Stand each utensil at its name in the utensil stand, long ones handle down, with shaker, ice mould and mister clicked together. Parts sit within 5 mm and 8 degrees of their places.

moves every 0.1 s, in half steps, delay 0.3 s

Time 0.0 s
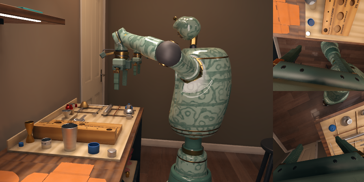C511 R502560731501600500477500403110e571524736 L484550530500600500523500597110e530508476

hold
B501502504
B504509513
B508519526
B512528539
B515536551
R498498495 L498502495 B517543561
B518548568
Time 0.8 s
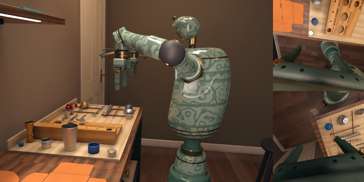C511 R492561723500600500482500402110e564524732 L485550521500600500518500598110e532508471

B520553575
B521555577
L502500496 B521556579
B520554576
B520552572
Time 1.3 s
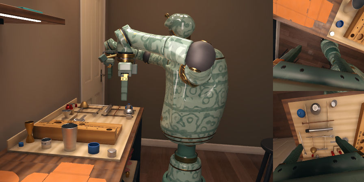C511 R451561673501600500506500400110e521524702 L493550475500600500494500600110e550508440

B519548567
B516540557
B513533547
B510526536
B507516523
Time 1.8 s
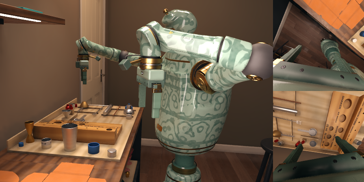C511 R422560608501600501532500405110e481524654 L514551428500600501468499595110e580508410

hold
hold
hold
hold
hold
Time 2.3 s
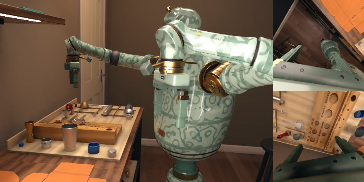C511 R417560584500600501541501409110e468524631 L525551413500600501459499591110e595508400

hold
hold
hold
hold
hold
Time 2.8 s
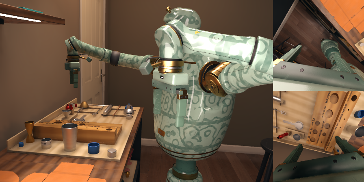C511 R417560585500600500541500409110e469524631 L525550414500600500459500591110e594508400

hold
R500494504499502502500 L500494500501500503500
R501494513498506504500 L496486498500498504500
R499512528496516509500 L494468495502494510500e503508499
R497538540492524514500 L488450492504492515500e505510498
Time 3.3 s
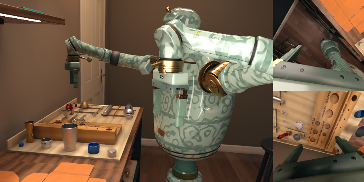C511 R417560585500600500541500409110e469524631 L525550414500600500459500591110e594508400

R495552550489526519500 L488444492504492519500e505512498
R494556558489526526500 L489442495504492519500e505510498
R494552558489524530500 L494460495503494512500
R495546557488518532500 L497478497501498507500
R496536549490512533500 L498490499501500503500
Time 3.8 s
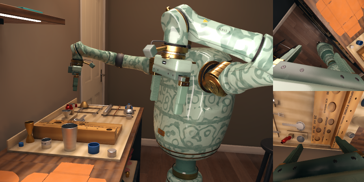C511 R415568595488599495524498403110e476527640 L522540413488599503455492589110e595510400

R499526541491508529500 L500496500
R500514524493504521500
R501506513497502512500
R501502503498500504500
hold
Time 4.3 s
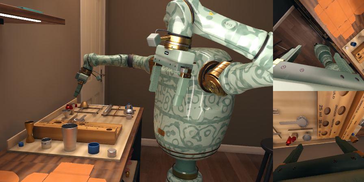C511 R415578608461592490512495401110e494528654 L521535412483598504454488588110e596510400

R500500500
hold
hold
R500500500501498503500
R497500503502496505500
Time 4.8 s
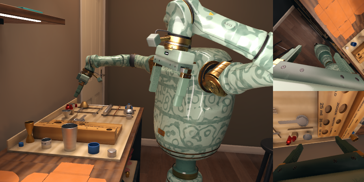C511 R414579609458590489512494401110e497528655 L521535412483598504454488588110e596510400

R490500507505492509500
R484500511507486514500
R479498513509482519500
R474496515513476525500
R471494516517470531500
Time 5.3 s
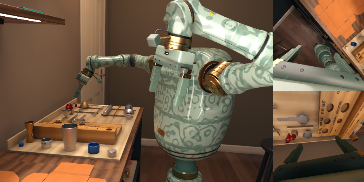C511 R413579609455588489517497402110e498527655 L521535412483598504454488588110e596510400

R472492518521464536500
R472486518527460538500
R473482516533454543500
R479480513541448547500
R488478508545442551500
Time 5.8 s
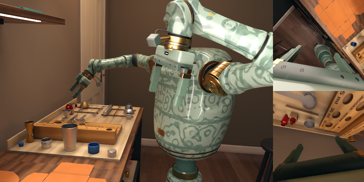C511 R406578614436576487541519411110e502527657 L521535412483598504454488588110e596510400

R500474500549438552500
R513474495556434556500
R527476494565432560500
R539480500573430561500
R552486510582432561500
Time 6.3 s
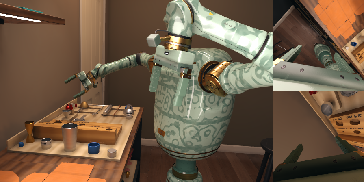C511 R402572615418550473557570457110e509524660 L521535412483598504454488588110e596510400

R564496520588432559500e548486506
R576508527591432556500e553476504
R586524534591432551500e552474501
R594536535587432545500e548480500
R604546537582430537500e549478498
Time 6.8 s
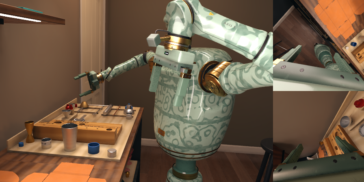C511 R415569618421534449510589545110e522522662 L521535412483598504454488588110e596510400

R610554542577428530500e545480496
R617558548569430522500e542482495
R619556553563432517500e538480493
R618550555555434509500e536480492
R617546556547438503500e535484491
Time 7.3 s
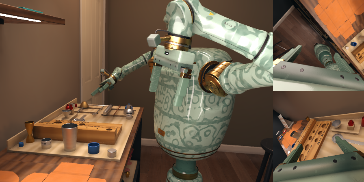C511 R442580628443553437442529576110e535516662 L521535412483598504454488588110e596510400

R611540556540444498500e530484491
R600530551532450497500e526484492
R589522546525456494500e523486493
R579518539520464494500e516490494
R562512532516472494500e511490494
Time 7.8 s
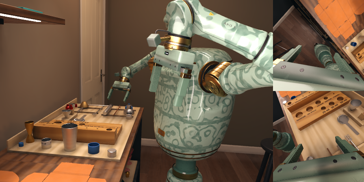C511 R473592642474577442408498539110e546512660 L521535412483598504454488588110e596510400

R546506525511480494500e509492495
R529504517507486494500e505496498
R516502509
hold
hold
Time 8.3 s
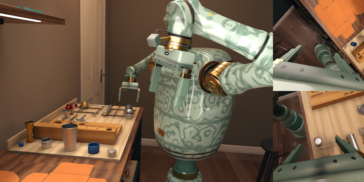C511 R490596651493586450401499512110e551509658 L521535412483598504454488588110e596510400

hold
hold
R499516497500500500460
R498532495500500500460
R498542490502500501460
R499544488502500501472
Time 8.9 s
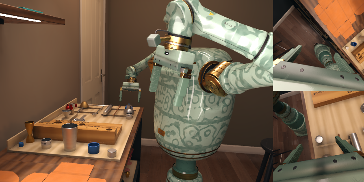C511 R492596651495587450401500510110e551509658 L521535412483598504454488588110e596510400

R500528491
R500510496
hold
hold
hold
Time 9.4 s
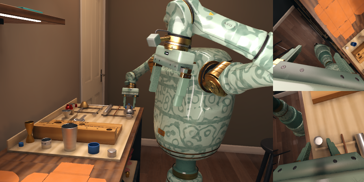C511 R491606649495587451401500510052e548513659 L521535412483598504454488588110e596510400

R502510496
R501522492
R501530487497500501500
R500532489
R501528492
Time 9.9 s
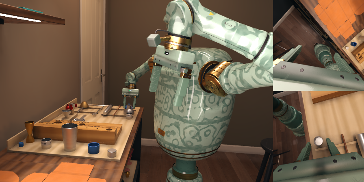C511 R491607648495587451401500510052e548513660 L521535412483598504454488588110e596510400

R501522492
R501516494
R502510496
hold
R500500500
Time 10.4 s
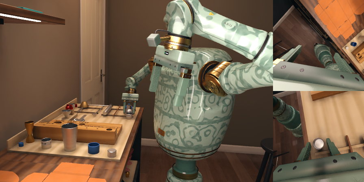C511 R492614646494586450401499510052e546518661 L521535412483598504454488588110e596510400

hold
hold
R500500500500500500474
hold
hold
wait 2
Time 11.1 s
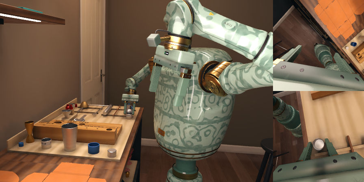C511 R492615645494586450401500510037e546518661 L521535412483598504454488588110e596510400

hold
R500494500
R500488500
R500480500
R498476499500502500500
R485480489500506500500
R467488476500508500500e490504502
R441490461500514500500e478510505
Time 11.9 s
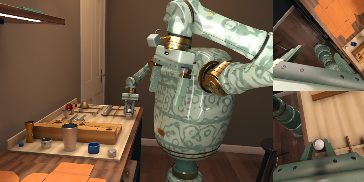C511 R491613645494586450401499510037e546517661 L521535412483598504454488588110e596510400

R421490447500522500500
R411488439500524500500
R408488437499526502500
R408488437499526502500
R408488437499526502500e436514502
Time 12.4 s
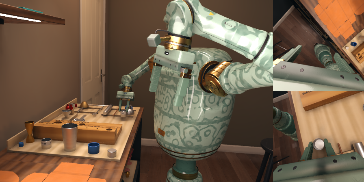C511 R480610638489587451402500521037e542517661 L521535412483598504454488588110e596510400

R408490437500526500500e430514500
R407488439499526502500e425516495
R407488439499526502500e425518491
R407488439499526502500
R408488437500526500500
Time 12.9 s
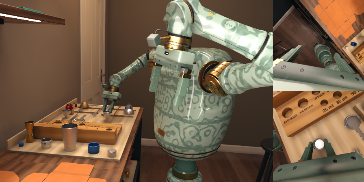C511 R456607621479587455410500543037e525519662 L521535412483598504454488588110e596510400

R407488439500526500500
R407488439500526500500
R408488441499526502500
R411488443499524502500
R422492450500522500500
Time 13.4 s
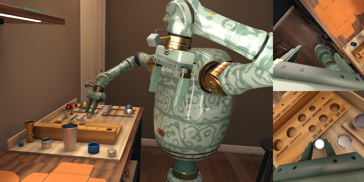C511 R431604605469586461422500562037e505525658 L521535412483598504454488588110e596510400

R442500463502518501500
R465510480501510503500
R485514493
R498514499500502500500
R502510501
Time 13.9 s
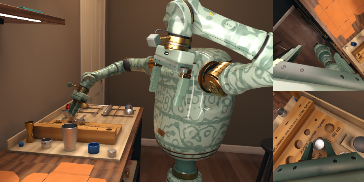C511 R410603591462586467436500577037e487534649 L521535412483598504454488588110e596510400

hold
hold
hold
hold
hold
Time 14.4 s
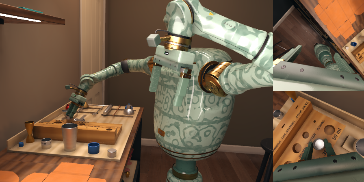C511 R408606590461586468437500578037e485536648 L521535412483598504454488588110e596510400

hold
R501500503
R503506503501498498500
R505510502
R504510502503498499500
R502510501
R502510501
R502508501
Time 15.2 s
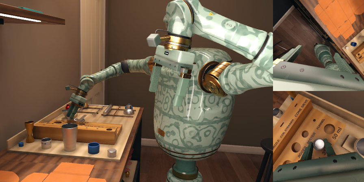C511 R409607590462587468437500577037e485536648 L521535412483598504454488588110e596510400

R502508501
R500510500
R502510501
R502498501
hold
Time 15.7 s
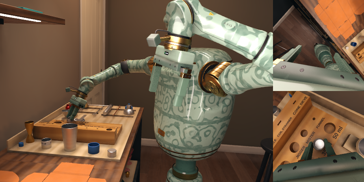C511 R409609590461587469436499577037e485537647 L521535412483598504454488588110e596510400

hold
hold
hold
hold
R502502501
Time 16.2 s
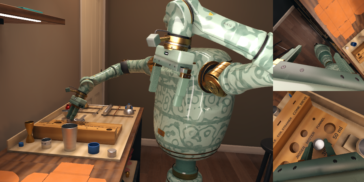C511 R409609590461587469436500577037e485537647 L521535412483598504454488588110e596510400

R502506501
R502506501
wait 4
R502504501
R502498501
R502494501
R502492501
hold
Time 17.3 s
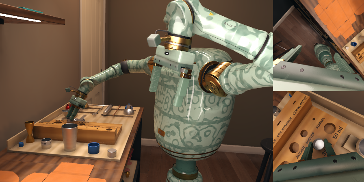C511 R408610590461587469436499577037e485537647 L521535412483598504454488588110e596510400

R501502498
R500508500
R500510500
R502508501
R502498501
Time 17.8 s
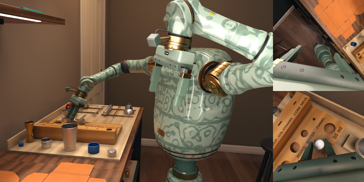C511 R409609590462587469436500577037e485537647 L521535412483598504454488588110e596510400

hold
hold
hold
hold
hold
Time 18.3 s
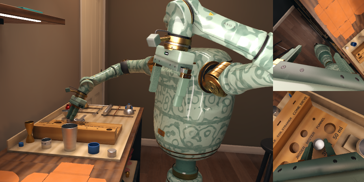C511 R408610590462587469436499577037e485537647 L521535412483598504454488588110e596510400

R500504500
R500506500
R502506501
hold
hold
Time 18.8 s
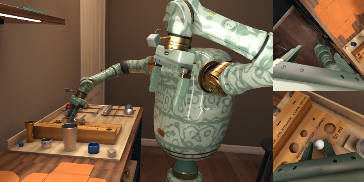C511 R408610590462587469436499577037e485537647 L521535412483598504454488588110e596510400

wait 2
R502502501
R502498501
R502494501
R503492499
hold
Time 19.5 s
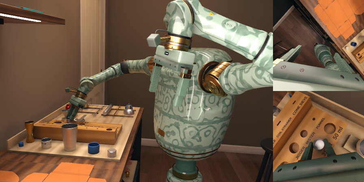C511 R408610590461587469436499577037e485537647 L521535412483598504454488588110e596510400

R500502500
R500508500
R500512500
R502512501
R502498501
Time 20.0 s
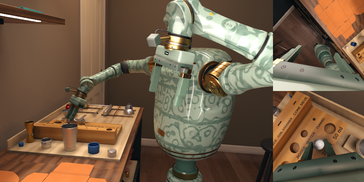C511 R408609590462587469436500577037e485537647 L521535412483598504454488588110e596510400

hold
hold
hold
hold
hold
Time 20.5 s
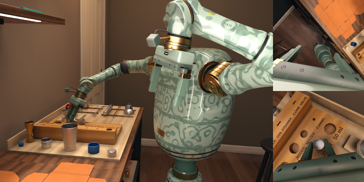C511 R408610590462587469436500577037e484538647 L521535412483598504454488588110e596510400

R502502501
R502506501
hold
hold
hold
hold
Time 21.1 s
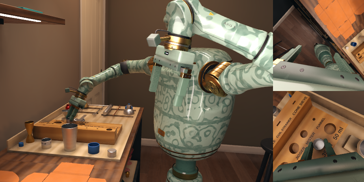C511 R408610590461587469436499577037e484538647 L521535412483598504454488588110e596510400

hold
R502502501
R502498501
R502494501
R502492501
R500494500
R498502499
R498506499
R500510500
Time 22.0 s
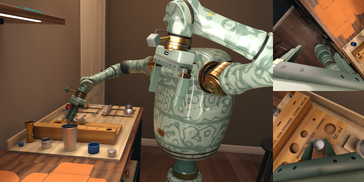C511 R408609590462587469436500577037e484537647 L521535412483598504454488588110e596510400

R502510501
R502510501
R500510500
R500512500
R500512500
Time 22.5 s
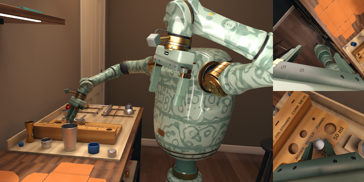C511 R408611590462587469436500577037e484538646 L521535412483598504454488588110e596510400

R500500500
hold
hold
hold
hold
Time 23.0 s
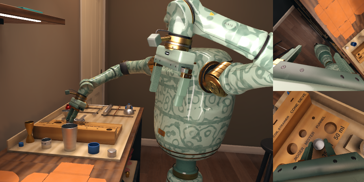C511 R408613590461587469436499577037e484539646 L522535412483598504454488588110e596510400

hold
R500502500
R500506500
hold
hold
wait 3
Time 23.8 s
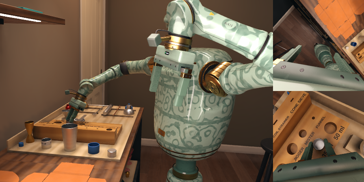C511 R408613590461587469436499577037e484539646 L522535412483598504454488588110e596510400

R500504500
R500502500
R500500500
hold
hold
R500500500500500500511
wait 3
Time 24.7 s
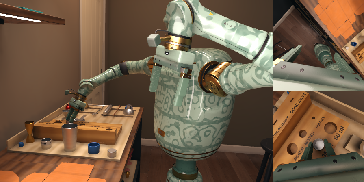C511 R408613590462587469436500577039e484539646 L521535412483598504454488588110e596510400

hold
R500500500
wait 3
R502496501
R503492503
R505482504
R506476507
R505474513500502500500
R501476527500506500500
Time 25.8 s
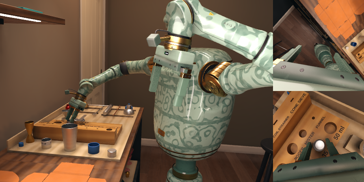C511 R408612590462587469436500577048e484539646 L521535412483598504454488588110e596510400

R488476552500512500500
R476476575500516500503
R467474595500520500500
R464474600501522498510
R464472596500522500500
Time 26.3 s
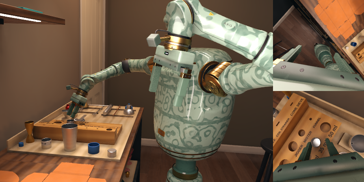C511 R408606596460587471440499580048e487535649 L521535412483598504454488588110e596510400

R468474582500520500509
R477482557500514500500
R489490530
R497496512502502501500
R498498504502502501500
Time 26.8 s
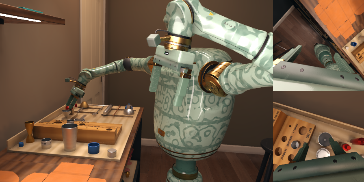C511 R399599620456587478456500590070e490533651 L521535412483598504454488588110e596510400

hold
hold
hold
R496512498
R494524495
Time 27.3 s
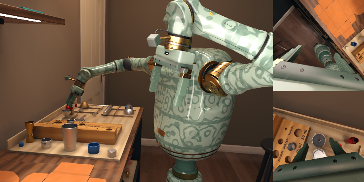C511 R397598624455587480459499591070e490533651 L521535412483598504454488588110e596510400

R490536493
R490538493
R491534496
R493526497
R496518498
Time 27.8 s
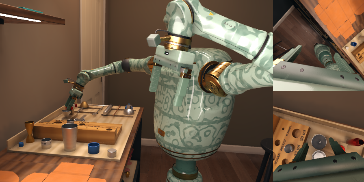C511 R395604623455587480459499591070e488535650 L521535412483598504454488588110e596510400

R496510498
R498504499
hold
hold
hold
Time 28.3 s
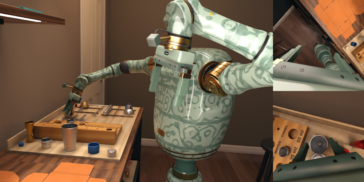C511 R394609622455587480459499591070e485538647 L521535412483598504454488588110e596510400

hold
R500498500500500500474
hold
hold
R502500501
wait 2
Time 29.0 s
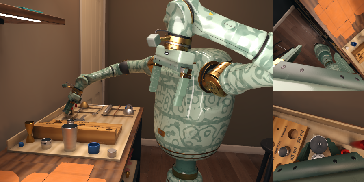C511 R394609622455587480459499591055e485538647 L521535412483598504454488588110e596510400

hold
R500494500
R500488500
R500470500
R501454498
R500446485500496500500
R497450463500490500500
R494464436500480500500
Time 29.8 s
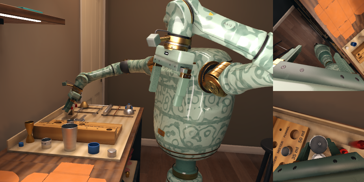C511 R394605622455587480459499591055e486537648 L521535412483598504454488588110e596510400

R490480410500474500500
R488492398500470500500
R487498391500466500500e454512460
R488500390498466499500
R489498392498468499500
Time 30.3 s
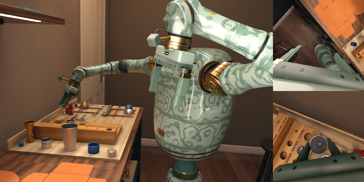C511 R392596607459587474445499584055e483536646 L521535412483598504454488588110e596510400

R491498397499470502500
R493500412499474502500
R495506438500482500500
R498514466500490500500
R500518485
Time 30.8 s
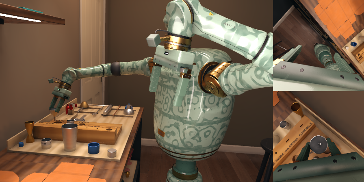C511 R389596579468587463423500564055e471540634 L521535412483598504454488588110e595511400

R500514496
R500508500
hold
hold
hold
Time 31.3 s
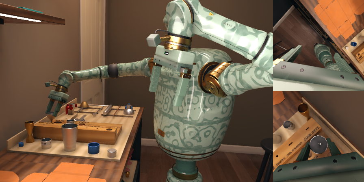C511 R388600572471587461419500559055e467542628 L521535412483598504454488588110e595511400

R502498501500498500500
hold
R500498500500500500500
hold
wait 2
R500500500
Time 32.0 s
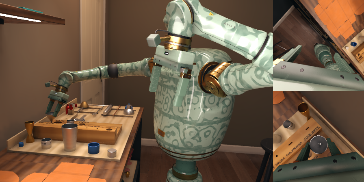C511 R388600572471587460419500559055e467542628 L521535412483598504454488588110e596511400

R497502501
R499506502
R500508500
R501510498
R500510500
R502510501
R502510501
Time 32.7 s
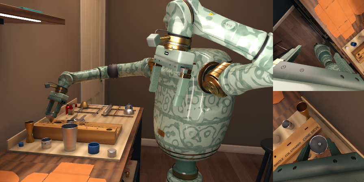C511 R388601572471587460419500559055e467543628 L521535412483598504454488588110e596511400

R500500500
hold
R500500500
hold
hold
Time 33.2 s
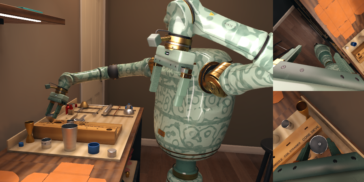C511 R388602572471587460419499559055e467543627 L522535412483598504454488588110e596511400

hold
R500502500
R500506500
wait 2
R500506500499498497500
hold
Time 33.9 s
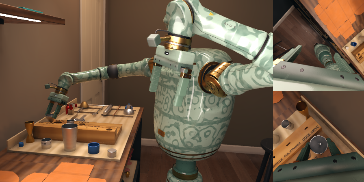C511 R388602572471587460419500559055e467543627 L522535412483598504454488588110e596511400

hold
hold
R501504498
R501500498
R502496501
R502494501
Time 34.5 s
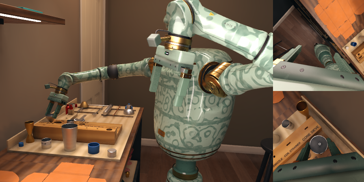C511 R388602572471587460419500558055e467543627 L522535412483598504454488588110e596511400

R502494501
R503500499
R502506501
R500510500
R500510500
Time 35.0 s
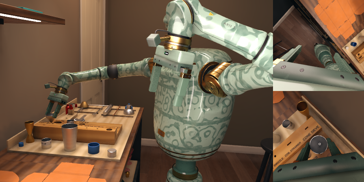C511 R388602572472587460418501558055e467543627 L521535412483598504454488588110e596511400

R502510501
R502510501
R500510500
R500510500
R500510500
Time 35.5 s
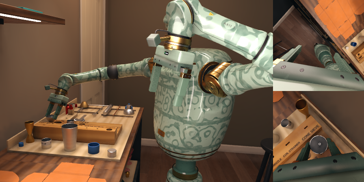C511 R388604572472587460418501558055e467544627 L521535412483598504454488588110e596511400

R502508501
R502504501
hold
hold
R500500500500500500511
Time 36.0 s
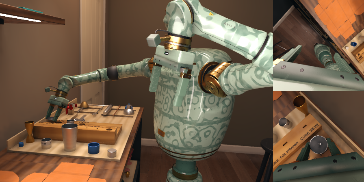C511 R388607572472587460418501558055e467545626 L521535412483598504454488588110e596511400

hold
hold
hold
hold
hold
hold
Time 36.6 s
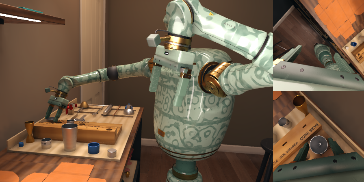C511 R388607572472587460418501558066e467545626 L521535412483598504454488588110e596511400

hold
hold
R502496501
R503492503
R504482506
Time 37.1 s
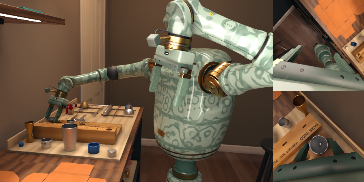C511 R388607572472587460418501558066e467545626 L521535412483598504454488588110e596511400

R505474504
R501470494
R494472480
R482472452502500501500
R469470427
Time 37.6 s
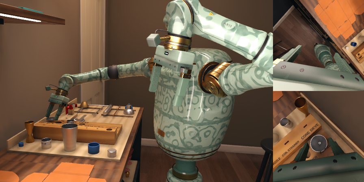C511 R389604573472587460418501558066e468544628 L521535412483598504454488588110e596511400

R462470409
R460470403500500500494
R463470407
R470472421499502502496
R478480446
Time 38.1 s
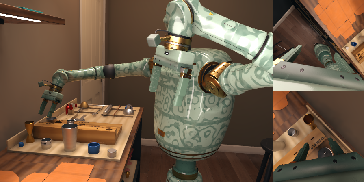C511 R383597559472587460419500558066e461542617 L521535412483598504454488588110e596511400

R488490473502500501500
R495496491
hold
hold
hold
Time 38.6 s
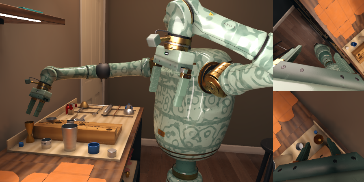C511 R376591541472587461419500558056e455540598 L521535412483598504454488588110e595511400

hold
R499512497
R496526494
R493536490
R493538490499502502500
R495534491
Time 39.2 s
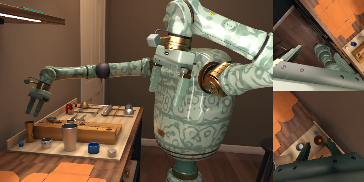C511 R375592541471587461419499558056e454540597 L521535412483598504454488588110e596511400

R496528494
R497518497
R497510497
hold
hold
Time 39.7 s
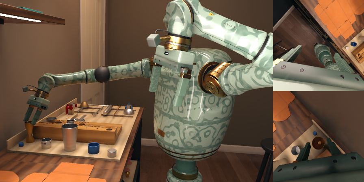C511 R374601539471587461419499559056e454544591 L521535412483598504454488588110e596511400

hold
hold
R502500501500500500474
hold
hold
hold
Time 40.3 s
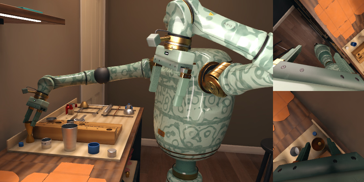C511 R373602538470587461419499559056e454545590 L521535412483598504454488588110e596511400

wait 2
R500492500
R500482500
R500460500
R502440501
R504426502498498499500
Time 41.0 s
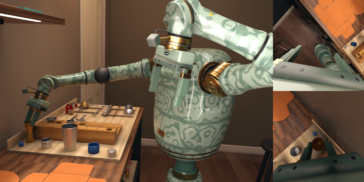C511 R373602538470587461419499559041e454545590 L521535412483598504454488588110e596511400

R504420502498494499500
R504408502500488500500
R510402502500482500500
R529420513500478500500
R551450529498478499500
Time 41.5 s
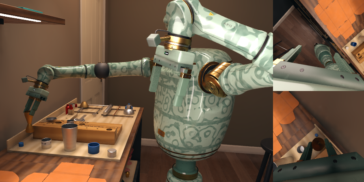C511 R373587538471587460418500557041e454537593 L521535412483598504454488588110e596511400

R576478547498478499500
R593496557499478497500
R602502561501476498500
R605502560501476498500
R605502560499476497500
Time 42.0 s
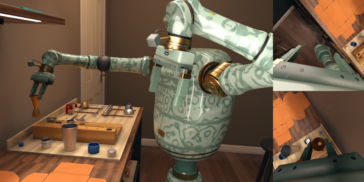C511 R383570544479587455409499542041e456530606 L521535412483598504454488588110e596511400

R604504562499476497500
R598510559499478497500
R590522553501480498500
R568548539501484498500
R544574524499490497500
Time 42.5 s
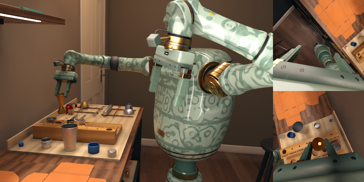C511 R412570561490587451402500520041e473531637 L521535412483598504454488588110e596511400

R521588512
R506584505500498500500
R500560500
R500532500
R502510501
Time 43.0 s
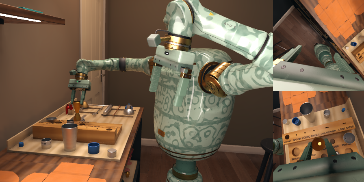C511 R425584568495587450401501511041e481534644 L521535412483598504454488588110e596511400

hold
hold
hold
hold
hold
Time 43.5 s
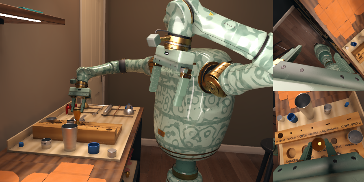C511 R425593568495587450401501510041e480536644 L521535412483598504454488588110e596511400

hold
R499500502499500502500
hold
R499502502501500503500
R500506500
R500510500
R500510500
R502510501
R502510501
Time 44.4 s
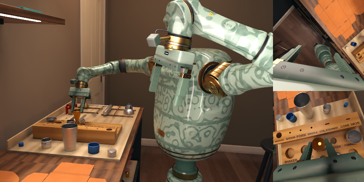C511 R425594568494587451401499510041e481536644 L521535412483598504454488588110e596511400

R502510501
R500508500
R500508500
R500508500
R502510501
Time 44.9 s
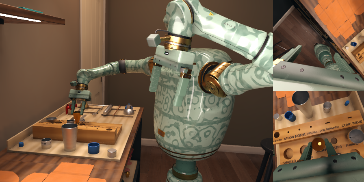C511 R425597569494587451401499510041e480536644 L521535412483598504454488588110e596511400

R502510501
R500508500
hold
hold
R500500500499500502511
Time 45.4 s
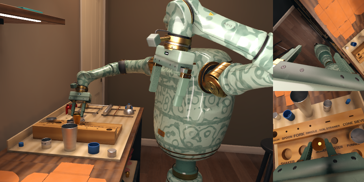C511 R425599569494587451401499510041e480537644 L521535412483598504454488588110e596511400

hold
hold
hold
hold
hold
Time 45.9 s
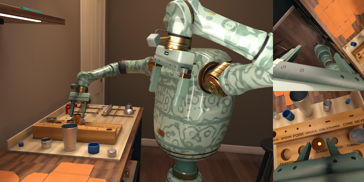C511 R425600568494587450401498510052e480537644 L521535412483598504454488588110e596511400

R501480507
R503460512
R502450510
R498454499
R485470476501504498500
R471488448501510498500
R458498422500514500500e447508448
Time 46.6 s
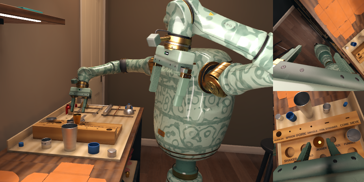C511 R425592570493587450401498510052e482535645 L521535412483598504454488588110e596511400

R449500407500516500500
R444500400500518500500
R444500399500520500503
R444504399500520500500
R448512405499518502503
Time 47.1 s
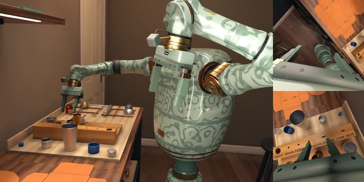C511 R415590553490587452402500520052e471537635 L521535412483598504454488588110e596511400

R461532426499512502500
R473552448499508502500
R484564471
R491562485
R497546492
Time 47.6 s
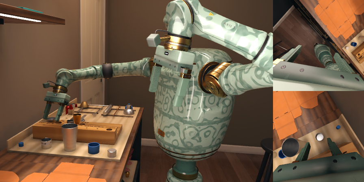C511 R402594530483587454406500534058e459541612 L521535412483598504454488588110e595511400

R500524496
hold
hold
R501500503
hold
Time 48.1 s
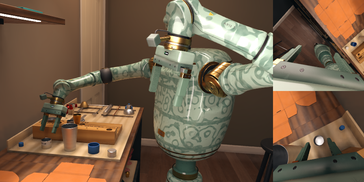C511 R400606526482587454406499535058e458547605 L521535412483598504454488588110e596511400

hold
hold
R500512496501500498500
R500526491
R499536488
R499538488
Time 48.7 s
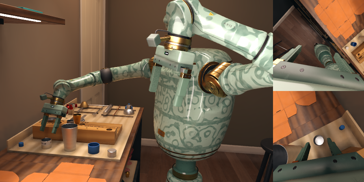C511 R400606526482587454406499535058e458547605 L521535412483598504454488588110e596511400

R498534490502502501500
R499528493
R498516495500500500500
R500510496
hold
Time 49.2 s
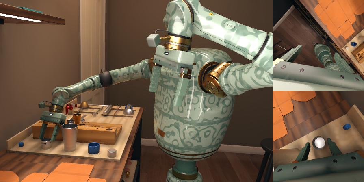C511 R400616523483588455407500536058e458551600 L521535412483598504454488588110e596511400

R500502500
hold
hold
R502498501500500500474
hold
hold
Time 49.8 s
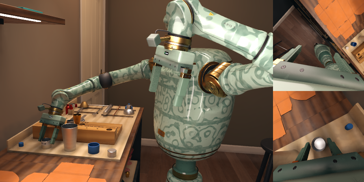C511 R400618523483587455406500535058e458553598 L521535412483598504454488588110e596511400

hold
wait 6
R502492501
R502482501
R499462502
R499442502
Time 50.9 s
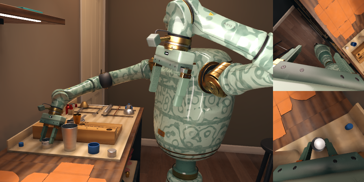C511 R400618523483587455406500535043e458553599 L521535412483598504454488588110e596511400

R500428500
R500422500500504500500
R499410502500510500500
R499402506500518500500
R495418526500524500500
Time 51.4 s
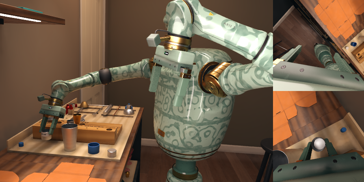C511 R400605523482587455407500536043e457547601 L521535412483598504454488588110e596511400

R492446551500526500500
R488474582500528500500
R484492605501530498500
R485500612500530500500
R486500614500530500500
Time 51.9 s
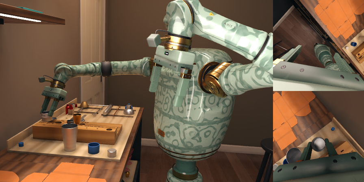C511 R398585530474587459415499553043e457537608 L521535412483598504454488588110e596511400

R486500616500530500500
R484498615500532500500
R484498615500532500500
R486500616503532499500
R488510611503530499500
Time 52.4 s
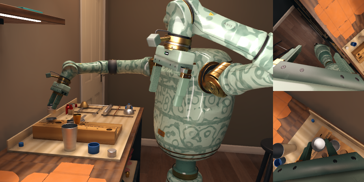C511 R394585560464587468433500574043e465536626 L521535412483598504454488588110e596511400

R488522600502528501500
R490548572500520500500
R494572543500512500500
R498584519e501516498
R500578504
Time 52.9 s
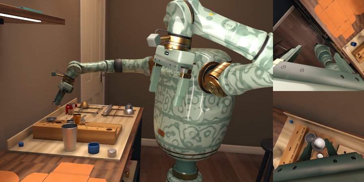C511 R390588588456588479456499590043e474535638 L521535412483598504454488588110e596511400

R502554501
R502532501
hold
hold
R501498498
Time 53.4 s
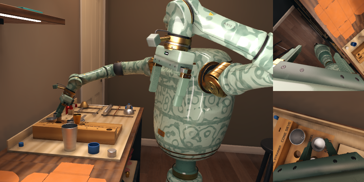C511 R390607592456588481459499591043e475540638 L521535412483598504454488588110e596511400

hold
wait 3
R502500501
R502506501
R500510500
R501510498
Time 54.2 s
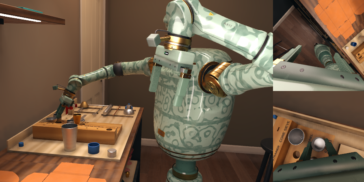C511 R390607592456588481459499591043e475540638 L521535412483598504454488588110e596511400

R500508500
R502508501
R502510501
R500510500
R500510500
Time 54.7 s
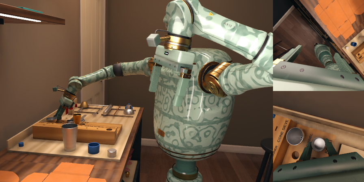C511 R390610592456588481459499591043e474541637 L521535412483598504454488588110e596511400

R500508500
R502508501
R502510501
R501510498
R501510498
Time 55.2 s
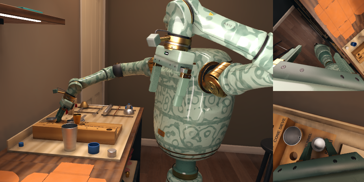C511 R390613592456588481459499591043e474542637 L521535412483598504454488588110e596511400

R500506500
hold
hold
R501500503500500500511
hold
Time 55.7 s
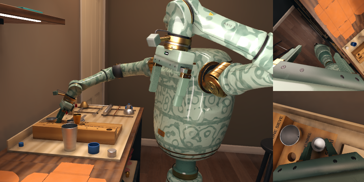C511 R390615592456588481459499591043e474543636 L521535412483598504454488588110e596511400

hold
R500500500
hold
hold
hold
R505482502
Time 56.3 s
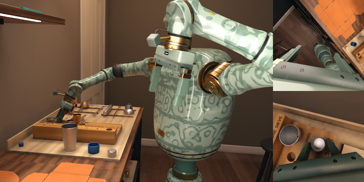C511 R390615592456588481459499591054e474543636 L521535412483598504454488588110e596511400

R511460505
R511430505
R509412509
R504422519498502499500
R502444540498506499500
R500474568500508500500
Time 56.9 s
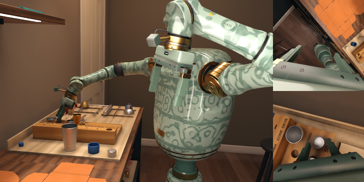C511 R391607593456588481459499591054e476540639 L521535412483598504454488588110e596511400

R500492594500510500500
R500500607500512500500
R501500610500514500500
R501500610500514500500
R501498612500514500497
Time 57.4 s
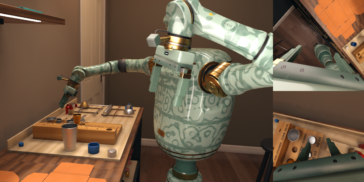C511 R392595607455587483464500593054e482535645 L521535412483598504454488588110e596511400

R502498613502512501500
R502500613502512501497
R501500606500512500500
R499502596500512500497
R499508567502508501500
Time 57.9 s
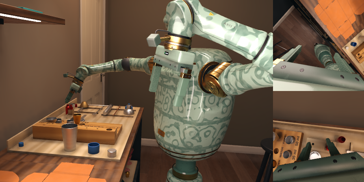C511 R392595636453587488475500597051e489533650 L521535412483598504454488588110e596511400

R496512538502506501500
R495516515
R496514505
R497508501
hold
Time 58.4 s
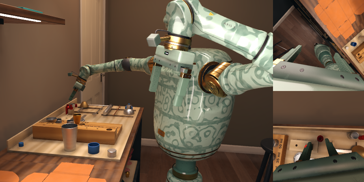C511 R392597657452587493483499599045e488533650 L521535412483598504454488588110e596511400

hold
hold
hold
R498506499
R496516498
R492532499
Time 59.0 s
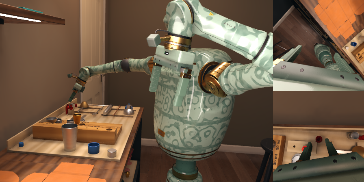C511 R391599658452587493484499599045e487534649 L521535412483598504454488588110e596511400

R490544498
R488544497
R490536498
R492528499500500500500
R494524499
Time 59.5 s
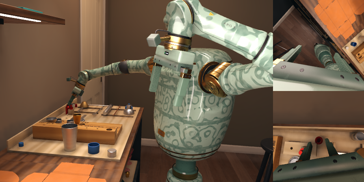C511 R389606657452587493484499599045e484537647 L521535412483598504454488588110e596511400

R494522499e485508485
R494520499
R496514500
R498510499
hold
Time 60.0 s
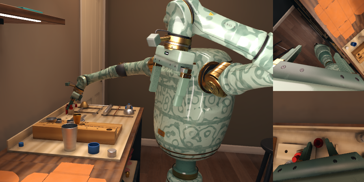C511 R387614657452587493484499599045e480542642 L521535412483598504454488588110e596510400

hold
hold
R500500500500500500473
hold
hold
hold
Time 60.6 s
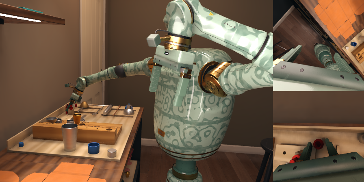C511 R387615657452587493484499599045e478543641 L521535412483598504454488588110e596510400

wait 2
R502494501
R501484503
R500464504
R500444504
R500434504
R498426504500498500500
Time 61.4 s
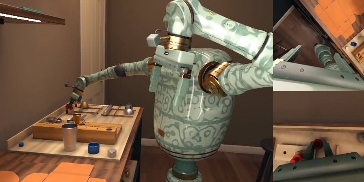C511 R387614657452587493484499599028e479542641 L521535412483598504454488588110e596510400

R500416500500490500500
R502406496500482500500
R505416478498478499500
R510438458500474500500
R516468429500470500500
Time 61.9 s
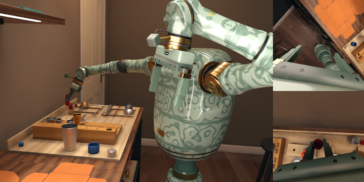C511 R386597658452587492481499598028e482535645 L521535412483598504454488588110e596510400

R523488405498468499500
R526498393498468499500
R526500387498466499500
R526502387498466499500
R527502390498466499500
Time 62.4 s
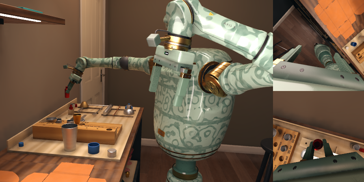C511 R389583644456587481458499591028e486531648 L521535412483598504454488588110e596510400

R528500388498466499500
R529500386498466499500
R528500388500466500500
R528500388500466500500
R528500388498466499500e469498477
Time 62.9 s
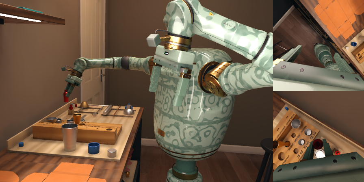C511 R396583614464587468433499574028e486531649 L521535412483598504454488588110e596510400

R528502392498466499500e465502471
R525508399498468499500e465508469
R525526410500472500500e466514467
R518550436500480500500e475518473
R510574463500488500500e486520483
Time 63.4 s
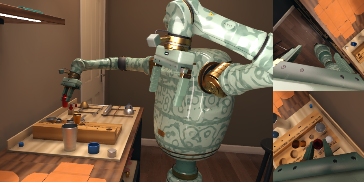C511 R403583585476587458413500550028e480532644 L521535412483598504454488588110e595511400

R504584486
R501576498
R501554503
R501530503
hold
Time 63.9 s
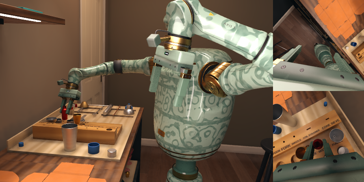C511 R407598570483588455406500535028e474537637 L521535412483598504454488588110e596511400

hold
R500498500
hold
hold
hold
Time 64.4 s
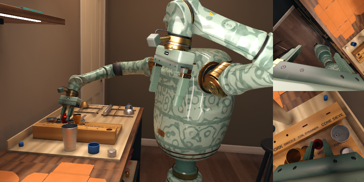C511 R407606570483588455406500535028e473540636 L521535412483598504454488588110e596511400

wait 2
R500500500
R499504502497500501500
R499508502
R500508500500500500500
R501510498
R502510501
R502512501
R501510503
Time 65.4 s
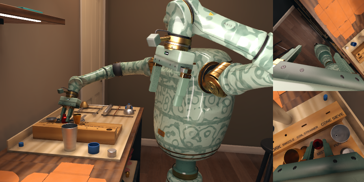C511 R407607570483587454406500535028e473540636 L521535412483598504454488588110e596511400

R500510500
R500510500
R500510500
R502510501
R502510501
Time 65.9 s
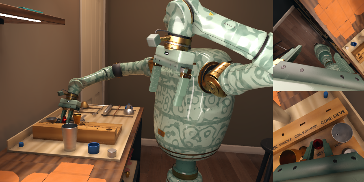C511 R407611570483587454406500535028e473541636 L521535412483598504454488588110e596511400

R500508500
hold
hold
R501498498500500500512
hold
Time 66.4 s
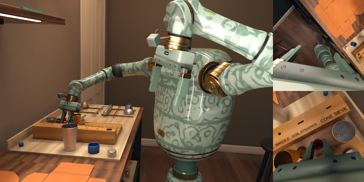C511 R407613570483587454406500535028e473542635 L521535412483598504454488588110e596511400

hold
R502500501
hold
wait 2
R501490503
R501480507
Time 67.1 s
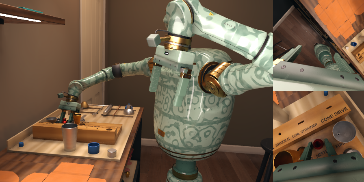C511 R407613570483587454406500535040e473542635 L521535412483598504454488588110e596511400

R504458515
R508436521
R508414517
R507402510500498500500
R510408491500494500500
R516426470500490500500
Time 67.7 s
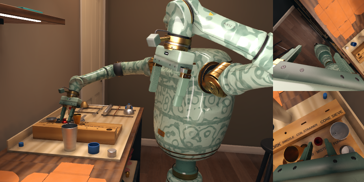C511 R408605573483587454406500535040e475539638 L521535412483598504454488588110e596511400

R523456438500482500500
R531484415500474500500
R538498399498470499500
R540500395498468499511
R541500393500468500500e456500441
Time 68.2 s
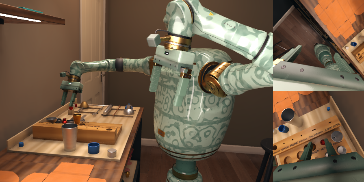C511 R411585568486587453404499528040e475534639 L521535412483598504454488588110e596511400

R540498395500468500515
R540498400500470500500
R536500409500472500516
R526506431500480500500
R517512457498488499500
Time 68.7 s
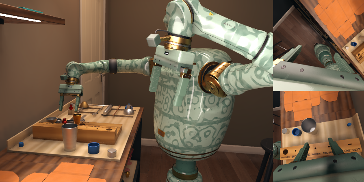C511 R422584540500587451400500500067e464535625 L521535412483598504454488588110e595511400

R510516478
R504514491
R501508498
R500504500500500500503
R500500500
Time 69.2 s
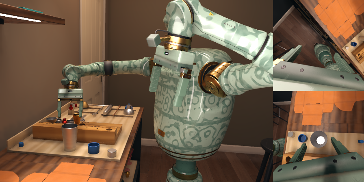C511 R428587524508587451401500484083e459537614 L521535412483598504454488588110e595511400

hold
hold
R501506498
R502516496
R502530490
R503540488
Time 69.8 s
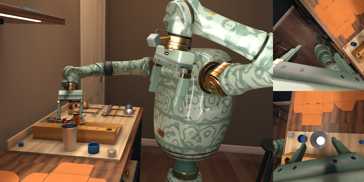C511 R428588524508587451401500484086e459538613 L521535412483598504454488588110e596511400

R503540488
R502532490
R503526493
R502522495
R502514496501500503500
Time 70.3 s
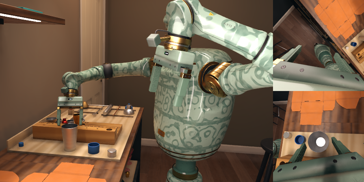C511 R428596521509587451401501484086e458541611 L521535412483598504454488588110e596511400

R502508496
hold
hold
hold
R500500500500500500473
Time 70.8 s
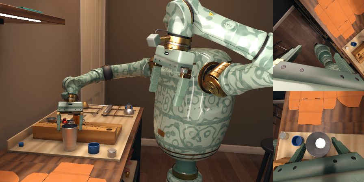C511 R428601520508587452401500484086e458544609 L521535412483598504454488588110e596511400

hold
hold
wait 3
R502492501
R502480501
R501456503
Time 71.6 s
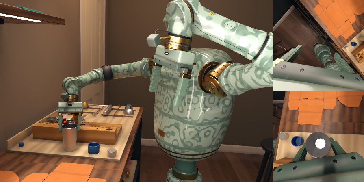C511 R428601519508587452401499484071e458544609 L521535412483598504454488588110e596511400

R504436506498498499500
R514422517498494499500
R529426533500490500500
R547440556500484500500
R562456573501478498500
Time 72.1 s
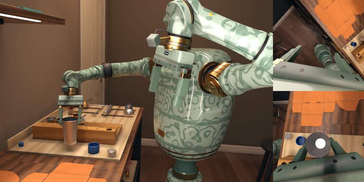C511 R429592520508587451402500483071e458540610 L521535412483598504454488588110e596511400

R570466584501474498500
R573472587501472498500
R573474587500472500500
R573474587500472500500
R571474586501472498500
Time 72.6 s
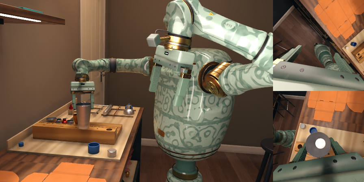C511 R443578537516587454406500466071e464533625 L521535412483598504454488588110e596511400

R572476584501474498500
R567486580501476498500
R560502573501478498500
R543536552501482498500
R526566531501490498500
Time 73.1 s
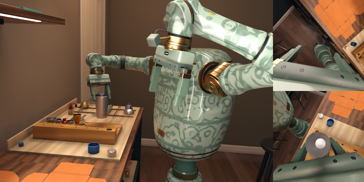C511 R462572559527587459416499445071e480530644 L521535412483598504454488588110e596511400

R511580514
R502576505500498500500
R499554502
R499528502
hold
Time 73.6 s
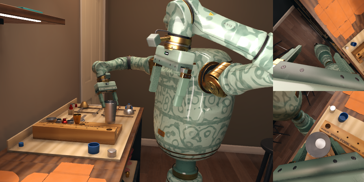C511 R470586569532587462423501437071e490531651 L521535412483598504454488588110e596511400

hold
hold
hold
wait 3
R501500498
R501500498499500502500
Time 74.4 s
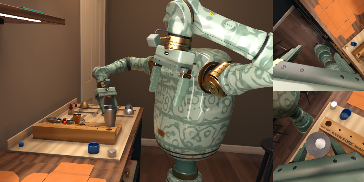C511 R469591569532587462423500436071e489532651 L521535412483598504454488588110e596511400

R501504498
R500506500
R500508500
R502510501
R502510501
R500510500
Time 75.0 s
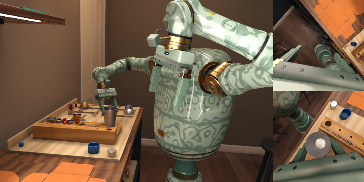C511 R469592569531587462423499436071e489532651 L521535412483598504454488588110e596511400

R500510500
R502510501
R502510501
R500510500
R500510500
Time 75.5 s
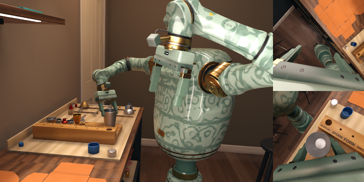C511 R469595569531587462423499436071e489532650 L521535412483598504454488588110e596511400

R500508500
R500506500
hold
hold
hold
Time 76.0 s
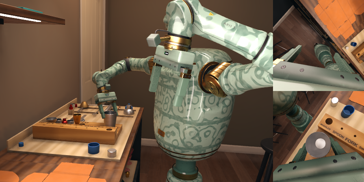C511 R469598569531587462423499436071e488533650 L521535412483598504454488588110e596511400

R502500501500500500510
hold
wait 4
R498486504
R494468508
R491436511
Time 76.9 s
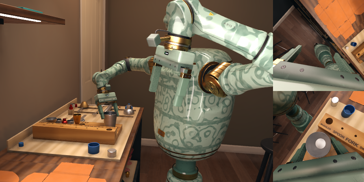C511 R470599569531587462423500436081e488533650 L521535412483598504454488588110e596511400

R491410511
R493404501500502500500
R495424482500506500500
R491468452501514498500
R485516425501522498500e447506466
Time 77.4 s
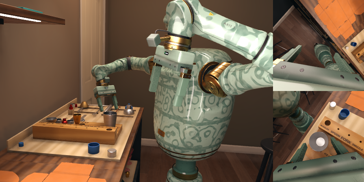C511 R468586571531587462423499436081e491531652 L521535412483598504454488588110e596511400

R479542405500526500500
R477548400497530501500
R477552398498532499500
R477554398500532500494
R476554397499530502500
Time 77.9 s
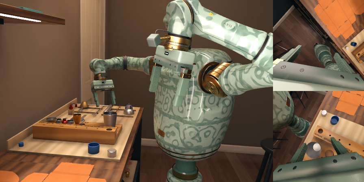C511 R464581557525587458414500448081e481531645 L521535412483598504454488588110e595511400

R477552400497530501495
R481550410497526501500
R486548428499520502497
R492542453499514502500
R498536475
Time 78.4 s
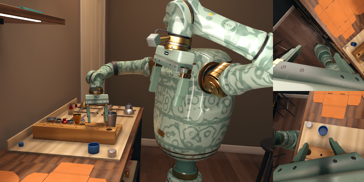C511 R458595530514587453404501473069e466539627 L521535412483598504454488588110e595511400

R500524489
R502514496
hold
hold
hold
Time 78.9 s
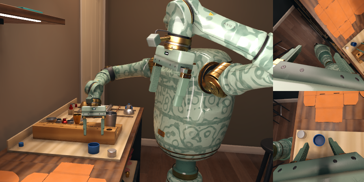C511 R456605519508587452401500483066e461546616 L521535412483598504454488588110e595511400

R500500500
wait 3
R502512496
R503526493
R502536490
R502536490
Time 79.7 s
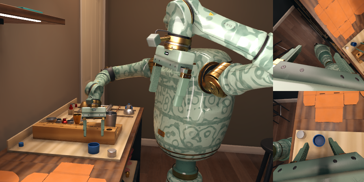C511 R456606519508587451401500483066e461546616 L521535412483598504454488588110e595511400

R504534491
R503526493e498508486
R502518495
R500510496
hold
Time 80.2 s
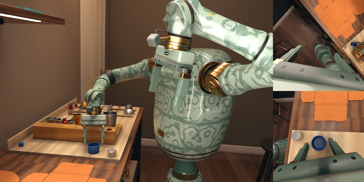C511 R457615516508587451401500483066e461551613 L521535412483598504454488588110e595511400

hold
hold
R502500501500500500474
hold
hold
hold
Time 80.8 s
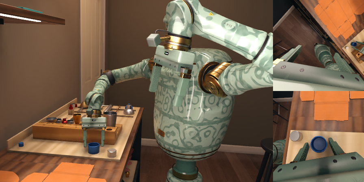C511 R457617515508587451401500483066e461551612 L521535412483598504454488588110e596511400

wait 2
R500492500
R500480500
R499454502
R499432508
R497422527
R492426551
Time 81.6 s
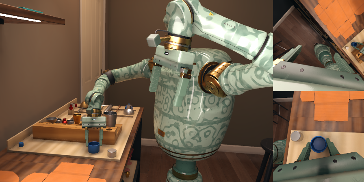C511 R457616515508587451401500483050e461551612 L521535412483598504454488588110e596511400

R487440579
R482456599
R481466607
R481470612
R481472612
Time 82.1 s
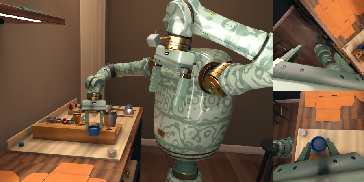C511 R455598526508587451401500484050e464541623 L521535412483598504454488588110e596511400

R479472611
R481478607
R481492601
R486528575
R490562546
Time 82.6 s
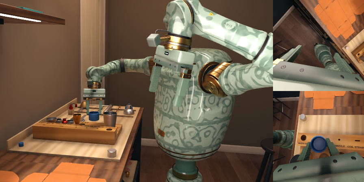C511 R450590554508587451401500483050e480534644 L521535412483598504454488588110e596511400

R495582522
R497582507
R499560502
R502532501
R502512501
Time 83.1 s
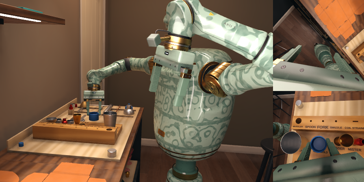C511 R447601571509587451401500483050e488534649 L521535412483598504454488588110e596511400

hold
hold
hold
hold
hold
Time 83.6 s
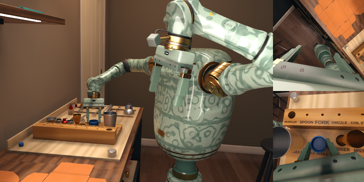C511 R447608571508587451401500483050e487535649 L521535412483598504454488588110e596511400

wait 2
R498500499
R498504499
R500508500
R502510501
R502510501
R500510500
R500510500
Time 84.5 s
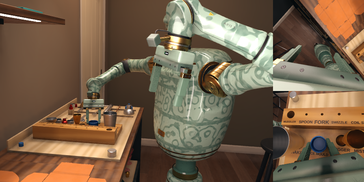C511 R446609571508587451401500483050e486535649 L521535412483598504454488588110e596511400

R500510500
R502510501
R500508500
R500508500
R500510500
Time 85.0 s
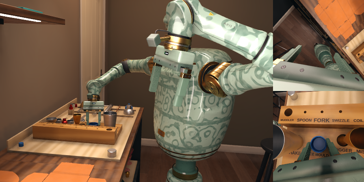C511 R446612571508587451401500483050e486536648 L521535412483598504454488588110e596511400

R502512501
R502508501
hold
hold
R500500500499500502512
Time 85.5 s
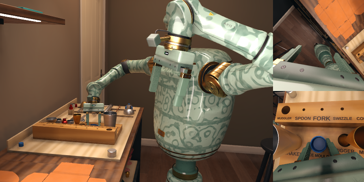C511 R447615571508587451401500483050e485537648 L521535412483598504454488588110e596511400

hold
hold
hold
R499476506
R499454513
R500438515
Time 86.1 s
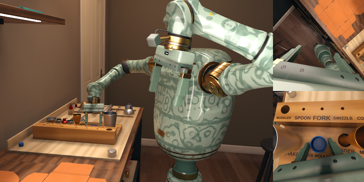C511 R447615571508587451401499483062e485537648 L521535412483598504454488588110e596511400

R504440519503502499500
R512460542505506498500
R522484569508508497500
R531498593510510498500
R535502608512512499500e577474534
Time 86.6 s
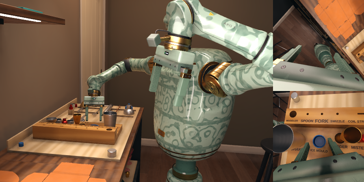C511 R447604574507587452401499484062e490533651 L521535412483598504454488588110e596511400

R537502613514512498500e581476529
R537502613514512498500e581478525
R535502614514512498500e575474518
R536502617513512499500
R538502616514512498500
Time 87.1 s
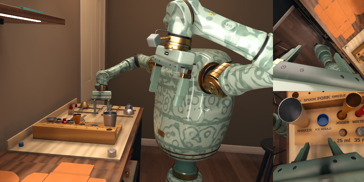C511 R454602598504591460400502494062e508526659 L521535412483598504454488588110e595511400

R537500615514512498500
R536500612514512498500
R537500615514512498500e549480498
R538500616514512498500e543486497
R537500615514512498503e537486497
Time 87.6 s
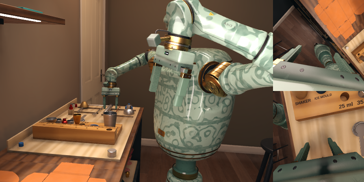C511 R464602628501596470400503505062e526519662 L521535412483598504454488588110e596510400

R537500615514514498500
R537500613514514498500
R537500615514512498500
R537500615514512498503
R537500615513512499500e506506501
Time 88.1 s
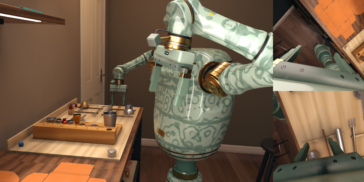C511 R474602658500598482402504517065e537515661 L521535412483598504454488588110e596510400

R537500615513512499500e504512502
R535500608513512499500e497514503
R531502602514512498504e489516504
R523508576512508499500e487516505
R514512548507504499500
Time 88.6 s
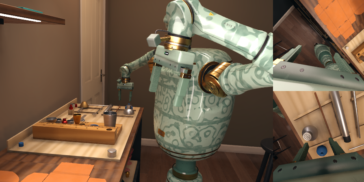C511 R484602689500600493404502529068e539514661 L521535412483598504454488588110e596511400

R504516521504502500500
R499516506
R498510499
hold
hold
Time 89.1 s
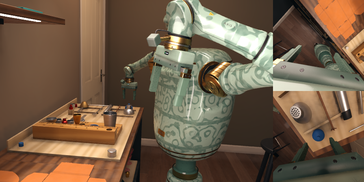C511 R489605706501600501406501535072e537518662 L521535412483598504454488588110e596510400

hold
hold
R500506500
R502516501
R503532499
R503544499
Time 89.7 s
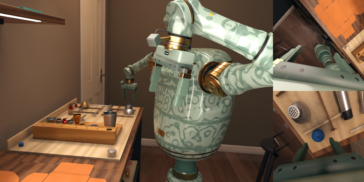C511 R489606706501600501406501535072e536519662 L521535412483598504454488588110e596510400

R501544498
R500536500
R502528501
R502524501
R501524498
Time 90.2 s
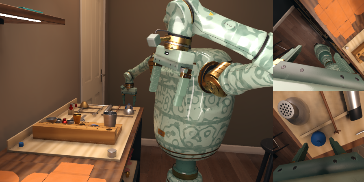C511 R489615706501600501406501535072e534523663 L521535412483598504454488588110e596510400

R500522500
R500514500
R500508500
R500504500
hold
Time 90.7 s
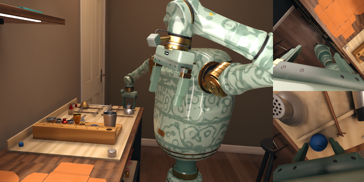C511 R490622706501600501406501535072e532527663 L521535412483598504454488588110e596510400

hold
hold
R500498500500500500474
hold
hold
hold
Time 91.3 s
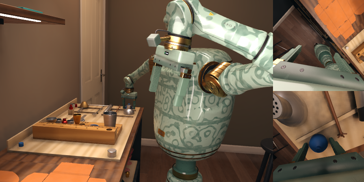C511 R490623706501600501406501535072e532528663 L521535412483598504454488588110e596510400

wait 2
R501492498
R501480498
R501454498e518478499
R502432496e525466498
R496424481500504500500
R487428459500508500500
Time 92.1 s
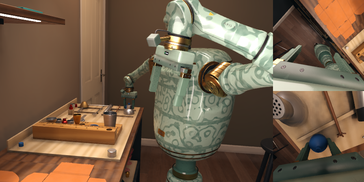C511 R490621706501600501406501535057e532526663 L521535412483598504454488588110e596510400

R478452431498512499500
R471476408497516501500
R468492396497518501500e511480494
R466498395500518500500e506488496
R465500392500518500500
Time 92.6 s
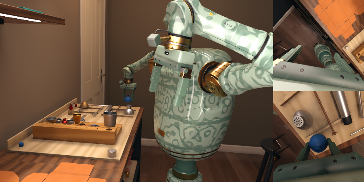C511 R487604698501600502408501540057e539515661 L522535412483598504454488588110e596510400

R466500391497518501500
R467500393497516501500
R468500396498518499500
R467500393500518500500e467512505
R467500393500518500500e463518505
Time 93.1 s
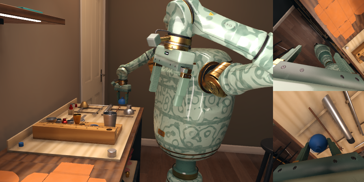C511 R478603670501600502416500554057e539511660 L521535412483598504454488588110e596511400

R466500395500518500500e452522505
R466500395498518499500e444526503
R467498393499518502500
R468498394499518502500
R467498393500518500500
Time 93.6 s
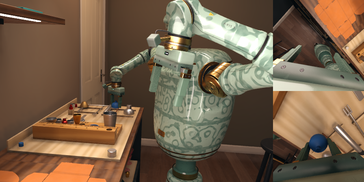C511 R469603642501600502426500567057e529514661 L521535412483598504454488588110e595511400

R466500395498518499500
R466500395498518499500
R468500396499518502500
R467498393499518502500
R467498393500518500500
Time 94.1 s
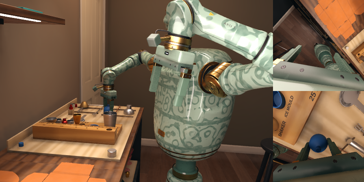C511 R460603614501600501438500578057e509523659 L521535412483598504454488588110e595511400

R466500395500518500500
R468502400500516500500e417536435
R474508416499514502500e435528440
R481514439499510502500
R489524465499506502500
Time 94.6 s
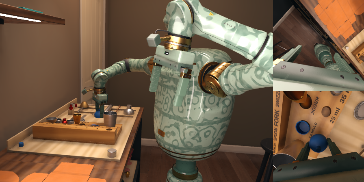C511 R451603586501600502451499587057e485536648 L521535412483598504454488588110e595511400

R497526488
R501520498
R500510500
R500504500
hold
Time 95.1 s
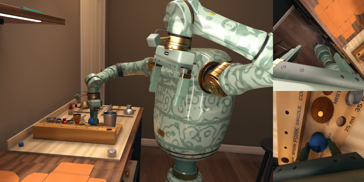C511 R446608572501600502459499591057e474542637 L521535412483598504454488588110e596511400

R502500501
hold
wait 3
R502500501499500497500
R504500502500500496500
R505502502
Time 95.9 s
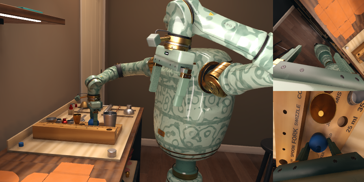C511 R447609572501600501458499591057e474542637 L521535412483598504454488588110e596511400

R504506500
R503508499
R500508500
R500508500
R500508500
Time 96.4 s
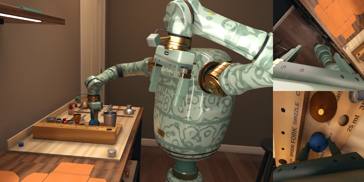C511 R447611572503600501458500591057e474543637 L521535412483598504454488588110e596511400

R500500500
hold
hold
R502500501
hold
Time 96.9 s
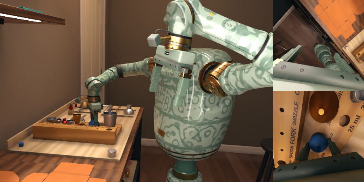C511 R447611572502600501458500591057e474543637 L522535412483598504454488588110e596510400

hold
R502502501
R502506501
hold
hold
hold
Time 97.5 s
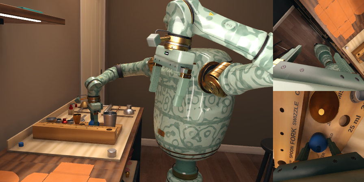C511 R447612572502600501458500591057e474543637 L521535412483598504454488588110e596511400

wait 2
R502504501
R502500501
R502494501
R499494502
R498496499
R498502499
R498506499
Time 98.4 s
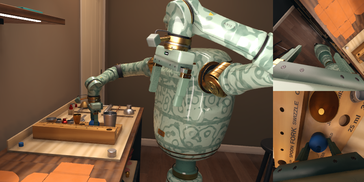C511 R447611572503600501458500591057e474543637 L521535412483598504454488588110e596511400

R500508500
R502508501
R502500501
hold
hold
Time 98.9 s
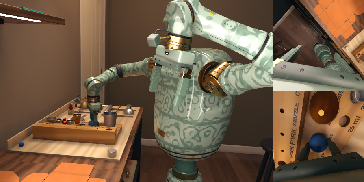C511 R447612572502600501458500591057e474543636 L522535412483598504454488588110e596510400

R500498500
hold
hold
R500504500
R502506501
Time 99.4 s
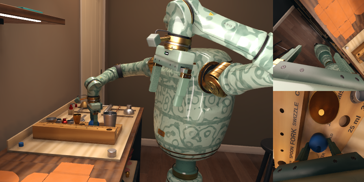C511 R447611572503600501458500591057e474543636 L521535412483598504454488588110e596511400

R502504501
hold
R500500500
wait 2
R502502501
R502506501
R502508501
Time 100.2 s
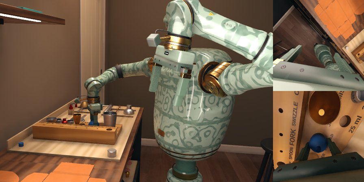C511 R447612572503600501458500591057e474544636 L521535412483598504454488588110e596511400

R500504500
R500500500
hold
hold
hold
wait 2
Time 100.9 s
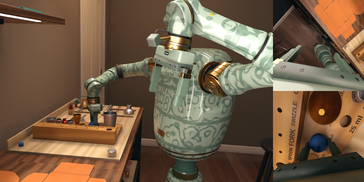C511 R447613572503600501458500591057e474544636 L521535412483598504454488588110e596511400

R500508500
R502516501
R502524501
R501528503
R502528501
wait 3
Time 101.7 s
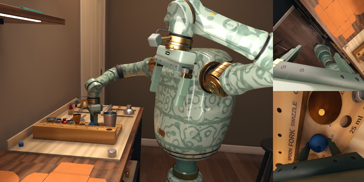C511 R447614572502600501458500591057e474544636 L522535412483598504454488588110e596510400

hold
R501514503
R501504503502500496511
R502502501
hold
R502496501
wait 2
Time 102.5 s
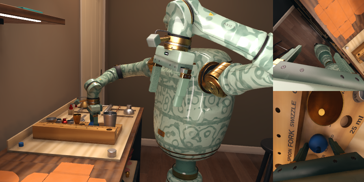C511 R447614572503600502458500591068e474544636 L521535412483598504454488588110e596511400

hold
hold
R500494500
R500486500
R500468500
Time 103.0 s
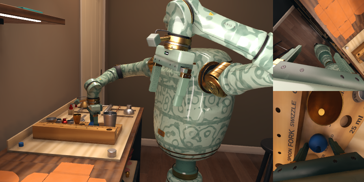C511 R447614572503600502458500591068e474544636 L521535412483598504454488588110e596510400

R498452504499502502500
R488446517498502504500
R478448534497504507500
R463462558497506512500
R450478578495508515500
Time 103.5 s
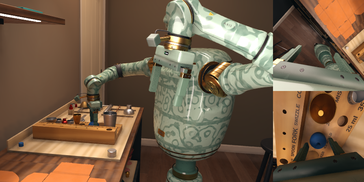C511 R447608572502600502459500591068e474542637 L521535412483598504454488588110e596510400

R441490588495508517500
R439494593494510519500
R440494591496510520500
R439494593496510520500
R440494591496510520500
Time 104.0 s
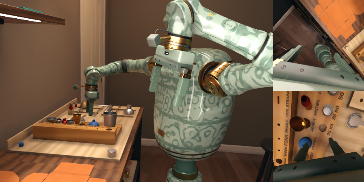C511 R436599588491600498464499593068e484535647 L521535412483598504454488588110e596511400

R440492591496510520492
R440492591496508520500
R439492593494510519493
R439494593494510519500
R441494592496510520493
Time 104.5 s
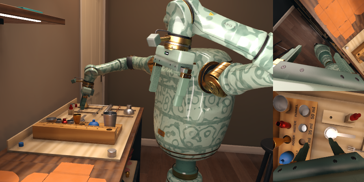C511 R420598613474596495473498596060e494530653 L521535412483598504454488588110e596511400

R446494583496508520500
R452494573495508515494
R468496547498506510500
R485498524499502506500
R494500508
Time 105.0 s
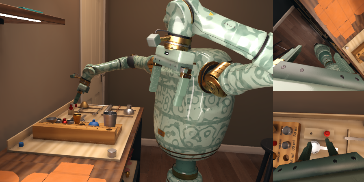C511 R404596637457590493481499598046e496529655 L521535412483598504454488588110e596511400

hold
hold
hold
hold
hold
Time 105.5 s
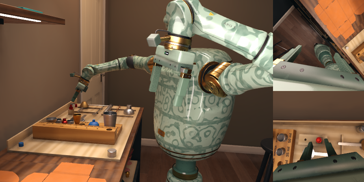C511 R399595644453588493484499599040e495529654 L521535412483598504454488588110e596511400

R498506499
R496516498
R493530497
R492540494
R491538496
R493532497
R494522499
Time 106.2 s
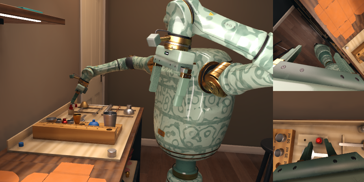C511 R399599643453588493483499599040e494531653 L521535412483598504454488588110e596510400

R494518499
R496514500
R498508499
hold
hold
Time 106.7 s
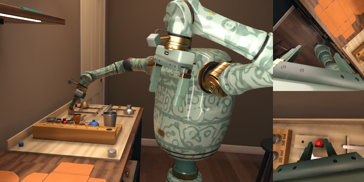C511 R396607642453588493483499599040e490534651 L521535412483598504454488588110e596511400

hold
R500500500500502500473
hold
hold
hold
hold
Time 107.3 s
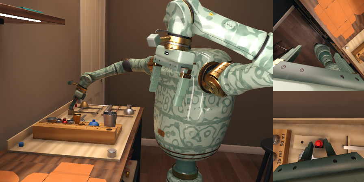C511 R396608643453588493484499599024e490535651 L521535412483598504454488588110e596511400

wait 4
R500502500
hold
hold
hold
R500492500
R500476500
R501444498
R503416493499498502500
R505410469499496502500
R509424445500494500500
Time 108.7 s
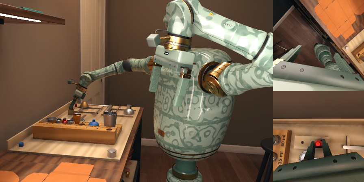C511 R396606642453588493484499599024e490534651 L521535412483598504454488588110e596511400

R511454415501490498500
R513480396500488500500
R515496386498488499500
R519500384498488499500
R519500384500488500500
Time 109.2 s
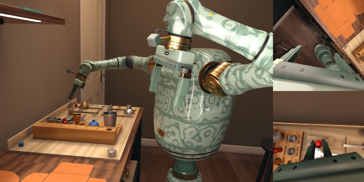C511 R398587631453588491480499598024e493530653 L521535412483598504454488588110e596510400

R517500383500488500500e464512477
R518498381498488499500e458510471
R517498383498486499500
R516500389500486500500
R516500395500488500500
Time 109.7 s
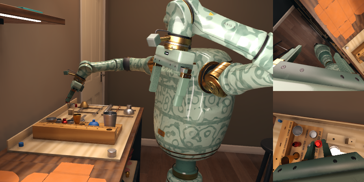C511 R402587601454588486470499595024e487533649 L521535412483598504454488588110e596510400

R513506421500492500500
R509512451498496499500
R505518478498498499500
R502516495
R500510500
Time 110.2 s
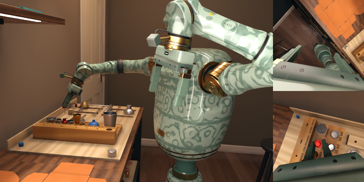C511 R406588573456588482460499592024e476537640 L521535412483598504454488588110e596510400

hold
hold
R502500501
hold
hold
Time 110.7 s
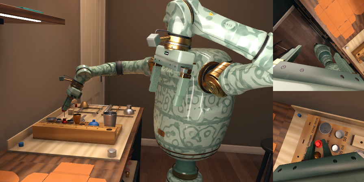C511 R406591571456588480459500591024e475538638 L521535412483598504454488588110e596511400

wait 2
R501500503
R501502503502498501500
R501506503
R500510500500500500500
R500510500
R500510500
R502510501
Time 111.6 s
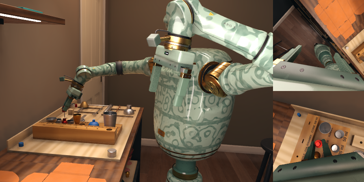C511 R407592571456588481458499591024e475538638 L521535412483598504454488588110e596511400

R502510501
R502510501
R500510500
R500510500
R500510500
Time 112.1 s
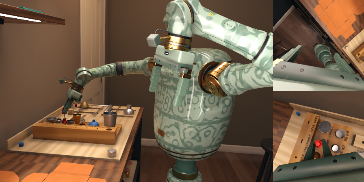C511 R407595571456588481459499591024e475539638 L521535412483598504454488588110e596511400

R500510500
R502510501
R502510501
R499508502
R499508502
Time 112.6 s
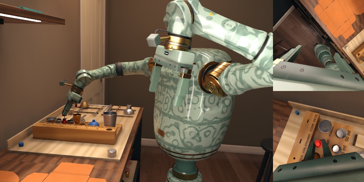C511 R406597571456588481459499591024e475540638 L521535412483598504454488588110e596511400

R500510500
R502510501
R502510501
R502510501
R500510500
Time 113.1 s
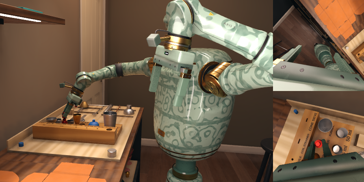C511 R406600571456588481459500591024e475541638 L521535412483598504454488588110e596511400

R500512500
R502500501
hold
hold
hold
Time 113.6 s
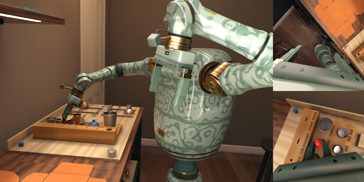C511 R406602571455587480459500591024e475542638 L522535412483598504454488588110e596510400

hold
hold
R497504501
R497506501
R500508500
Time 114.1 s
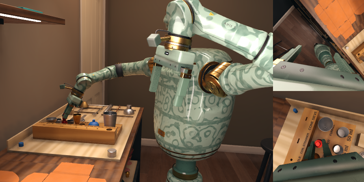C511 R407602571456588481459500591024e475542638 L522535412483598504454488588110e596511400

hold
hold
hold
hold
R499504502
R499500502
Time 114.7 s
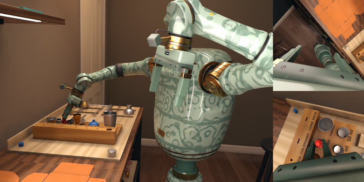C511 R407602571456587480459500591024e475542638 L522535412483598504454488588110e596511400

R499496502
R500494500
R501496498
R501500498
R500506500
R500508500
R500508500
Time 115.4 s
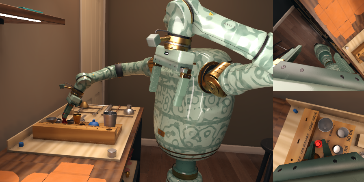C511 R406601571456588481459499591024e475542638 L521535412483598504454488588110e596511400

R500508500
R502508501
hold
R502502501
hold
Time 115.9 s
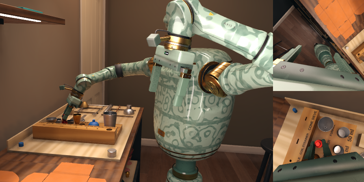C511 R406603571456588481459499591024e475542637 L521535412483598504454488588110e596510400

hold
R500512500
R498522499
R500530500
R500536500
R499536502
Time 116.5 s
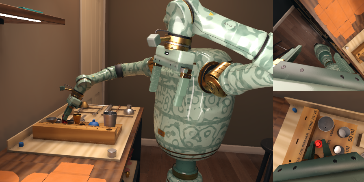C511 R406604571456587480459499591024e475543637 L522535412483598504454488588110e596510400

hold
hold
hold
hold
R502516501
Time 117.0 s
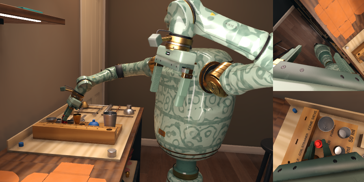C511 R406605571454586480459499591024e475543637 L522535412483598504454488588110e596511400

R504506502502500495511
R502504501
R500498500
hold
hold
hold
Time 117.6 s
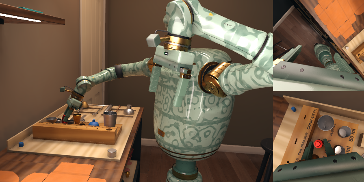C511 R406606571456588481459499591035e475543637 L521535412483598504454488588110e596511400

hold
hold
R502496501
R504490502
R507478503
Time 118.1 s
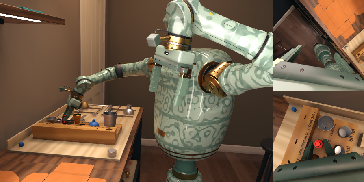C511 R406605571456588481459499591035e475543637 L521535412483598504454488588110e596510400

R509466500
R498462486499504502500
R484464467498506504500
R463472440497510507500
R446482419497514512500
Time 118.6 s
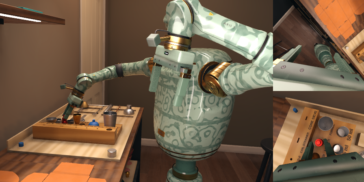C511 R407601571456588481459499591035e475542638 L521535412483598504454488588110e596510400

R438488409497514512500
R436490408497514512500
R436490408496516514500
R436492408496516514500e460504397
R439498411496514514500e464490394
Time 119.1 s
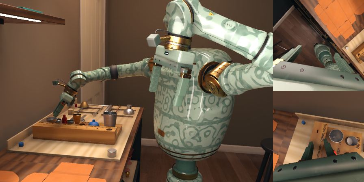C511 R397594555448584483467499595035e465545624 L521535412483598504454488588110e596510400

R439508416496514514500e471482393
R449536438498510510500e483492409
R461560461499506506500e494508425
R471574483e501522444
R481572494e507530459
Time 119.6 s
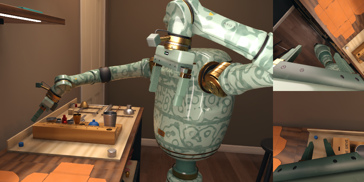C511 R379595529437577489482499598035e455544592 L521535412483598504454488588110e596510400

R489554500499500502500e506526476
R496532500
hold
R499504502
hold
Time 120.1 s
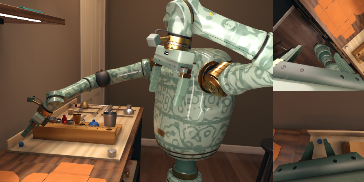C511 R373610526435576490484499599035e455549583 L521535412483598504454488588110e596510400

hold
hold
R496512500
R489524500
R486532498
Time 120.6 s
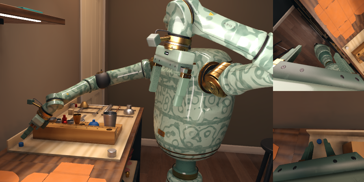C511 R372612526435575490483499599035e456550582 L521535412483598504454488588110e596511400

R484534497
R486532498
R489524500
R494516499
R496510500
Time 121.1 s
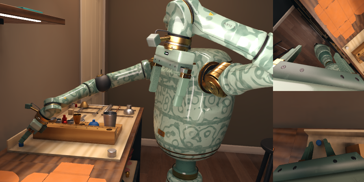C511 R370618525435576490483499599035e457554576 L521535412483598504454488588110e596511400

hold
hold
hold
R499502502500500500475
hold
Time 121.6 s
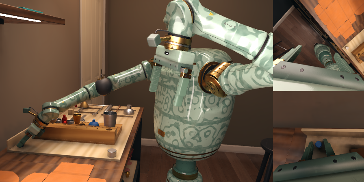C511 R368622525435575490483499599035e459556570 L522535412483598504454488588110e596511400

hold
hold
hold
hold
R501492503
R501478503
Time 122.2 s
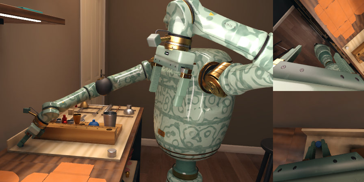C511 R368622525435575490483499599020e459556570 L522535412483598504454488588110e596511400

R499446502
R504422502500498500500
R516412509500492500500
R531420518500482500500
R547444527500472500500
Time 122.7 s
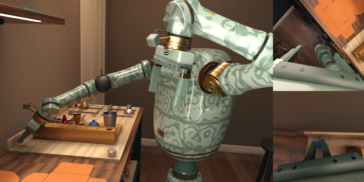C511 R367615525435575490483499599020e457554573 L521535412483598504454488588110e595511400

R559468535498464499500
R567480536498460499500
R571484538499460497500
R571486538501458498500
R571488538500458500500
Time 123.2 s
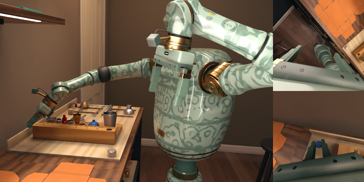C511 R378600531438575476462499593020e455544598 L521535412483598504454488588110e596511400

R571488538498458499500
R572486539499458497500
R572486541501458498500
R572486541500458500500
R572486541498458499500
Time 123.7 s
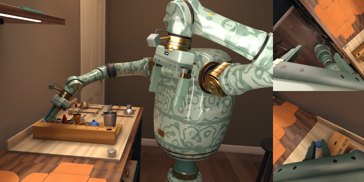C511 R397596541451575455432499573020e463541622 L521535412483598504454488588110e596511400

R572486539498458499500
R572486539500458500500
R572488541501458498500
R574486541499458497500
R573486543498460499500
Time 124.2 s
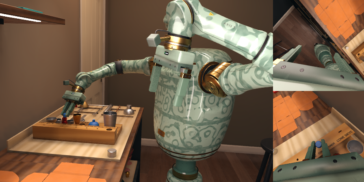C511 R415593552471575441410499543020e475537638 L521535412483598504454488588110e596511400

R575486544500458500500
R573488543501458498500
R569492542501460498500
R564500539499464497500
R548518530498472499500
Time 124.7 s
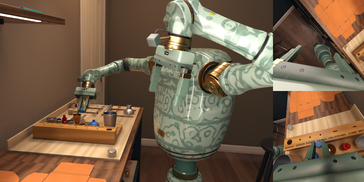C511 R434589563494575434400499508020e486533649 L521535412483598504454488588110e596511400

R529534517500482500500
R514544508
R503544503
R499532502
R500518500
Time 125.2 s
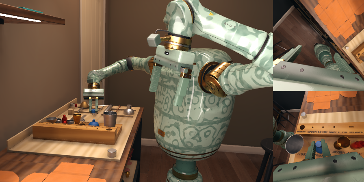C511 R447593570511575435401500484020e492532653 L521535412483598504454488588110e596511400

R500506500
hold
hold
hold
hold
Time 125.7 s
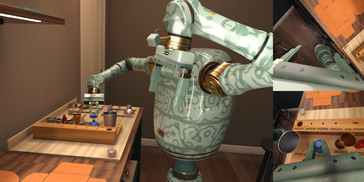C511 R447599570511575435401500484020e491533652 L521535412483598504454488588110e596511400

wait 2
R500502500
R500506500
R501508498
R501510498
R500510500
R502510501
R502510501
R502512501
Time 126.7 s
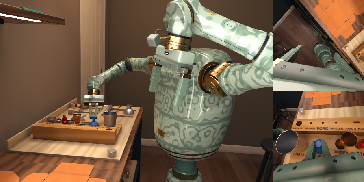C511 R447601570511575435401500484020e491533651 L521535412483598504454488588110e596511400

R500508500
hold
hold
hold
R500510500
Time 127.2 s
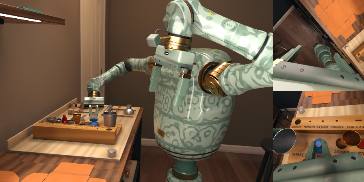C511 R447604570511575435401500484020e490534651 L521535412483598504454488588110e596511400

R501520498
R501526498
R501532498
R499532497
hold
hold
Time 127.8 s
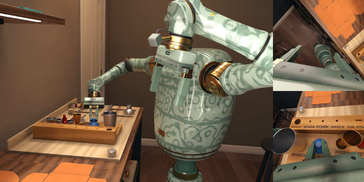C511 R447604570510574434401499484020e490534651 L522535412483598504454488588110e595511400

hold
hold
R500518500
R499504502504500500511
R499502502
hold
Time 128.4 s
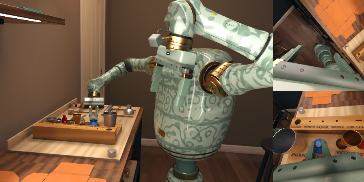C511 R447604570510574433401500484020e489535651 L522535412483598504454488588110e596511400

hold
hold
hold
hold
hold
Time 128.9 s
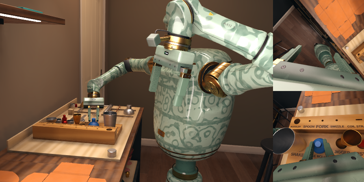C511 R447605570511575435401500484031e490534651 L521535412483598504454488588110e595511400

R500478511
R498456519
R499436517
R500430509
R501452503
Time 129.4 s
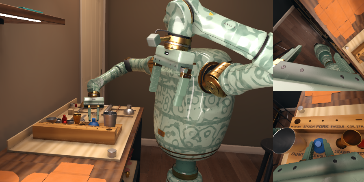C511 R447603571511575435401500484031e490534651 L521535412483598504454488588110e596511400

R500482500
hold
hold
hold
B498498502
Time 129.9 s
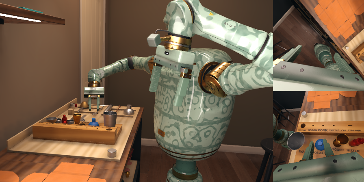C511 R446590573510575435401500484031e494531654 L521535412483598504454488588110e596511400

B494494506
B490490512
B487486516
B483482520
B479479524
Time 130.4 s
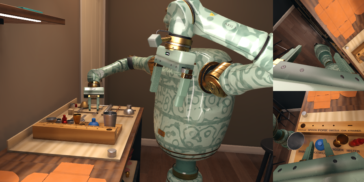C511 R446591573511575435401500483031e494531654 L523535413483598504453488587110e597511401

B476475529
B474472532
B471469535
B469467537
B468465539
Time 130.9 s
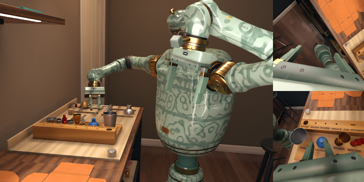C511 R448591577516575436403500476031e489531661 L537535423483598503446488584110e612511417

B467464540
B466463541
B465463542
B466463542
B466464541
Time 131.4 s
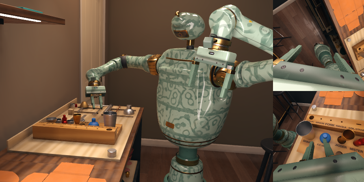C511 R450591583525575439407500462031e479531672 L559535443482598500435488575110e634511447

B468465538
B469466537
B472469535
B474473532
B476476528
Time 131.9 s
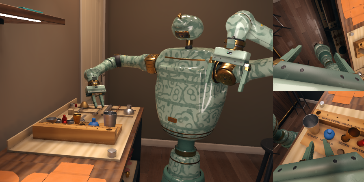C511 R452591591534575443414500449031e467531683 L581535468483598498425488565110e654511484

B479478524
B483482520
B487486516
B490490512
B494494507
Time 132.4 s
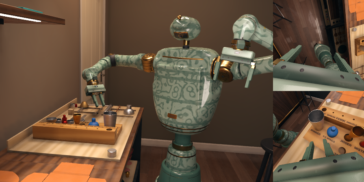C511 R452591596540575447420500440031e457531690 L594535489483598496418488556110e665511513

hold
hold
hold
R500490500
R501482503
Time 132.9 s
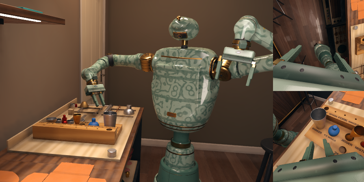C511 R452591598542575449423500437031e453531692 L598535497483598495416488553110e668511522

R501484503
hold
hold
hold
R500500500
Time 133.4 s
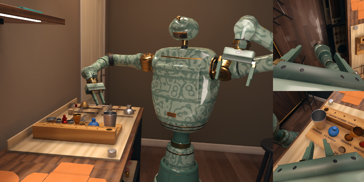C511 R452588598542575449422500437031e454530692 L598535496483598495416488553110e668511522

R495502502502504501500
R481506509506512501500
R462510522513524501500
R440514537519538502500
R422518553523552502500
R406520568525564502500e521492531
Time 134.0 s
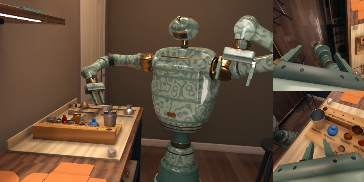C511 R450589599540576449420501440031e454530692 L598535496483598495416488553110e668511522

R392518585525576502500e526492536
R383516606525586502500e529494537
R384514623523592503500e533496539
R387512640520600504500e539496541
R396506651515602507500e541496540
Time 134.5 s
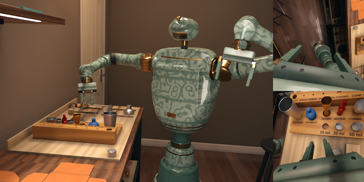C511 R429593614513587452401508487031e459528699 L598535496483598495416488553110e668511522

R409504656509602509500e542500538
R424502661507598510500e543504537
R441500658501592512500e544506535
R456500649499586513500e538506528
R470500636499576513500e535508524
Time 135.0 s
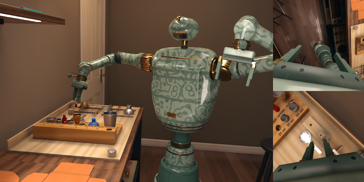C511 R399596654472593475434500575031e471527711 L598535496483598495416488553110e668511522

R483500613500562511500e530508520
R489500594498550510500e524506515
R495500566499534508500e517504510
R498500539499520506500e512504508
hold
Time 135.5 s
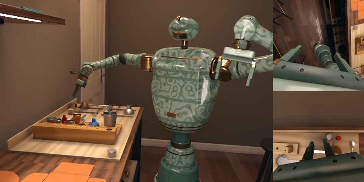C511 R390596687455589499493498600031e479529717 L598535496483598495416488553110e668511522

R500500504500502500500
hold
hold
hold
hold
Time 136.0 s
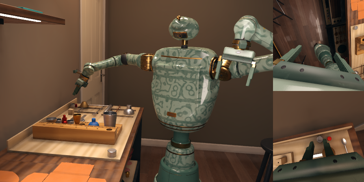C511 R389596697451587506510499600031e481529718 L598535496483598495416488553110e668510522

R498514499500500500516
R494532499
R488542501
R486544502501500503500
R491528500
hold
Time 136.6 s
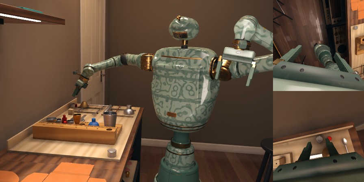C511 R389600697452587506510499600047e480530717 L598535496483598495416488553110e668510522

hold
hold
hold
R497514501501500498500
R495526502
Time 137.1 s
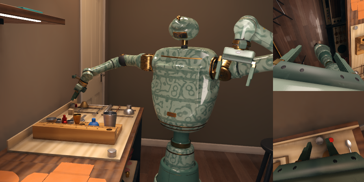C511 R387606697451587506510499600047e477532716 L598535496483598495416488553110e668510522

R492536503e484518491
R493538501498500499500
R493534501
R493526501
R494518499
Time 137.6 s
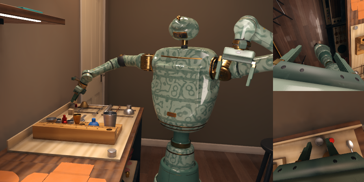C511 R386610697452587506510498600047e475533714 L598535496483598495416488553110e668510522

R497510501
R499504502
hold
hold
R500500500500500500474
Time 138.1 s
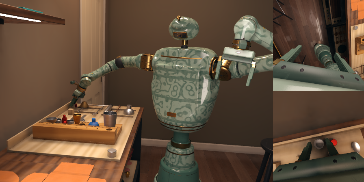C511 R384617697452587506510499600047e472535712 L598535496483598495416488553110e668510522

hold
hold
hold
hold
hold
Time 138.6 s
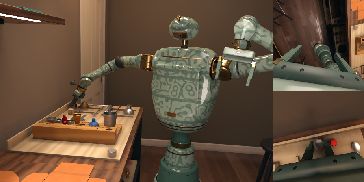C511 R384617697452587506510499600032e472535712 L598535496483598495416488553110e668510522

R500490500
R500476500
R503450499
R502426495500498500500
R510422474500490500500
R519434447500482500500e518484513
R529460421500474500500e514492508
R536484400500466500500e506500505
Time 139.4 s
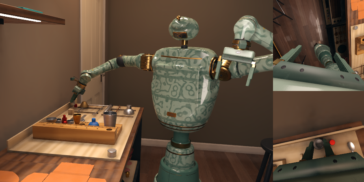C511 R384608697452587506509499600032e475533714 L598535496483598495416488553110e668510522

R540498386500462500500e498500499
R541504387498460499500e488498492
R544506386499460497500e483504488
R543502383498460499500
R542504385498462499500
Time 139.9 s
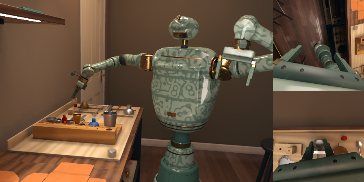C511 R392598675451587494485498599032e477530716 L598535496483598495416488553110e668510522

R543504388498462499500
R545504389500460500500
R545502389500460500500
R544502386498460499500
R542502390498462499500
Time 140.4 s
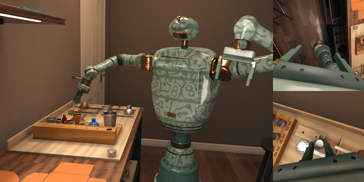C511 R403600645458588477451499587032e471530711 L598535496483598495416488553110e668511522

R545502389500462500500
R546504391501462498500
R547504390499462497500
R543504394498462499500
R538508410500468500500
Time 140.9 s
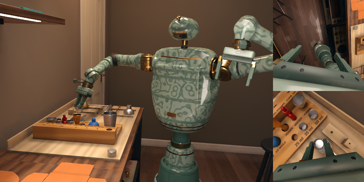C511 R414601616468588464424499565032e459531699 L598535496483598495416488553110e668511522

R530516428500474500500
R520524456498484499500e482504461
R507526484e491498481
R502520496
R500512500
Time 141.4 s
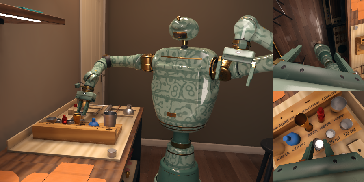C511 R425603590482588456408500538032e448533682 L598535496483598495416488553110e668511522

hold
hold
hold
hold
hold
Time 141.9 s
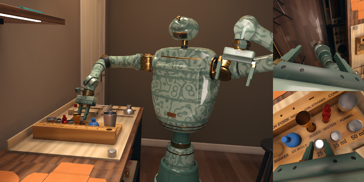C511 R426608588483588455407501536032e447533679 L598535496483598495416488553110e668511522

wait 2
R501500503499500502500
R503500503498498504500
R504502502
R502506501
R502510501
R500512500
R500510500
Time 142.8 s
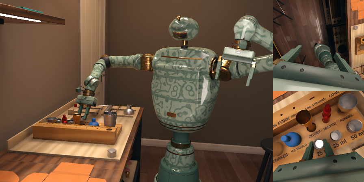C511 R426608588482587454406499535032e447533679 L598535496483598495416488553110e668511522

R501510503
R501510503
R500510500
R500510500
R500510500
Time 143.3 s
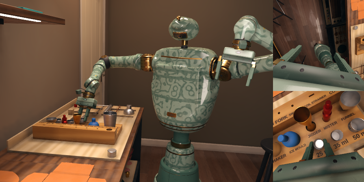C511 R426611588482587454406499535032e447534679 L598535496483598495416488553110e668511522

R502510501
R500510500
R499508502
hold
R500500500
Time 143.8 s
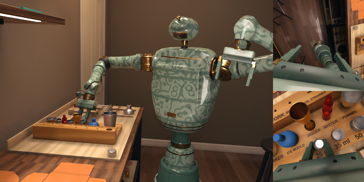C511 R426614588482587454406499535032e447535678 L598535496483598495416488553110e668511522

hold
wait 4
R500500500500500500511
hold
hold
hold
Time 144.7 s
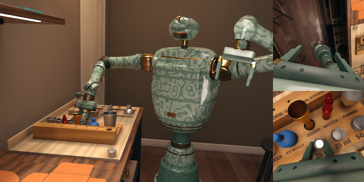C511 R426615588482587454406499535032e447535677 L598535496483598495416488553110e668511522

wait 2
R501496503
R500492504
R502482505
R503474508
R502474514504500500500
R500480520509498500500
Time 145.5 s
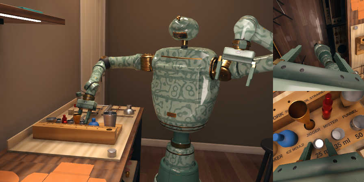C511 R426614589482587454406499535043e447535678 L598535496483598495416488553110e668511522

R495490526517496497500
R491498535525494494500
R488502543532492492500
R486502546536492492500
R487502549537492490500
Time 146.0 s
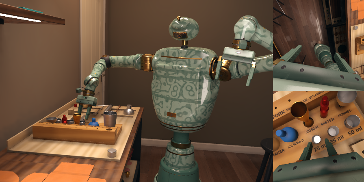C511 R426609594485591462406498533043e448533681 L598535496483598495416488553110e668511522

R485502548537492490500
R484502550539494491500
R485500548538492493500
R485500548538492493500
R484500550538492493497
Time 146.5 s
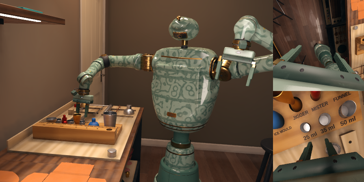C511 R422610606494600492403496525043e446532677 L598535496483598495416488553110e668511522

R484500550538492493500
R485498548536492492500
R483496547536492492500
R483496549538492493496e492488455
R485496544536492494500
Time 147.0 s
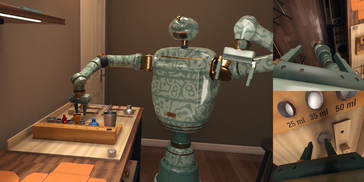C511 R418610619501597526401497516040e444531668 L598535496483598495416488553110e668511522

R487496538529494493500
R492498527519496496500
R496498514512498499500
hold
R499500502502498501497
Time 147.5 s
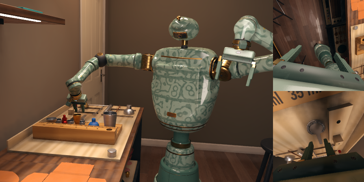C511 R414609630505585553400500509036e442529658 L598535496483598495416488553110e668511522

hold
R502500501500500500500
hold
hold
hold
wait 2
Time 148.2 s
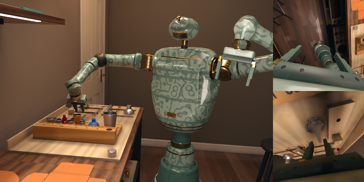C511 R414609631504583556400500508033e442529657 L598535496483598495416488553110e668511522

R500506504
R501516512
R502530521
R504540526498502499500
R504542526
R504536521
R503526517
R502520514
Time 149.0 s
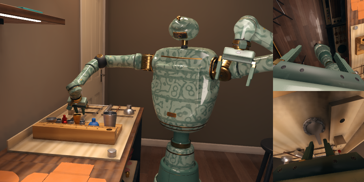C511 R415615635505583556400500509033e442531658 L598535496483598495416488553110e668511522

R501516512
R501510507
hold
hold
R501502503501500498500
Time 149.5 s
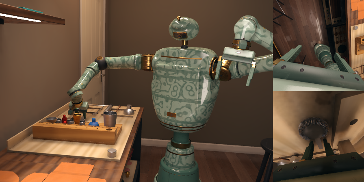C511 R415622639505583555400500509033e442535660 L598535496483598495416488553110e668511522

hold
hold
R501502503500500500475
hold
hold
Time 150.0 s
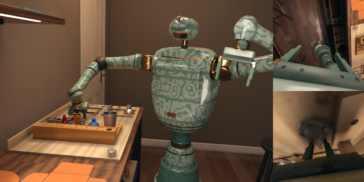C511 R415622639506583555400501509033e442535660 L598535496483598495416488553110e668511522

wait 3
R501498503
R501490503
R500468500
R501448498
R501432498497500501500
R500422500496500500500
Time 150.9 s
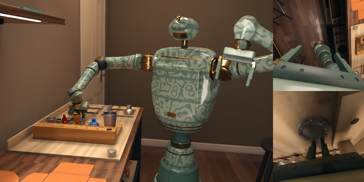C511 R415622640506583555400501509017e442534660 L598535496483598495416488553110e668511522

R501414498488500501500
R500406496481500503500
R500402496475502502500
R500400491471502502500
R499406478466500502500
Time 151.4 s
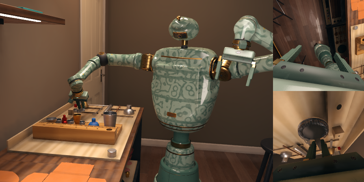C511 R415604639505586551400500509017e444527669 L598535496483598495416488553110e668511522

R497418462462500503500
R496444439462500503500
R495468423461500504500
R494488414462500503500
R493496412462500503500
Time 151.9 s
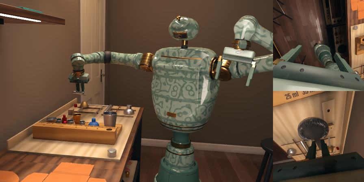C511 R415580634502597525400500509017e449525683 L598535496483598495416488553110e668511522

R493498412462500503500
R495498412461502504500
R496498411461502504500
R496496411461500504500
R495496412463500505500
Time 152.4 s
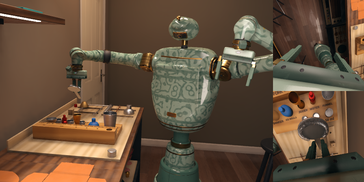C511 R413576613500600492400501509017e448524681 L598535496483598495416488553110e668511522

R494496414463500503500e494498484
R495496412462500503500e492500483
R495496412461500504500e493504482
R494496414463500505500e493506477
R494492414463500503500
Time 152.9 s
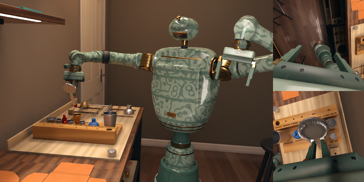C511 R412575590496591460400500510017e446524676 L598535496483598495416488553110e668510522

R494492416462502503500
R495496417462502503500
R495502423465500504500
R497510433470500504500
R498526455479500504500
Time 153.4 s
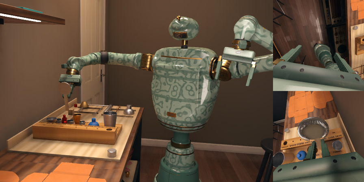C511 R410574567494573432400500510017e444526669 L598535496483598495416488553110e668510522

R500540476488500501500
R500546491
R499542497
R500530500
R502516501
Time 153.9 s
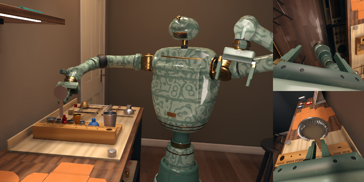C511 R409578552492556418400500510017e442532662 L598535496483598495416488553110e668511522

hold
hold
R499500502
hold
hold
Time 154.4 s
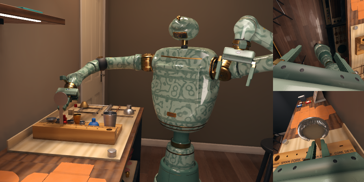C511 R409585552492556417400500510017e442535661 L598535496483598495416488553110e668511522

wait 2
R503500499499502502500
hold
R503502499
R502506501
R502508501
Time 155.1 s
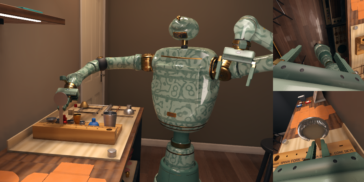C511 R409585552492556417401500510017e442535661 L598535496483598495416488553110e668511522

R502510501
R500510500
R500508500
R500506500
hold
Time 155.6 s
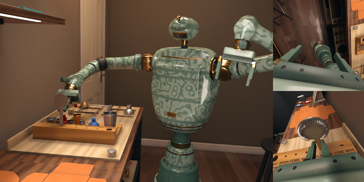C511 R410587552491556417401500510017e442536660 L598535496483598495416488553110e668511522

hold
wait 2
R502504501
R502512501
R500528500
R499540502
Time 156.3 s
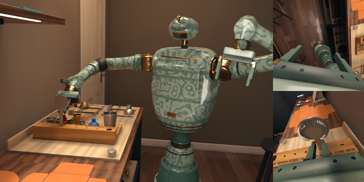C511 R409589551491556417401500510017e442536660 L598535496483598495416488553110e668511522

R501548503
R502546501
R500534500
R500520500
hold
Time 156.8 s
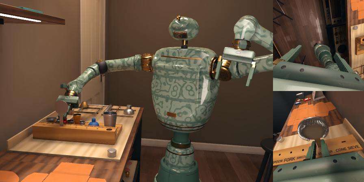C511 R410597552491556417401500510017e443541659 L598535496483598495416488553110e668511522

hold
hold
R500500500500500500511
hold
hold
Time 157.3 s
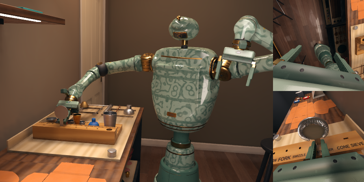C511 R410602551491556417401499511017e443544657 L598535496483598495416488553110e668511522

hold
hold
hold
hold
R501492512
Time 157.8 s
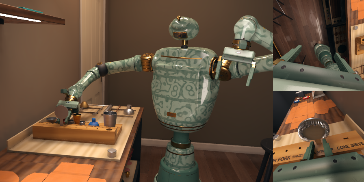C511 R410602551491556417401500511028e443544657 L598535496483598495416488553110e668511522

R502480525
R504454539
R506430546
R503406537
R503394523
R504396519
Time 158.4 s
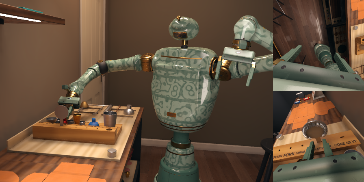C511 R410596557491555417401499511028e443541663 L598535496483598495416488553110e668511522

R506400527
R507400534
R507396538
R507390538
R507392538
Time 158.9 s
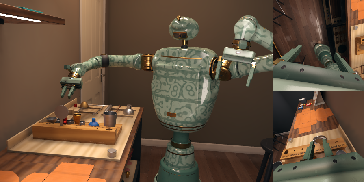C511 R411570565491556417401499511028e445531674 L598535496483598495416488553110e668511522

R507402534
R507412529
R504440521
R501468512
R501486503
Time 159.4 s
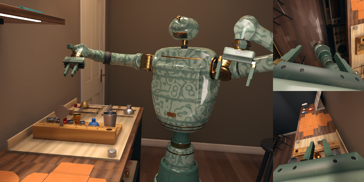C511 R413543574491556417401499511028e449527683 L598535496483598495416488553110e668511522

hold
hold
hold
R498502504501500498500
R490516513502508490500
R475540531504520471500
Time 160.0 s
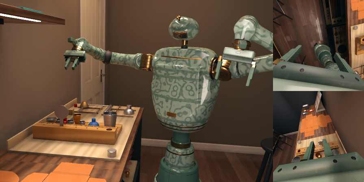C511 R413536576491556417401500511028e449526684 L598535496483598495416488553110e668511522

R460568555507536450500
R450594583510552432500
R447614610512566418500
R447628638515582406500
R454634663516594400500
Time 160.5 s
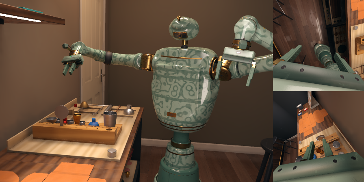C511 R407547584491561421407524529028e450527686 L598535496483598495416488553110e668511522

R466630684517604398500
R482620702516614400500
R497604713516618404500
R511582711516616415500
R522562702516614424500
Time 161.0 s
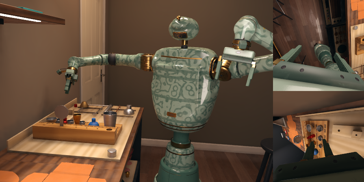C511 R395580626494578438502563578028e458529698 L598535496483598495416488553110e668511522

R528540683515604437500
R530522658512590448500
R527508626510574463500
R522502593510554474500
R515500555505532485500
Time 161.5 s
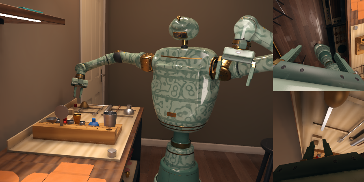C511 R400598678497588453595517525028e469525709 L598535496483598495416488553110e668511522

R506500525503514493500
hold
hold
hold
R502514496
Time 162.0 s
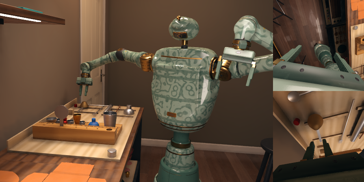C511 R404598696496591459600499490028e473521713 L598535496483598495416488553110e668511522

R501532494
R498544486
R497542483
R499526487
hold
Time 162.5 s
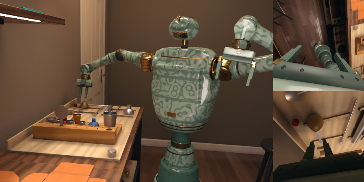C511 R404603695497591459600499491028e472523712 L598535496483598495416488553110e668511522

hold
R500500500
hold
hold
hold
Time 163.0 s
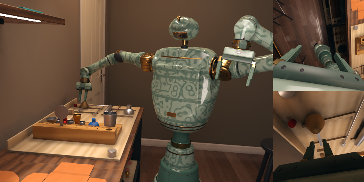C511 R404607693497591459600500491028e470525711 L598535496483598495416488553110e668511522

R501506498
R501516494
R499532487
R498542479e492522492
R499542482500502500500e487520490
R498534484e485516489
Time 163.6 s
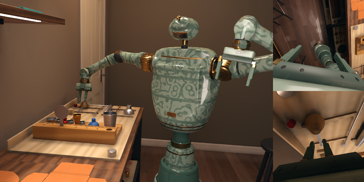C511 R404609692497591459600499491028e470525710 L598535496483598495416488553110e668511522

R500528489
R499522488499500502500
R501516494
R500510496
hold
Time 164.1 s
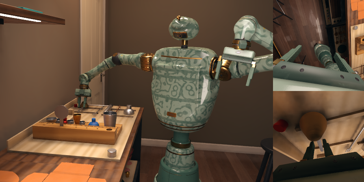C511 R404619687496591459599499490028e466530707 L598535496483598495416488553110e668510522

hold
hold
R500498500500500500472
hold
hold
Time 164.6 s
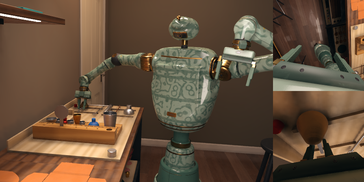C511 R404621686496591459599500490028e465531706 L598535496483598495416488553110e668510522

hold
R502500501
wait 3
R500492500
R500480500
R500454500
R501428498500498500500
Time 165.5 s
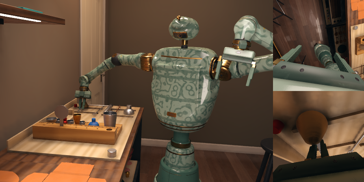C511 R404621686496591458599500490013e466531707 L598535496483598495416488553110e668510522

R499422488501492507500
R496430474501486513500
R493452457502480521500
R490472448502476525500
R488484442501472527500e508504506
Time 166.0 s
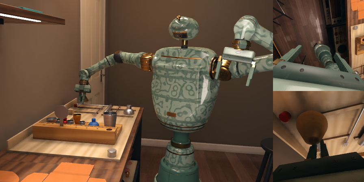C511 R403608685495591459600502492013e470525711 L598535496483598495416488553110e668510522

R488488442503472528500
R489490440502472529500
R491488441503472528500
R491488441503472528500
R489488440503472528500
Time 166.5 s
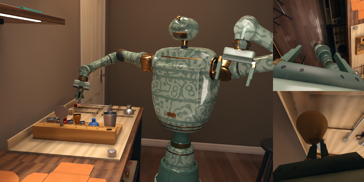C511 R401601672484590459596524515013e473523713 L598535496483598495416488553110e668511522

R489488440502472529500
R489488440502472529500
R490488443503472528500
R491488441503472528500e490514493
R491488441503472528500e490514493
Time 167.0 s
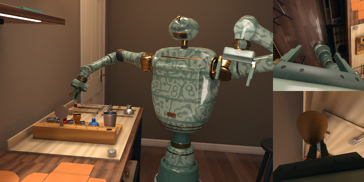C511 R398598656473585456580546539013e472523712 L598535496483598495416488553110e668511522

R489486440502472529500
R491488441503472528500
R492488439503472528500
R492486439503470528500
R492486439502470529500
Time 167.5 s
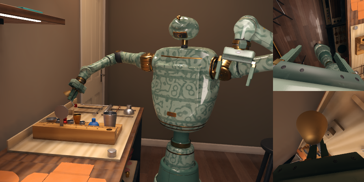C511 R395595640464578450553562558013e468525709 L598535496483598495416488553110e668510522

R491486441500472529500
R492486439501472527500
R491486441503472528500
R492486439502472529500
R494486440502472529500
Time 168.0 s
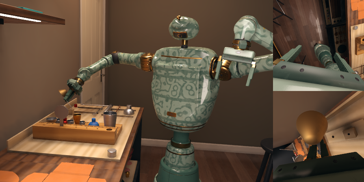C511 R393592624459570441518570570013e463527704 L598535496483598495416488553110e668510522

R494486440503472528500
R493486442503472528500
R494486440503472528500
R494488440503472528500
R494488440502472529500
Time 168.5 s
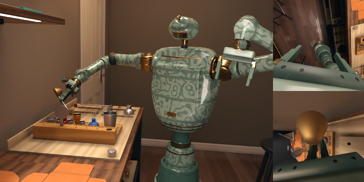C511 R391589608460561432482567572013e457529697 L598535496483598495416488553110e668510522

R495488438502472529500
R496488441503472528500
R496488441503472528500
R496486441502472529500
R496488441502470529500
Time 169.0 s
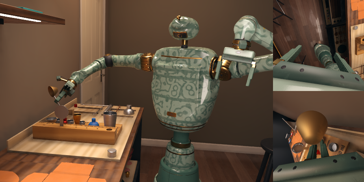C511 R389585592464553423448556564013e451532688 L598535496483598495416488553110e668510522

R496488441505470528500
R496488441505472528500
R497488442502472529500
R497490444502472529500
R497488444503472528500
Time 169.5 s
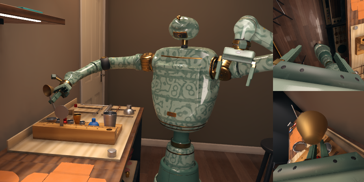C511 R387582576473547416420538547013e446536676 L598535496483598495416488553110e668510522

R496488441503472528500
R497490444503472528500
R497498453502476525500
R497508463503482519500
R499518478501490512500
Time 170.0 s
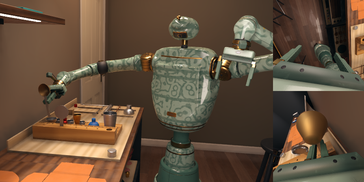C511 R386580560484544412404514524013e443542661 L598535496483598495416488553110e668510522

R500524491
R500522500499498502500
R500512500
hold
hold
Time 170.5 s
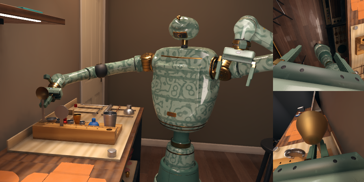C511 R386583552490544411401500511013e443546649 L598535496483598495416488553110e668510522

hold
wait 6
R501498503
hold
hold
hold
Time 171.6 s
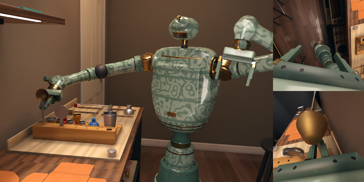C511 R385585552491543410400500510013e444547648 L598535496483598495416488553110e668510522

R500502500
R500506500502500501500
R500508500
R500508500
R500508500
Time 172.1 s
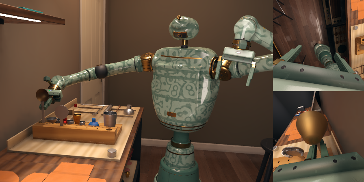C511 R385585552491544410400500510013e444547648 L598535496483598495416488553110e668510522

R500508500
R502508501
R502508501
R499506502
R499504502
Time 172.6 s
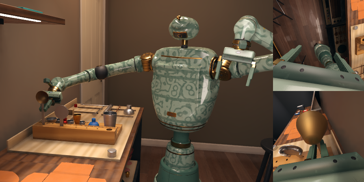C511 R385588552491544411400499510013e444548647 L598535496483598495416488553110e668510522

hold
hold
hold
R502504501
R502512501
R502528501
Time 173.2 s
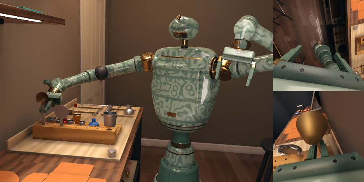C511 R385589552491544411400499510013e444549647 L598535496483598495416488553110e668510522

R500540500
R500548500
R500546500
R501534503
R499518502
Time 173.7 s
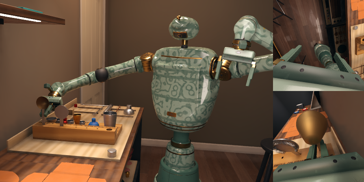C511 R385596552491544411400499510013e445552645 L598535496483598495416488553110e668510522

R500508500
hold
hold
hold
R501498503500500500511
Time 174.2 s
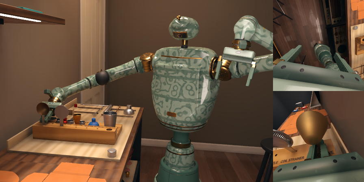C511 R386602552491544411400499510013e447556640 L598535496483598495416488553110e668510522

hold
hold
R500500500
hold
hold
hold
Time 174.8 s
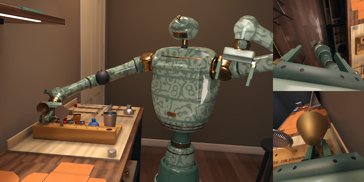C511 R386602552491544411400499510024e447556641 L598535496483598495416488553110e668510522

R500496504
R501494512
R504488526
R505480542e488480561
R507472553
R507472558
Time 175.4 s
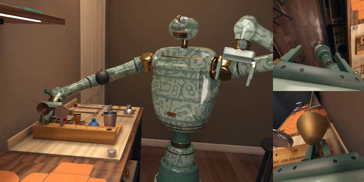C511 R386602553491544411400499510024e447556642 L598535496483598495416488553110e668510522

R506476544
R504482530
R502488514
R499490506
R499492502
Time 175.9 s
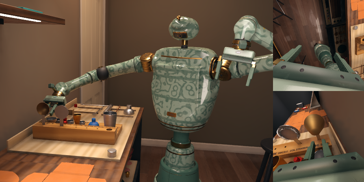C511 R387596565490544411401499510024e445550659 L598535496483598495416488553110e668510522

hold
hold
hold
B500500496
B500500484
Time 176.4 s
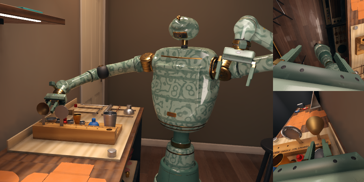C511 R387594567491544411400499510024e445549661 L598535496483598495416488553110e668510522

B500500466
B500500450
B501501439
B501501433
B501500432
B500500439
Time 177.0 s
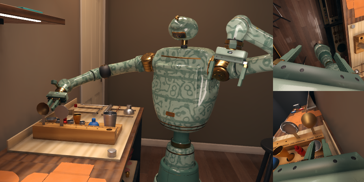C511 R383594583483544412402499519024e449549672 L587535495483598497421488560110e659510515

B500500448
B500500464
B500500481
hold
hold
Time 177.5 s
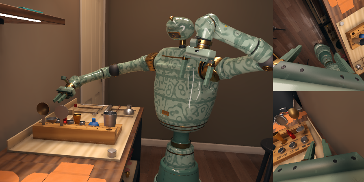C511 R379594628464544418408499540024e463549699 L557535495483599501437488576110e632510498

hold
hold
R503500503503500499500
R508502506507498499500
R520506513515498496500
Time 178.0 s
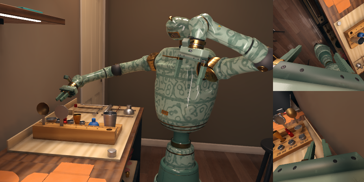C511 R379594634461544419410499543024e465549703 L553535496483598501439488578110e628510496

R532510521526496492500
R540512529533496490500
R544516533536494488500
R546518534538494488500
R546516534538494488500
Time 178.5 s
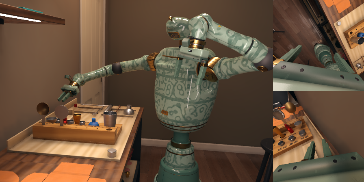C511 R383595637464554424409498542024e466545706 L553535496483598501439488578110e628510496

R546514534538494488500
R545514536538494488500
R545514536538494488500
R547514536539496487500
R547512536539496487500
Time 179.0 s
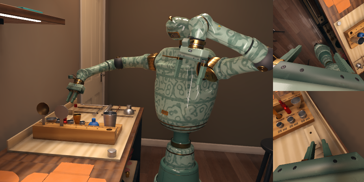C511 R395599646474579445407494536024e469536712 L553535496483598501439488578110e628510496

R545512536538494488500
R545512536536494488500
R547510536537494486500
R547510536539494487500
R548510535539494487500
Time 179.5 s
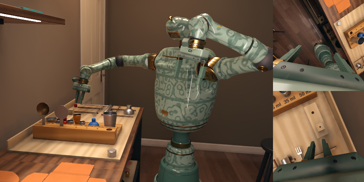C511 R407603655484595474405492529024e470533714 L553535496483598501439488578110e628510496

R546510534538494488500
R545508536538494488500
R547506536539494487500
R547506536537494486500
R547506536537494486500e486490478
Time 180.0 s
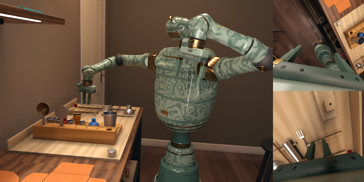C511 R419606665495600507403493522024e468531713 L553535496483598501439488578110e628510496

R545506536539494487497
R543504532536494488500
R536502527531496490500
R524500520520498494500
R513500510511498496500
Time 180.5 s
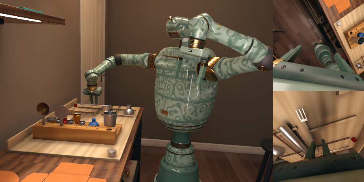C511 R431607675504591540401498516021e466530708 L553535496483598501439488578110e628510496

R506500505
R502500501503500499500
hold
R500500500500500500500
hold
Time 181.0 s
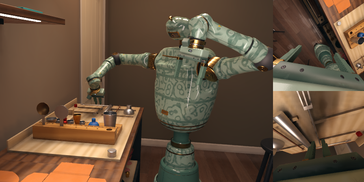C511 R436608679508583555401501513021e464529705 L553535496483598501439488578110e628510496

hold
hold
hold
R502506505
R504514511
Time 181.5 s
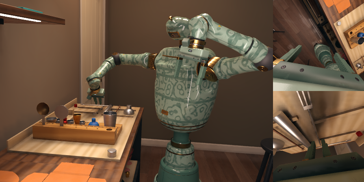C511 R436608679508583555401501513021e464529705 L553535496483598501439488578110e628510496

R508528521500502500500
R508540527
R508540527
R505532522
R505526518
R504520515
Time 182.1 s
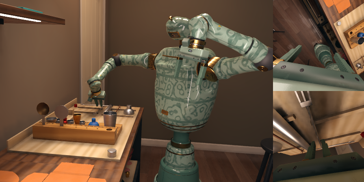C511 R437614683508583555401501514021e465532707 L553535496483598501439488578110e628510496

R502514510
R499508506
R499504502
hold
hold
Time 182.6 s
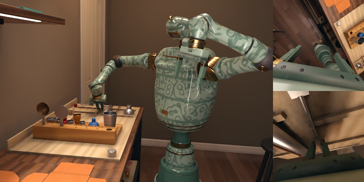C511 R438620688509583555401501514021e466534708 L553535496483598501439488578110e628510496

hold
R502498501500500500479
hold
hold
R500500500
hold
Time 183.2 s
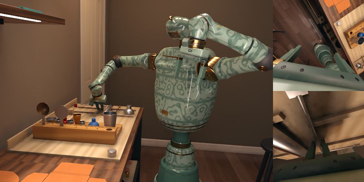C511 R438621688508583555401501514019e466535708 L553535496483598501439488578110e628510496

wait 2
R500492500
R501484498
R500480489497500501500
R502478477493500501500
R502474446482500501500
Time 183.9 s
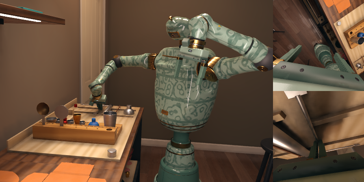C511 R438620688508583555401501514005e466534708 L553535496483598501439488578110e628510496

R502468416472500503500
R503464394467500505500
R505462386463500503500
R504460382461500504500
R505458380461500504500
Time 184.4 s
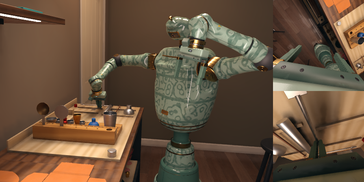C511 R439613674506590542401501514005e466532709 L553535496483598501439488578110e628510496

R504458382461500504500
R503458379461498504500
R503458379461498504500
R505456380461500504500
R504456382461500504500e485498469
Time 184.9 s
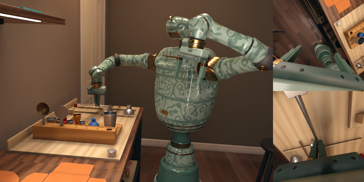C511 R439603643502600509401501513005e463531704 L553535496483598501439488578110e628510496

R503456381461500504500
R503454379461500504500
R503452379461498504500
R503452379460498506500
R504452382460500506500
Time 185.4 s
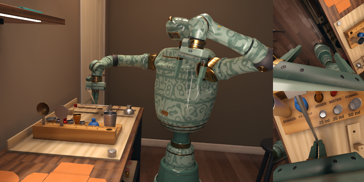C511 R440591611498597476401501512005e459531696 L553535496483598501439488578110e628511496

R504452382461500504500
R503450381461500504500
R504452382461498504500
R504452383460498506500
R502456387461500504500
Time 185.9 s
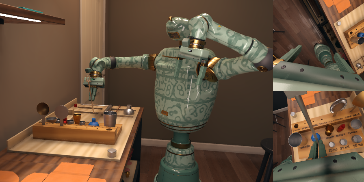C511 R441579580495583444401501511005e456535683 L553535496483598501439488578110e628511496

R503466394463500503500
R502498422472500503500
R500530450481500503500
R500554476
R501560492
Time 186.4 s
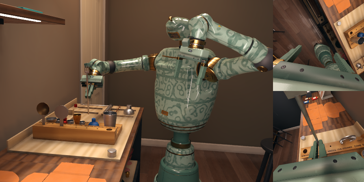C511 R442568551493560421400501509005e455541667 L553535496483598501439488578110e628511496

R500544500499502502500
R499524502
R501508503
hold
hold
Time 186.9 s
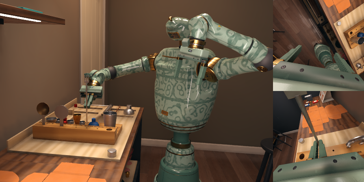C511 R442580546492556417401500510005e457551663 L553535496483598501439488578110e628511496

R500500500
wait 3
R500500500
R500504500
R500508500
R500508500
R500506500
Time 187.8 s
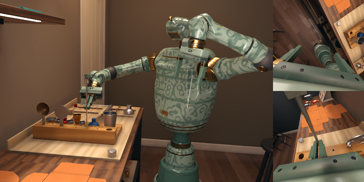C511 R442581546491556417401500510005e457551663 L553535496483598501439488578110e628511496

R502506501
R502508501
R502508501
hold
R499502502
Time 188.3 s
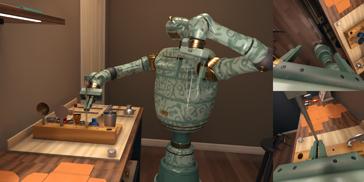C511 R442583546491556417401500510005e457552663 L553535496483598501439488578110e628511496

hold
hold
R502498501
R502502501
R502506501
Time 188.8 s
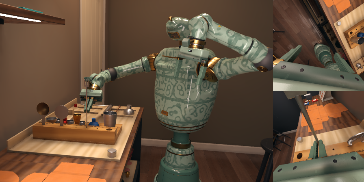C511 R442585546491556417401500510005e458553663 L553535496483598501439488578110e628511496

R500518500
R500534500e505510498
R502546501
R502548501
R501542503
R499526502
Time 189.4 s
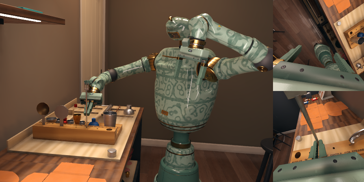C511 R442590546492556417401500510005e458555663 L553535496483598501439488578110e628511496

R500514500
hold
hold
hold
R501498503500498500514
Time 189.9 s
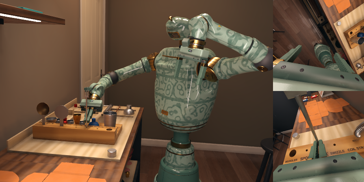C511 R442598546491556417401500510005e460559662 L553535496483598501439488578110e628510496

hold
R500498500
hold
hold
hold
hold
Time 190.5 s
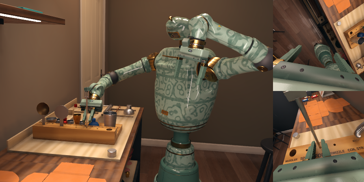C511 R442598546492556417400500509019e460559662 L553535496483598501439488578110e628510496

hold
hold
hold
hold
R503488519
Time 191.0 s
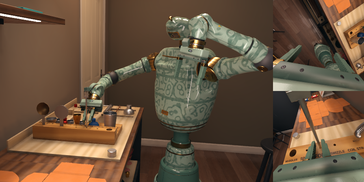C511 R442598546492556417400500509019e460559662 L553535496483598501439488578110e628510496

R503476532
R502464536500502500500
R498462530498504499500
R489476539502510496500
R481496557502518495500
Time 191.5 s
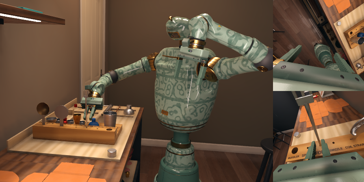C511 R442595550492556417400500510019e459558666 L553535496483598501439488578110e628510496

R469508585503528493500
R461512603506534492500
R459514611507538490500
R459512611507538490500e519486581
R459514613507538490500e520480577
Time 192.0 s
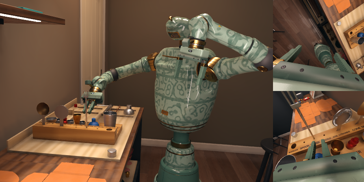C511 R437592566481558421404504526019e459556678 L553535496483598501439488578110e628510496

R459514613507538490500
R458514615507538490500
R460512614507538490500
R460512614507538490500
R460514616507538490500
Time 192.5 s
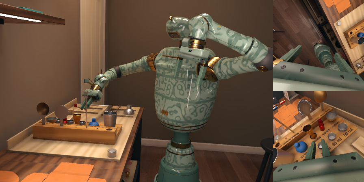C511 R426596596461565435419509558019e465553699 L553535496483598501439488578110e628510496

R460514614506538492500
R460512614506538492500
R461512616507538490500
R463514617507538490504
R463512617507538490500
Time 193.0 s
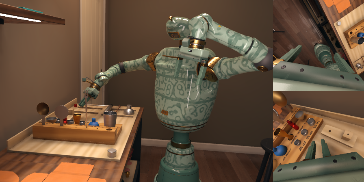C511 R416599626447572454444512582019e472546715 L553535496483598501439488578110e628510496

R464512615509538491500
R463512617509538491500
R465514614507538490505
R463512617507540490500
R465512618507540490503
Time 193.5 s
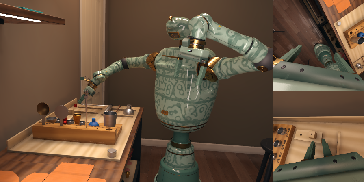C511 R406602656443579478477510597023e478538723 L553535496483598501439488578110e628510496

R467512614507538490500
R469512613507536490500
R469510609507536490500
R472510603508534492505
R477514575505524494500
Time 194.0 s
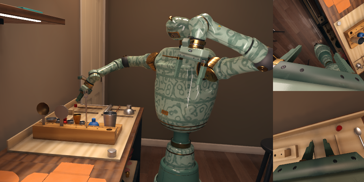C511 R397606687447585502513505599031e481535726 L553535496483598501439488578110e628510496

R483518547504516495500
R488518521
R494516508
hold
R501502498
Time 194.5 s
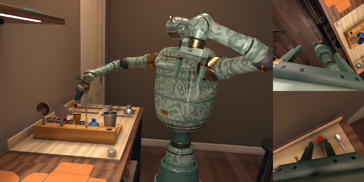C511 R390610707455588518535499594036e479538724 L553535496483598501439488578110e628510496

hold
hold
R500500500
hold
hold
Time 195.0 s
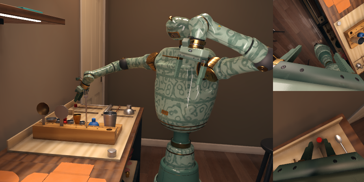C511 R390611708455587518535499594036e478539723 L553535496483598501439488578110e628510496

hold
R497512503e494500495
R493524506
R489534506
R490536507500502500500
R491534505
R494524504
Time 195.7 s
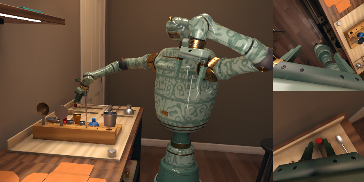C511 R389615709455587518535499594036e477540722 L553535496483598501439488578110e628511496

R495516502
R497510503
hold
hold
hold
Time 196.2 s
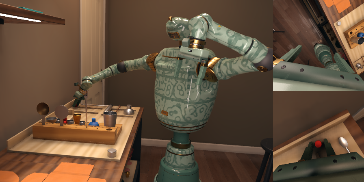C511 R387622710455587518536499593036e475544719 L553535496483598501439488578110e628511496

R500500500500500500475
hold
hold
hold
hold
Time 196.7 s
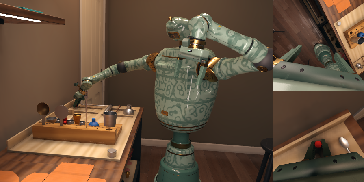C511 R386623710455587518536499593022e475545718 L553535496483598501439488578110e628511496

hold
R502490501
R502476501
R501448498
R501426492500498500500
R503418473500494500500
R506424448500488500500
R511448417500482500500
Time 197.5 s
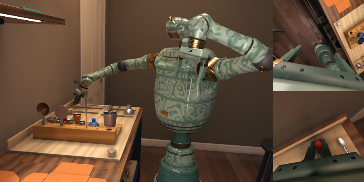C511 R387615709455587518536499593022e476542720 L553535496483598501439488578110e628511496

R513470396500478500500
R514484384500474500500
R514486384500474500500
R517486383500474500500
R518486381498474499500
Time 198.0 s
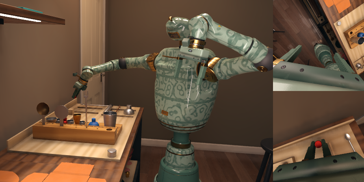C511 R389601690452587512522499598022e476538721 L553535496483598501439488578110e628511496

R517488383498476499500
R515488382500474500500
R515488382500474500500
R517486383500474500500
R517486383498474499500
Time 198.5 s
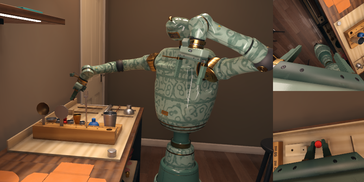C511 R393598659451587500499499600022e470542713 L553535496483598501439488578110e628511496

R517486383497474501500e471504437
R517488383500476500500
R517486383500476500500
R519486384500474500500
R520486382497474501500
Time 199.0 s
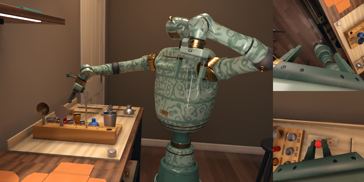C511 R397594628453587488475499597022e462546698 L553535496483598501439488578110e628511496

R518486385497474501500
R518486385500474500500
R518486385500476500500
R517488387499476502500
R517496403499478502500
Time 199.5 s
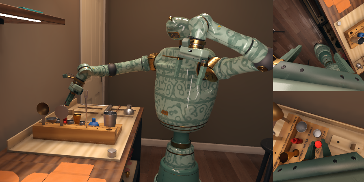C511 R402591597457587478453500588022e456547677 L553535496483598501439488578110e628510496

R514506425500482500500
R507516455
R504524482498496499500
R501522498
R499512502
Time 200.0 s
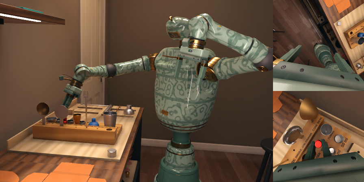C511 R406591572462588470437499578022e457546655 L553535496483598501439488578110e628510496

R499504502
hold
hold
hold
hold
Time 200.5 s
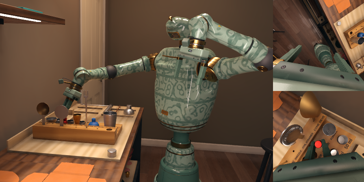C511 R406595571462587469437500577022e458548653 L553535496483598501439488578110e628510496

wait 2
R502500501
R502504501
R502510501
R502512501
R502510501
R502510501
R500510500
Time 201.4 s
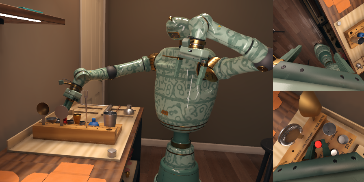C511 R406596571462587469437500577022e458549653 L553535496483598501439488578110e628510496

R500512500e498494499
R500510500
R501510503
R502508501
hold
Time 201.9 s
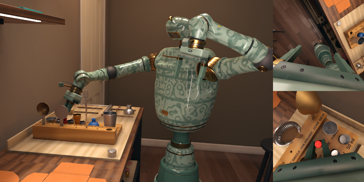C511 R406599571462588470437500577022e458549653 L553535496483598501439488578110e628510496

hold
hold
R500508500
R500518500
R500526500502500501500
R498534499
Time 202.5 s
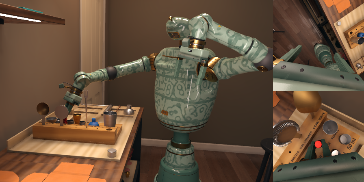C511 R406601571462587469437500577022e458550653 L553535496483598501439488578110e628510496

hold
R499534502
hold
hold
hold
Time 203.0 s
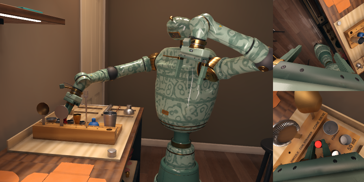C511 R406601570460586469437499577022e458550652 L553535496482598501439488578110e628510496

R501518503
R501504503502500495511
R499500502502500496500
hold
hold
hold
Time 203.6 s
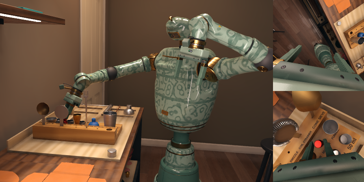C511 R406602570462587470437499577033e458550652 L552535496483598501439488578110e628511496

hold
hold
R502500501
hold
R502496501
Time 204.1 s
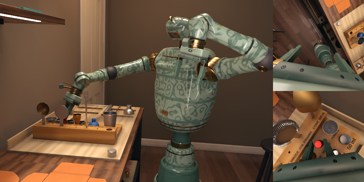C511 R406601571462587470437499577033e458550652 L553535496483598501439488578110e628510496

R503490503
R506480505
R509470510
R509470528502502496500
R511478549501506492500
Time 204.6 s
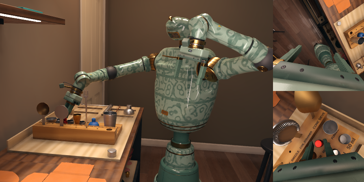C511 R407600571462587470437499577033e458549653 L553535496483598501439488578110e628510496

R509490578503510488500
R510502601505512485500
R511510614506514481500
R509514618506516481500
R509514618506516481500
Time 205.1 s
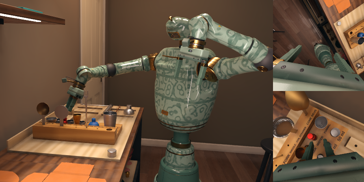C511 R409595584466590473441501581033e456546663 L553535496483598501439488578110e628510496

R510514620507514479500
R510514620507514479500
R510514620507516479500
R511512619506516481500
R510512620506516481500
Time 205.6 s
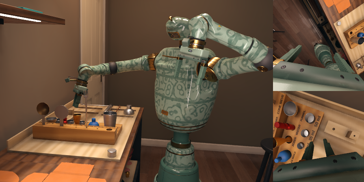C511 R412598614479596482453506588033e458544686 L553535496483598501439488578110e628511496

R510512620506514481500
R511512619507514479500
R511512619507514479500
R511510619508516482497
R511510619508516482500
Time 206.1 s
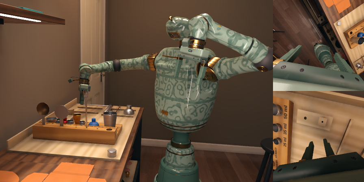C511 R414601646493599489467508594033e464541704 L553535496483598501439488578110e628510496

R511512619506516481500
R509510618506514481500
R509510618508514482497
R511510614508514482500
R512510615506516481500
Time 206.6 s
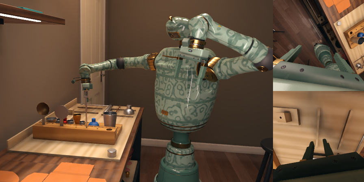C511 R417604677510599495482507598030e472537716 L553535496483598501439488578110e628510496

R512510617506516481500
R510510616506514481496
R509510607507512484500
R508508591507512485500
R506504564505508489500
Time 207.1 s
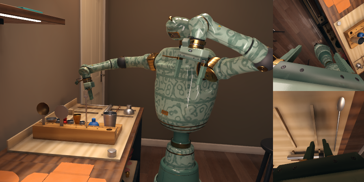C511 R420607707526596497496504600023e475536720 L553535496483598501439488578110e628510496

R502502534504504495500
R501500513
R500500504
hold
hold
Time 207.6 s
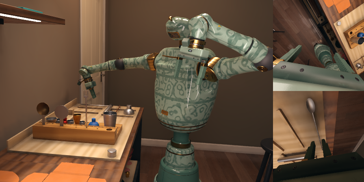C511 R421608725535594498504500600023e471539716 L553535496483598501439488578110e628510496

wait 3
R500500500
hold
hold
R500500500
hold
R500500500
R502506501
R506516501501500498500
R511534500
R513546499
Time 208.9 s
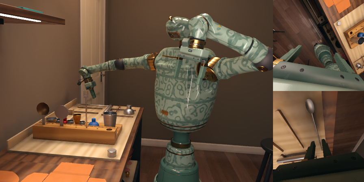C511 R421608725535594499504499600023e471539715 L553535496483598501439488578110e628510496

R513546501
R513538501
R511528500
R509522500
R506516501
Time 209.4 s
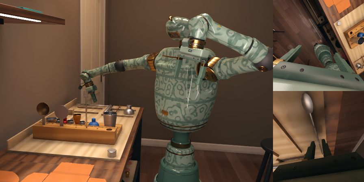C511 R423617725536593499504499600023e471543715 L553535496483598501439488578110e628510496

R504510500
hold
hold
hold
R502504501499500497477
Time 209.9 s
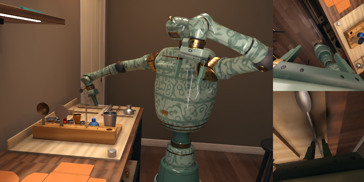C511 R425623725536593499504499600023e472545715 L553535496483598501439488578110e628510496

hold
hold
hold
hold
hold
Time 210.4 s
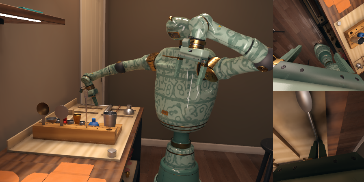C511 R425623725536593499504500600005e472545714 L553535496483598501439488578110e628510496

R502496501
R502484501502500501500
R501456498
R501432494499500502500
R503420477496496505500
R507424455491490509500
R511442426485486515500
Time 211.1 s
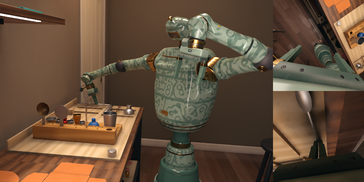C511 R426619725536593500504499600005e473542717 L552535496483598501439488578110e628510496

R515460402480482520500
R517474392479480522500
R517478387479480522500
R516478385477480523500
R516478385477480523500
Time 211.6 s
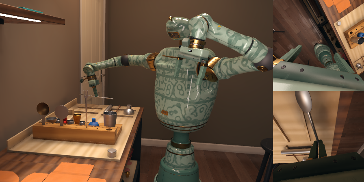C511 R427602711526597494494508600005e482531727 L553535496483598501439488578110e628510496

R517478383477478523500
R517478383477478523500
R517476383477478523500
R517476383479478523500
R516476385479478523500
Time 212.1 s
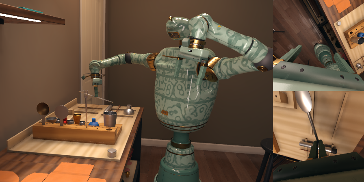C511 R432597681508598480473522594005e487528731 L553535496483598501439488578110e628510496

R516476385479478523500
R516476385477480523500
R519476384476480524500
R521476384479478523500
R519474384479478523500e462518463
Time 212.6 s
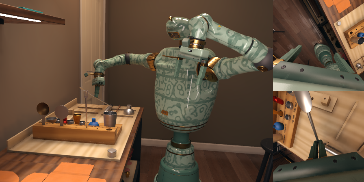C511 R436591651494592462449530581005e483530728 L553535496483598501439488578110e628510496

R518474385479478523500
R518474385479478523500
R522476387479478523500
R520474386479478523500
R521472384479480523500
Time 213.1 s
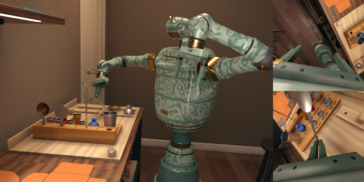C511 R441584621484581443429530563005e474535720 L553535496483598501439488578110e628510496

R521472384479480523500e462526428
R522474387479478523500e466524428
R521474389479478523500e471528422
R522472387479478523500e476530417
R523472385479478523500e481530415
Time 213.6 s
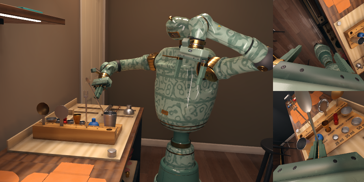C511 R446578591482565426413524543005e464542703 L553535496483598501439488578110e628510496

R523474390479480523500e486528413
R522476392479480523500e491526413
R518486410482484521500e498522427
R513500431487488514500
R508516462491492509500
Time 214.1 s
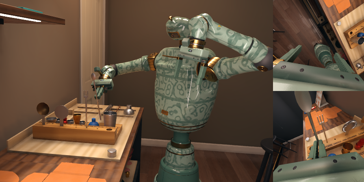C511 R452571561486547413403510521005e458549681 L553535496483598501439488578110e628510496

R503526484
R499522497
R498512499
hold
hold
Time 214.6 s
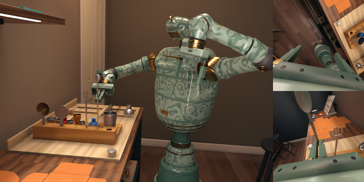C511 R456572546491536407400500510005e458555669 L553535496483598501439488578110e628510496

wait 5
R501500503
R501504503
R502506501
R502508501
R500508500
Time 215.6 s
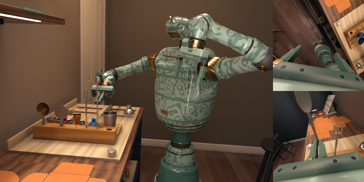C511 R455574546491536407401500510005e459556669 L553535496483598501439488578110e628510496

R500508500
R500506500
R502506501
R502506501
hold
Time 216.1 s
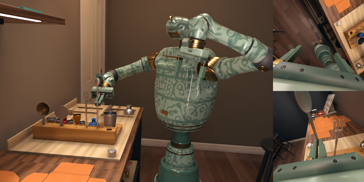C511 R455576546491536407401500510005e459557669 L553535496483598501439488578110e628510496

hold
hold
R499504502
R499512502
R502528501
R502540501
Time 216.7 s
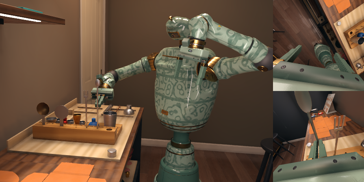C511 R456577546491536407401500510005e460558669 L553535496483598501439488578110e628510496

R502548501
R500546500
R500534500
R501520503
R502508501
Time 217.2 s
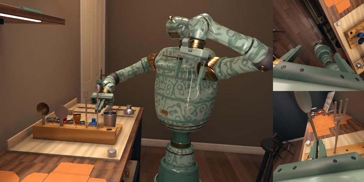C511 R456586546491536407401500510005e462562669 L553535496483598501439488578110e628510496

hold
hold
hold
R500500500500500500500
hold
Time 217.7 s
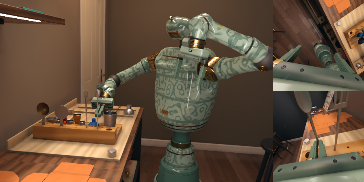C511 R456590546491536407401500510005e463565669 L553535496483598501439488578110e628510496

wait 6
R500500500500500500514
hold
hold
hold
hold
hold
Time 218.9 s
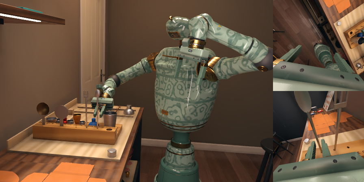C511 R456590546491536407401500510019e463565669 L553535496483598501439488578110e628510496

hold
R503494519500500500500
R504488535
R502476534
R502460525
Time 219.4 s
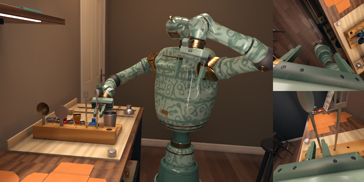C511 R456590546491536407401500510019e463565669 L553535496483598501439488578110e628510496

R501434512
R501414503
R500408500e478446499
R501418503e481450498
R502442501e487466499
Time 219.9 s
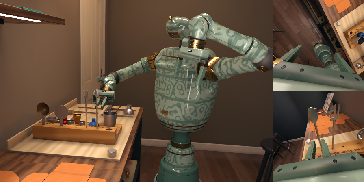C511 R456579552490536407401500510019e461561676 L553535496483598501439488578110e628510496

R500468500
R500488500
hold
hold
hold
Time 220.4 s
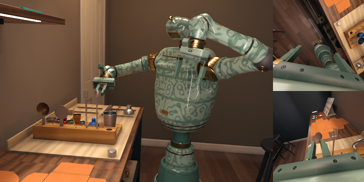C511 R456564552490536407401500510019e458551675 L553535496483598501439488578110e628510496

R499502502
R492512512503504493500
R479530532508510482500
R464552556514518469500e505492544
R453574582520526456500e508484561
R445588609524534445500e513482574
R446598636527544433500e521480586
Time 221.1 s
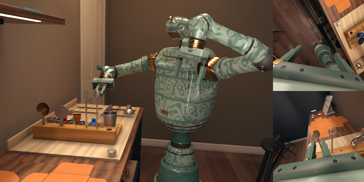C511 R454567555490539409401506513019e458551678 L553535496483598501439488578110e628510496

R449604663530554423500e530474599
R460598684528562418500e540466603
R474590701526572413500e551462606
R492574709522582411500e564454607
R509556712518588410500e572446600
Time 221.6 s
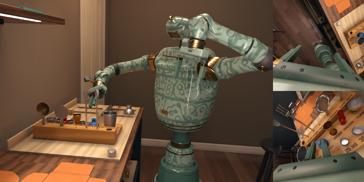C511 R441590586488564424427547550019e463547698 L553535496483598501439488578110e628510496

R525536704513592412500
R533518692507596416500
R540502675502596422500
R542486652498590431500
R542476628495584438500e584448542
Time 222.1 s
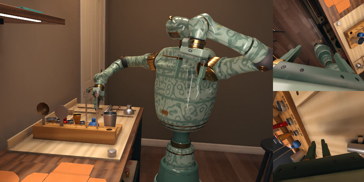C511 R440608640499581442527556578019e480534725 L553535496483598501439488578110e628510496

R536472610493578447500e579456533
R531472588491566457500
R524474570490554467500
R517480549493540477500
R509486528495524487500
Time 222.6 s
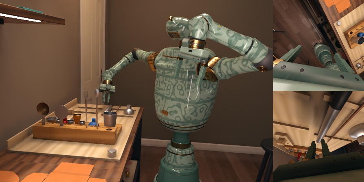C511 R450604678500580439596517523019e503520739 L553535496483598501439488578110e628510496

R505494513
hold
hold
hold
R500514496500500500523
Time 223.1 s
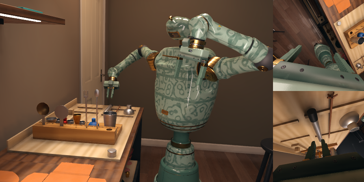C511 R454599690494576436600499490019e513514742 L553535496483598501439488578110e628510496

R499528488
R497538477
R497536472
R500522480
R501508492
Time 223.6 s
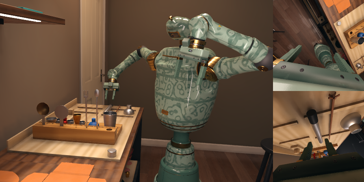C511 R454603688494576435600499490042e511516741 L553535496483598501439488578110e628510496

hold
hold
hold
R501506494
R499516487
R499528478
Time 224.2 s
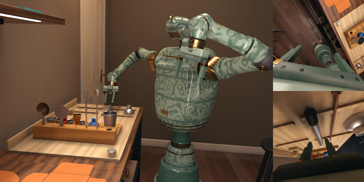C511 R454608685494576436600499490042e507518741 L553535496483598501439488578110e628510496

R498538471
R498534471
R499526478502502501500
R498520484
R500518485
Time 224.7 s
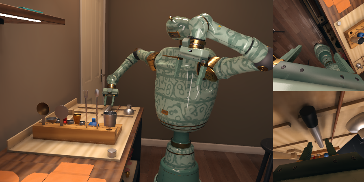C511 R453613680494576435600499491042e503521739 L553535496483598501439488578110e628510496

R499514488
R500510491
hold
hold
hold
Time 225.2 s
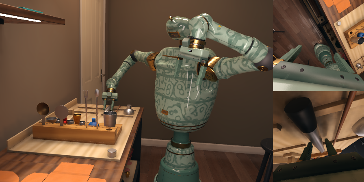C511 R453619675494577436599500490042e498524738 L553535496483598501439488578110e628510496

R500498500500500500473
hold
hold
hold
hold
hold
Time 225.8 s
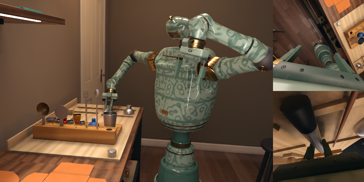C511 R453619675494577436599500490026e498524737 L553535496483598501439488578110e628510496

R500494500
R500486500
R502468501
R501450503
R502436501499498502500
R500426500498496504500e538470513
R500418500499492506500e543470512
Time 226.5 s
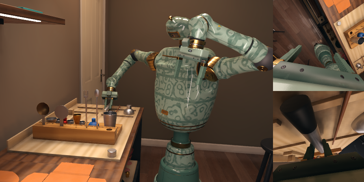C511 R453615675494577436599500490026e499523738 L553535496483598501439488578110e628510496

R500408500501488512500
R503404499502482516500
R502404496502480521500
R501410487500476524500
R502420475501474527500
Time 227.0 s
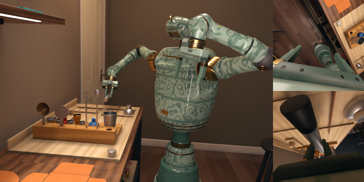C511 R453594675493577437600507497026e509514741 L553535496483598501439488578110e628510496

R504444460501474527500e511498500
R507466450502474525500e496508500
R507484446502474525500
R507490444502474525500
R507492444502476525500
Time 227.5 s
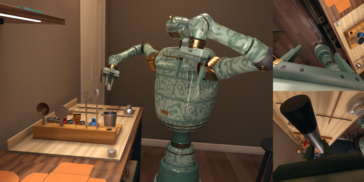C511 R454574669490576436594529519026e517508741 L553535496483598501439488578110e628510496

R507492444502476525500
R507494444502474525500
R507492444502476525500
R507492444500476524500
R507492444500476524500
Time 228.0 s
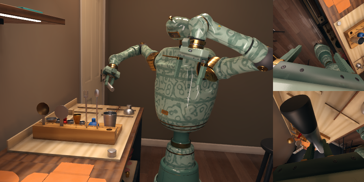C511 R455572654488575435578548541026e511510740 L553535496483598501439488578110e628510496

R507492444503476523500
R507492444502476525500
R507492444502476525500
R507492444502476525500
R509492445502476525500
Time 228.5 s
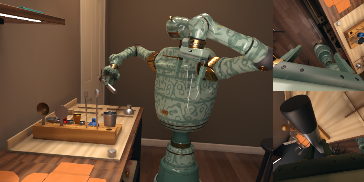C511 R457571639486574434555561557026e501514737 L553535496483598501439488578110e628510496

R509492445502476525500
R507492444503476523500
R507492444503476523500
R507492444502476525500
R509490445500476524500
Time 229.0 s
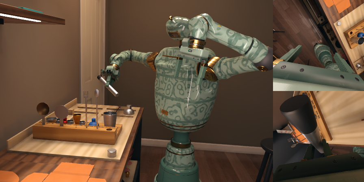C511 R459569624484572432526569568026e488523732 L553535496483598501439488578110e628510496

R509490445500476524500
R509492445502476525500
R509494445503476523500e459532445
R507492444503476523500
R507490444502476525500
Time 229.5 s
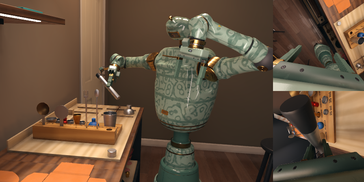C511 R461567609484570430494570571026e476536721 L553535496483598501439488578110e628510496

R508492447502476525500
R509492445502474525500
R509492445502476525500
R509492445502476525500
R509492445503476523500
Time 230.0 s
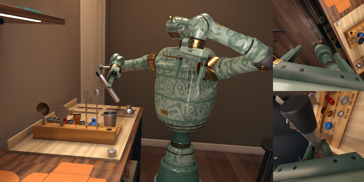C511 R463566595485568429463563568026e466544705 L553535496483598501439488578110e628510496

R508492447503476523500
R508492447500476524500
R509490445500476524500
R511492446503476523500
R508492447503476523500
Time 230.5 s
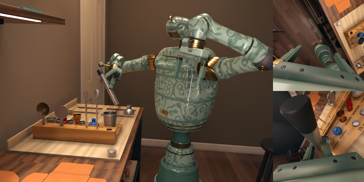C511 R465564580486567427436550558026e459546689 L553535496483598501439488578110e628510496

R508492447502476525500
R509492445502476525500
R509492445500476524500
R508490447500476524500
R510492448503476523500
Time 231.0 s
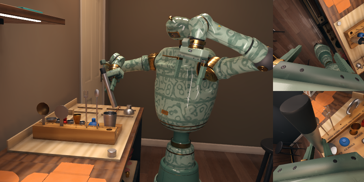C511 R467563565488566426415532542026e456545675 L553535496483598501439488578110e628510496

R509490445503476523500
R508494447501476522500
R508508453501478522500
R509524460500482520500e504498467
R504550476501488512500
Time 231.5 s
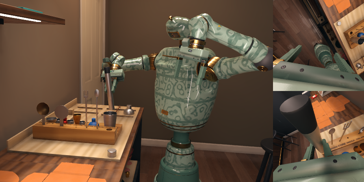C511 R469561550491565425403512522026e455541660 L553535496483598501439488578110e628510496

R500572489500494504500
R501580498499498502500
R502574501
R501548503
R501526503
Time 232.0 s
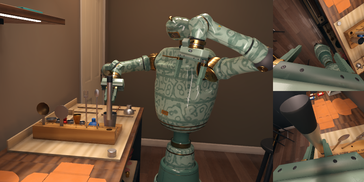C511 R470573542492565425400500510026e457544653 L553535496483598501439488578110e628510496

R501508503
hold
hold
R500498500
hold
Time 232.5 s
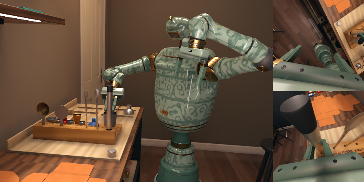C511 R470583542492565424401500510026e458551654 L553535496483598501439488578110e628510496

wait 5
R501498503
hold
hold
R502498501
hold
hold
R501500498
R501504498
R500506500
R501508503
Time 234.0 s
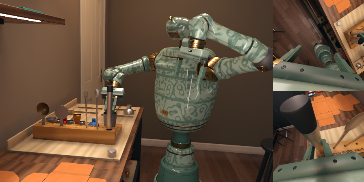C511 R470582542492565424401500510026e458551654 L553535496483598501439488578110e628510496

R501508503
R502508501
R500506500
R500504500
hold
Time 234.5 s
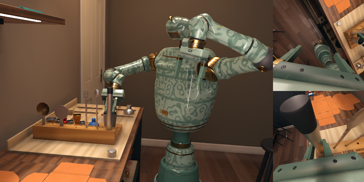C511 R470585542492565424401500510026e459552654 L553535496483598501439488578110e628510496

hold
hold
R501504503
R501512503
R502526501
R500540500
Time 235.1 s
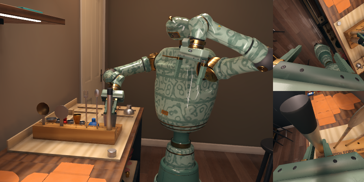C511 R470586542492565424401500510026e459553654 L553535496483598501439488578110e628510496

R500548500
R499546502
R501532503
R502518501
R502506501
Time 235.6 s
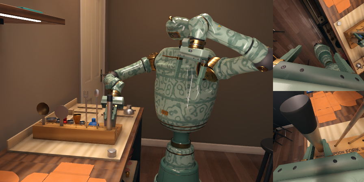C511 R470595542492565425400500510026e460558654 L553535496483598501439488578110e628510496

hold
hold
R500500500500500500511
hold
hold
hold
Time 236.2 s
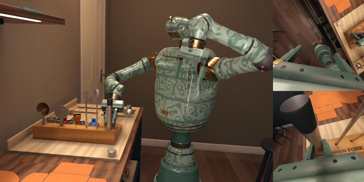C511 R470599542492566425400500510026e462560655 L553535496483598501439488578110e628510496

hold
hold
hold
hold
hold
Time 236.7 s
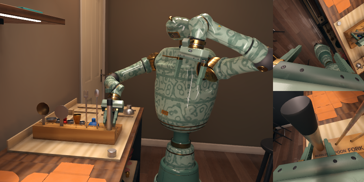C511 R470599542492566425400500510037e461560654 L553535496483598501439488578110e628510496

hold
hold
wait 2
R501500503
R502492510
R502482521
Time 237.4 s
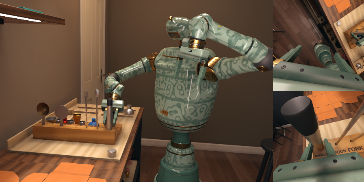C511 R470599542492566425400500510037e461560654 L553535496483598501439488578110e628510496

R502456534
R505432544
R504412539500498500500e478446534
R503410532500494500500e480440526
R506440546502488501500
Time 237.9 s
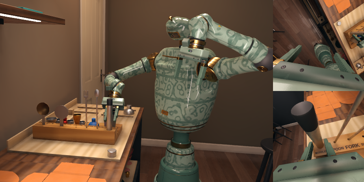C511 R471595546492566425401500510037e460558658 L553535496483598501439488578110e628510496

R510476572505480502500
R512502595507472503500
R515512609508466506500
R517516615508464506500
R517516615509466504500
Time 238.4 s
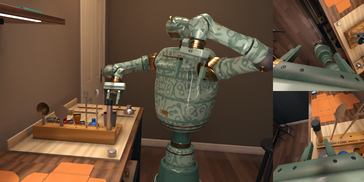C511 R472578559498567425400498502037e456547670 L553535495483598501439488578110e628510496

R514518616509466504500
R514518616509466504500
R515518618509464504500
R515516618509464504500
R515516618509464504500
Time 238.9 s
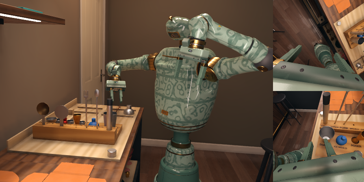C511 R476582588515572432404494472037e461541698 L553535496483598501439488578110e628510496

R513518618509466504500
R513518619511466505500
R514518620511464505504
R513516619509464504500
R512518621509464504500
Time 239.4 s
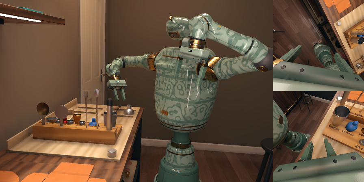C511 R480586619531578445417494444037e475534720 L553535496483598501439488578110e628510496

R513518619511466505500
R511516619511466505504
R510516620511464505500e553474528
R510518616509466504500e554480526
R513522600509470504500e544480520
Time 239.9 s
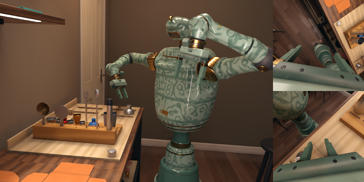C511 R483590650542583463439495421041e491527734 L553535496483598501439488578110e628510496

R512526576507478503503
R509528543505486502500
R507528518
R505522504
R504512502
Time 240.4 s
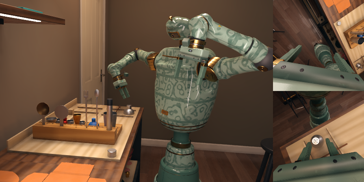C511 R486595677546587480462499407048e503520739 L553535496483598501439488578110e628510496

hold
R502500501
hold
R500500500
hold
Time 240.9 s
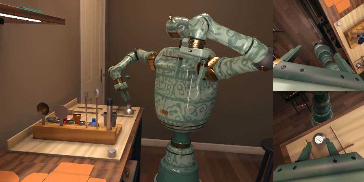C511 R487600679546587483465500406048e503520739 L553535496483598501439488578110e628510496

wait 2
R503506499
R505516498
R509530495
R511540494
R511538496
R510530498
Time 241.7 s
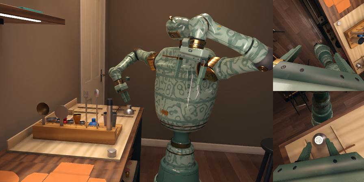C511 R488602679546587483465500407048e502521739 L553535496483598501439488578110e628510496

R508524497
R507520499500500500500
R504512500
R503506499
hold
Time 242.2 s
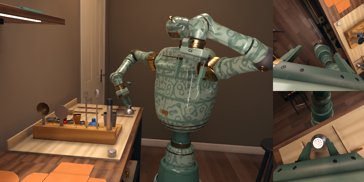C511 R491611678546587483465500406048e498523738 L553535496483598501439488578110e628510496

hold
hold
R500500500500500500474
hold
hold
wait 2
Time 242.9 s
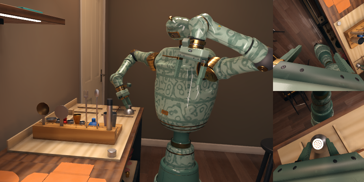C511 R491613677546587483465500406048e497523737 L553535496483598501439488578110e628510496

hold
R502490501
R502478501
R500452500
R499428493501502498500
R496418474501508498500e522494510
R491420450500516500500
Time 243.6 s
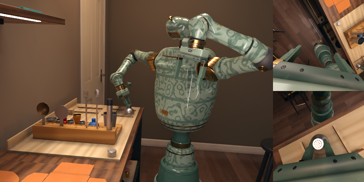C511 R491611678546587483465500406032e499523738 L553535496483598501439488578110e628510496

R487440422500526500500
R482460398499534497500
R479474385498538499500
R478476383498540499500
R478478383498540499500
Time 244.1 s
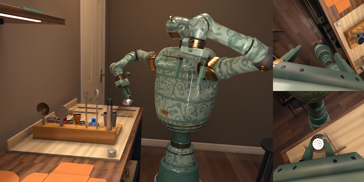C511 R489592668544587478454501411032e501522739 L553535496483598501439488578110e628510496

R478478383497540501500
R478478383499542502500
R478478383499542502500
R477478385497540501500
R476478382497540501500e433514409
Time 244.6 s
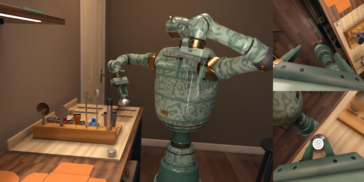C511 R483586638534587465427501432032e482530727 L553535496483598501439488578110e628510496

R477478385497540501500
R475476384499540502500
R475476384499540502500
R477478385499542502500
R477478385497542501500
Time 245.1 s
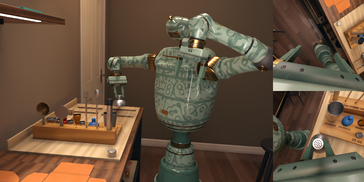C511 R477581608519587455408501462032e464535705 L553535496483598501439488578110e628510496

R478480392497538501500
R481490406499532502500
R485500425499526502500
R491514457499516502500
R497524483500508500500
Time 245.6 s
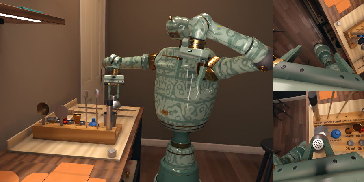C511 R471576579502588452400500496032e455536676 L553535496483598501439488578110e628510496

R499522497
R500512500
hold
hold
hold
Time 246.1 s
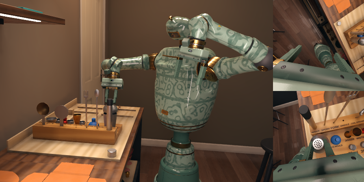C511 R469579568495588452400500510032e454538665 L553535496483598501439488578110e628510496

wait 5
R499500502
R499504502
R499506502
R499508502
R499508502
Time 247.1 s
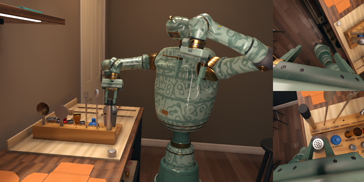C511 R468580568495588452400500510032e455538665 L553535496483598501439488578110e628510496

R500508500
R500508500
R502508501
R502508501
R500506500
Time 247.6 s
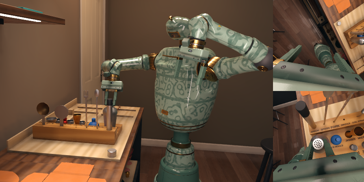C511 R468582569495588452400500510032e455539665 L553535496483598501439488578110e628510496

hold
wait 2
R502510501
R500520500
R501528498
R499534497
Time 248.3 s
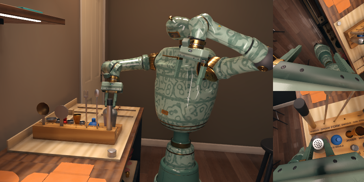C511 R468584568495588452400500510032e455540665 L553535496483598501439488578110e628510496

R499534497
hold
hold
hold
hold
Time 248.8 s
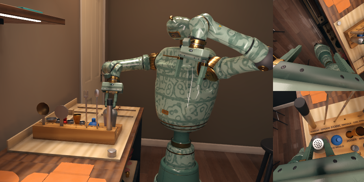C511 R468584569495587451400499509032e455541666 L553535496482598501439488578110e628510496

R498518499
R500506500503502497512
R500502500
hold
R501496503502500501500
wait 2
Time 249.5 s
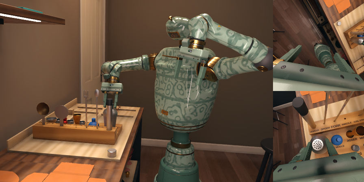C511 R468585568496587452400501510044e455541666 L552535496483598501439488578110e628510496

R500500500
hold
hold
R502484505
R500466509
R501432513
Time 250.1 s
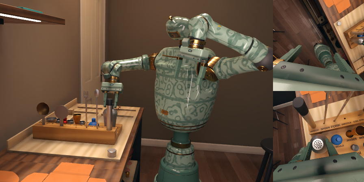C511 R468585569495588452400500510044e455541665 L553535496483598501439488578110e628510496

R502410514497500501500
R502414510
R501442503
R500468500
hold
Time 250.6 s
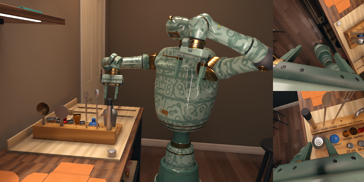C511 R468572571495587451401500510044e454534667 L553535496483598501439488578110e628510496

hold
hold
hold
hold
R500502500
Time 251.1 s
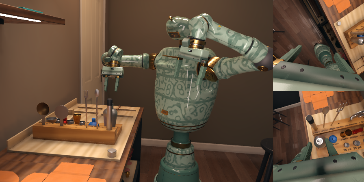C511 R468564571495587451401500510044e454530667 L553535496483598501439488578110e628510496

hold
R500500500
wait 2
R499500502
R496506509500504496500
R490516522500512489500e500502524
R484526537502522481500e502504540
R476538553503532473500e504512554
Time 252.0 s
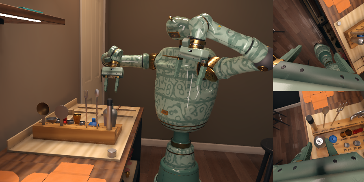C511 R468564571495587451401500510044e454530667 L553535496483598501439488578110e628510496

R473548567505540465500e509518569
R472558582505548459500e515520583
R475562596505558454500e524516598
R480566609507566450500e534514605
R486566621509574445500e545510610
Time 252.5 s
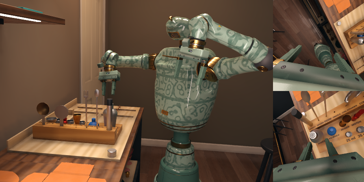C511 R464572582502588453407519532044e455533679 L553535496483598501439488578110e628510496

R492560626508580442500e558504611
R498558633509586441500e570494614
R506550634509590441500e579482607
R511542632510592443500
R516534632510596443500
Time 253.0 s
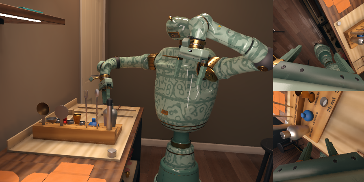C511 R459589611514587453461548578044e465536707 L553535496483598501439488578110e628510496

R518524626510594448500
R520516618509592451500
R518510611509588456500
R518504602506582461500e589444537
R517498589505574469500e577444523
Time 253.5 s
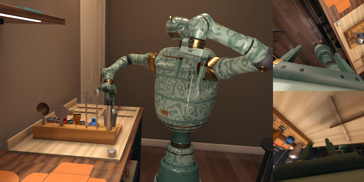C511 R462599646516583446557537574044e489529733 L553535496483598501439488578110e628510496

R515496579505566474500e568450515
R514494563504552480500e554462507
R510494551503542484500e542470503
R506496536502530490500
R504498519501516494500
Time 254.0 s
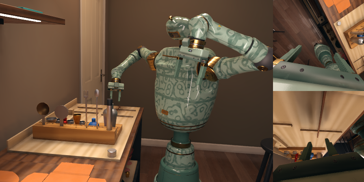C511 R466600671501583444599508514044e512515742 L553535496483598501439488578110e628510496

hold
hold
hold
hold
R500514496500500500477
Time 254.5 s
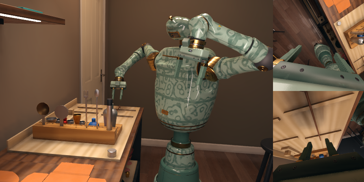C511 R468599680496584445600499490044e519510742 L553535496483598501439488578110e628510496

R500530491
R499540482
R499540478501498503500
R501526483
hold
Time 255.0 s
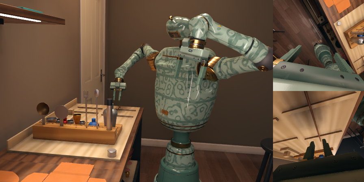C511 R468602679496583445600499490021e516512742 L553535496483598501439488578110e628510496

hold
hold
hold
R499506497
R500516491
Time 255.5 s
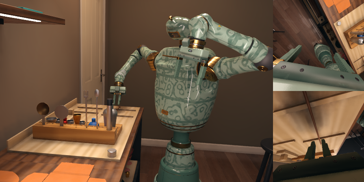C511 R468608675495584445600500491021e511514741 L553535496483598501439488578110e628510496

R499530482501502498500
R498540475
R498540475
R498532479500502500500
R498526484
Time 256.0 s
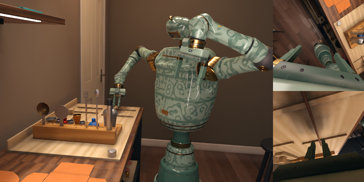C511 R468612673495584446600499491021e508515740 L553535496483598501439488578110e628510496

R499520487
R500514491
R501508494
hold
hold
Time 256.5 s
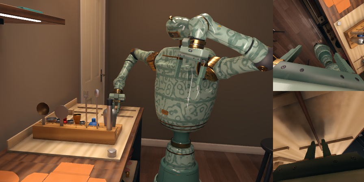C511 R467620668495584446599499490021e499520738 L553535496483598501439488578110e628510496

hold
R500500500500500500479
hold
hold
hold
hold
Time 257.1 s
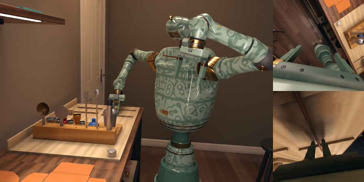C511 R467621667495584446599499490020e498521737 L553535496483598501439488578110e628510496

hold
R500492500
R500484500
R499480497499498502500
R497482492502494505500
R491482476503488512500
R487482461504482519500
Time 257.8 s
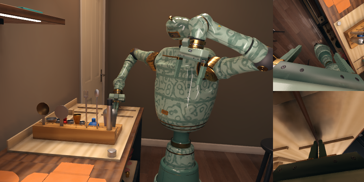C511 R467619667495584446599499490005e498520737 L553535496483598501439488578110e628510496

R483480451505476524500
R482478448506472527500
R480476447506472527500
R481476445507472529500
R481476445507472529500
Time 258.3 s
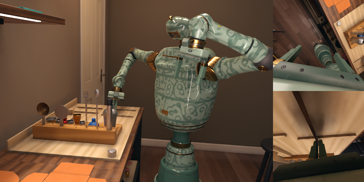C511 R464615660491585447599512503005e496520736 L553535496483598501439488578110e628510496

R481476445507472529500
R481476445506472527500
R481476444506472527500
R481478445507472529500
R479476445507474529500
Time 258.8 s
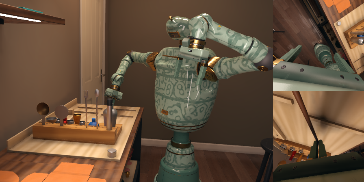C511 R459609646483584449589535529005e489526733 L553535496483598501439488578110e628510496

R481476445505474528500
R481476445506472527500
R481476445508472527500
R481476444508472527500
R481476444505472528500e467518461
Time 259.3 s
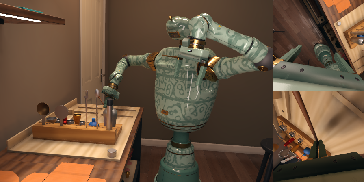C511 R454603631475582449567553552005e481534726 L553535496483598501439488578110e628510496

R481474444505472528500
R481474444507472529500
R482476446508472527500
R483476444506472527500
R481476444506472527500
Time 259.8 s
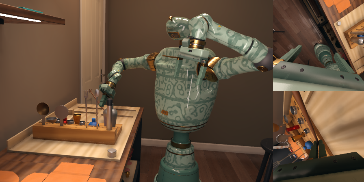C511 R448596616468578446536563569005e472540716 L553535496483598501439488578110e628511496

R481476444505472528500
R481476444507472529500
R483474444507474529500
R483474444506474527500
R483474444506472527500e480490456
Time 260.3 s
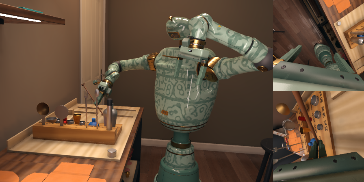C511 R443591601464573442501563578005e465543705 L553535496483598501439488578110e628510496

R483474444506472527500
R483474444505472528500
R483476444507472529500
R483476444508472527500
R483474444506472527500
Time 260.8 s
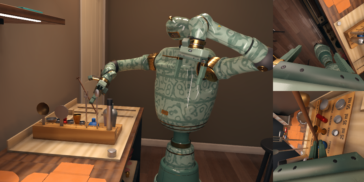C511 R439584586462567437466554577005e459542693 L553535496483598501439488578110e628510496

R483474444506472527500
R484474447506472527500
R485474445505472528500e491478457
R485476445505472528500
R485476445506472527500
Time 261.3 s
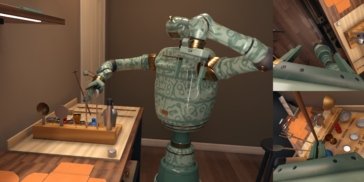C511 R434578571463562431435537567005e456540681 L553535496483598501439488578110e628510496

R485476445506474527500
R484482447506474527500
R486492452506476525500
R491518465505482518500
R496542479501488512500
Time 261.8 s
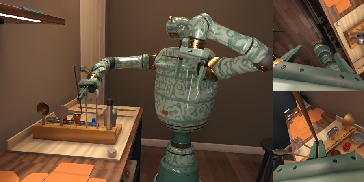C511 R430572556467557425414514549005e454534669 L553535496483598501439488578110e628510496

R499558493
R498558499
R499542502
R502522501
R502508501
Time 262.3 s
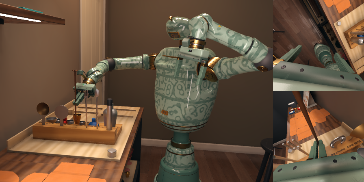C511 R427579548470555422406500535005e455537661 L553535496483598501439488578110e628510496

hold
hold
hold
hold
hold
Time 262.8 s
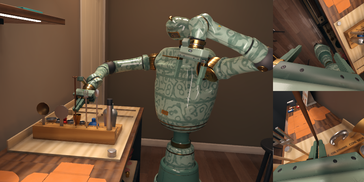C511 R427585548470555422407500536005e455541661 L553535496483598501439488578110e628510496

hold
hold
hold
R502498501
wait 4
R502500501502500501500
R504502502
R504504500
R502508501
R500508500
R500508500
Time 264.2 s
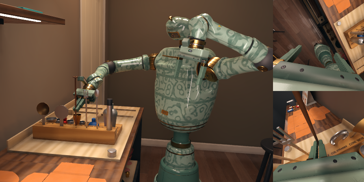C511 R428585548470556423407499536005e455541661 L553535496483598501439488578110e628510496

R500508500
R502508501
hold
hold
R499498502
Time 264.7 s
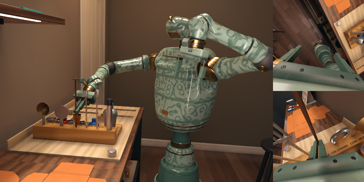C511 R428587548470556423407499536005e455542660 L553535496483598501439488578110e628510496

hold
R499502502
R500508500e500496496
R502520501
R502534501
R501546503
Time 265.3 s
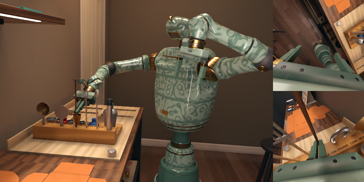C511 R428588548470556422407500536005e455543660 L553535496483598501439488578110e628510496

R499548502
R500542500
R502526501
R502512501
hold
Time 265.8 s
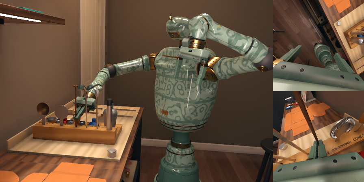C511 R428597548470556422407500536005e457548659 L553535496483598501439488578110e628510496

hold
hold
R499500502500500500514
hold
hold
R502498501
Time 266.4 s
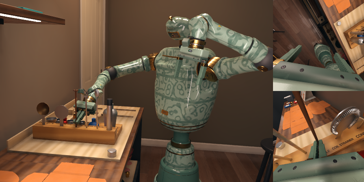C511 R428601548470556422407499536005e457551659 L553535496483598501439488578110e628510496

hold
hold
hold
R505490513
R509480528
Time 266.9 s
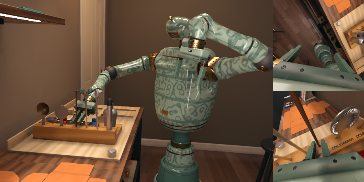C511 R428601548470556422407499536019e457551659 L553535496483598501439488578110e628510496

R516466542
R521454551
R524438559e492460567
R524426563
R526420569
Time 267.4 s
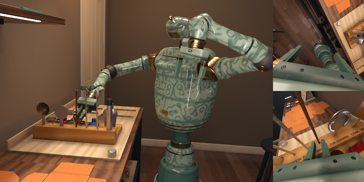C511 R430596554470556423407499536019e457549665 L553535496483598501439488578110e628510496

R529416572
R531414573
R531416564
R536426533e509460535
R542438495e497464492
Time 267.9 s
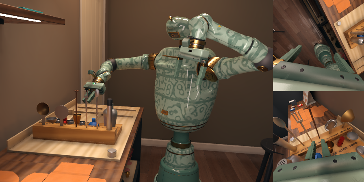C511 R437576572470555423407499536019e456538684 L553535496483598501439488578110e628510496

R547454449e483474449
R552464418e477482413
R554468404e480484393
R554468404e489480388
R556468403e497476389
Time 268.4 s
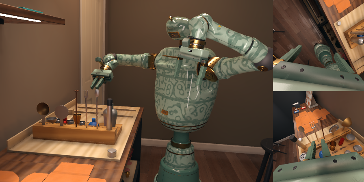C511 R447560571470556422407499536019e457529688 L553535496483598501439488578110e628510496

R556468404
R556470404
R554470404
R554468404
R554468404
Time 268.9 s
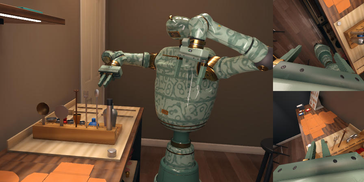C511 R462552545470556423407499536019e455524659 L553535496483598501439488578110e628510496

R551472411
R544474421e543476423
R531480446e533484447
R516488474e518490475
R505496494e506496492
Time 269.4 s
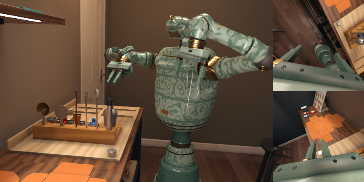C511 R475545520470556423407499536019e463519632 L553535496483598501439488578110e628510496

R500496500e502502496
Re498508499
hold
hold
R499496502500500500500
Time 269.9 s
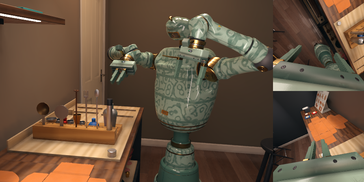C511 R478543515470556423407499536019e468516624 L553535496483598501439488578110e628511496

hold
R501514498503502499500
R498570490510508493500
R500658485520520485500e524556456
R509732489528530482500e541582437
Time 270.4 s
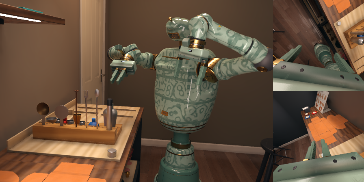C511 R478543515470556423407499536019e468517624 L553535496483598501439488578110e628511496

R521742503528530486500e552588438
R525696513520526494500e550576452
R519616515512516499500e535546472
R510546511e514518489
hold
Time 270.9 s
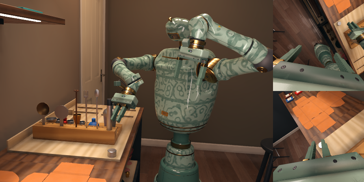C511 R480590513464573442416501554019e475532613 L553535495483598501439488578110e628511496

R500500500
R500500500
R500504500501500498535
R499518497
R496532494
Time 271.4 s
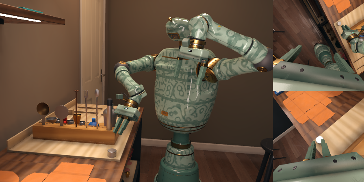C511 R482600514461575446419499558019e480538609 L553535496483598501439488578110e628511496

R494544489
R490540487
R494524493
hold
hold
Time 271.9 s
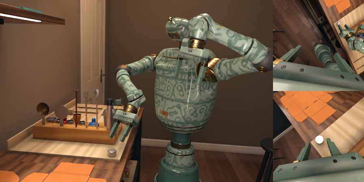C511 R481608513462576447419500558054e482543608 L553535496483598501439488578110e628511496

hold
R500500500
hold
hold
hold
R499504497
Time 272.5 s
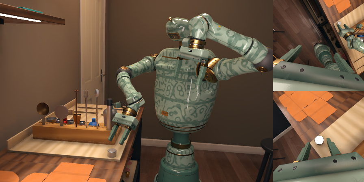C511 R481610512462575447419500558054e483545608 L553535496483598501439488578110e628511496

R494514493
R490528489
R489538486
R490536487
R491530490
R495522491
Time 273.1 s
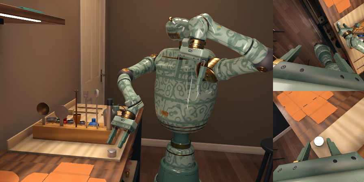C511 R479614510462576447419500558054e485548607 L553535496483598501439488578110e628511496

R494520493
R497514497
R499506497
R498502499
hold
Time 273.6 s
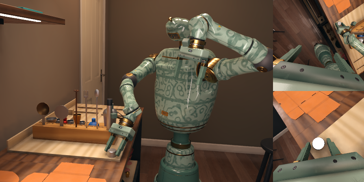C511 R477621507462576447419500558054e492554604 L553535496483598501439488578110e628511496

hold
hold
R502498501500500500474
hold
hold
hold
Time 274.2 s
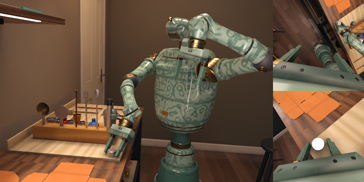C511 R477622507462575447419500558054e493555604 L553535496483598501439488578110e628511496

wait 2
R500494500
R500484500
R499462502
R499442502
R499424502
R502416501500498500500
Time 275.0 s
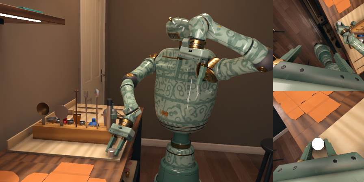C511 R477621507462575447418500558039e492554604 L553535496483598501439488578110e628511496

R502404501500494500500
R503396499500490500500
R500388500500488500500
R501388503500486500500
R500390515500484500500
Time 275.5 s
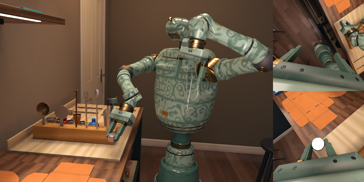C511 R477601507463575446417500556039e484541606 L553535496483598501439488578110e628511496

R495396535501482498500
R491414564501480498500
R487438588500480500500
R483458602500482500500
R483470608501482498500
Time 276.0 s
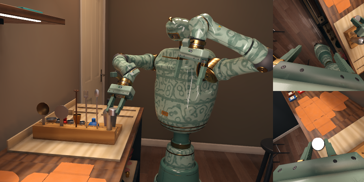C511 R477572510470575441411500545039e476524613 L553535496483598501439488578110e628511496

R484476609503480499500
R483476608503480499500e460482614
R483476606501482498500
R483478608501482498500
R484488605503482499500
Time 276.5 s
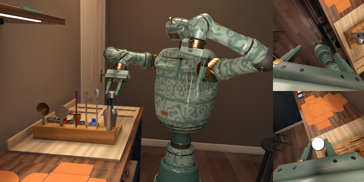C511 R473560536481575437404500529039e460517639 L553535496483598501439488578110e628511496

R486504595503484499500
R490536568500490500500
R493568541500494500500
R497584516
R498580504
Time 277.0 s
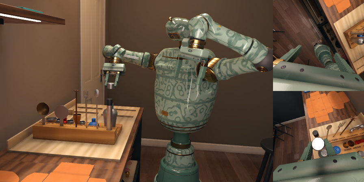C511 R469556563491575435401500513039e455516668 L553535496483598501439488578110e628511496

R499558502
R501530503500500500500
R501510503
hold
R500500500
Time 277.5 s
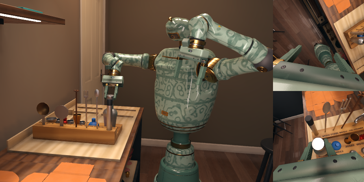C511 R468574568493576435401500510039e454527674 L553535496483598501439488578110e628511496

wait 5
R501500498
R501504498
R501508498
R500510500
R499510502
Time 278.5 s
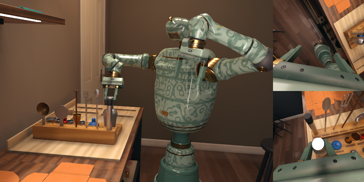C511 R468575568493576435401500510039e454528674 L553535496483598501439488578110e628511496

R501510503
R502510501
R500510500e499500502
R500510500e499498502
R500510500
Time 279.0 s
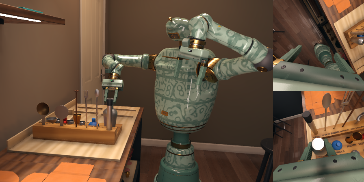C511 R468578568493576435401500510039e454529673 L553535496483598501439488578110e628511496

R502512501
R500510500
R500510500
R499508502
hold
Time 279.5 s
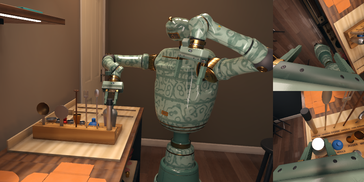C511 R468581568493576435401500510039e454530673 L553535496483598501439488578110e628511496

R502500501
hold
hold
hold
R500510500
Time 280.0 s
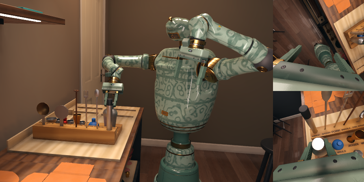C511 R468583568493576435401500510039e454531673 L553535496483598501439488578110e628511496

R501520498
R501528498
R499532497
R499534497
R499534497
hold
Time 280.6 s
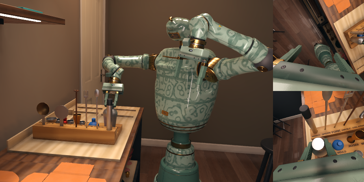C511 R468583568493574434400499510039e454532673 L553535496482598501439488579110e628511496

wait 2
R498518499
R499504502505500498511
R500502500
R500496500
hold
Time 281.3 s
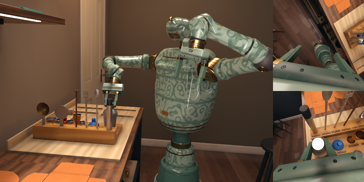C511 R468583568493574434400500510039e454532674 L553535496482598501439488578110e628511496

hold
R500500500
hold
hold
hold
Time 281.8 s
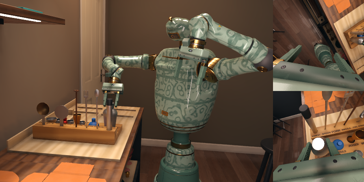C511 R468583568493575435400500510050e454532673 L553535496483598501439488578110e628511496

R501488507
R501472513
R501440518
R503416523e505448522
R505404528
R506404536500500500522
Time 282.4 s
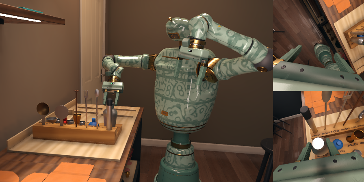C511 R468581569493575435400500510050e454531675 L553535496483598501439488578110e628511496

R505424553
R507440569501500498540
R506462560
R505480537
R502492514
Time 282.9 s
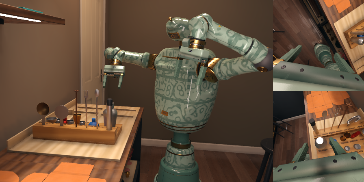C511 R469558578493575435401500510072e456519684 L553535496483598501439488578110e628511496

hold
hold
hold
hold
hold
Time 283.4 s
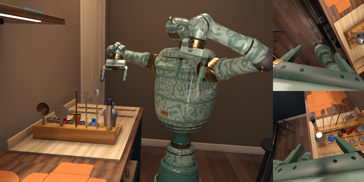C511 R470552586494575435401500510110e459517693 L553535496483598501439488578110e628511496

hold
hold
hold
hold
hold
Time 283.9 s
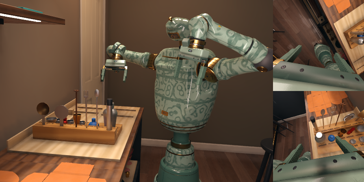C511 R470552587494576435401500510110e459517693 L553535496483598501439488578110e628511496

hold
hold
hold
hold
hold
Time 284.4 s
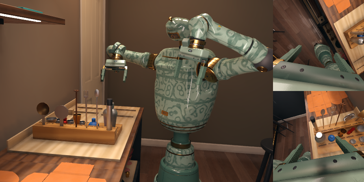C511 R470553587494576435401500510110e459517693 L553535496483598501439488578110e628511496

done
